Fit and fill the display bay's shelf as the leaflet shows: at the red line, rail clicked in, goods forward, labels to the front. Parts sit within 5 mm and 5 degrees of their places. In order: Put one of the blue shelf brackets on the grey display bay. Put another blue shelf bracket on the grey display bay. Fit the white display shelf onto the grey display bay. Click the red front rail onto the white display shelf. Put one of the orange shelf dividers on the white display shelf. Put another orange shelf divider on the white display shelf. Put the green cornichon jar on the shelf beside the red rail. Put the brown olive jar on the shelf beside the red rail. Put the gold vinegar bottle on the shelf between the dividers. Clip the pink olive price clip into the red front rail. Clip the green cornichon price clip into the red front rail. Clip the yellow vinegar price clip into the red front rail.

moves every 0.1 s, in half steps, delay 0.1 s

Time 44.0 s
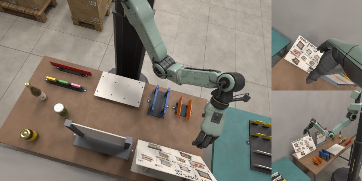C565 R594682286500600500475500403115t519487648i527625649m505626650r484626645e555681366

hold
B500500503
B500500509
B500500519
B500500528
R504500502 B500500536
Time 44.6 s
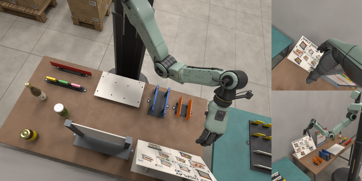C565 R602682291500600500480500402115t519487648i527625649m505626650r484626645e559681368

B500500544
B500500551
R500498502 B500500556
B500500559
B500500563
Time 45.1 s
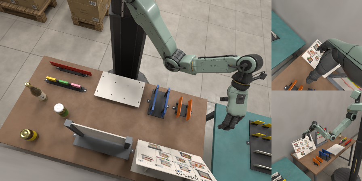C565 R630682313500600500499500400115t519487648i527625649m505626650r484626645e573681380

R500500500 B500500564
B500500565
R500500500 B500500563
B500500561
B500500557
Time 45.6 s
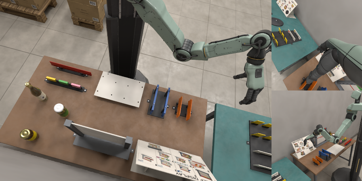C565 R659682346500600500523500403115t519487648i527625649m505626650r484626645e587681397

B500500552
B500500545
B500500538
R498500498 B500500530
B500500522
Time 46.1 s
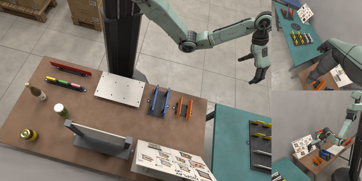C565 R673682372500600500539500408115t519487648i527625649m505626650r484626645e593681410

B500500512
R498500496 B498500504
B491500500
R498498500 B481500500
B470500500
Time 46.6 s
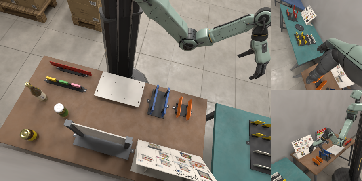C565 R673682376500600500541500409115t519487648i527625649m505626650r484626645e593681413

B460500500
B452500500
B446500500
B444500501
B444500501
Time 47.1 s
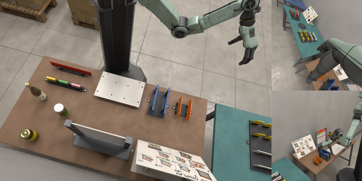C565 R661682403500600500541500409115t519487648i527625649m505626650r484626645e581681440

B447500501
B452500501
B459500501
B468500500
B479500500
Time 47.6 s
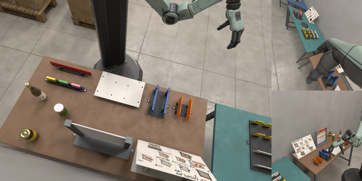C565 R651681426500600500541500409115t519487648i527625649m505626650r484626645e571681463

B490500500
B498500497
B501500490
B501500481
B500500472
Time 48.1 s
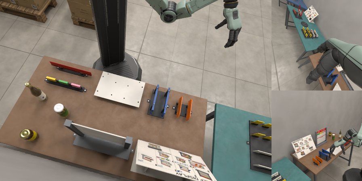C565 R649682423500600500539500408115t519487648i527625649m505626650r484626645e569681462

R496498500 B500500464
B500500457
B500500451
R500500496 B500500446
B500500441
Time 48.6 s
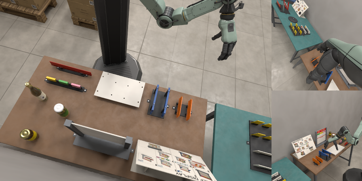C565 R634682396500600500523500403115t519487648i527625649m505626650r484626645e562681448

B500500438
R498500500 B500500435
B500500434
B500500434
B500500436
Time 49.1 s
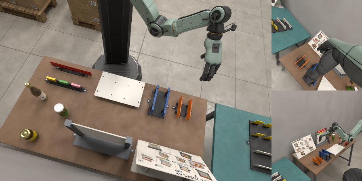C565 R605682363500600500498500400115t519487648i527625649m505626650r484626645e548681431

B500500438
B500500442
B500500446
B500500451
B500500457
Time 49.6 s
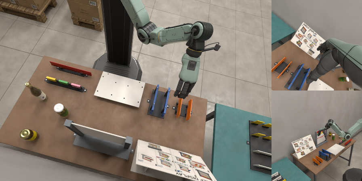C565 R573682340500600500477500403115t519487648i527625649m505626650r484626645e532681419

B500500465
R502498502 B500500473
B500500481
R502500502 B500500490
R504500502
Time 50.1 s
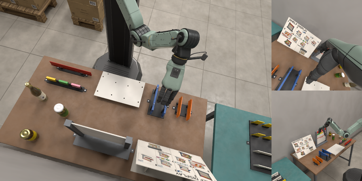C565 R558682333500600500468500405115t519487648i527625649m505626650r484626645e525681415

hold
R500500500
hold
hold
hold
R500510504500492502500t500503501i500497501m500497500r500497500
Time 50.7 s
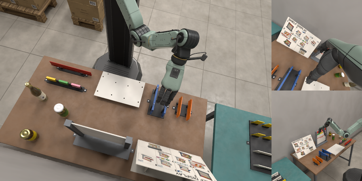C565 R558682333500600500468500405115t519487648i527625649m505626650r484626645e525681415

R500520506498484504500t500506501i500494501m500493500r500493500
R500532510496476506500t500509501i500491501m500490500r500491500
R500538512496470506500t500510500i500490500m500490500r500490500
R498542514496466508500t500510500i500490500m500490500r500490500
R498544512496466508500t500511500i500490500m500490500r500489500
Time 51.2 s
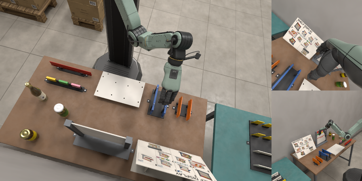C565 R558690335494600496492496400093t520500649i527611650m505613650r484613645e520689421

R500546512496466508500t500511500i500490500m500489500r500489500
R500544514496466506500t500511500i500490500m500489500r500489500
R498544514496464506500t500511500i500490500m500489500r500489500
R498544514494464508500t500510500i500490500m500489500r500489500
R498544514494466508500t500509500i500490500m500489500r500489500
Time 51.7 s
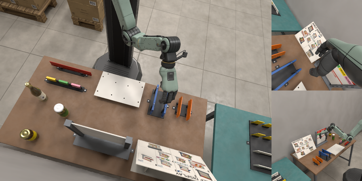C565 R558703339489599489526492404059t520517649i527595650m505595650r484595645e512699430

R498546514496466506500t500509500i500489500m500489500r500490500
R500544512496466506500t500509500i500489500m500489500r500490500
R498544512496466508500t500510500i500493500m500495500r500495500
R498544514496466508500t500504500i500494500m500495500r500495500
R498546514496466508500t500504500r500497500
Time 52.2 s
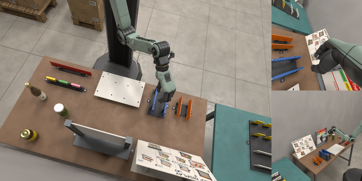C565 R558714342486597482553492416034t520529649i527582650m505582650r484583645e506704436

R498544514496466508500t500503499i500496499m500498500
R498546514496466506500t501513497i500492498m500496499
R498544514496466506500t500502500i500501500m500499500
R498544514496466508500i500503500
R498544514496466508500
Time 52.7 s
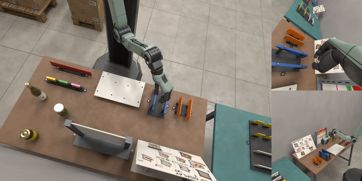C565 R557727345486595472580494441024t520535648i527578650m505578650r484580645e499709443

R496544512496466508500i500501500m500501500
R496540512498468506500
R498536510498472506500
R498530508498478506500
R500524508498482504500
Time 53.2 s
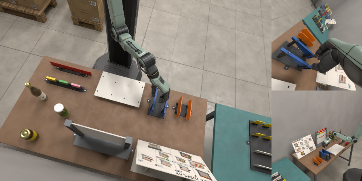C565 R557738348489593466594499466027t520534649i527579650m505579650r484580645e495710446

R500518506498486502500
R498512504500490502500
R498508502500494502500
R500504502500496500500
R500502502500498500500
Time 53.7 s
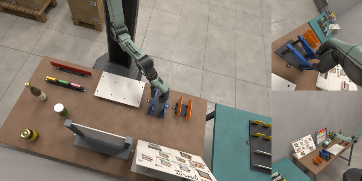C565 R557741349490593464597500474027t520534649i527579650m505579650r484580645e494711446

hold
hold
R498522500
R498544500t500501500i500499500m500498500r500498500
R498556502t500503500m500499500
R500554500t500508498i500497499m500498499
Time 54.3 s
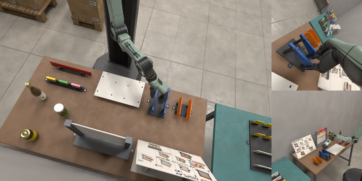C565 R556746349490593464597500474026t520534649i527579650m505579650r484580645e494711448

R500552502t500501500i500499500m500499500
R500546502t500498500
R500538502m500500501
R500528500
R500518500
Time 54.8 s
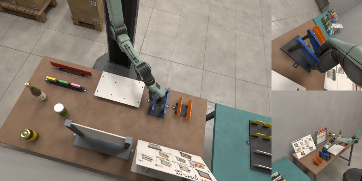C565 R557760349490593464597500474023t519535648i527577650m505577650r484578645e493712450

R500510500
hold
hold
Rt500501500i500499500m500497499r500498500
Rt500504500i500496500m500494499r500495500
Ri500496500m500495500r500495500
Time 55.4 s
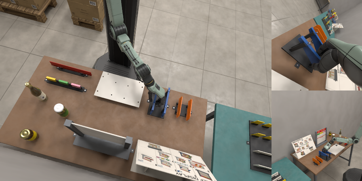C565 R557762349490593464597500474023t519535648i527577650m505577650r484578645e493712450

Rt500504500i500496500m500496500r500495500
Rt500503500i500495500m500496500r500495500
Rt500503500m500495500r500500499
Rt500503500i500495500m500495500r500501499
Rt500503500i500495500m500495500
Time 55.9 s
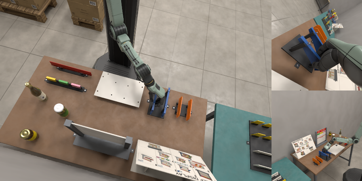C565 R557762349490593464597500475009t520541648i527570650m505568650r484573645e493712450

Rt500503500i500495500m500495500
Rt500503500i500495500m500500499
Rt500504501i500496500m500501500
Ri500499500
Rt500502499i500497499m500498500
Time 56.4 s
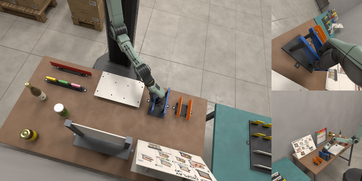C565 R557762349490593464597500475001t520545649i527564651m505566650r484574645e493712450

Rt500507497i500494498m500497499
Rt501512495i500491496m500495498r500499500
Ri499491496
Rt501513495i499490496m500495498
Ri499490497r500499500
Rt501512496
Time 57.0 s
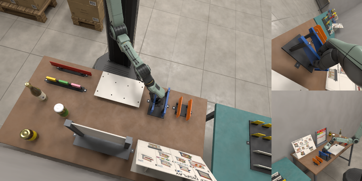C565 R557762349490593464597500475000t520547648i527564650m505564650r484574645e493712450

hold
R498498500
R498490500
R498480500
R498462500
R498448500
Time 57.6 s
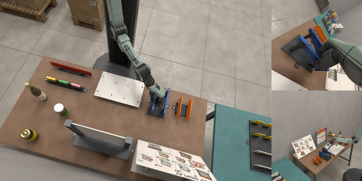C565 R557760349490593464597500475000t520546648i527563651m505564650r484573645e493712450

R498440500
R498438502
R500446502
R502454500
R500464500
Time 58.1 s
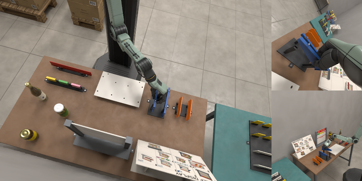C565 R556745349491593464597500475000t520546648i527563650m505564650r484573645e494711447

R500472500
R500482500
R500488500
hold
hold
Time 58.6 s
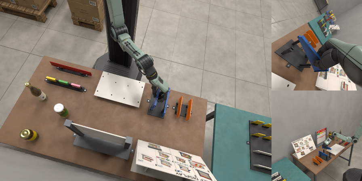C565 R556739349490593464597500475000t520546648i527563650m505564650r484573645e494711446

hold
R476500496
R450500492
R424500490500500498500
R406498488498498496500
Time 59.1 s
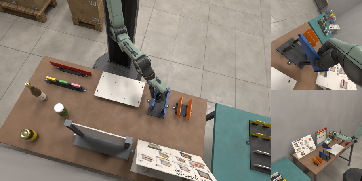C565 R549740348491593464597500475000t520546648i527563650m505564650r484573645e491711448

R396500486
R394502484500500498500
R396502484500500498500
R396502484
R396502484500500500500
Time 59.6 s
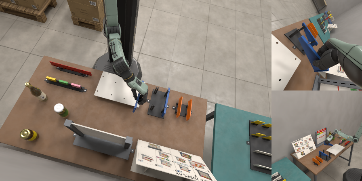C565 R521740344494593463597496476000t520546648i527563650m505564650r484573645e482713449

R394502484500500498500
R394502486
R396500484500500498500
R396500484
R394500484500500500500
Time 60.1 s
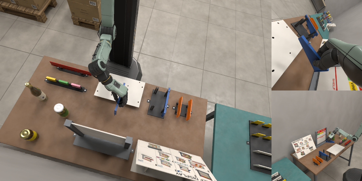C565 R492741339497592462597493477000t520546648i527563650m505564650r484573645e473711445

R394502484500500500500
R396502484502500498500
R396500486
R398500484500500500500
R410502476
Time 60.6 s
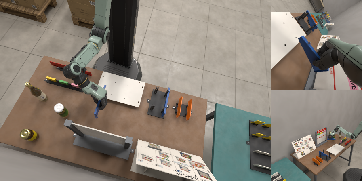C565 R463742335499593463597491477000t520546648i527563650m505564650r484573645e462706436

R426502466500500500500
R450504458500500500500
R468504456
R482504462
R492502472
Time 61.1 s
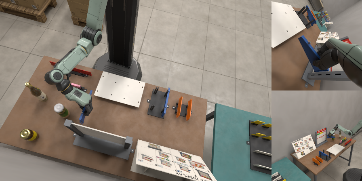C565 R448743326501593463597490478000t520546648i527563650m505564650r484573645e454699426

R496500482
R498498490
hold
hold
hold
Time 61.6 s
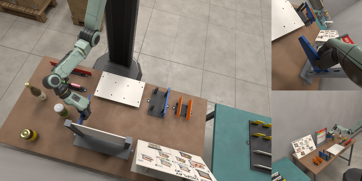C565 R447744321500593462597491477000t520546648i527563650m505564650r484573645e453696422

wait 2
R498498496
R498498494
R498496494
R498496496
hold
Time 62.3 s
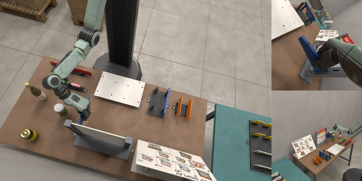C565 R446744319500593462597491477000t520546648i527563650m505564650r484573645e452695421

R500498500
hold
hold
R498500494
R496502488
R496508490
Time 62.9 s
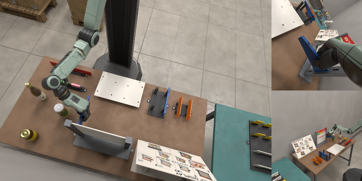C565 R446744318500593462597491477000t520546648i527563650m505564650r484573645e451694419

R498514496
R500514498
R500508498
R500504498
hold
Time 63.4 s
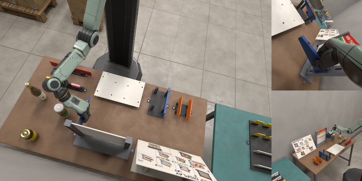C565 R446747318500593462597491477000t520546648i527563650m505564650r484573645e451694419

hold
R498502498t500506498i500495498m500498499r500499500
Rt501500500i500499500m500499500r500500501
Rt500499500i500501500m500501500r500501500
R500502498500500498500r500502500
R500502500t499499500i500501500m500501500
R500500502500500500500i500501500m500502500r500502500
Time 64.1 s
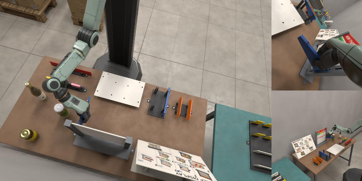C565 R445747317501593462597490478002t520544649i527565651m505565650r484574645e451693419

Rt500495500i500506500m500505500r500505500
Rt500492500i500511499m500509500r500508500
Rt500489500i500513499m500511500r500511500
Rr500507500
Rt500496500i500504500m501505500r500503500
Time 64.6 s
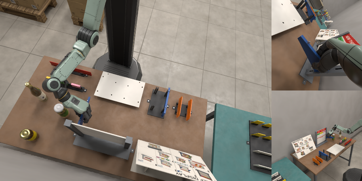C565 R446747317500593462597490478022t520535649i527576650m505576650r484584645e451694419

R500500500t499500500r500499500
R500486500t499500500i500501500m500502500r500499500
R500462500m500501500r500499500
R506438502r500499500
R518420504r500498500
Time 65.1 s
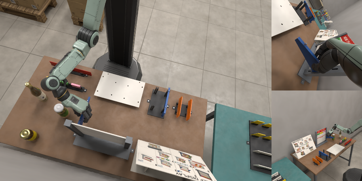C565 R446742317500593462597490477028t519533649i527579650m505580650r484584645e451694419

R544432510r500496500
R580466518500498502500r500496500
R606496522
R612504524502498502500
R610504524
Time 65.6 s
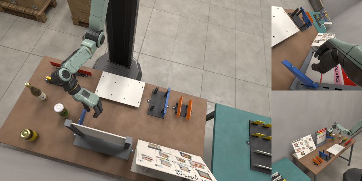C565 R464731322499593462597492478028t519533649i527580650m505580650r484580645e459699423

R608504524500498500500
R608504524500498500500
R610504522500498502500
R610506520
R610508520
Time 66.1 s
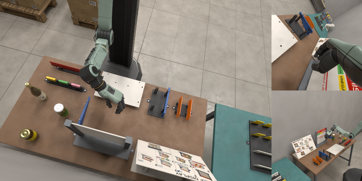C565 R494732328497593463598495479028t519533649i527580650m505580650r484580645e473706431

R608508520500500500500
R608510520500500502500
R608512520
R608514520500500500500
R608518520500502500500
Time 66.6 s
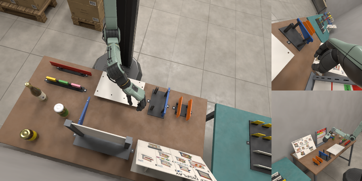C565 R527735334495593463598497479028t519533649i527580650m505580650r484580645e486708438

R608520520500502502500
R606522522
R604526522498502500500
R600528520498504500500
R594526518500502502500
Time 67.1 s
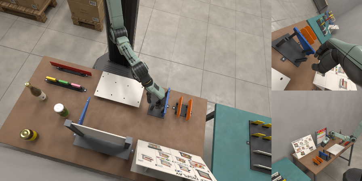C565 R556742340492593463597499476028t519533649i527580650m505580650r484580645e496708440

R582524516
R568520512498502500500
R550516510
R538510508
R526506506500500500500
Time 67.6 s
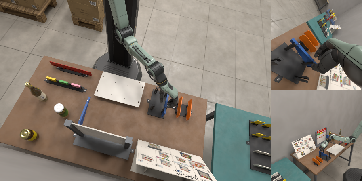C565 R574747344490592463597500474028t519533649i527580650m505580650r484580645e503706439

R514504502
R508502502
hold
R500500500
hold
hold
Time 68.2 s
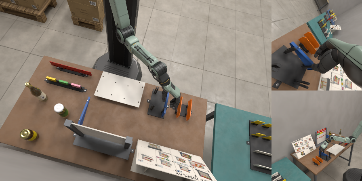C565 R576747344490592463597500474028t519533649i527580650m505580650r484580645e504706439

hold
R498520500t500501500i500499500m500498500r500499500
R498540500t501502500m500499500
R500550500t501506498i500497499m500498499r500499500
R500546500t500501500i500499500m500499500
R500538502t500503500i500499500m500498500
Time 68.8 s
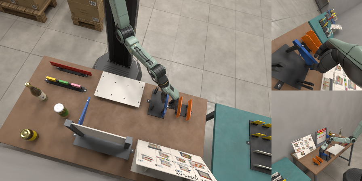C565 R576755344490592463597500474024t520535648i527578649m505578650r484579645e504706440

R500528500t500507499i500497500m500497500
R500518500t500498501i500500501m500501500
R498510500t500496501m500501500
Rm500502500
R500502500
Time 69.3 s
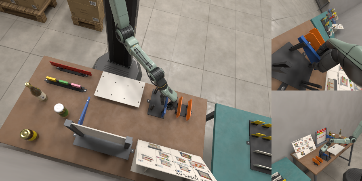C565 R576762344490592463597500474023t520536649i527578650m505577650r484579645e503706440

Rt500502500i500497500m500498500r500498500
Rt500506500i500493499m500495500r500495500
R500498500r500495500
Rt500505500i500494500m500495500r500495500
Rt500505500i500496500m500495500r500495500
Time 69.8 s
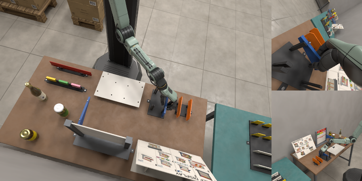C565 R576762344490592463597500474013t520540649i527571650m505573650r484574645e503706440

Rt500505500i500495500m500495500r500500499
Rt500505500i500494500m500495500r500501500
Rt500505500i500495500m500495500
Rt500505500m500495500
Rt500502499m500500499r500499500
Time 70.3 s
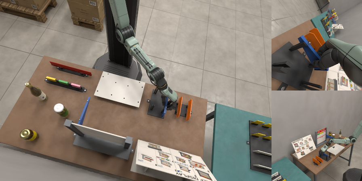C565 R576762344490592463597500474001t520546649i528565651m505566650r484574646e503706440

Rt500507497i499494498m500499499r500498499
Rt501512495i499491497m500497498r500497499
Rt501514495i499491496
R500490500i500491496m500496498
R500478500
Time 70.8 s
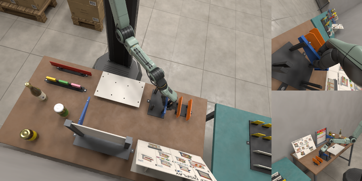C565 R576762344490592463597500474000t520547648i527564650m505566650r483573645e503706440

R500462500
R498452502i499491497
R498440502
R500436500
R502444498
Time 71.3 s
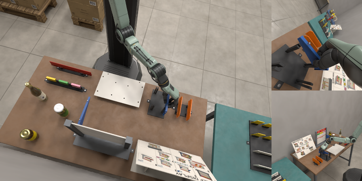C565 R576748344490592463597500474000t520547648i527564650m505566649r484571645e504706440

R500454500
R500466500
R500474500
R500484502
R500490500
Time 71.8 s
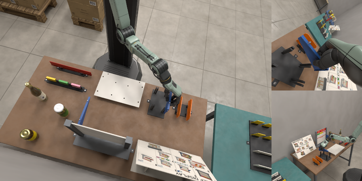C565 R576740344490592463597500474000t520547648i527564650m505566649r484571645e505705438

R500494500
hold
hold
R478498490500500498500
R454500476
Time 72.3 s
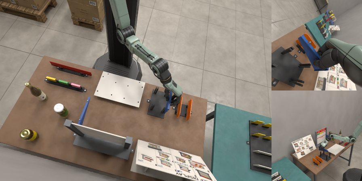C565 R575739344490592463597500474000t520548648i527564650m505566649r484571645e505705438

R428502462500500498500
R412504454500500498500
R404504450500498496500
R402504450
R404502450498500498500
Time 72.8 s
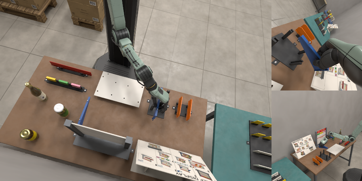C565 R551741331494593463597497475000t520547648i527564650m505566649r484571645e495705433

R404502450498500498500
R404502448500500498500
R406502448500500498500
R414504450
R428504450498500498500
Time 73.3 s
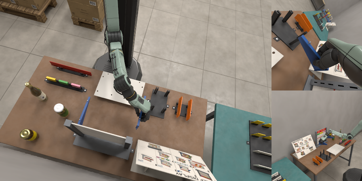C565 R528742318496593463597495476000t520547648i527564650m505566649r484571645e487703427

R454504448
R476504448
R488502456
R492502468
R496500482
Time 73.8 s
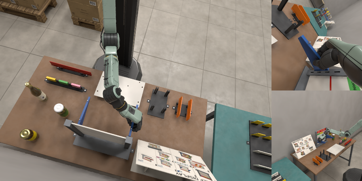C565 R518744303497593462597494476000t520547648i527564650m505566649r484571645e483694414

R498498490
hold
R500498500
hold
hold
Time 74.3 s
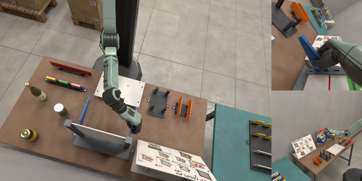C565 R518744302496592462597494476000t520547648i527564650m505566649r484571645e483693412

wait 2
R498498496
R498500492
R498498492
R498498494
hold
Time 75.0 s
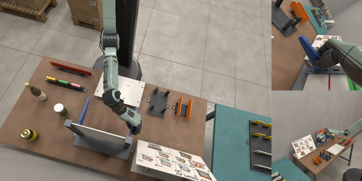C565 R517744301497592462597494476000t520547648i527564650m505566649r484571645e483692411

hold
R500496500
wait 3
R498498494
R496502488
R496508490
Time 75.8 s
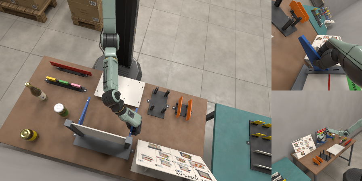C565 R517744300496592462597494476000t520547648i527564650m505566649r484571645e483691410

R498516498
R500512500
R500508500
hold
hold
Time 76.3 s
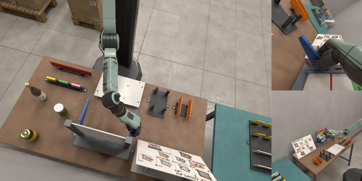C565 R517747299496592462597494476000t520548648i527564650m505565649r484571645e483690409

hold
R498502498t500506498i500495498m500498499
Rt499500500i500499500m500499500
Rt500499500i500501500m500501500r500501500
Rm500501500
Rt500499500i500501500m500501500r500502500
Ri500501500m500502500r500502500
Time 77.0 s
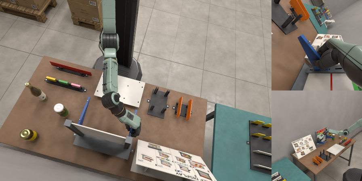C565 R517748298496592462597494476002t520546649i527566651m505567650r484572645e483690409

Rt500495500i500505500m500505500r500505500
Rt500492500i500510499m500508500r500508500
Rt500489500i500512499m500510500r500511500
Ri500508500r500507500
hold
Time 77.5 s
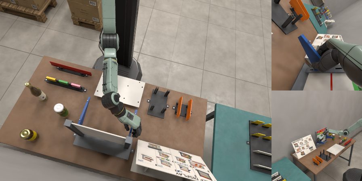C565 R517748298496592462597494476024t519535649i527578650m505578650r484584645e483690409

Rr500499500
R500488500t500499500i500501500m500501500r500499500
R500468500t500499500
R500442504r500499500
R496422508r500498500
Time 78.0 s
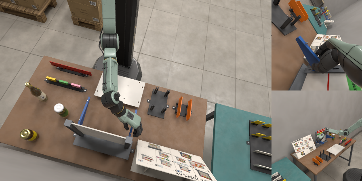C565 R517741299497592462597493476027t519533649i527580650m505579650r484583645e483691409

R484436528502502502500t500496500i500503500m501503500r500501500
R466478558502504504500t500494500i500506500m501506500r500504500
R456516578502506504500
R454532584504506504500
R456542584504504504500
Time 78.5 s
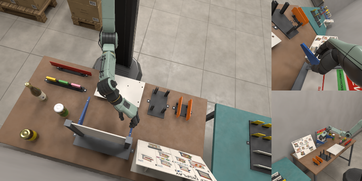C565 R509735312493592462596496473039t519528649i527585650m506585650r484586645e481698419

R460550580504504504500
R462556578504506504500
R462558574504506502500
R466558568504506500500
R470552558504506502500
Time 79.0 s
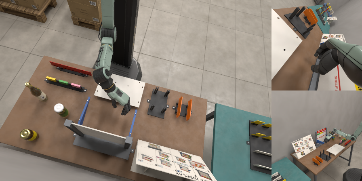C565 R497750335489593465594499467039t519527649i527586650m506585650r484586645e477711444

R476546550504504502500
R480538540502504500500
R484530530502504500500
R488522524
R492514516
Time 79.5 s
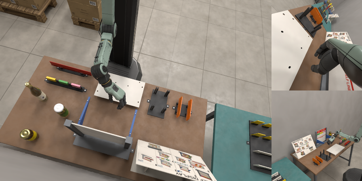C565 R492760345488594468593500464039t519527649i527586650m506585650r484586645e477714455

R494510510
hold
R500502502
hold
R500500500
hold
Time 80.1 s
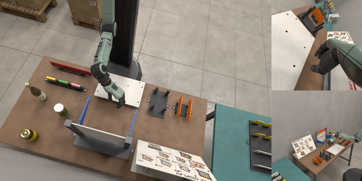C565 R491761347488594468593500464039t519527649i527586650m506585650r484586645e477714457

hold
R500522500
R500544500
R500552502
R502544504500502500500
R504526514
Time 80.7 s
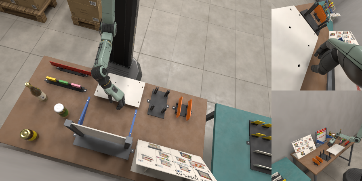C565 R491771347487594468593500463039t519527649i527586650m506585650r484586645e477715457

R506508526
R510502538
R512502546t501499500
R512500544
R510500534t502499500
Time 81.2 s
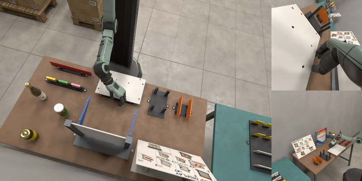C565 R493772356487594468593500463040t518527648i527586650m506585650r484586645e478716467

R506502522
R504502514
Rt503499500
hold
Rt503499501
hold
R500496500t501501500i500498499m500499500r500499500
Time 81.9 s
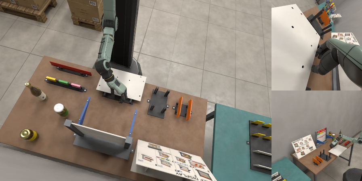C565 R494772359487594468593500463041t519526649i527586650m506585650r484586645e478716470

R500476500t501504500i500496500m500496500r500496500
R502456500498498502500t501506499i500497500m500499500
R516450516496492512500t501510498i500495499m500498499
R532458538492486524500t501514497i500493498m500497499
R542466552490484530500t499498500i500501500m499500500
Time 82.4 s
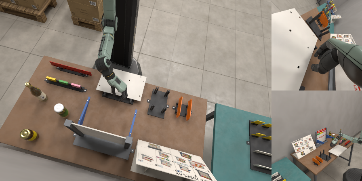C565 R497763362483592465594505467028t520534648i527580649m506583649r484583645e479717474

R546470554488482530500t499499500i500500501m500499500
R544474554488482530500t499492502i500504501m500501501
R542478554490482530500m500500501
R540480554490482530500
R538484556490482530500
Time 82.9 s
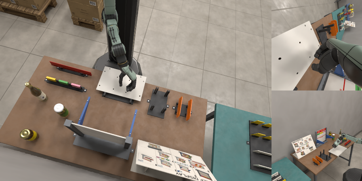C565 R508755376464579451593531481031t519531648i527582650m505582650r484582645e476716487

R534488556490482528500
R532492554490484528500
R528498554490484530500
R524504554490484530500
R520506554492484530500
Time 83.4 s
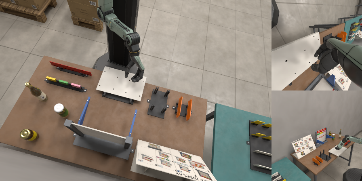C565 R516752391452561437583555491032t519531649i527582650m505582650r484582645e466715492

R518510554492486530500
R514514552490486530500
R510518552490484530500
R506522550492484532500
R502524546492484532500
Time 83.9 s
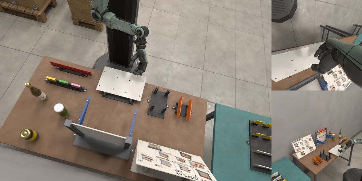C565 R520755405448539424565576495032t519531649i527582650m505582650r484582645e458714488

R498524540492484532500
R494526536494484532500
R488530532494482530500
R484532528494482530500
R480532526494482532500
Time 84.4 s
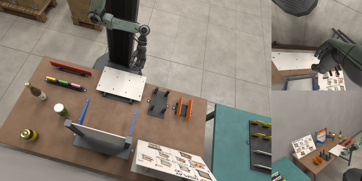C565 R518761415453517414539592497032t519531649i527582650m505582650r484582645e454713483

R478532524494482532500
R478532524494482530500
R478532522494482530500
R478530520494484530500
R480528516494486526500
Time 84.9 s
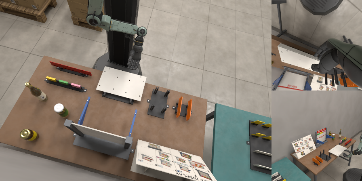C565 R513769421467498406511599494032t519531649i527582650m505582650r484582645e452713478

R484528508492490520500
R488526498488494516500
R492522490488496510500
R494518488490498504500
R496512490494500502500
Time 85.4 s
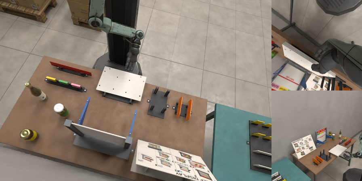C565 R509775421475484405496599484032t519531649i527582650m505582650r484582645e455714476

R498506494496500502500
R500504498
hold
R500500500
hold
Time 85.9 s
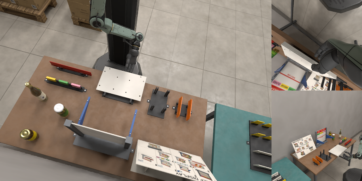C565 R509776420475481405495598481032t519531649i527582650m505582650r484582645e456714476

hold
R494500488
R488502472498498500500
R486500466496498500500
R488496466
R492496472498500500500
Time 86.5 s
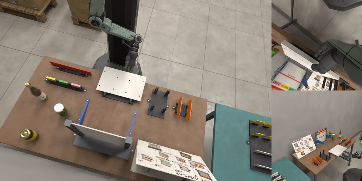C565 R507776414476479405495598480032t519531649i527582650m505582650r484582645e454714480

R496496478496500502500
R498496484494498502500
R498496488492498502500
R496496490492500502500
R496496488494500502500
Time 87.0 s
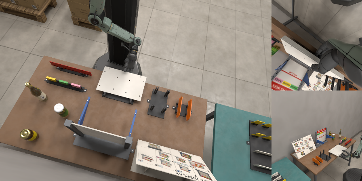C565 R506775409476474406494596474032t519531649i527582650m505581650r484582645e455714481

R496498488496500500500
R496498486496500500500t500501500i500501500m500502501
R496498486t500504500i500497500m500499501r500497500
Rt500505500m500499502r500496500
Rt500505500i500497501m500499502r500496500
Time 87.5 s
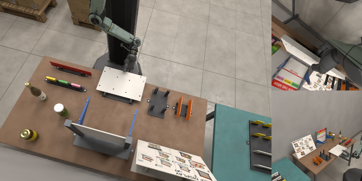C565 R505775408477472407494596473026t520533649i527580649m505576648r484581645e455714482

Rt500504500i500497501m500499502r500496500
Rt500504500i500496500m500498501r500496500
Rt500504500i500494500m500497501r500496500
Rt500504500i500494500m500497501r500496500
Rt500504500i500494500m500497501r500496500
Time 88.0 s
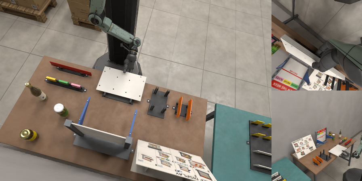C565 R505775408477473406494596474014t520540649i527574650m505572649r484574645e455714482

Rt500504500i500493500m500497501r500496500
R498498492t500504500i500494499m500498501r500496500
Rt500504500i500493499m500503501r500496500
Rt500502500i500495500r500496500
Rt500507497i500495498m499500500r500494500
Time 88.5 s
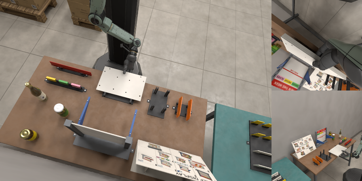C565 R505775407477471407493596472003t520544649i527566650m506565649r484569645e456714482

Rt501518493i499490495m500497499r500494500
Rt503527488i499484492m500494498
Rr501496498
Rt503527489r501495498
Rm501494498
Rr501496499
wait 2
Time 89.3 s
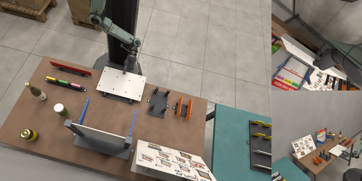C565 R505775407477471407493596472000t520546648i527564649m506564649r484564646e456714482

R500486498
R500472498
R500462500
R498458500
R498462500
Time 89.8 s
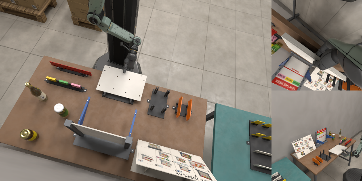C565 R505768407477472407493596473000t520546648i527565650m506566649r484563646e452713483

R500470500
R500480500
R500486500
Rt503526489m500492496r500497498
hold
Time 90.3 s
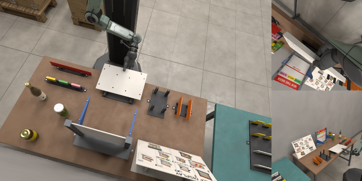C565 R505763407476473407493596473000t520546648i527566650m506565649r484562645e450712483

hold
R502480484492502502500
R502462470488504504500
R502448460486506506500
R502440454484506506500
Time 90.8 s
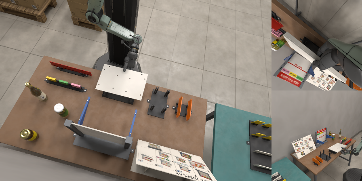C565 R505757401475467409490594469001t521546648i527566650m505566649r484562645e452713486

R502438448484506506500t502526489r500499499
R500440448486506506500
R496442444488502506500
R492448440490500508500
R486454436492500508500
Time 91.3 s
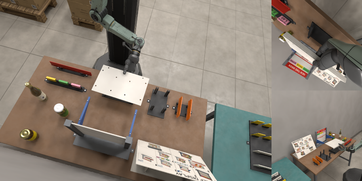C565 R504741386474458413484591461000t520546648i527566650m505566649r484562644e459714489

R480460434494498506500
R472468434498494504500
R466478434502492502500
R464486434504494502500
R464492434502494500500
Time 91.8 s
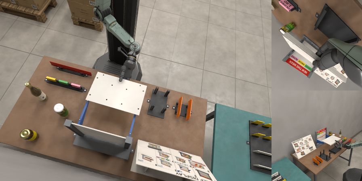C565 R498735369478458412483591461000t520546648i527566650m505566649r484562644e464714493

R470496432502494500500
R474498432
R478502432
R482502434
R486502440
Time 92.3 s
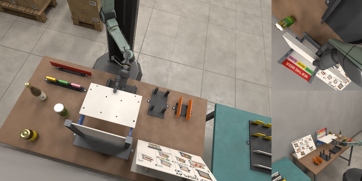C565 R490736349481460410484591463001t520546648i527566650m505566649r484563644e474716487

R488500448498500498500
R490498460
R492496472t501526489i500484494r500499500
R496498482
R498496490
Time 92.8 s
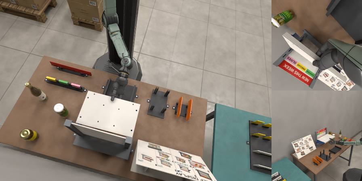C565 R488737339481461410485592464001t520546648i528566650m505566649r484563645e478717479

hold
R500494498
hold
hold
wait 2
R498494502494500502500
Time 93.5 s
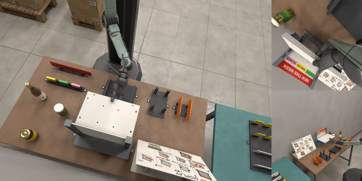C565 R488737338481461410485592464001t520546648i528566650m505566649r484563645e478717479

R498492502m500491496
hold
hold
hold
R500500494496500498500
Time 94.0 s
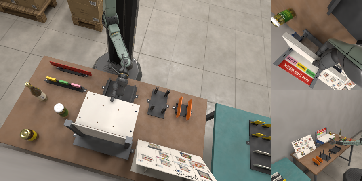C565 R488737338481460410484591463001t520546648i528566650m505566649r484563645e478717479

R500506488494500496500
R500510488
R500512494
R498512498496502500500
R498508500
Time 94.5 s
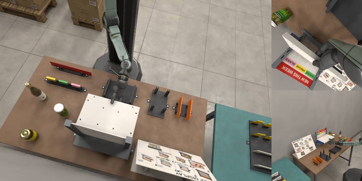C565 R487740336479459411486591462000t520546648i528565650m505566649r484563645e479717476

R500506500m501490495
R500504500
hold
hold
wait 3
R500490502
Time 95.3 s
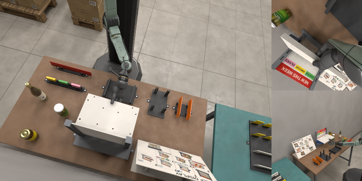C565 R488741336479459411486591461000t520545648i528564650m505565649r484563645e480717475

R500480502
R500478500
R500480500496500500500
hold
hold
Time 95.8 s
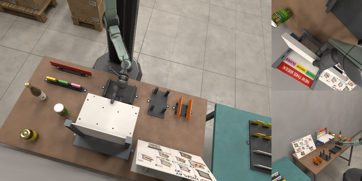C565 R488738336479460411486591462001t520545648i528565650m505565649r484563645e479717476

hold
R496500498
R496506498496498498500
R496510500
R498510500
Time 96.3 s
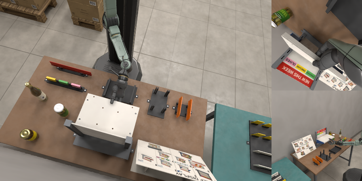C565 R487740336479460411487592462001t520545648i528565650m505565649r484563645e479717476

R500508500
R500502500
hold
R498496500
hold
hold
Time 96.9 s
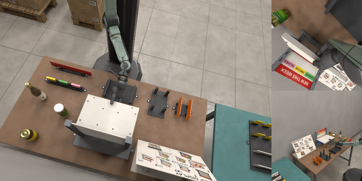C565 R487742336480460411487592462001t520545648i528565650m505565649r484563645e479717476

hold
R500498502500500500500t500514495i499493497m501495497r500499500
Rt501500500i500499500m500499500r500499500
Rt500499500i500501500m500501500r500501500
hold
Rt500499500i500500499m500501500r500502500
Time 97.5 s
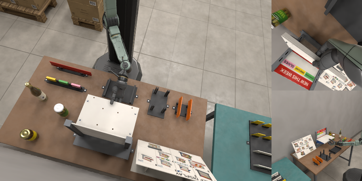C565 R487742336480461410488592462003t521544649i528567650m505566649r484563645e479717476

Ri500500499m500501500
Rt500495500i500504500m500505500r500506500
Rt499492500i500510500m500511500r500511500
Rt499494500i499511500m500510501r500511500
Ri499506500m500505501
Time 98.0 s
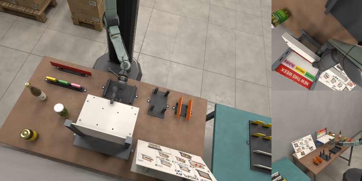C565 R487742336480460411487592462018t520538649i528574650m505574649r484573645e479717476

Rt500499500i499501500
Ri500498500
R500502500502500500500t500496500i500502500m500503500r500504500
R500502502506502498500t500493500i500506500m500506500r500507500
R500502504508502494500t500491500i500508500m500508500r500508500
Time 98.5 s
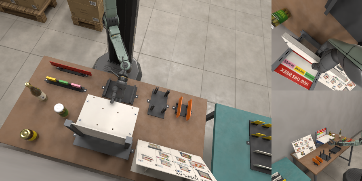C565 R487742336479461410487592463025t520534649i527579650m505579650r484579645e479717476

R502502506508500494500
R502500506508500494500
R500502504508502496500
R504502516508502496500
R510502536508500496500
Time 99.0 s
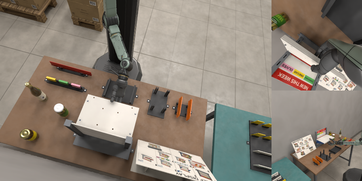C565 R487743338476470408492595471040t520527649i527585650m505586650r484586645e479717478

R512500556506502494500t500504500i500497500m500497500r500497500
R506496568502508488500t500505500i500495500m500495500r500496500
R498492560500514482500t500505500r500496500
R486490538496520478500t500504500i500495500m500495500r500496500
R478490520494524474500t500504500i500496500m500496500r500496500
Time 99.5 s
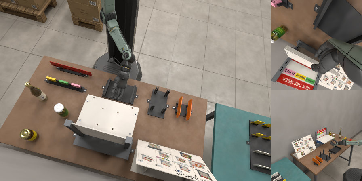C565 R488743353467476409501597475030t520532649i527581650m505581650r484582645e474716487

R476488516494524472500i500498500m500499500
R474486518494524472500t501512497i500494498m500497499
R474486520494526472500t500501500i500499500m500499500
R474486518494526472500t500506498i500496499m500497499
R474488518496524472500t499495501i500503501m500500501
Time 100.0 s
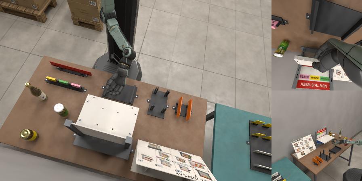C565 R479740359439486422521592466018t520539648i527575649m505577649r484578645e474716488

R474488518496524472500t499496501i500502501
R474486518494524472500
R474486518494524472500
R472488518496524472500
R472490516496524472500
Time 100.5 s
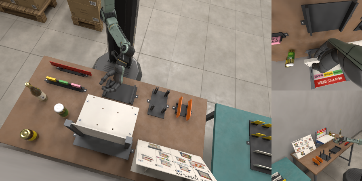C565 R471737365421502438537582456023t519535649i527577650m505577650r484578645e474716489

R472492516494526472500
R472494516494524474500
R470496516494524474500
R468496516494524472500
R468498516494524472500
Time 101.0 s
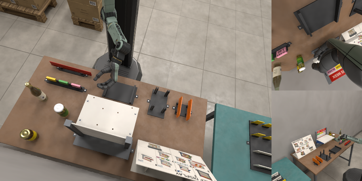C565 R462736370412522457545568443023t519535649i527577650m505577650r484578645e475716489

R468500516494524472500
R466502516494524472500
R466506516494524472500
R466506516494522472500
R466506516494522472500
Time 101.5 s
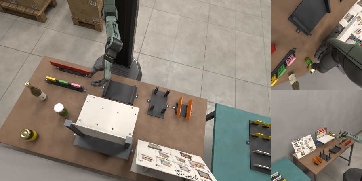C565 R453738375414544474548552429023t519535649i527577650m505577650r484578645e477716490

R464506516494524474500
R464506516494524474500
R464506516494524472500
R464506516494524472500
R464506516494522472500
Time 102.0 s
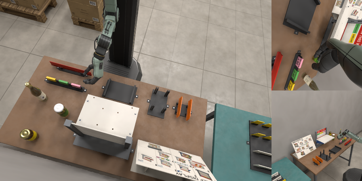C565 R445741380423563489543537417023t519535649i527577650m505577650r484578645e480716490

R464508520494522472500
R462508522494524472500
R462508524494524472500
R464508524494522474500
R464510526494522474500
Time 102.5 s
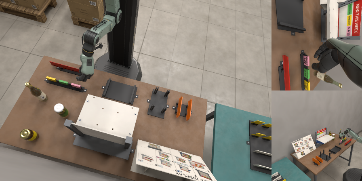C565 R434744387444583500530520407023t519535649i527577650m505577650r484578645e484716489

R462510526494524472500
R462510528494524472500
R462512530494522472500
R462514532494522472500
R462512532494524472500
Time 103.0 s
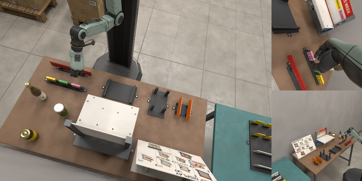C565 R425748395470595503513508401023t519535649i527577650m505577650r484578645e486716485

R462512532494524472500
R462514534494522472500
R462514534494522472500
R462514534496522472500
R464514532496522474500
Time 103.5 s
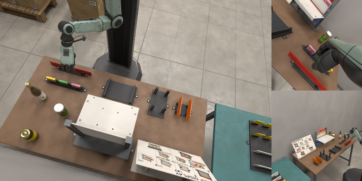C565 R417751403495600501494501400023t519535649i527577650m505577650r484578645e484716481

R466514528496520476500
R472512526496516480500
R476508522496514484500
R482506516498510486500
R486506512500508490500
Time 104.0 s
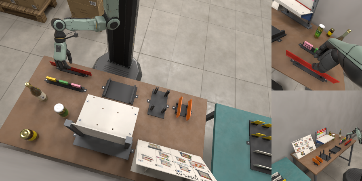C565 R409754410515599496478499402023t519535649i527577650m505577650r484578645e480717477

R490504508500506494500
R496502506500504496500
R498502502
hold
hold
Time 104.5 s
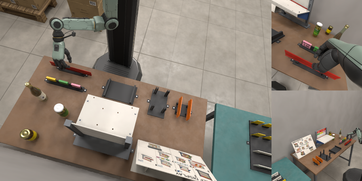C565 R408755411520598495475500403023t519535649i527577650m505577650r484578645e477717477

hold
hold
hold
R502502500
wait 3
R500520500t500501500i500498500m500499500r500498500
R502540500
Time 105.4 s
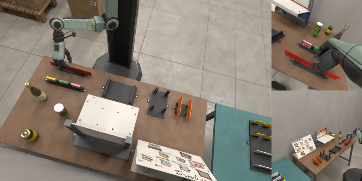C565 R408756411520598495475500403023t519535649i527577650m505577650r484578645e478717477

R502550500
R500548500
R500540500
R502528500
R502518500
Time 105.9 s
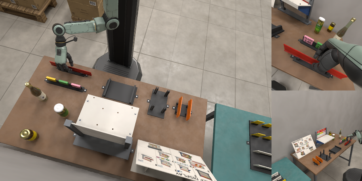C565 R408768411520598495475500403021t519536649i527575650m505576650r484576645e479717477

R500510500
hold
hold
R500500500t500501500i500497500m500497500r500499500
Rt500504500i500494500m500494500r500496500
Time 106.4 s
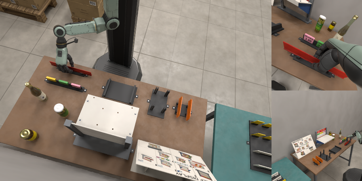C565 R408770411520598495475500403021t519536649i527575650m505576650r484576645e479717477

Rt500504500i500494500
Rt500504500i500494499m500494499r500496500
Rt500504500i500494499m500494499r500496500
Rt500504500i500494500m500495500r500496500
Rt500504500m500495500r500496500
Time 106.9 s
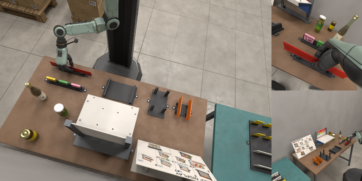C565 R408770411520598495475500403005t520542649i527566650m505566650r484570645e479717477

Rt500504500i500496500m500496500r500496500
Rt500502499i500498499m500499499r500495500
Rt501507498i500495498m501498499r500492500
Rt501513496i499492497m501497498r500493500
Rt501515495i499491497m501496498r501498499
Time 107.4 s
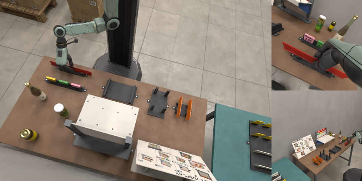C565 R408770411520598495475500403000t520544649i527563650m505564650r483563646e479717477

Rt501516495i499491497m500495498r501496498
hold
Rr500497499
hold
R500498500
R500490500
R500478500
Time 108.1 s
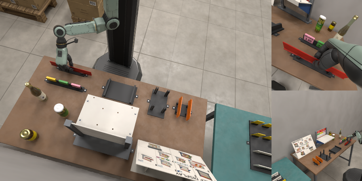C565 R408770411520598495475500403000t519545649i527563650m505564650r483563646e479717477

R500466502
R500460502
R500464500
R500472500
R500482500
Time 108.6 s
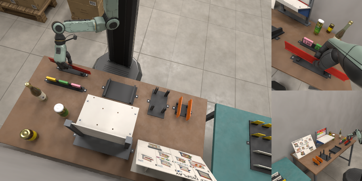C565 R408761411520598495475500403000t520545649i527563650m505563650r484562645e479717477

R500488500
hold
hold
hold
R516492484
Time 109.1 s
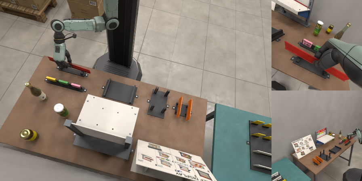C565 R408759411520598495475500403000t520545649i527563650m505563650r484562645e478717477

R536482466
R556474450498500500500
R568468438
R572466432498498500500
R574464430
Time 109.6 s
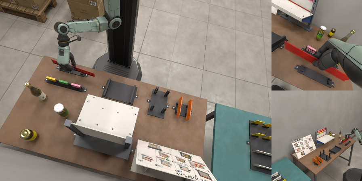C565 R419754401520598494475500403000t520545649i527563650m505563650r484562645e482717479

R574464430496498498500i500490496m500497499r501498499
R574464430
R574464430496498498500
R574462430
R574462430496498500500
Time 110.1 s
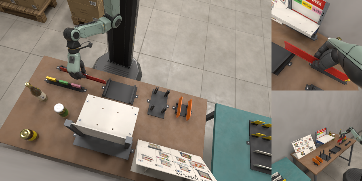C565 R442743380520598494477498403000t520545649i528563650m505563650r484562645e480717479

R574464430
R574464430496498498500
R576464430
R574464430
R574464430496498498500
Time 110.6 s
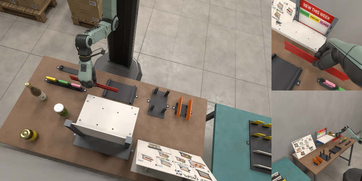C565 R463733361520598492478497403000t520545649i528563650m505563650r484562645e476716468

R574462430
R574462430496498500500
R568466436
R560474444
R548490454498498498500
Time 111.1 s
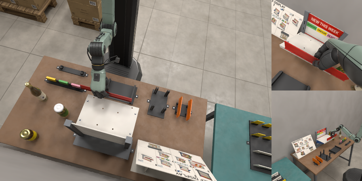C565 R481725344520597491479495402000t520545649i528563650m505563650r484562645e477714454

R536508466
R520522482
R506526494
R500520500
R498512500
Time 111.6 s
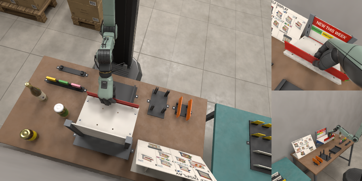C565 R489728336521597490480495402000t520545649i528563650m505563650r484562645e479713450

hold
R500500500
hold
hold
hold
R500508500498500502500
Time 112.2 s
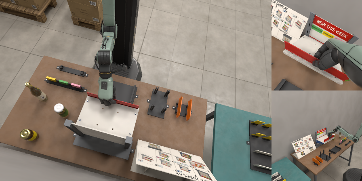C565 R489729336521597490480494402000t520545649i528563650m505563650r484562645e479713450

R500516500
R500518500
R500514500500502500500
R498510500
R500506500
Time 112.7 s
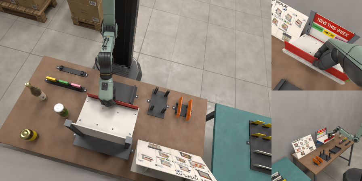C565 R489733336520597489479493402000t520545649i528563650m505563650r484562645e479713452

R500504500
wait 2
Rt503526489i498483492m501493496r500497498
Rt505540479i498474487m501489494r500495497
R500508500t506545475i498471485m501487493r500494497
R500516500r501495498
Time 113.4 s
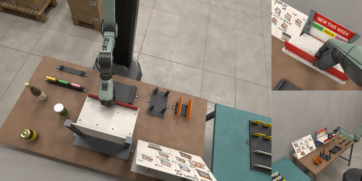C565 R489733336520597489479493402000t520546648i526563650m505562649r484561645e479713452

R500522500i499471485
R500530500502500500500
R500534500t506545475m503487493
hold
R498524498
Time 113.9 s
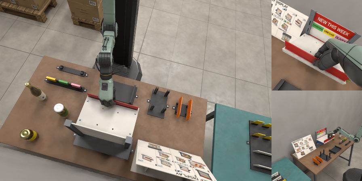C565 R489734336520597487480492402000t520547648i527563650m503562649r484561645e479714453

R498512498
R500502498
R500494498
R500492500
R498490500
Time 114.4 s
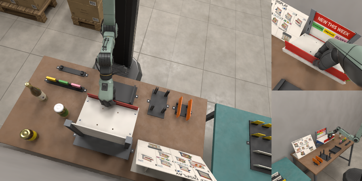C565 R489733336520597489480493402000t520547648i527563650m503562649r484561645e479714452

R498490500
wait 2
R500496500
hold
R500500500
R500504500
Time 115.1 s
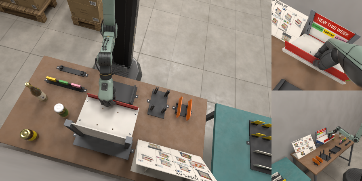C565 R489733336520597489480493402000t520547648i527563650m503562649r484561645e479713452

hold
R500502500t505535483i499478490m502490495r500496498
Rt501513496i500492497m501497498r500499499
Rt500499500i500501500m500501500r500501500
hold
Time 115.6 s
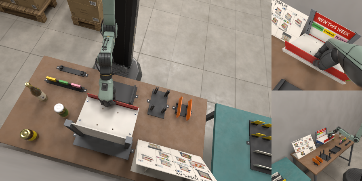C565 R489733336520597489480493402000t520545648i527564650m504563650r484562645e479713452

Ri500501500m500501500r500501500
Rt500500499r500501500
Rt500498500i500503500m500503500r500503500
Rt500494500i500508499m500508500r500509500
Rt500491500i500511499m501511500r500511500
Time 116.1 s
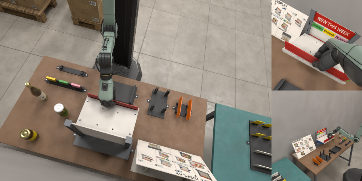C565 R489733336520597489479493402005t520542648i527566650m504566650r484565645e479713452

Rt500494500i500508500r500510501
Rt500498500
hold
R500496500t500499500i500501500m501502500r500502500
R500476500t500497500i500504500m501504500r500504500
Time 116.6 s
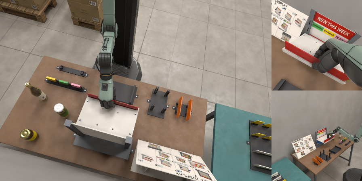C565 R489733336520597489479493402021t520536648i527576650m505576650r484576646e479713452

R504452500500498500500t500499500i500501500m500501500r500501500
R524444500498490504500
R550446498496482510500m500499500
R574462496494476514500
R590478494492470516500
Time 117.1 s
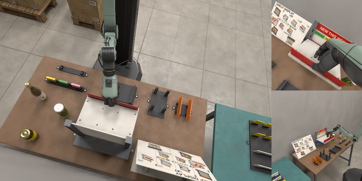C565 R499720335515598488492489401023t520535648i527577650m505577650r484578646e482712446

R594486494490468516500
R592488496490468516500
R592494498492468516500
R594500500492466516500
R594508502490466516500
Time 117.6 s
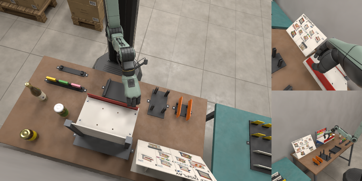C565 R524718334503598483525483405023t520535648i527577650m505577650r484578646e489710443

R594514504490468514500
R592520506492468514500
R592524508492468514500
R594530508490468514500
R594534510490466514500
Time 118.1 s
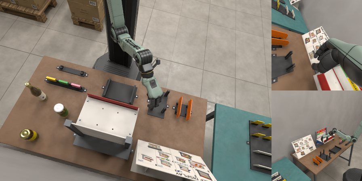C565 R550724336494596474555481419023t520535648i527577650m505577650r484577646e497709443

R592538512492466516500
R590542514492468516500
R590548514492468514500
R590550516492466514500
R588552518492466514500
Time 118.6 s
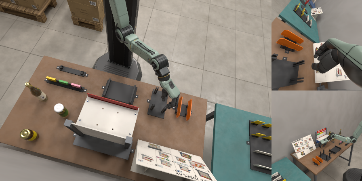C565 R575736339489593464580487442023t520535648i527577650m505577650r484577646e505706441

R586556518494468514500
R580554516494470514500
R572548516494472512500
R560540514496478510500
R548532510496482508500
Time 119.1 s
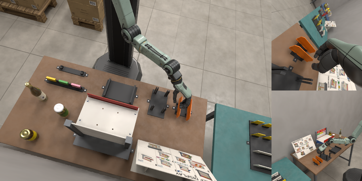C565 R596749343487589456594497466023t520535648i527577650m505577650r484577646e515701438

R536526508498486506500
R526520506498490502500
R516510504498492500500
R508506502500496500500
hold
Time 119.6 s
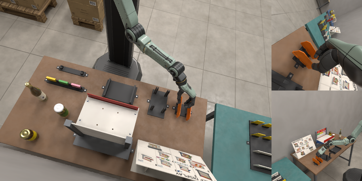C565 R603754345488587453597500474023t520535648i527577650m505577650r484577646e519699436

R500500500500500500500
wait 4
R498500500
hold
hold
hold
R498522500t500502500i500499500m500499500r500499500
R498542500i500497500
R498550500t500500501i500499500
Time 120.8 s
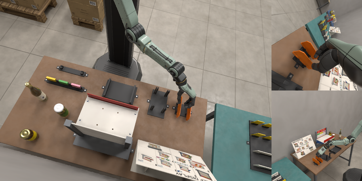C565 R603757345488587453597500474022t520536648i527577650m505577650r484577646e519699436

R500546500t500501500i500499500
R498538500i500501500
R500528500t500501500
R500518500
R500510500
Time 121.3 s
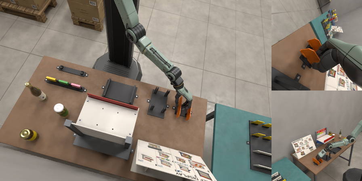C565 R603768345488587453597500474020t520537649i527576650m505576650r484577646e520698435

hold
R500500500
Rt500502500i500497500m500499500r500498500
Rt500505500i500494500m500495500r500494500
hold
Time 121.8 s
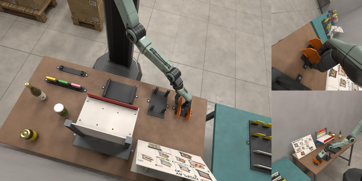C565 R603769345488587453597500474018t520538649i527575650m505576650r484575646e520698435

Rt499505500i500494500m500495500r500494500
Rt499505500i500494500m500495500r500494500
Rt500505500i500494500m500495500r500494500
Rt500505500i500494499m500495500r500494500
Rt500501500i500498499m500495500
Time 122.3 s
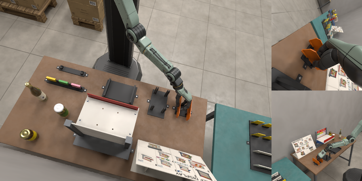C565 R603769345488587453597500474002t519545649i527566651m505567650r484565646e520698435

Rm500495500
Rt501507498i500495499m500500499r500496499
Rt501512496i500493498
Rt502516494i500491497m500500498
Rt501515495m500498499
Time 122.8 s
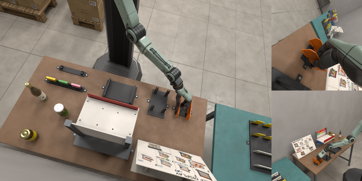C565 R603769345488587453597500474000t520546649i528565650m505565649r484562646e520698435

Rr501497499
R500498500
R500490500
R500480500
R500470500
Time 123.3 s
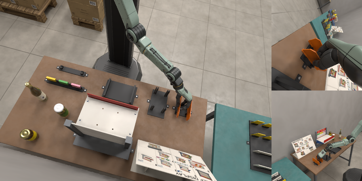C565 R603767345488587453597500474000t520546649i528565650m505564649r484562646e520698435

R498464500
R498468502
R500476502
R500484500
R500490498
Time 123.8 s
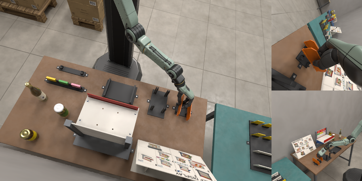C565 R603759345488587453597500474000t520546649i528565650m505564649r484561646e519699436

hold
R500498500
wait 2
R482484494502500500500
R464468484504502502500
R444452474504504502500
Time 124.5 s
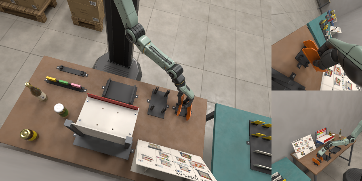C565 R600756344487588454597500474000t520546649i528565650m505564649r484561646e517700436

R430440468506504502500
R422436468506504502500
R420436468506504504500
R416440470506504504500
R414440470504504502500
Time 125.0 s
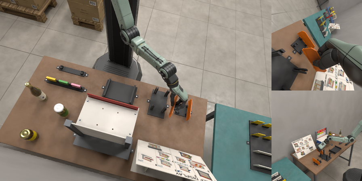C565 R580740336484589458596503471000t520546649i528565650m505564649r484561646e509701433

R410444474504502502500
R408446476
R406448476502500504500
R406452478500500504500
R404454482498498504500
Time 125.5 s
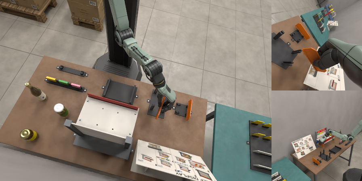C565 R555726329483590460595505471000t520546649i528565650m505564649r484561646e500702429

R400456484498496502500
R400458486498496502500
R400462486498496502500
R398466486498496502500
R396468486498494502500
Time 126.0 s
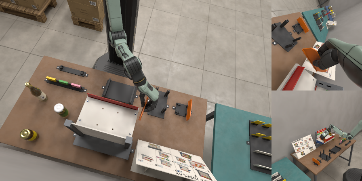C565 R531715325484589457596505474000t520546649i528565650m505564649r484561646e492702426

R396476486498494502500
R394486486498496502500
R392500486498496502500
R392508486498496500500
R394518488498496500500
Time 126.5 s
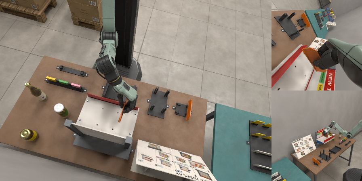C565 R500711321486587453598505479000t520546649i528565650m505564649r484561646e477701423

R398526488498496500500
R408530488t501513496r500496498
R422530490498498502500
R444536494
R466542496
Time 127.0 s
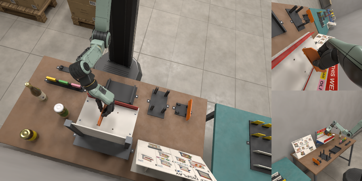C565 R475718317487586451598504483000t520546649i528565650m505564649r484561645e467700423

R484538498500500500500
R494530500
R498520500
R500512500
hold
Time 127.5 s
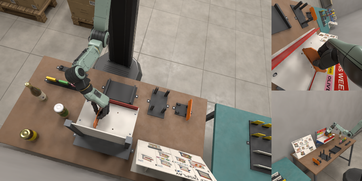C565 R471727317488586451598504483000t520546649i528565650m505564649r484561645e466701425

hold
hold
hold
R502506500502498500500
R502514500502496502500
R500518498
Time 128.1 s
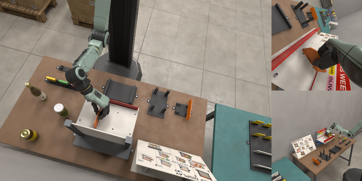C565 R472728317488587452599505484000t520546649i528565650m505564649r484560645e466701424

R500518500
R500514500
R500508500
hold
hold
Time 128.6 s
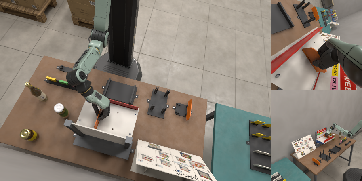C565 R472732317488587452599506484000t520546649i528565650m505564649r483561645e467701425

R500502500t500510497i499493497r500498499
Rt500503499i500498499r500499500
Rt500499500i500501500m500501500r500501500
hold
Rt500499500i500501500m500502500r500501500
Ri500501500r500502500
Rt500497500i500503500m500503500r500503500
Rt500494500i500507500m500507501r500509500
Rt500493500i500509500m500509501r500513500
Ri500506500
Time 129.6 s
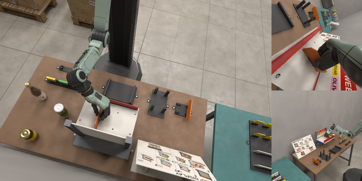C565 R472732317488587452599506484009t520541649i528570650m505569649r483565645e467701425

hold
hold
hold
hold
R500496500
R500476500t500496500i499504500m500504500r500504500
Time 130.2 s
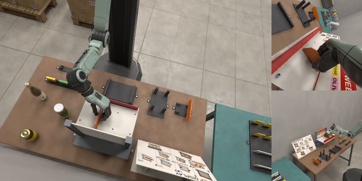C565 R472732317488587452599506484020t520537649i528576650m505575650r483576645e467701425

R502454500
R516436504
R536434506502500498500t500501499i500499499m500499500r500499500
R566456510t500502500
R592486514500500498500t500502500i500498500
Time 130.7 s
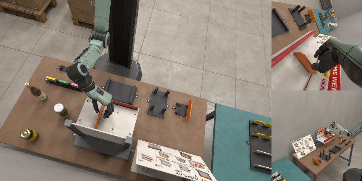C565 R477718317488587452599505484026t520534649i527578650m505578650r483579645e468700422

R604502516500502498500
R604502516
R602500516498502498500
R602502516498502496500
R604502516
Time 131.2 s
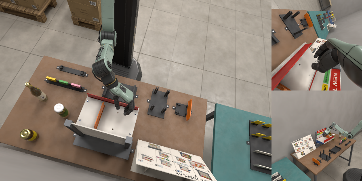C565 R508718322489587452598503482023t520535649i527577650m505577650r483578645e481704427

R604502516498500496500
R602504518
R602506518
R602506516498502498500
R602506516498502496500
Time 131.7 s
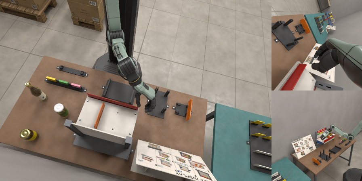C565 R537719327489587451598502481023t520535649i527577650m505577650r483578645e492704430

R602506516
R602506516500500496500
R602506516500502496500
R602506516
R604506518
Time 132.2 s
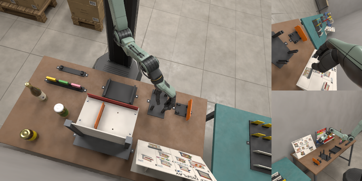C565 R562721331490587452598500479023t520535649i527577650m505577650r483578645e501703431

R604506518498502498500
R602506516
R602506516500502500500
R602504514500502500500
R600504516500502500500
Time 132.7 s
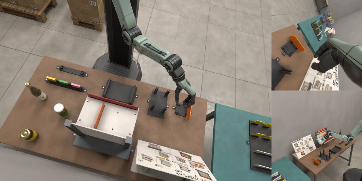C565 R591723336489587452597500477023t520535649i527577650m505577650r483578645e514698430

R592504514502502498500
R582504512
R568504510500502498500
R554502508
R540500506500500500500
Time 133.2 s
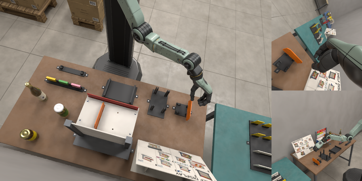C565 R614724339488587453597500475023t520535649i527577650m505577650r483578645e529689428

R528500504
R518500502
R510500502
hold
hold
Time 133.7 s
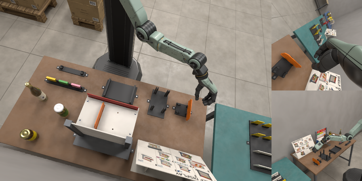C565 R620724340488587453597500475023t520535649i527577650m505577650r483578645e534685428

hold
R500502500
R500508500e500508500
R500520500e500522500
R500534500e500536500
R500546500e500544500
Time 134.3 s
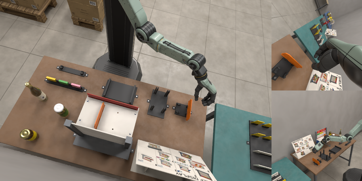C565 R620729340488587453597500475023t520535649i527577650m505577650r483578645e533690428

R500554500e498546502
R498552500e498544502
R498544500e500542500
R500538500e500542500
R500538500e500542500
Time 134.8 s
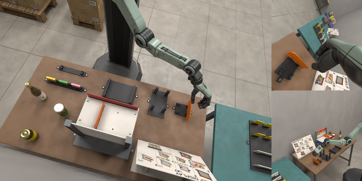C565 R620742340488587453597500475023t520535649i527577650m505577650r483578645e533702428

R500540500e500542500
R500542500e500542500
R500542500e500542500
R500534500e500542500
R500522500e500534500
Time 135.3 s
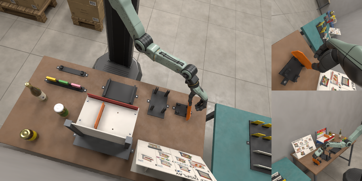C565 R620753340488587453597500475023t520535649i527577650m505577650r483578645e533713428

hold
hold
hold
hold
R500522500t500501500i500499500r500499500
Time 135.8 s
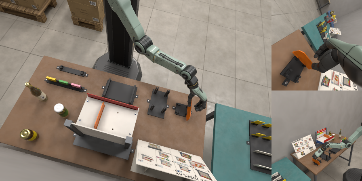C565 R620754340488587453597500475023t520535649i527577650m505577650r483578645e533715428

R500542502500502500500t500502499i500498499r500498500
R500550502t500507499i500496499m500498500
R500546500t500501500i500499500
R500540500m500499500
R498530500
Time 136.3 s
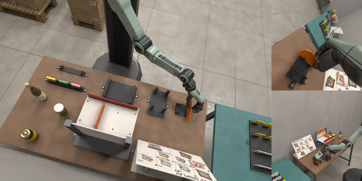C565 R620766340487587453597500474018t520538648i527575650m505576650r483576645e533716428

R500518500i500501500
R500510500
Rt500499500
hold
Rt500502500i500499500m500498500r500498500
Rt500505500i500495500m500495500r500495500
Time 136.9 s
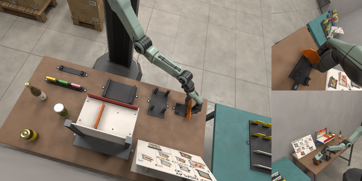C565 R620768340487587453597500474020t520537649i527576650m505575650r483576645e533716428

Rr500495500
Rt500504500i500495500m500495500r500495500
Rt500504500i500495500m500495500r500495500
Rt500504500i500495500m500495500r500495500
Rt500504500i500495500m500495500r500495500
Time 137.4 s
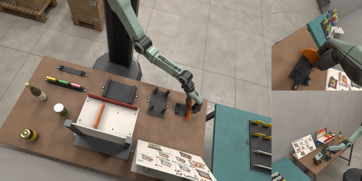C565 R620769340487587453597500474005t520544649i527568650m505567650r483567646e533716428

Rt500504500i500495500m500495500r500495500
Rt500501500i500499500m500499500r500495500
Rt500506498i500497499m500500499
Rt501511496i500495497m500499498
R500502500t501514495i500493497m500497498r501498499
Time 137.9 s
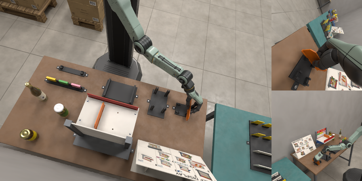C565 R620768340487587453597500474001t520545649i527565650m505565650r483562646e533716428

Rr501497499
hold
R500498500
R500490500
R500480500
R500470500
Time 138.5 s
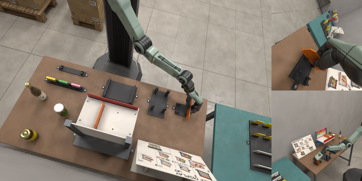C565 R620767340487587453597500474000t520546648i527565650m505564649r484563646e533716428

R500464500
R500468500
R500474500
R500482500
R500490500
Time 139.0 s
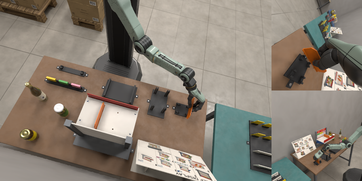C565 R620759340488587453597500474000t520547648i527566650m505564649r484561646e533716428

hold
R500498500
hold
hold
R476488498502500500500
R452476492502498500500
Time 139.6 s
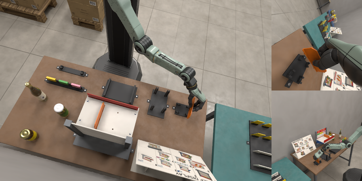C565 R618758340487588453597500474000t520547648i528566650m505564649r484561646e532717428

R428464486504496498500i499491497
R412456484506496498500
R404452482506498500500
R402450482506498502500
R402450482508496500500
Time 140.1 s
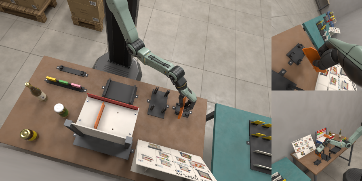C565 R595746336490589456597500477000t520547648i527565650m505564649r484561646e520723426

R400450482508496500500
R400452480506498502500
R400452478506498502500
R402452478506498502500
R402452476504498502500
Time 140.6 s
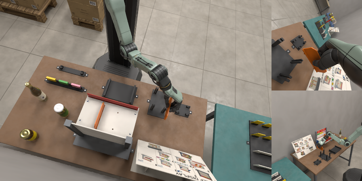C565 R569733331492592461598501481000t520547648i527565650m505564649r484561646e509723419

R400454474
R402456474502500504500
R402454472502500504500
R402454472
R400456470502498504500
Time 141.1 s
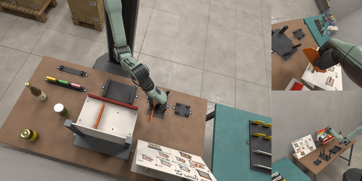C565 R542721324491592461598502482000t520547648i527565650m505564649r484561646e498720411

R400458470
R400468472498500504500
R398478474496500504500
R396494476494498502500
R396508478492498502500
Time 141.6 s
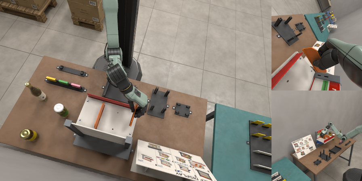C565 R514713316489590459599504483000t520547648i527565650m505564649r484561646e485715404

R404522482490498502500
R416528486490498502500
R440538490492498502500
R464544494
R484540496498500502500
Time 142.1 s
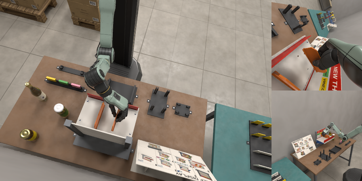C565 R495722312490587452599504485000t520547648i527565650m505564649r484561646e474720408

R494532498
R498520500t500511496m501499500r500497499
R498512502
hold
hold
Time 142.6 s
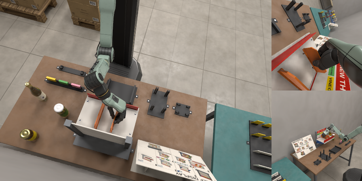C565 R494727311489587452599505485000t520546648i527565650m506564649r484560646e474722410

hold
hold
hold
R502500500
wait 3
R500502500500498498500
R500504500500494498500
R500508500
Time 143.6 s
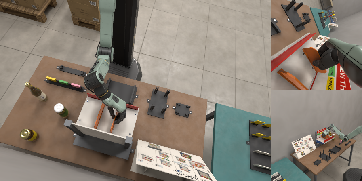C565 R494728311490587452599504486000t520546648i527565650m506564649r484560646e474722410

R500512500500496498500
R502514500
R500514500
R500510500
R500506500
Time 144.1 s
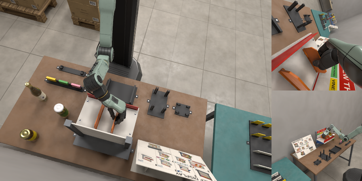C565 R494731311492587451599503489000t520546648i527565650m506564649r484560646e474722411

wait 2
Rt500509498i500493498
Rt500503499i500498499r500499500
Rt500499500i500501500m500501500r500501500
R500502500
Ri500501500m500502500r500501500
Rt500499500i500501500r500502500
Rt500497500i500503500m500503500r500503500
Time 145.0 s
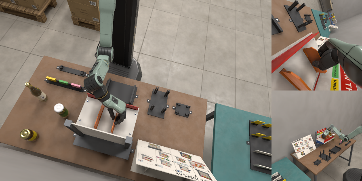C565 R494732311492587451599503489003t520544649i527567650m506566649r483562646e474723412

Rt500492499i500508499m500508500r500508500
Rt500492500i500508500m500509501r500510499
Rt500495500r500511500
hold
Rm499501500
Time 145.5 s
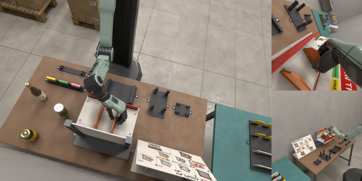C565 R494732311492587451599503489020t520536648i527576650m506575650r484574645e474723412

R500496500i500501500m499502500r500502500
R500476500t499496501i500504500m500504500r500505500
R498452502
R486432506500504500500t500497500
R472424512498508500500t500500499i500500499r501500500
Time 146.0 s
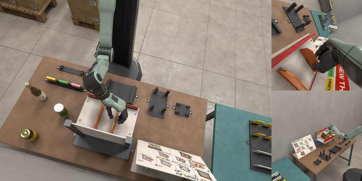C565 R493723312491587451599503488028t519533649i527579650m506579650r483580646e473720408

R444438522498514502500t500497500i500503500m500503500r500503500
R420460532498520502500t500494500i500506500m500507500r500506500
R408478538494522500500t500490500i500510500m500509499r500509500
R404492538492522500500t500489500i500511500m500511500r500510500
R404506536490522502500t500489500i500511500m500511500r500511500
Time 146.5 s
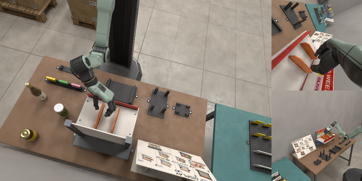C565 R475712319484585449596502473043t519525649i527587650m506587650r484588646e466721410

R406518536488522504500t500489500i500511500m500511500r500511500
R408530536486520504500t500491500i500508500m500508500r500508500
R410538534484518504500
R412544532486518506500
R416550530488520506500
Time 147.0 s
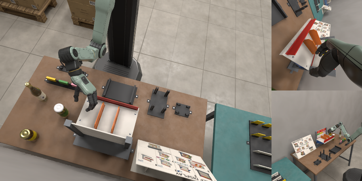C565 R446720329470576443588499453070t519512649i527600650m505600650r484601646e458733430

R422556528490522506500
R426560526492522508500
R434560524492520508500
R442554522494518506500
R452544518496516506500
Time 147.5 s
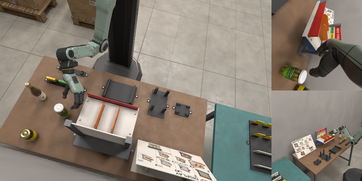C565 R427734336457570443579499439070t519512649i527600650m505600650r484601646e460739444

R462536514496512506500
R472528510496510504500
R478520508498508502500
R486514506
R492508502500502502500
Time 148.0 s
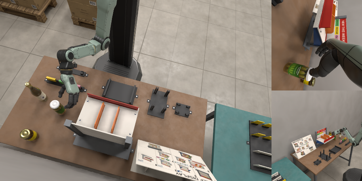C565 R418742339449567446573500431070t519512649i527600650m505600650r484601646e462742451

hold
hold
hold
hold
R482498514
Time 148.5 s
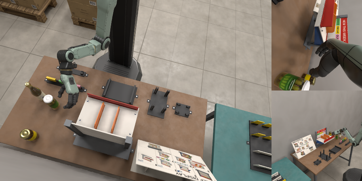C565 R417742339449567446572500431070t519512649i527600650m505600650r484601646e463742452

R464498528
R452500538
R446500542
R452500540
R460498532
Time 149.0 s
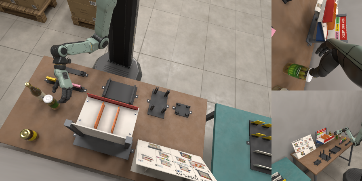C565 R406742348449567446572500431070t519512649i527600650m505600650r484601646e460742454

R470500524
R476500518
R486500512
R492500506
hold
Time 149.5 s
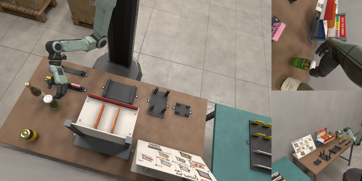C565 R400742353449567446572500431070t519512649i527600650m505600650r484601646e457742456

hold
hold
R502502494500510500500
R502508486500516500500t500502500i500499500m500499500r500499500
R492524478500512500500
R478542474
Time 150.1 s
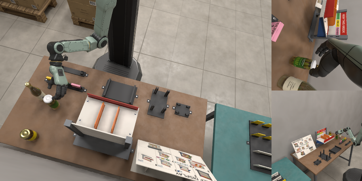C565 R399743352445567450568500427070t519512649i527600650m505600650r484601646e459742456

R472546474i500499500
R472542476t500502500i500498500m500498500r500498500
R478534482t500501500i500499500m500499500r500496500
R484528486t501506500i500497500m500498500
R488518490t500501500i500499500r500499500
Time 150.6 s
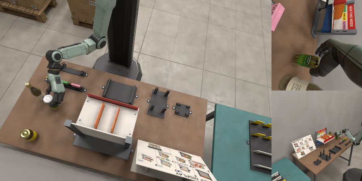C565 R393754345445567451566500425065t519514649i527598650m506599650r484598646e457741453

R494510496t500503500i500498500r500499500
Rt500509499i500494499m500496499
R500500500t500501500i500499500m500499500
Rt500506500i500496500m500497500r500496500
Rt501511499i500495500m500497500r500495500
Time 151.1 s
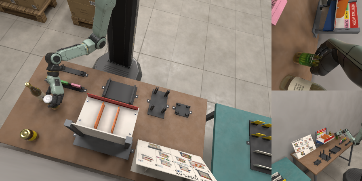C565 R391757344444567451566500425056t520520649i527594650m506596650r484596646e456741452

Rt501518497i500490499m500495499
Rm500496499
Rt501517497i500488498m500493499r500496500
R500492500i500487498r500495500
R500482500
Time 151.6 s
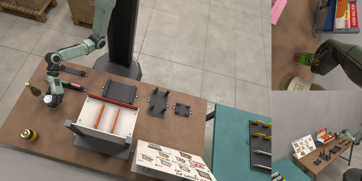C565 R391757344444567451566500425050t520524648i527592650m506593650r484589646e456741452

R500470498t501517497
R500464500
R502466502
R500474502
R500482500
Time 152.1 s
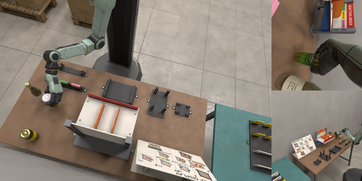C565 R391750344445567451566500425050t521523649i528592650m506592650r484587646e454740451

R500488500
hold
Rt499518497
hold
hold
R520480498
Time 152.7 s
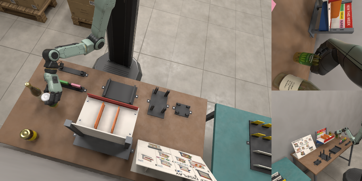C565 R391748344444567451566500425049t521524649i528592650m506592650r484587646e454740450

R540462494498500502500
R560444490
R572434486500498504500
R578428484
R578426484500498502500
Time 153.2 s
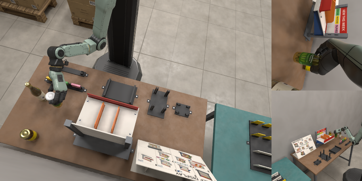C565 R403737342443566450567501426049t521524649i528592650m506592650r484587646e457740449

R580424486500498504500
R580426486500498504500t498518496
R582428484498496502500
R582428484498496502500
R584432484498496502500
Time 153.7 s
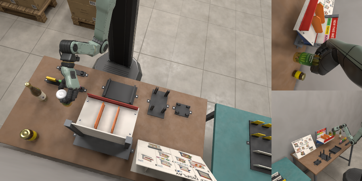C565 R427716337442564449568503427049t520524649i528592650m506592650r484587646e462737438

R586434482498494502500r500498499
R588438484498494502500
R590440484498492500500
R592444482496492500500
R594448482494490500500
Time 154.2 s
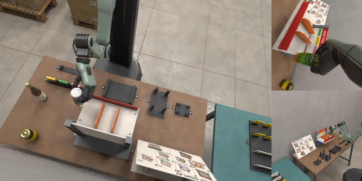C565 R449700333444562445572503430049t520524649i528592650m506592650r484586645e467733427

R596452484496490500500
R596454484496490500500
R596456482494488500500
R598462482494488498500
R600478482498488498500
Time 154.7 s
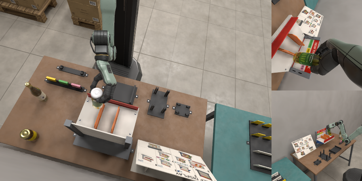C565 R475688327449559438578501437049t520524649i528592650m506592650r484586645e479727417

R600498482500488496500
R594528482504488496500
R582550484508490494500
R566562488508492494500
R548566492506494496500
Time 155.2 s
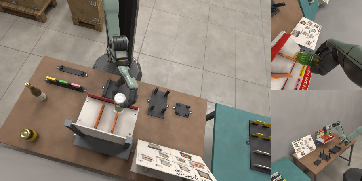C565 R504693322458564435584500445049t520524649i528592650m506592650r484586645e492727418

R526564496
R508558498502498498500
R500544502
R498532502
R500520502
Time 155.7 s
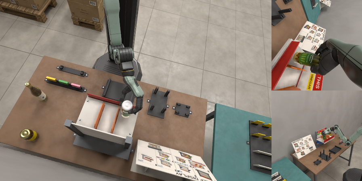C565 R509709320460566436585500447049t520524649i528592650m506592650r484586645e491732426

R500508502
hold
hold
hold
hold
R500506502500502498500
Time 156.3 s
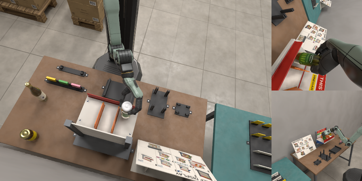C565 R509711320461566436585500447049t520524649i528592650m506592650r484586645e491733427

R500514502
R502514502
R502506500t498518496i499488498
hold
hold
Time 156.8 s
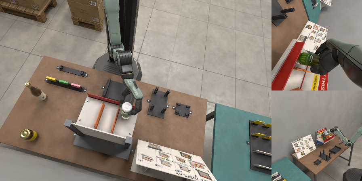C565 R509714320461566436584499446049t520524649i527592650m505592650r484586645e490734429

R500500502t498513498i499491499m500496499
Rt499504500i500497500m500498500r500499500
Rt501500500i501500500m500501500r500501500
Rt501500500i500501500
Rt500500499i500501500m500501500r500502500
Rt500500499i500501500m500501500
Rt500498500i500503500m500503500r500503500
Rt500492500i500507500m500506500r500508500
Rt500491500m500506500r500511500
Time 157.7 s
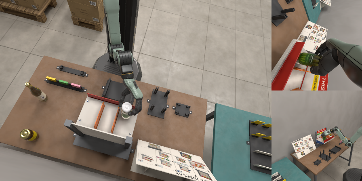C565 R509714320461566436585499447059t520519649i528597650m505596650r484591645e490734429

Rt500494500i500503500m500503500
hold
Ri500499500
R502498502t500499500i499500500m500501500r500502500
R510484510500502500500i500501500m500502500r500502500
R518466524500502502500t500499500
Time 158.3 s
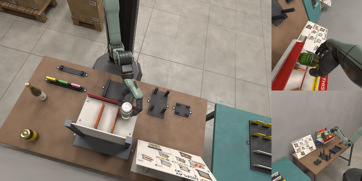C565 R509714321460566437584499446069t520512649i527600650m505600650r483600645e491734429

R526444540i500501500
R524432552t500499500i500501500m500501500r500501500
R492434558506506498500t500498500i500502500m500502500r500502500
R454446560510510496500
R422466546510510496500m500501500
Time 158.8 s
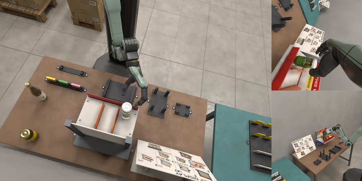C565 R512698334459568439583500444073t520511649i527602650m505602650r483603645e495730424

R406488530508510498500
R400510508504512500500
R398528490500510502500
R400536480498510502500
R400538478498510502500
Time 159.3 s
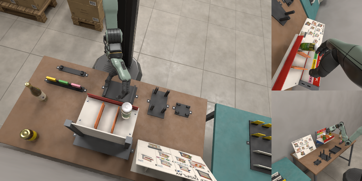C565 R489699338455570444578501438074t520510649i527602650m505603650r483603645e484732424

R400536480498508504500
R402536480498508504500
R402538480496510502500
R402538480496510502500
R402536480498508504500
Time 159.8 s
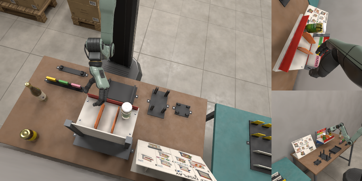C565 R461709332449568447573501431074t520510649i527602650m505603650r483603645e472735431

R404536480496508504500
R404536478496508502500
R404536478496508504500
R404536478496508504500
R404538476496508504500
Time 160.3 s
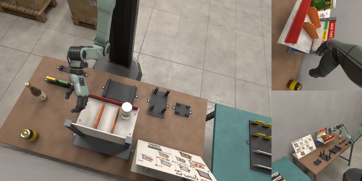C565 R434719326444566450567501426074t520510649i527602650m505603650r483603645e464736435

R406538470496508504500
R410540466496510504500
R412542462496510504500
R414542460496508506500
R416542456496508506500
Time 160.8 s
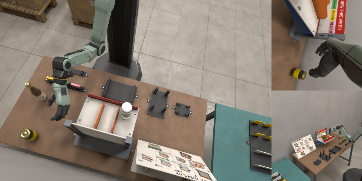C565 R408730318438563453561500421074t520510649i527602650m505603650r483603645e456734433

R420542452494508506500
R428540452496506506500
R438536456496506504500
R450530462496506504500
R460524468496504504500
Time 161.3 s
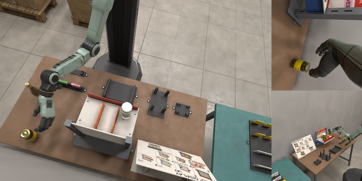C565 R386742306432559456555500416074t520510649i527602650m505603650r483603645e448727426

R472518474496502504500
R482512480
R490506486498500502500
R494502492
hold
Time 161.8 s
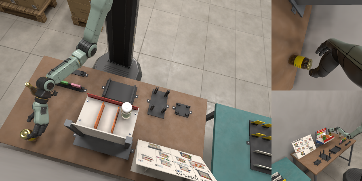C565 R378746299430556456553499415074t520510649i527602650m505603650r483603645e444723421

R500500498
hold
hold
R490514494500502500500t500501500i500499500m500498500r500499500
R480528486500504500500
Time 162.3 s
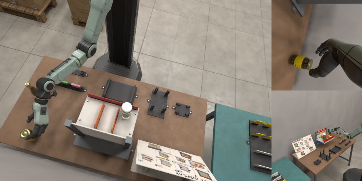C565 R378747299429556456553499415074t520510649i527602650m505603650r483603645e444722420

R474536482m500499500
R474540482
R476536486
R478532488500500500500t500502500i500498500m500498500r500498500
R480524490i500499500m500499500r500496500
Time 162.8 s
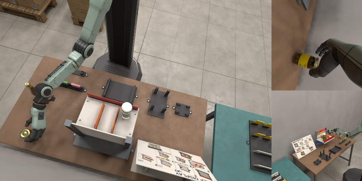C565 R371757294429556457551500414072t520511649i527602650m505601650r483602645e439715415

R486518492t500507500i500497500m500498500
R492512496t500501500i500499500r500499500
R496506498t500503500i500498500r500499500
R498502500t500510500i500494500m500496500
Rt500502500i500499500m500499500
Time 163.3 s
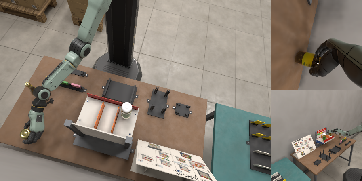C565 R368761293429556458551500414066t520515649i527599650m505599650r484599645e437712413

R500502500t499497500m500499500
Rt499498500i500498500m500498500r500498500
Rt500499500i500495500m500495500r500495500
Rm500495500r500495500
Ri500499500m500495500r500495500
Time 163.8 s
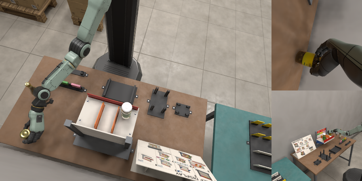C565 R368761293429556457551500414059t519516649i527594650m505594650r484595645e437712413

Ri500501500m500495500r500495500
Rt500503500i500498500m500499500r500495500
Rt500510499i500494499m500498499
Rt501518498i500490499m500496499
R500498500t501519497i500489498m500494498
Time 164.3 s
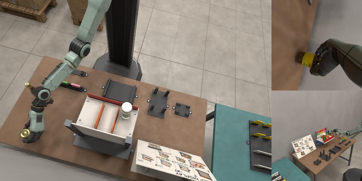C565 R368761293429556457551500414055t520519649i527593650m505592650r484588645e437712413

R500490500t501519497i499488498m500492498r500499500
R500482500t501519497r500497500
R500470500
R500462500
R502464500t499519497r500497499
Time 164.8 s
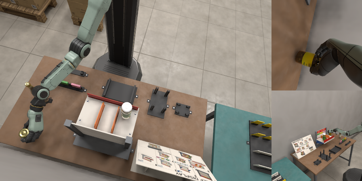C565 R368756293429556458551500414053t521519649i527592650m505591650r484587646e437713414

R502472500
R500484500
R500488500
hold
hold
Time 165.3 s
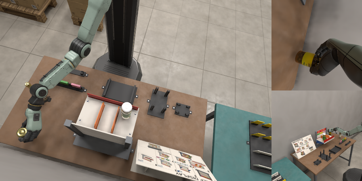C565 R368752293429556458551500414053t521519649i527592650m505591650r483586645e437713414

Rt498520497
hold
R504496502
R518486510500504500500
R536474520500510500500
R550464528500514498500t497520497i500488499
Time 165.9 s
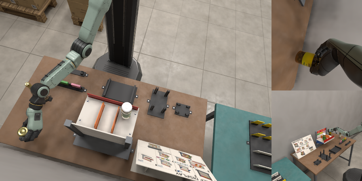C565 R371750295428556460548500412053t521519649i527592650m505591650r483586645e441717416

R558460532500516498500
R564456538502518498500
R572452542502520498500
R578446544500520498500
R582446544500522498500
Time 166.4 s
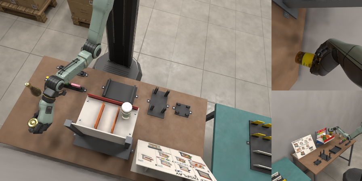C565 R389738306424558472533499406053t520519649i527592650m505591650r483586645e454728424

R584446542502522498500
R584448540502522498500
R584448538502522500500
R584450536504522500500
R586448534504522502500
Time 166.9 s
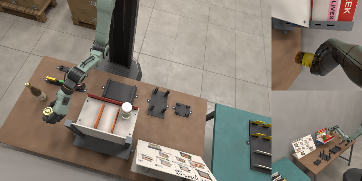C565 R412725317421560488514499401053t520519649i527591650m505591650r483586645e467732425

R588448532502524502500
R590450528502524502500
R590452526504524502500
R592456522504526500500
R596458518502528500500
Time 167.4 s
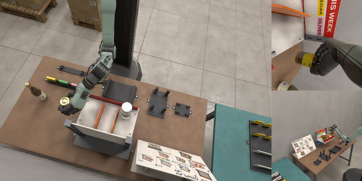C565 R436712326419559507492501400053t519519649i527591650m505591650r483586645e480728419

R598462514502528500500
R600464510502528500500
R592474506502528500500
R580494504502524500500
R556516504502518500500
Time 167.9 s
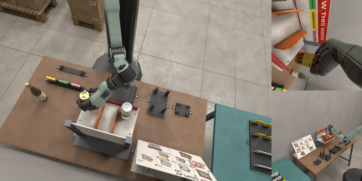C565 R461705329424559527468501405053t519519649i527591650m505591650r483586645e495720410

R528536502
R506542502502502500500
R500534500
R500522500
R502514500
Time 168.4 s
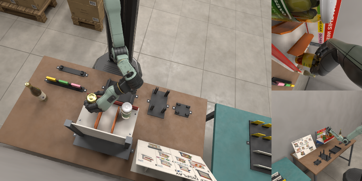C565 R464715330425558530464502407053t519519649i527591650m505591650r483586645e497721412

hold
R500498500
hold
R500498502
hold
R500500500498500500500
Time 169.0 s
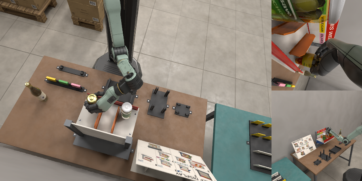C565 R464716330425558530464502407053t519519649i527591650m505591650r483586645e496722413

R500504500496500498500
R500508500496500498500
R502510500
R502510500
R502506502
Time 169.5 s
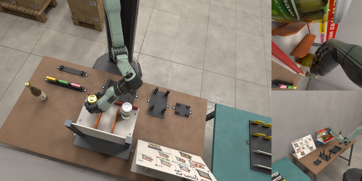C565 R464718330425560529464500407053t519519649i527591650m505591650r483586645e496723414

hold
Rt498520496m501494499r501499500
R500500500
hold
R500500500500500500500
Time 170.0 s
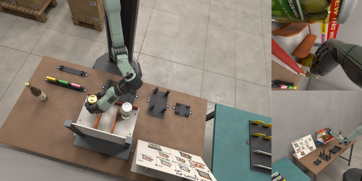C565 R464719330425560529464500407053t519519649i527592650m505591650r484587645e496723414

R500502500t499510499i500494499m500497500r500499500
Rt501500500i499500500m500499500r500499500
Rt500499500i500501500m500501500r500501500
Ri500501500
Rt499500500i500501500m500502500r500502500
Ri500502500r500502500
Rt500496500i500505500m500505500r500505500
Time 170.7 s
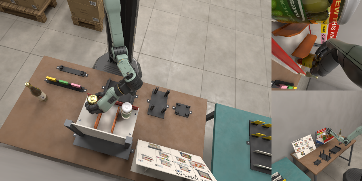C565 R465719330425560529464500407058t519516649i527593650m505593650r484588645e496723415

Rt501493500i500508500m500508500r500512500
Rr500512500
Rt500498500
hold
Rt500501500
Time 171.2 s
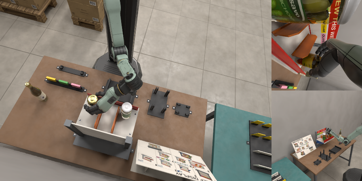C565 R464719330425560529464500407072t519510649i527601650m505601650r484601645e496723414

R508490498500500502500t500499500i500502500m500502500r500502500
R522474496500500508500
R536452490502498508500r500502500
R546432484502496506500
R520430490502490502500t500504500i500497500m500496500r500496500
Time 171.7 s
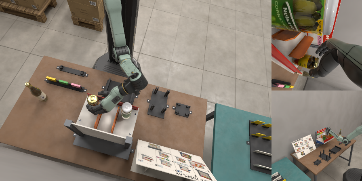C565 R471709327422556528466499406074t519510649i527603650m505603650r484604645e501718410

R464446504502478496500i500496500
R420462520504468492500
R402478532504466492500t500504500
R402496540502466494500t500501500
R406514548500466494500t500499500
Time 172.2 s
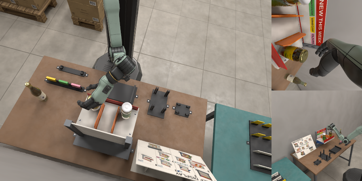C565 R453700332420560507493503400065t519515649i527599650m505599650r484599645e489725415

R408526554498466494500t500499500
R410532558498468494500
R414534556498470494500
R422534550500472496500
R428536544500472496500
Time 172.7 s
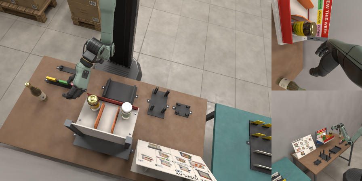C565 R429709346425564482525501403066t519514649i527599650m505599650r484599645e471737435

R432538542500472496500
R432538540500474498500
R430540538500474498500
R430544536500472498500
R430546536502472498500
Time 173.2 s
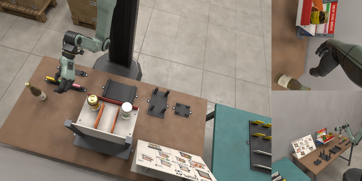C565 R411720356434565462550500413066t519514649i527599650m505599650r484599645e462742451

R428548536502472498500
R426550536500470498500
R424552536500468498500
R424552536502468498500
R430548534502470500500
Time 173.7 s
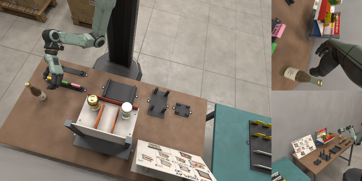C565 R391734365449566445573500432066t519514649i527599650m505599650r484599645e452741457

R440540528502476500500
R452532522502482500500
R464524516502486500500
R474516512502490500500
R484510506502494500500
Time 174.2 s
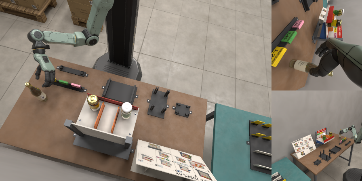C565 R379742370460566437584500446066t519514649i527599650m505599650r484599645e443738457

R492506504
R498502502500500500500
hold
hold
R490510486t500501500i500498500m500499500r500499500
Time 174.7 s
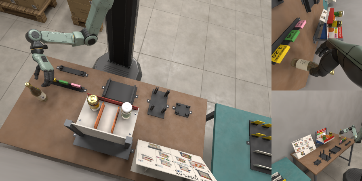C565 R378743371461567437585500447066t519514649i527599650m505599650r484599645e441737457

R482520472t500505500m500498500
R478524464t500501500i500499500m500499500
R476524464i500499500r500499500
R478524466
R480520468t500501500i500499500m500498500r500498500
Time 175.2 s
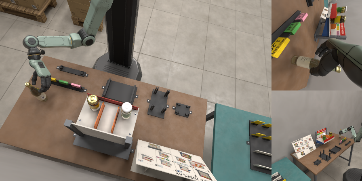C565 R372749362461567437585500447063t519515649i527597650m505597650r484598646e437734452

R484516476t500501500m500499500r500496500
R490512482t500506500i500497500m500498500
R494506488t500501500i500499500m500498500r500499500
R496504494t500502500i500498500r500499500
Rt500509499i500494499m500496499
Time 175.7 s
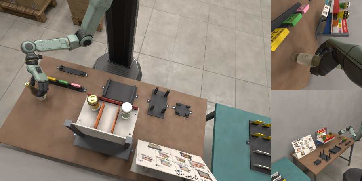C565 R369752357461567437585500447058t519518649i527595650m505595650r484595646e434732450

Rt500501500i500498500m500499500
Ri500499500m500498500r500498500
Rt500500501m500496500r500495500
Rt500504500m500495500r500495500
Rt500505500m500499500r500495500
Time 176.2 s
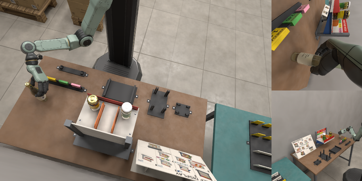C565 R369752357461567437585500447050t519522649i527593650m505591650r484590646e434732450

Rt500505500r500495500
R500500500t500504499i500497499m500498499r500497500
Rt501510498i500493499m500495499
Rt501517496i500490498m500492498
R502498500t501518496i500490499
R502490500t501519496m500492498r500499500
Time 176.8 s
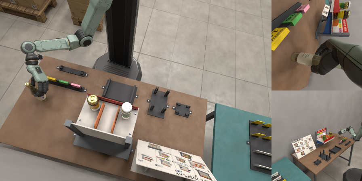C565 R369752357461567437585500447046t520526649i527590649m505590650r484586646e434732450

R500484500t501518496
R500480500
R500484500i500490498
R500488502
hold
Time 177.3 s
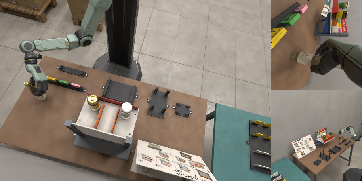C565 R369750357461567437585500447045t521526648i527590650m505590650r484585646e434732450

hold
hold
R502496500500508500500t498517496
R504496498500518500500
R506498498500526502500
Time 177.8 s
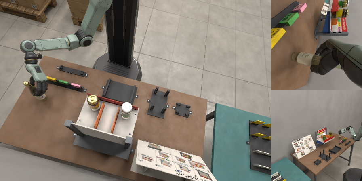C565 R369749357457567440581500442045t521526648i528590650m505590650r484585646e436733450

R506498498502532502500
R508496498502536500500
R506496498500538502500
R506498496498538502500
R506498496498536502500
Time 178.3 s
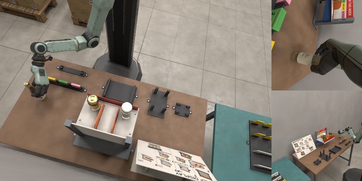C565 R369750357439567458557501418045t521526648i528590650m505590650r484585646e447738452

R506498496500534502500
R504498496500530500500
R504498496500526500500
R504498498500520502500
R504500500498514502500
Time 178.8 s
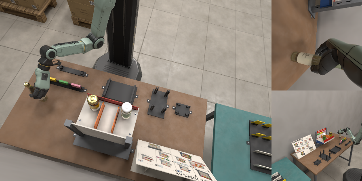C565 R369750356430568475535502406045t521526648i528590650m505590650r484585646e453740452

R502504500498510500500
R502506500500506500500t497517496
R500508500t498513497i500492499m500494499
Rt499504500i500497500m500498500
R502502502t501500500i500501500m500501500
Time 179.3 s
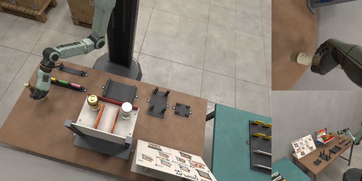C565 R369752356429567480528501404046t520525649i528590650m505590650r484585646e455741453

Rt501500500r500501500
Rt501500500i500501500m500501500r500502500
Ri500501500m500501500
Rt500498500i500503500m500503500r500504500
Rt500491500i500507500m500507500r500508500
R500500500t499487499i500508500m500508500r500513500
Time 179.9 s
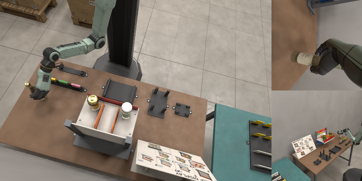C565 R370752356429567480528501404052t521523649i528593650m505593650r484588646e455741453

Rt499491500m500505500r500510500
Rt499497500i500502500
Ri500499500
R500500500500498500500t499500500i499500500m500501500r500501500
R500500500500492500500t500498500i500502500m500503500r500503500
R500500502500486500500
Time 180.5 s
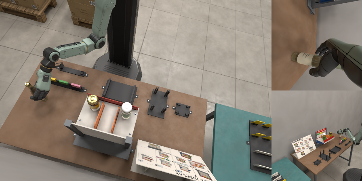C565 R370752356429567479530501405068t519512649i527600650m505600650r484600646e454741453

R498500504498476500500t500498500i500502500
R498500506498470500500
R496498506498466498500
R496498504500466498500
R496500504500466500500
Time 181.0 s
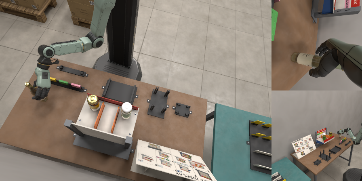C565 R370752356437567460553500415073t519510649i527602650m505602650r484603646e448739453

R496502504500464500500
R494498504500464498500
R494498504500466498500
R494500504500466500500
R494500504500466500500t500502500i500498500m500498500r500498500
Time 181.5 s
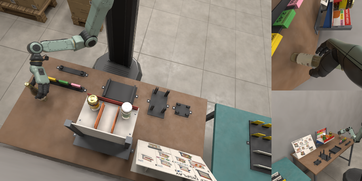C565 R369752357452567443576500435073t519510649i527602650m505602650r484603646e440735452

R494498502500470498500t500505500i500495500m500495500r500495500
R496500502502474498500t500505500i500497500m500499500
R496500502502478500500t500501500m500499500r500499500
R496500502500482500500t500501500i500499500m500499500r500499500
R498500502500488500500t500507499i500495500m500496499
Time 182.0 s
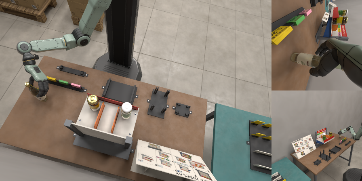C565 R369752357470566432592500460066t520514649i527598650m505600650r484599646e428728448

R500500500502492500500t500501500i500499500m500499500
R500500500502494500500m500499500
R500500500500496500500
hold
hold
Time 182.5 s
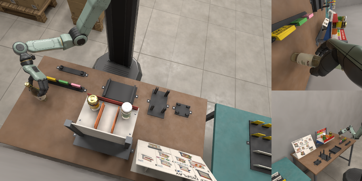C565 R369752357475567430594500466062t519516649i527597650m505597650r484598646e426726447

R498500500500498500500t500502500i500498500m500498500r500498500
Rt500505500i500495500m500495500r500495500
Rm500495500
Rt500504500i500495500m500495500r500495500
Rt500504500i500495500m500495500r500495500
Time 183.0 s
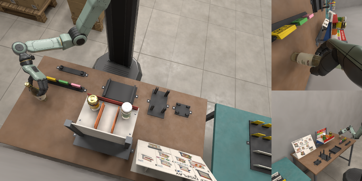C565 R368752357475567430594500467054t519520649i527593650m505592650r484593646e425726447

Rt500504500m500495500r500495500
Rt500504500i500501500m500495500r500495500
Rt500502500i500499500m500499500r500495500
Rt501510498i500494499m500498499
Rt501517497i500490499m500496499
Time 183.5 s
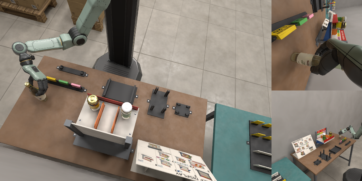C565 R369752357475567430594500467049t520522649i527591650m505589650r484586646e426726446

Rt501518496i500490498m500494498
R500498502t501519496i500488498m500492498
R500492502r500498500
R500482500
R500470500
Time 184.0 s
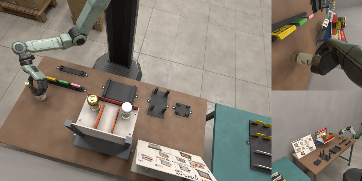C565 R368751357475567430594500467045t521524648i528589650m505588650r484583646e425726446

R502462500
R502464502
R502472502
R500482502
R500490502
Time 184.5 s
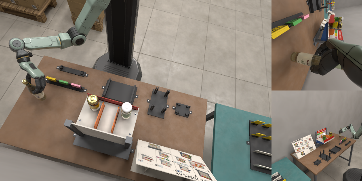C565 R368744357475567430594500467045t521524648i528589650m505588650r484582646e424725446

hold
R502494500
hold
Rt498518496
R504494500
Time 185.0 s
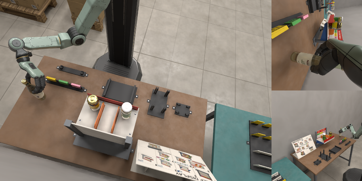C565 R368743357475567430594500467045t521524648i528589650m505588650r484582646e424725446

R518482492500504500500
R536468480500508500500
R556452468500514500500
R570438458500518500500
R574432454500518502500
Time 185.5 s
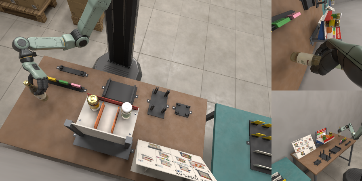C565 R379734350468567433591500458045t520524648i528589650m505588650r484582646e431728444

R576432454500518502500
R576434454500518500500
R576432452500518500500
R576430452500518500500
R576432454498520500500
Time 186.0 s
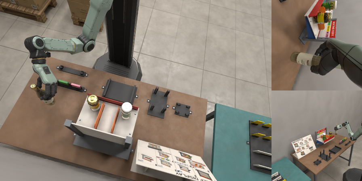C565 R397718339457568440582502443045t520524648i528589650m505588650r484582646e439730437

R576432454498520500500
R578432454500518500500
R580434454500520502500
R584440456498522502500
R590444458498524500500
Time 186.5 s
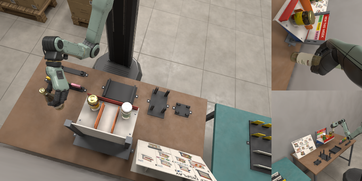C565 R420699325445567451568502426045t520524648i528589650m505588650r484582646e451724420

R594450462498526500500
R598454464496528502500
R600460466496530502500
R604468470496530502500
R606474472494532502500
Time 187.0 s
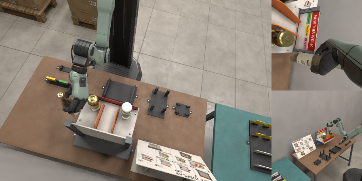C565 R447688316433566467545501411045t520524648i528589650m505588650r484582646e473718407

R608476474494534500500
R608478476496534500500
R602488488496534502500
R594500504498536502500
R580516528500536500500
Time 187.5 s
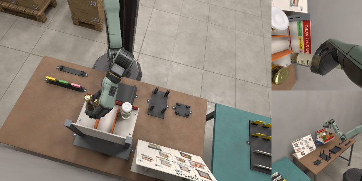C565 R474685312425566489512497401045t520524648i528589650m505588650r484582646e497711402

R566530548502534498500
R550544552502530498500
R536550544502524500500
R520556526502514500500
R508554510502506500500
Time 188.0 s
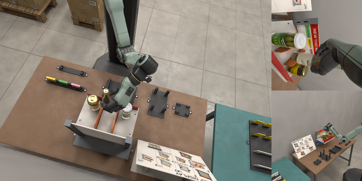C565 R487698324426566508487498401045t520524648i528589650m505588650r484582646e507715409

R500544504
R498530502
R500518502
R502508500
hold
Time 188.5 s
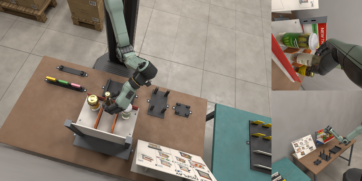C565 R487706325426566509486499401045t520524648i528589650m505588650r484582646e505718412

hold
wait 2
R500496502
R500496504
hold
R500496502
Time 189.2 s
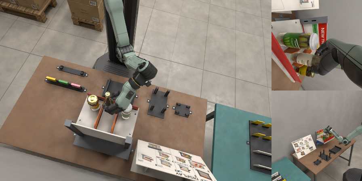C565 R487707325426566509487499401045t520524648i528589650m505588650r484582646e505719412

hold
Rt498518497i499488498m501492498
R500498500
R500506502
R502514502
R502514502
R502508500
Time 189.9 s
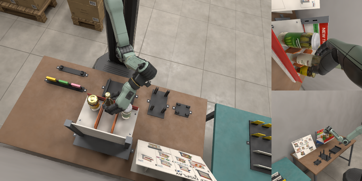C565 R487709325426566510487499401045t519524649i528588650m506588650r484582646e505720413

hold
hold
hold
R500500502t500510498i500495499m500496499
Rt501500500i500500501m500499500
R500500500t500499500i500501500m500501500r500501500
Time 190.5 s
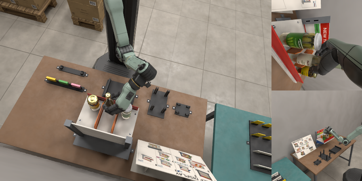C565 R487710325426566509487499401047t519523649i528589650m505588650r484582646e505720414

hold
Rt499500500i500501500m500501500r500502500
Ri500502500m500502500r500502500
Rt500496500i500505500m500505500r500506500
Rt500492500i500508500m500508500r500512500
Ri500506500m500506500r500512500
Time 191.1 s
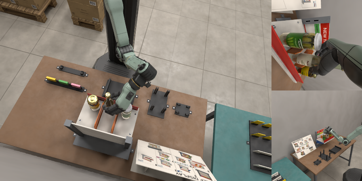C565 R487710325426566509487499401058t519517649i528595650m505594650r484590646e505720414

Rt501497500i500503500
hold
hold
R508492500t500499500i500502500m500502500r500502500
R522478498
R540458496
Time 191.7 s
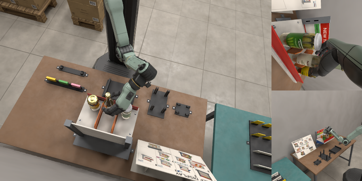C565 R488709325426566509487499401065t520514649i528598650m505598650r484598646e505720413

R556444494
R562438502502494500500t500497500i500503500m500503500r500504500
R560446520504482500500t500495500i500504500m500505500r500505500
R550458536506474500500
R536472550508468500500
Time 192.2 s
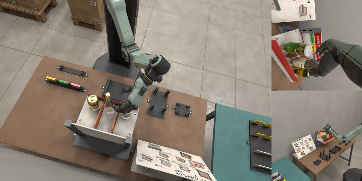C565 R502695325425566506493500400072t519511649i528602650m505602650r484602646e515712409

R524484554508466500500
R518492554508464500500
R508498550506464498500
R498506546504466494500
R484516542504466492500
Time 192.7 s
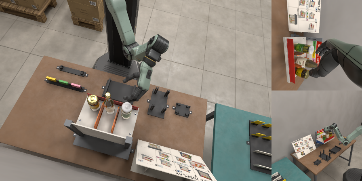C565 R509691340428567482530506405076t519509649i528603650m505604650r484604646e514720418

R470526536504466490500
R458538532502468488500
R448546528502468486500
R438552530500468486500
R430556532500470488500
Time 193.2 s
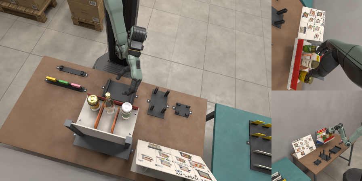C565 R500700348445574462559503420076t519509649i528603650m505604650r484604646e496733429

R428558536500472490500
R426558536500474492500
R426558538498478496500
R424558540498482498500
R424558540498484500500
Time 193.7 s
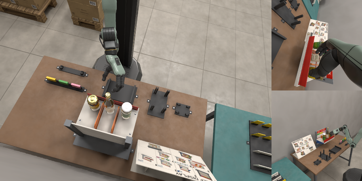C565 R481716357461576448578497437076t519509649i528603650m505604650r484604646e477743452

R424556538498486502500
R426556538498486504500
R426556538500486504500
R428556538500486504500
R426556536498486504500
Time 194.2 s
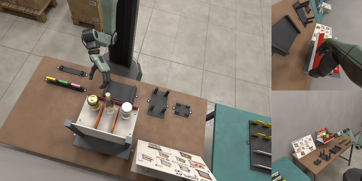C565 R463730367468575442586497448076t519509649i528603650m505604650r484604646e475746468

R424558538498486504500
R422558540498486504500
R420560540500484504500
R424558538500484504500
R430552534500488504500
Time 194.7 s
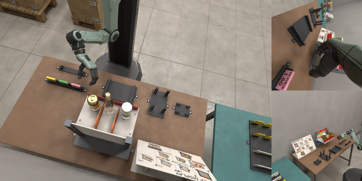C565 R442746377476572435593497462076t519509649i528603650m505604650r484604646e477747475

R440546530502490504500
R450538524502490504500
R460530518502492504500
R470522514502496502500
R480514510502498502500
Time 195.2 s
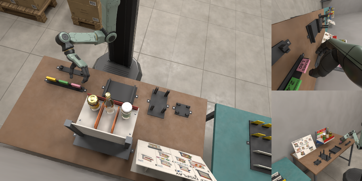C565 R426758385482570431596499473076t519509649i528603650m505604650r484604646e472746473

R490508506502498502500
R494504502
hold
R500502500500500500500
hold
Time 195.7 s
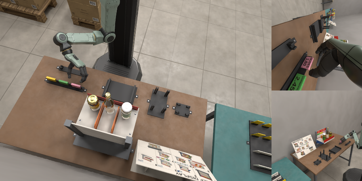C565 R424759386482570431597500475076t519509649i528603650m505604650r484604646e471746472

hold
hold
hold
R500500498
hold
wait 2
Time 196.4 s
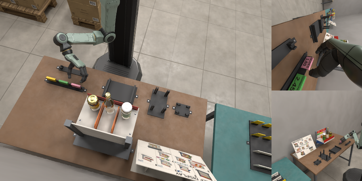C565 R424760386482570431597500475076t519509649i528603650m505604650r484604646e471746472

Ri499502500m500499500
Rt500495500i498507501m500485495r500492498
Rt500487500i495514500m501460476r500467487
Rt500482499i494517499m502454454r502447460
Rt500484498i494514497m502468452r503457442
Ri497507498r502480451
Rr501499479
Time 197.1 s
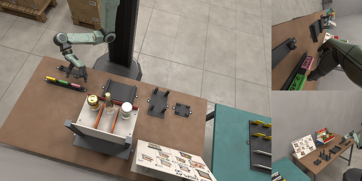C565 R424760386482570431597500475080t519489648i520624649m507554600r486548595e471746472

Rm500499493r500500493
Rm500500495r500500497
hold
hold
hold
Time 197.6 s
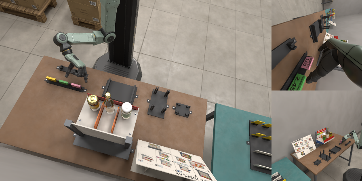C565 R424760386482570431597500475082t519487647i520625648m508552590r486548580e471746472

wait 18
Rt500508502i499491502
Rt500511502i499488502
Rt500514501i500486501
Rt500511500i500490500
Rt500503500i500497500
Rt500502500i500498500
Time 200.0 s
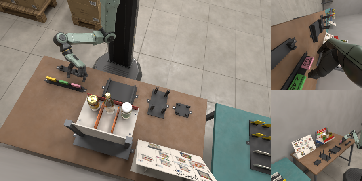C565 R424760386482570431597500475059t519502649i519609650m508552590r486548580e471746472

hold
Rt500506500i501494500m500500498r500500498
Rt500500499i500499500m501500500r500500499
Rt500499500m501500500
R498504494t500504500i500495500m500500499
R496514480t500503500i500497500m499500500r500500501
R492520470t500504500
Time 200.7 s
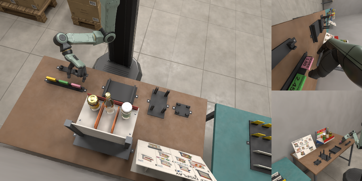C565 R424760385482570431597500475052t519507649i520603650m508552589r486548579e471746472

R492522468t500501500i500498500m500500501
R492520474t500505500i500493500m500500499r500500498
R496520486t500502500i500500499m500500501r500500501
R500516494i500503500r500500501
R500512500t500499500m500500501r500500501
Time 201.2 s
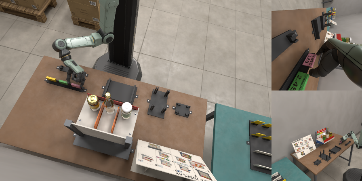C565 R422766378482570431597500475046t520511649i520599650m508552589r486548579e469746470

R500506500
R500502500
hold
Rt501501500i500499500
Rt501505500i500496500
hold
Rt501505500i500496500
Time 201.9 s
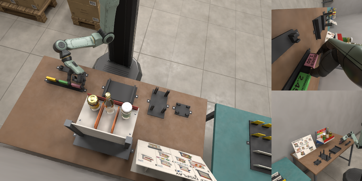C565 R422767378482570431597500475044t519513649i519600650m508552590r486548580e469746470

Rt501504500i500495500
Rt501504500
Rt501504500i500495500
Rt501501500i501499500
Rt501505500i501495500m500500498r500500499
Rt501509499i501490499m500499496r500500496
Rt501512499i501488499
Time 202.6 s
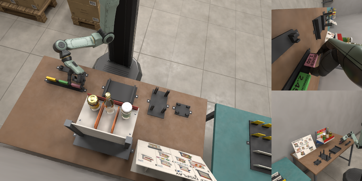C565 R422767378482570431597500475038t519517649i519596650m508552588r486549578e469746470

Rm500500496r500500496
R500500500t501512499i501488499m501500496r500500497
R500492500m501500496r500500497
R500484500t502512499m500500496r500501497
R500478500
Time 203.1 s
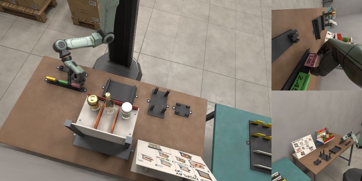C565 R422765378482570431597500475037t519517649i519595650m508552582r486549573e469746470

R500478500m500500496r500501497
R500482500
R500488498m500501497r500501497
hold
hold
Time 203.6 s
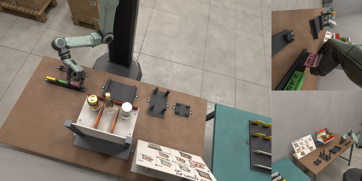C565 R422762378482570431597500475038t519517649i519595650m508553576r486551568e467746469

Rt500513499m500501499r500501499
hold
R500498502
R506484508
R516464514
R536450500
R554442478
R566440464
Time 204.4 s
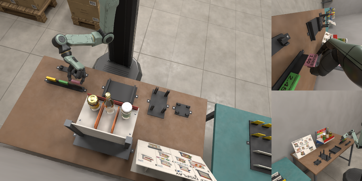C565 R427753379482570431597500474038t519517649i519595650m508554576r486551568e469746469

R570440458
R572442458500498500500
R572442458
R570440458
R570440458
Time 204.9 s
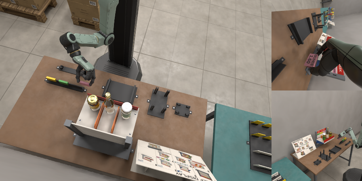C565 R447737368481571432597501475038t519517649i519595650m508554576r486551568e468745463

R570440458
R570442458
R560448458
R548458456500498500500
R528474454
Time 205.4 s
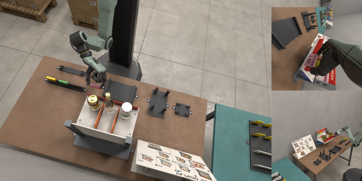C565 R464723357481571432597501475038t519517649i519595650m508554576r486551568e467743452

R510490454
R496498462
R494502472
R494502482
R496502490t499512499i502488499
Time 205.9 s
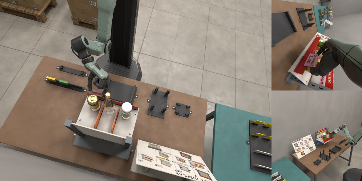C565 R467720346482571432597501475038t519517649i519595650m508554576r486551568e466739442

R498500496
hold
R500500500
hold
Rt502512499
R500504496500502498500
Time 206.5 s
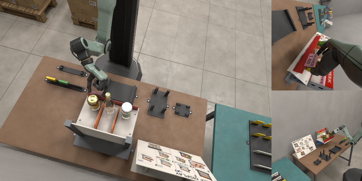C565 R466720345482571432597501475038t518517649i520595650m508554576r486551568e466739441

R498508492498506496500
R498516494
R500520498
R500520500
R500520500
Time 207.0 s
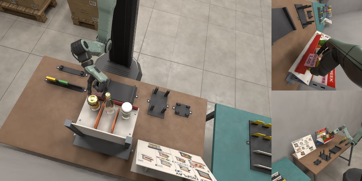C565 R466723344481571432596499473038t519517649i520595650m508554576r486551568e467740444

R500516500
R500510500
hold
hold
hold
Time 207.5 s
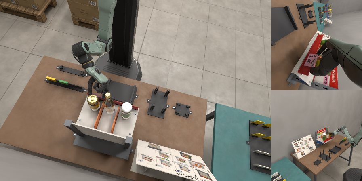C565 R466726344481571432596499473038t518517649i520595650m508554576r486551568e468741446

Rt501507499i500493499
Rt500501500i500499500
Rt500499500i500501500
hold
Rt500499500i500501500
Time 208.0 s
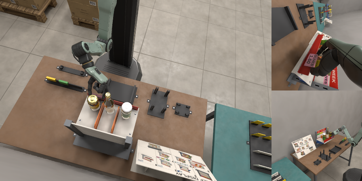C565 R466726344481571432596499473040t518516649i519597650m508554576r486551568e468741446

Rt500499500
Rt501496500i501504500
Rt501496500
Rt501496500i501504500
Rt501497500
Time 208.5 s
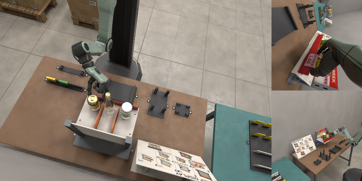C565 R466726344481571432596499473045t518513649i520600650m508554576r486551568e468741446

R500500500t501495500i500505500m500499503r500499502
R500498500t502493500i500507500m500499507r500498506
R502488506m500498509r500497508
R504470518t502496500m500499508r500498508
R498468538t501500500i500498500m500500506r500499506
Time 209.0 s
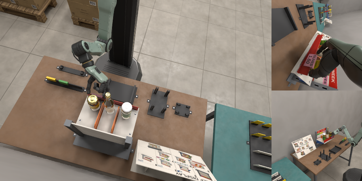C565 R467723346481571432596499473055t520506649i520607650m508552585r486548576e467741446

R482482558t500502500m500501504
R462508566498500500500t499503500
R438534560496500502500i499498500
R422550554496498502500
R418556550498498502500i500499500
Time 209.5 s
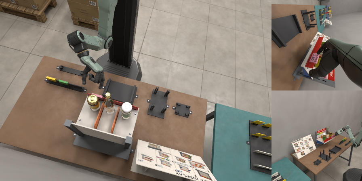C565 R454727361481568429596499474051t519508649i519604650m508553589r486548579e467744458

R416558550498500502500
R418556550496500502500
R418556552
R418556552498502502500
R418556550496502504500
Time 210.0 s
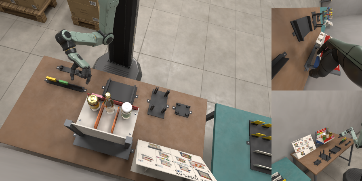C565 R431742375481565427597499474051t519508649i520603650m508553589r486548579e468746468

R418556550
R420554550498500502500
R424550546498500502500
R434544540498500502500
R446538532
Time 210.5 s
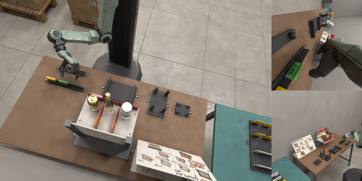C565 R411755388481562424597499475051t519508649i520603650m508553589r486548579e464745470

R458530526500502502500
R468522520
R478514514500502502500
R488508508
R494506504
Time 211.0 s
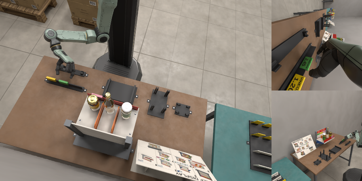C565 R403760392480561423597500474051t519508649i520603650m508553589r486548579e461745470

hold
hold
hold
R496506484i500499500
R492514468t500504500i500495500
R490518464t500501500i500499500
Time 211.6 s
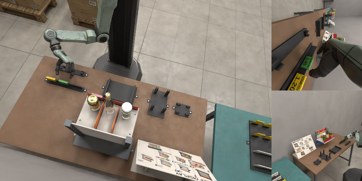C565 R402761392480561424597500474051t519508649i520603650m508553589r486548579e460745470

R490518468t500502500i500498500
R494518478t501500500i500502500
R498518490
R500514496
R500508500
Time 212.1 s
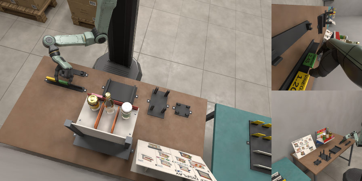C565 R400767384480561424597500474048t520510649i520602650m508553589r486548579e458744468

hold
R500502500
Rt500502500i500498500
Rt500505500i500495500
hold
Rt501505500i500495500
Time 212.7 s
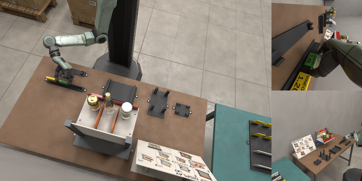C565 R400767384479561424597500474044t518513649i519600650m508553589r486548579e458744468

Rt501504500i500495500
Rt501504500i500495500
Rt501504500i500495500
Ri501497500
Rt502508500i502493500m500500497r500501497
Rt502512499i502489499m500500496r500500496
hold
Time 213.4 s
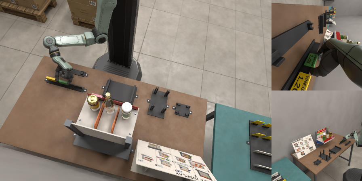C565 R400767384480561424597500474039t519516649i519595650m508553587r486549578e458744468

Rt501512499i501488499m500500496r500500497
R500500500m500500496r500500497
R500492500m500500496r500500497
R500482500t502512499m500500496r500501497
R500476500m500500496r500501497
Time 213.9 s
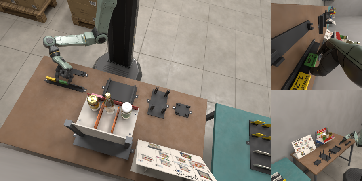C565 R400766384480561424597500474038t519517649i519595650m508553581r487548573e458744468

R500478500
R500484498m500501497r500501497
R500490498
hold
Rt500512499r500502499
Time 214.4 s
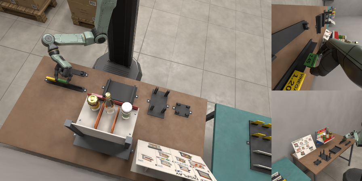C565 R400762384480561424597500474039t519517649i519595650m508554576r486550568e457744467

hold
hold
R508480510
R522462516
R550460500
R578464478
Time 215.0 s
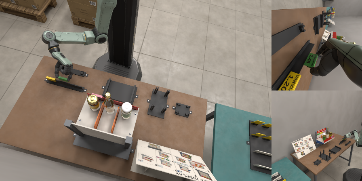C565 R406756385479561424597500474039t519517649i519595650m508554576r486552567e460745468

R592466466
R594468462500498500500
R594468462
R592468464
R592468464
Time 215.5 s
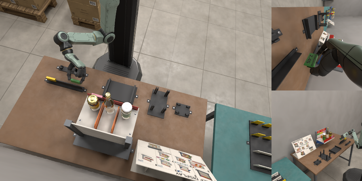C565 R431747376479562424597501474039t519517649i519595650m508554576r486552567e472746472

R594470462
R594470462
R594468462
R594468462
R594468462
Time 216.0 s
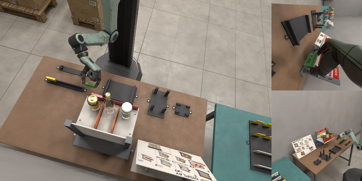C565 R454739366479562424597501474039t519517649i519595650m508554576r486552567e476747474

R594468462
R594468462
R594468462
R594468462
R594468460
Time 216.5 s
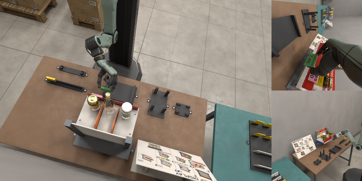C565 R480730356479562424597501474039t519517649i519595650m508554576r486552567e477746469

R594468460
R594468462
R592468462
R584472462
R570476460
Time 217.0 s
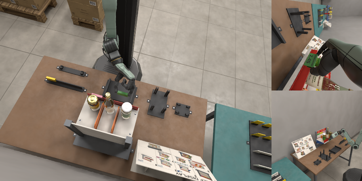C565 R508721345479562424597501474039t519517649i519595650m508554576r486552567e482744452

R542486456
R514496452498500500500
R498502458
R494504468
R494502480
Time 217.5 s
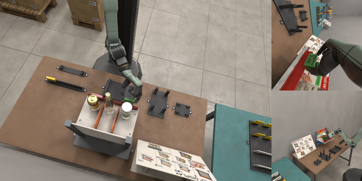C565 R513720335479561424596501474039t519517649i519595650m508554576r486552567e485741444

R496502490
R498500496
hold
hold
R498506494
R498514490502500500500
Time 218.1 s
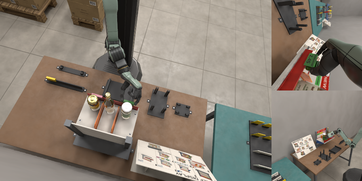C565 R512720333479561424597500474038t519517649i519595650m508554576r486552567e484740442

R500518494
R500520498
R500520502
R500518502
R500512500
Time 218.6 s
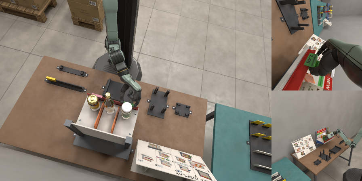C565 R512725332479562424597501474039t519517649i519595650m508554576r486552567e484741444

R500508500
hold
hold
hold
Rt500509499i501491499
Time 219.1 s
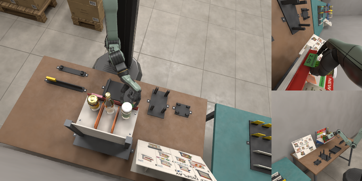C565 R512726332479562424597501474038t518517649i519595650m508554576r486552567e484741446

Rt500503500i500497500
Rt500499500i500501500
hold
Rt500499500i500501500
hold
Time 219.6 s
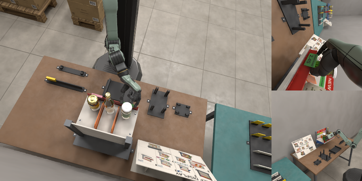C565 R512727332479562424597501474041t518515649i519596650m508554576r486552567e484741446

Rt501497500i501503500
Rt501496500i501504500
Rt501496500i501505500
hold
R500500498t501497500i500504500
R500498498t501494500i500507500m500499506r500498505
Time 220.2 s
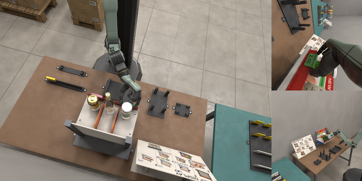C565 R512726332479562424597501474047t518511649i519600650m508554576r486552567e484741445

R500494502t502494500i501507500m500498509r500497508
R504480514m500498509r500497508
R504468528t500501500i500499500m500500507r500499506
R490472550t499503500i499497500r500499504
R470488566m500501503r500500503
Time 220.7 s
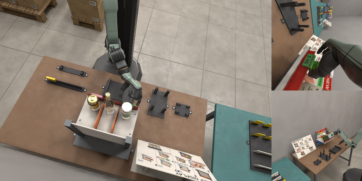C565 R512722336479562424597501474054t520506649i520606650m508552587r486549577e484742447

R442508560498500500500i500498500
R418524548
R406530540498500500500
R406532538
R408532540498502502500
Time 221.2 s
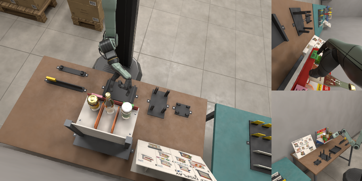C565 R493726351480560423597500475051t519508649i519604650m508552589r486549579e478746464

R408530540
R406530540
R406530540498502502500
R406532540
R406532540
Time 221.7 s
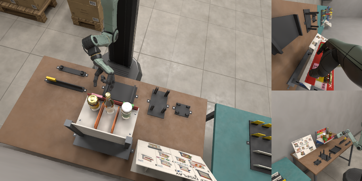C565 R468734362480558421597500475051t519508649i519604650m508552589r486549579e478747475

R406532540500502502500
R406532540498502502500
R406532540
R406532540500502502500
R406530538500500502500
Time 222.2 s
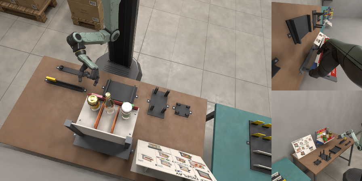C565 R443742373479557420597499475051t519508649i519604650m508552589r486549579e477747476

R404530538498500502500
R404532540
R404532540
R406530540500502502500
R406530540
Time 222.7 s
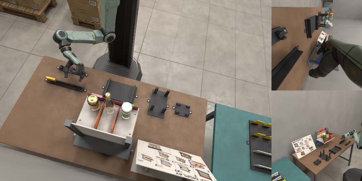C565 R417750384480555419597500475051t519508649i519604650m508552589r486549579e468746472

R406532540500502502500
R408530540
R414526536500502500500
R424524532500502500500
R438520528500502502500
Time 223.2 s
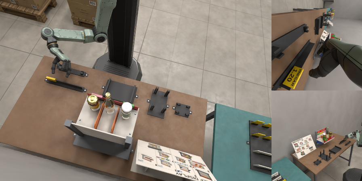C565 R393758394480553418597499475051t519508649i519604650m508552589r486549579e453743470

R450516522
R462512516
R472508512
R482506508
R490504504
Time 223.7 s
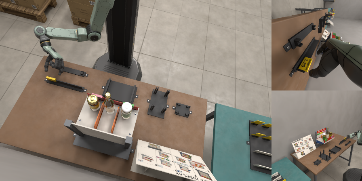C565 R382761399479553418597500475051t519508649i519604650m508552589r486549579e446741470

R496502502
hold
hold
R496504482t500501500i500499500
R490510466t500502500i500497500
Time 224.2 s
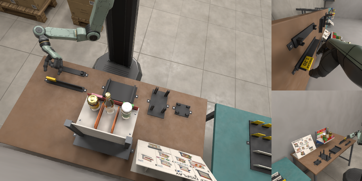C565 R381762398478553418597500474050t519509649i519603650m508552589r486549579e445740469

R488514462t501506500i501493500m500500498r500500498
R490514466t501500500i500499500m499500500r500500501
R494516476t500499500i500502500m500500501r500500501
R498518488
R500512496
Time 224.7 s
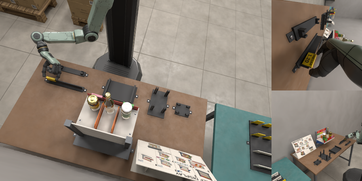C565 R378767390479553418597500475048t520510649i520602650m508552590r486549580e442739466

R500506500
R500504500
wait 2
Rt500502500i500498500
Rt500505500i500495500
Ri500495500
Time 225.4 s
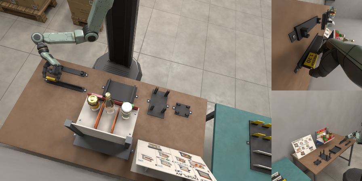C565 R378768390478553418597500474046t519512649i519601650m508552590r486549580e442739466

Rt500505500i500495500
Rt500499500i500495500
Ri500495500
Ri501495500
Ri501495500
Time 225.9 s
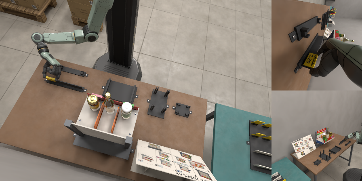C565 R378768390478553418597500474042t519512649i519594650m508552590r486549580e442739466

Rt501502500i501498500
Rt501507500i501495500m500500498r500500498
Rt501512499i501491499m500499496r500500496
Rt500513499i501489499
Rt500513499i501488499m500500496r500500496
Ri502487498m500500496r500500497
R500498500t501512499m500500496r500500497
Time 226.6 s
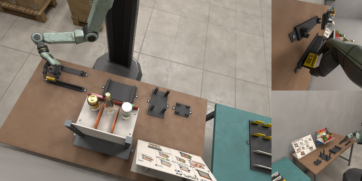C565 R378768390478553418597500474039t519515649i519593650m508552586r486549576e442739466

R500492500m500500496r500501497
R500482500
R500476500i501488499m500500496r500501497
R500476500
R500484500t501513499m500501497r500501497
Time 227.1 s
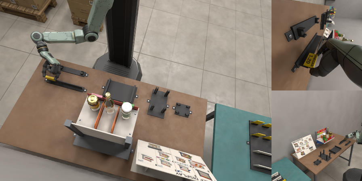C565 R378764390478553418597500474039t519515649i520593650m508552579r486550570e442739466

R500490500
hold
Rm500501499r500501499
hold
hold
R508482508
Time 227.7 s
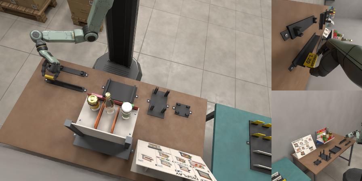C565 R378762390478553418597500474040t520515649i520593650m508554576r486552568e442739466

R522464514
R550458500
R576462478
R590466466
R594468462
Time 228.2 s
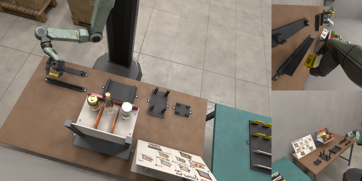C565 R394752388478554419597501474040t520515649i520593650m508554576r486552567e453743468

R594470462
R592470464
R594468464
R594468462
R594468460
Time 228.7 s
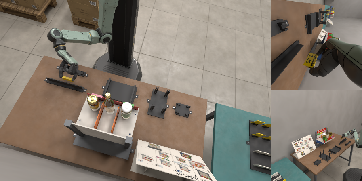C565 R419743378477554419597501474040t520515649i520593650m508554576r486552567e467746470

R592470462
R594470462
R594468462
R594468462
R594468464
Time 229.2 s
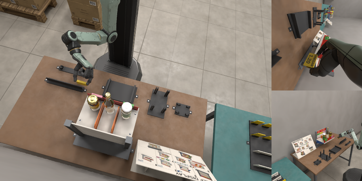C565 R445735367477554419596501474040t520515649i520593650m508554576r486552567e475746473

R594468464
R594468462
R594468460
R594468460
R592468462500500498500
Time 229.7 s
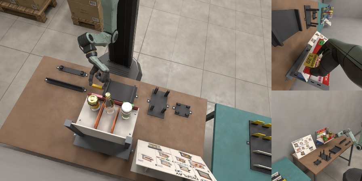C565 R471726357477553419596501474040t520515649i520593650m508554576r486552567e476746470

R590470462
R582472462
R570478462
R542488456
R518496452
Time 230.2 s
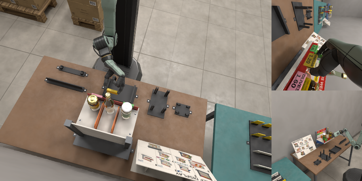C565 R490720348477554419596500473040t520515649i520593650m508554576r486552567e477745462

R500502458
R494502468
R494502480
R498502490
hold
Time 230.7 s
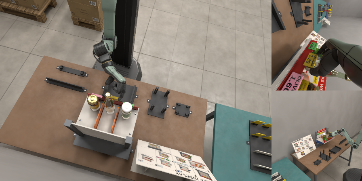C565 R490720339478554419596500474040t520515649i520593650m508554576r486552567e477744454

R500500498
hold
hold
R498504496
R496512492
R498518492
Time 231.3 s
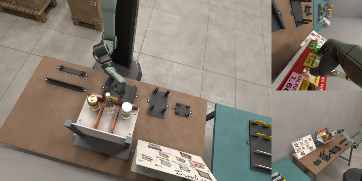C565 R490721338478554419596500474040t520515649i520593650m508554576r486552567e477744454

R500520498
R500520500
R500518500
R500514500
R500508500
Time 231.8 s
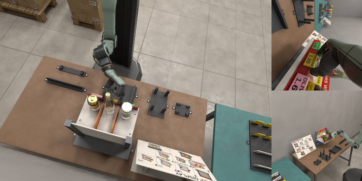C565 R490726338478554419596500474040t519515649i520593650m508554576r486552567e477745457

hold
hold
hold
Rt501506500i501494500
Rt501500500i501500500
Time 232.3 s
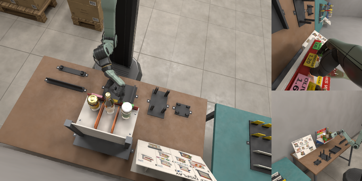C565 R490727338478554419596500474040t519515649i519593650m508554576r486552567e477745457

Rt500499500i500501500
Rt500499500
Rt500499500i500501500
Rt500499500i500501500
Rt501496500i500504500
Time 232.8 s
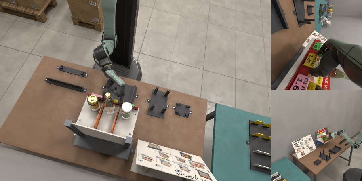C565 R490727338478554419596500474042t518513649i519595650m508554576r486552567e477745457

Rt501495500i500504500
Ri500504500
Ri501503500
R500500500t502495500i501508500m500499504r500499503
R500496500t502494500i501509500m500500507r500499506
R502488506t502494500i501508500m500500507r500499506
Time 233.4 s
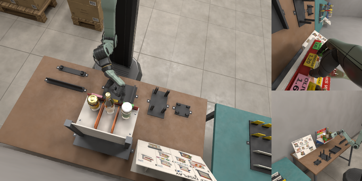C565 R490727338478554419596500474051t519507649i519602650m508553578r486551569e477745457

R506476516m500500507r500499507
R512472536t500501500i500501500m500499507r500498507
R522476556t500507500i500494500m500499504r500498504
R534484562t500506500i500496500
R542492552t500499500i500502500m500500501
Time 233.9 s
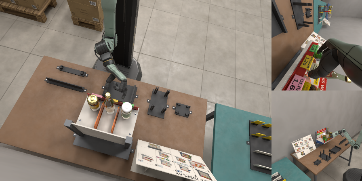C565 R492721345478554419596500474055t520505649i520606650m508552588r487549579e478745460

R542500540t499490500i499510500r500500501
R538502530t499489500i499511500
R530500524t500492500
R524500518
R516500512
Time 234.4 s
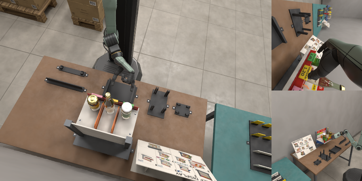C565 R503720357478554419596500473068t519497649i519615650m508552589r486548580e480746469

R510500506
R504500502
hold
R500500502
hold
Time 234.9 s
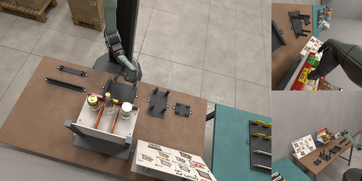C565 R505720358478554419596500474069t520496649i519616650m508552589r486548580e480746470

hold
hold
hold
hold
hold
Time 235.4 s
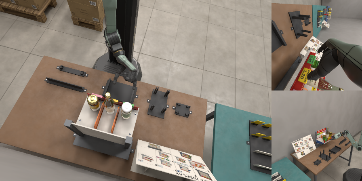C565 R505720358478554419596500474069t520496649i519616650m508552589r486548580e480746470

hold
hold
hold
hold
hold
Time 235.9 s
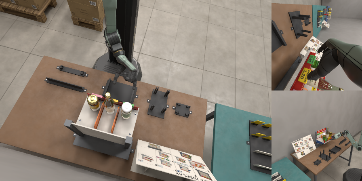C565 R505720358478554419596500474069t520496649i519616650m508552589r486548580e480746470

done
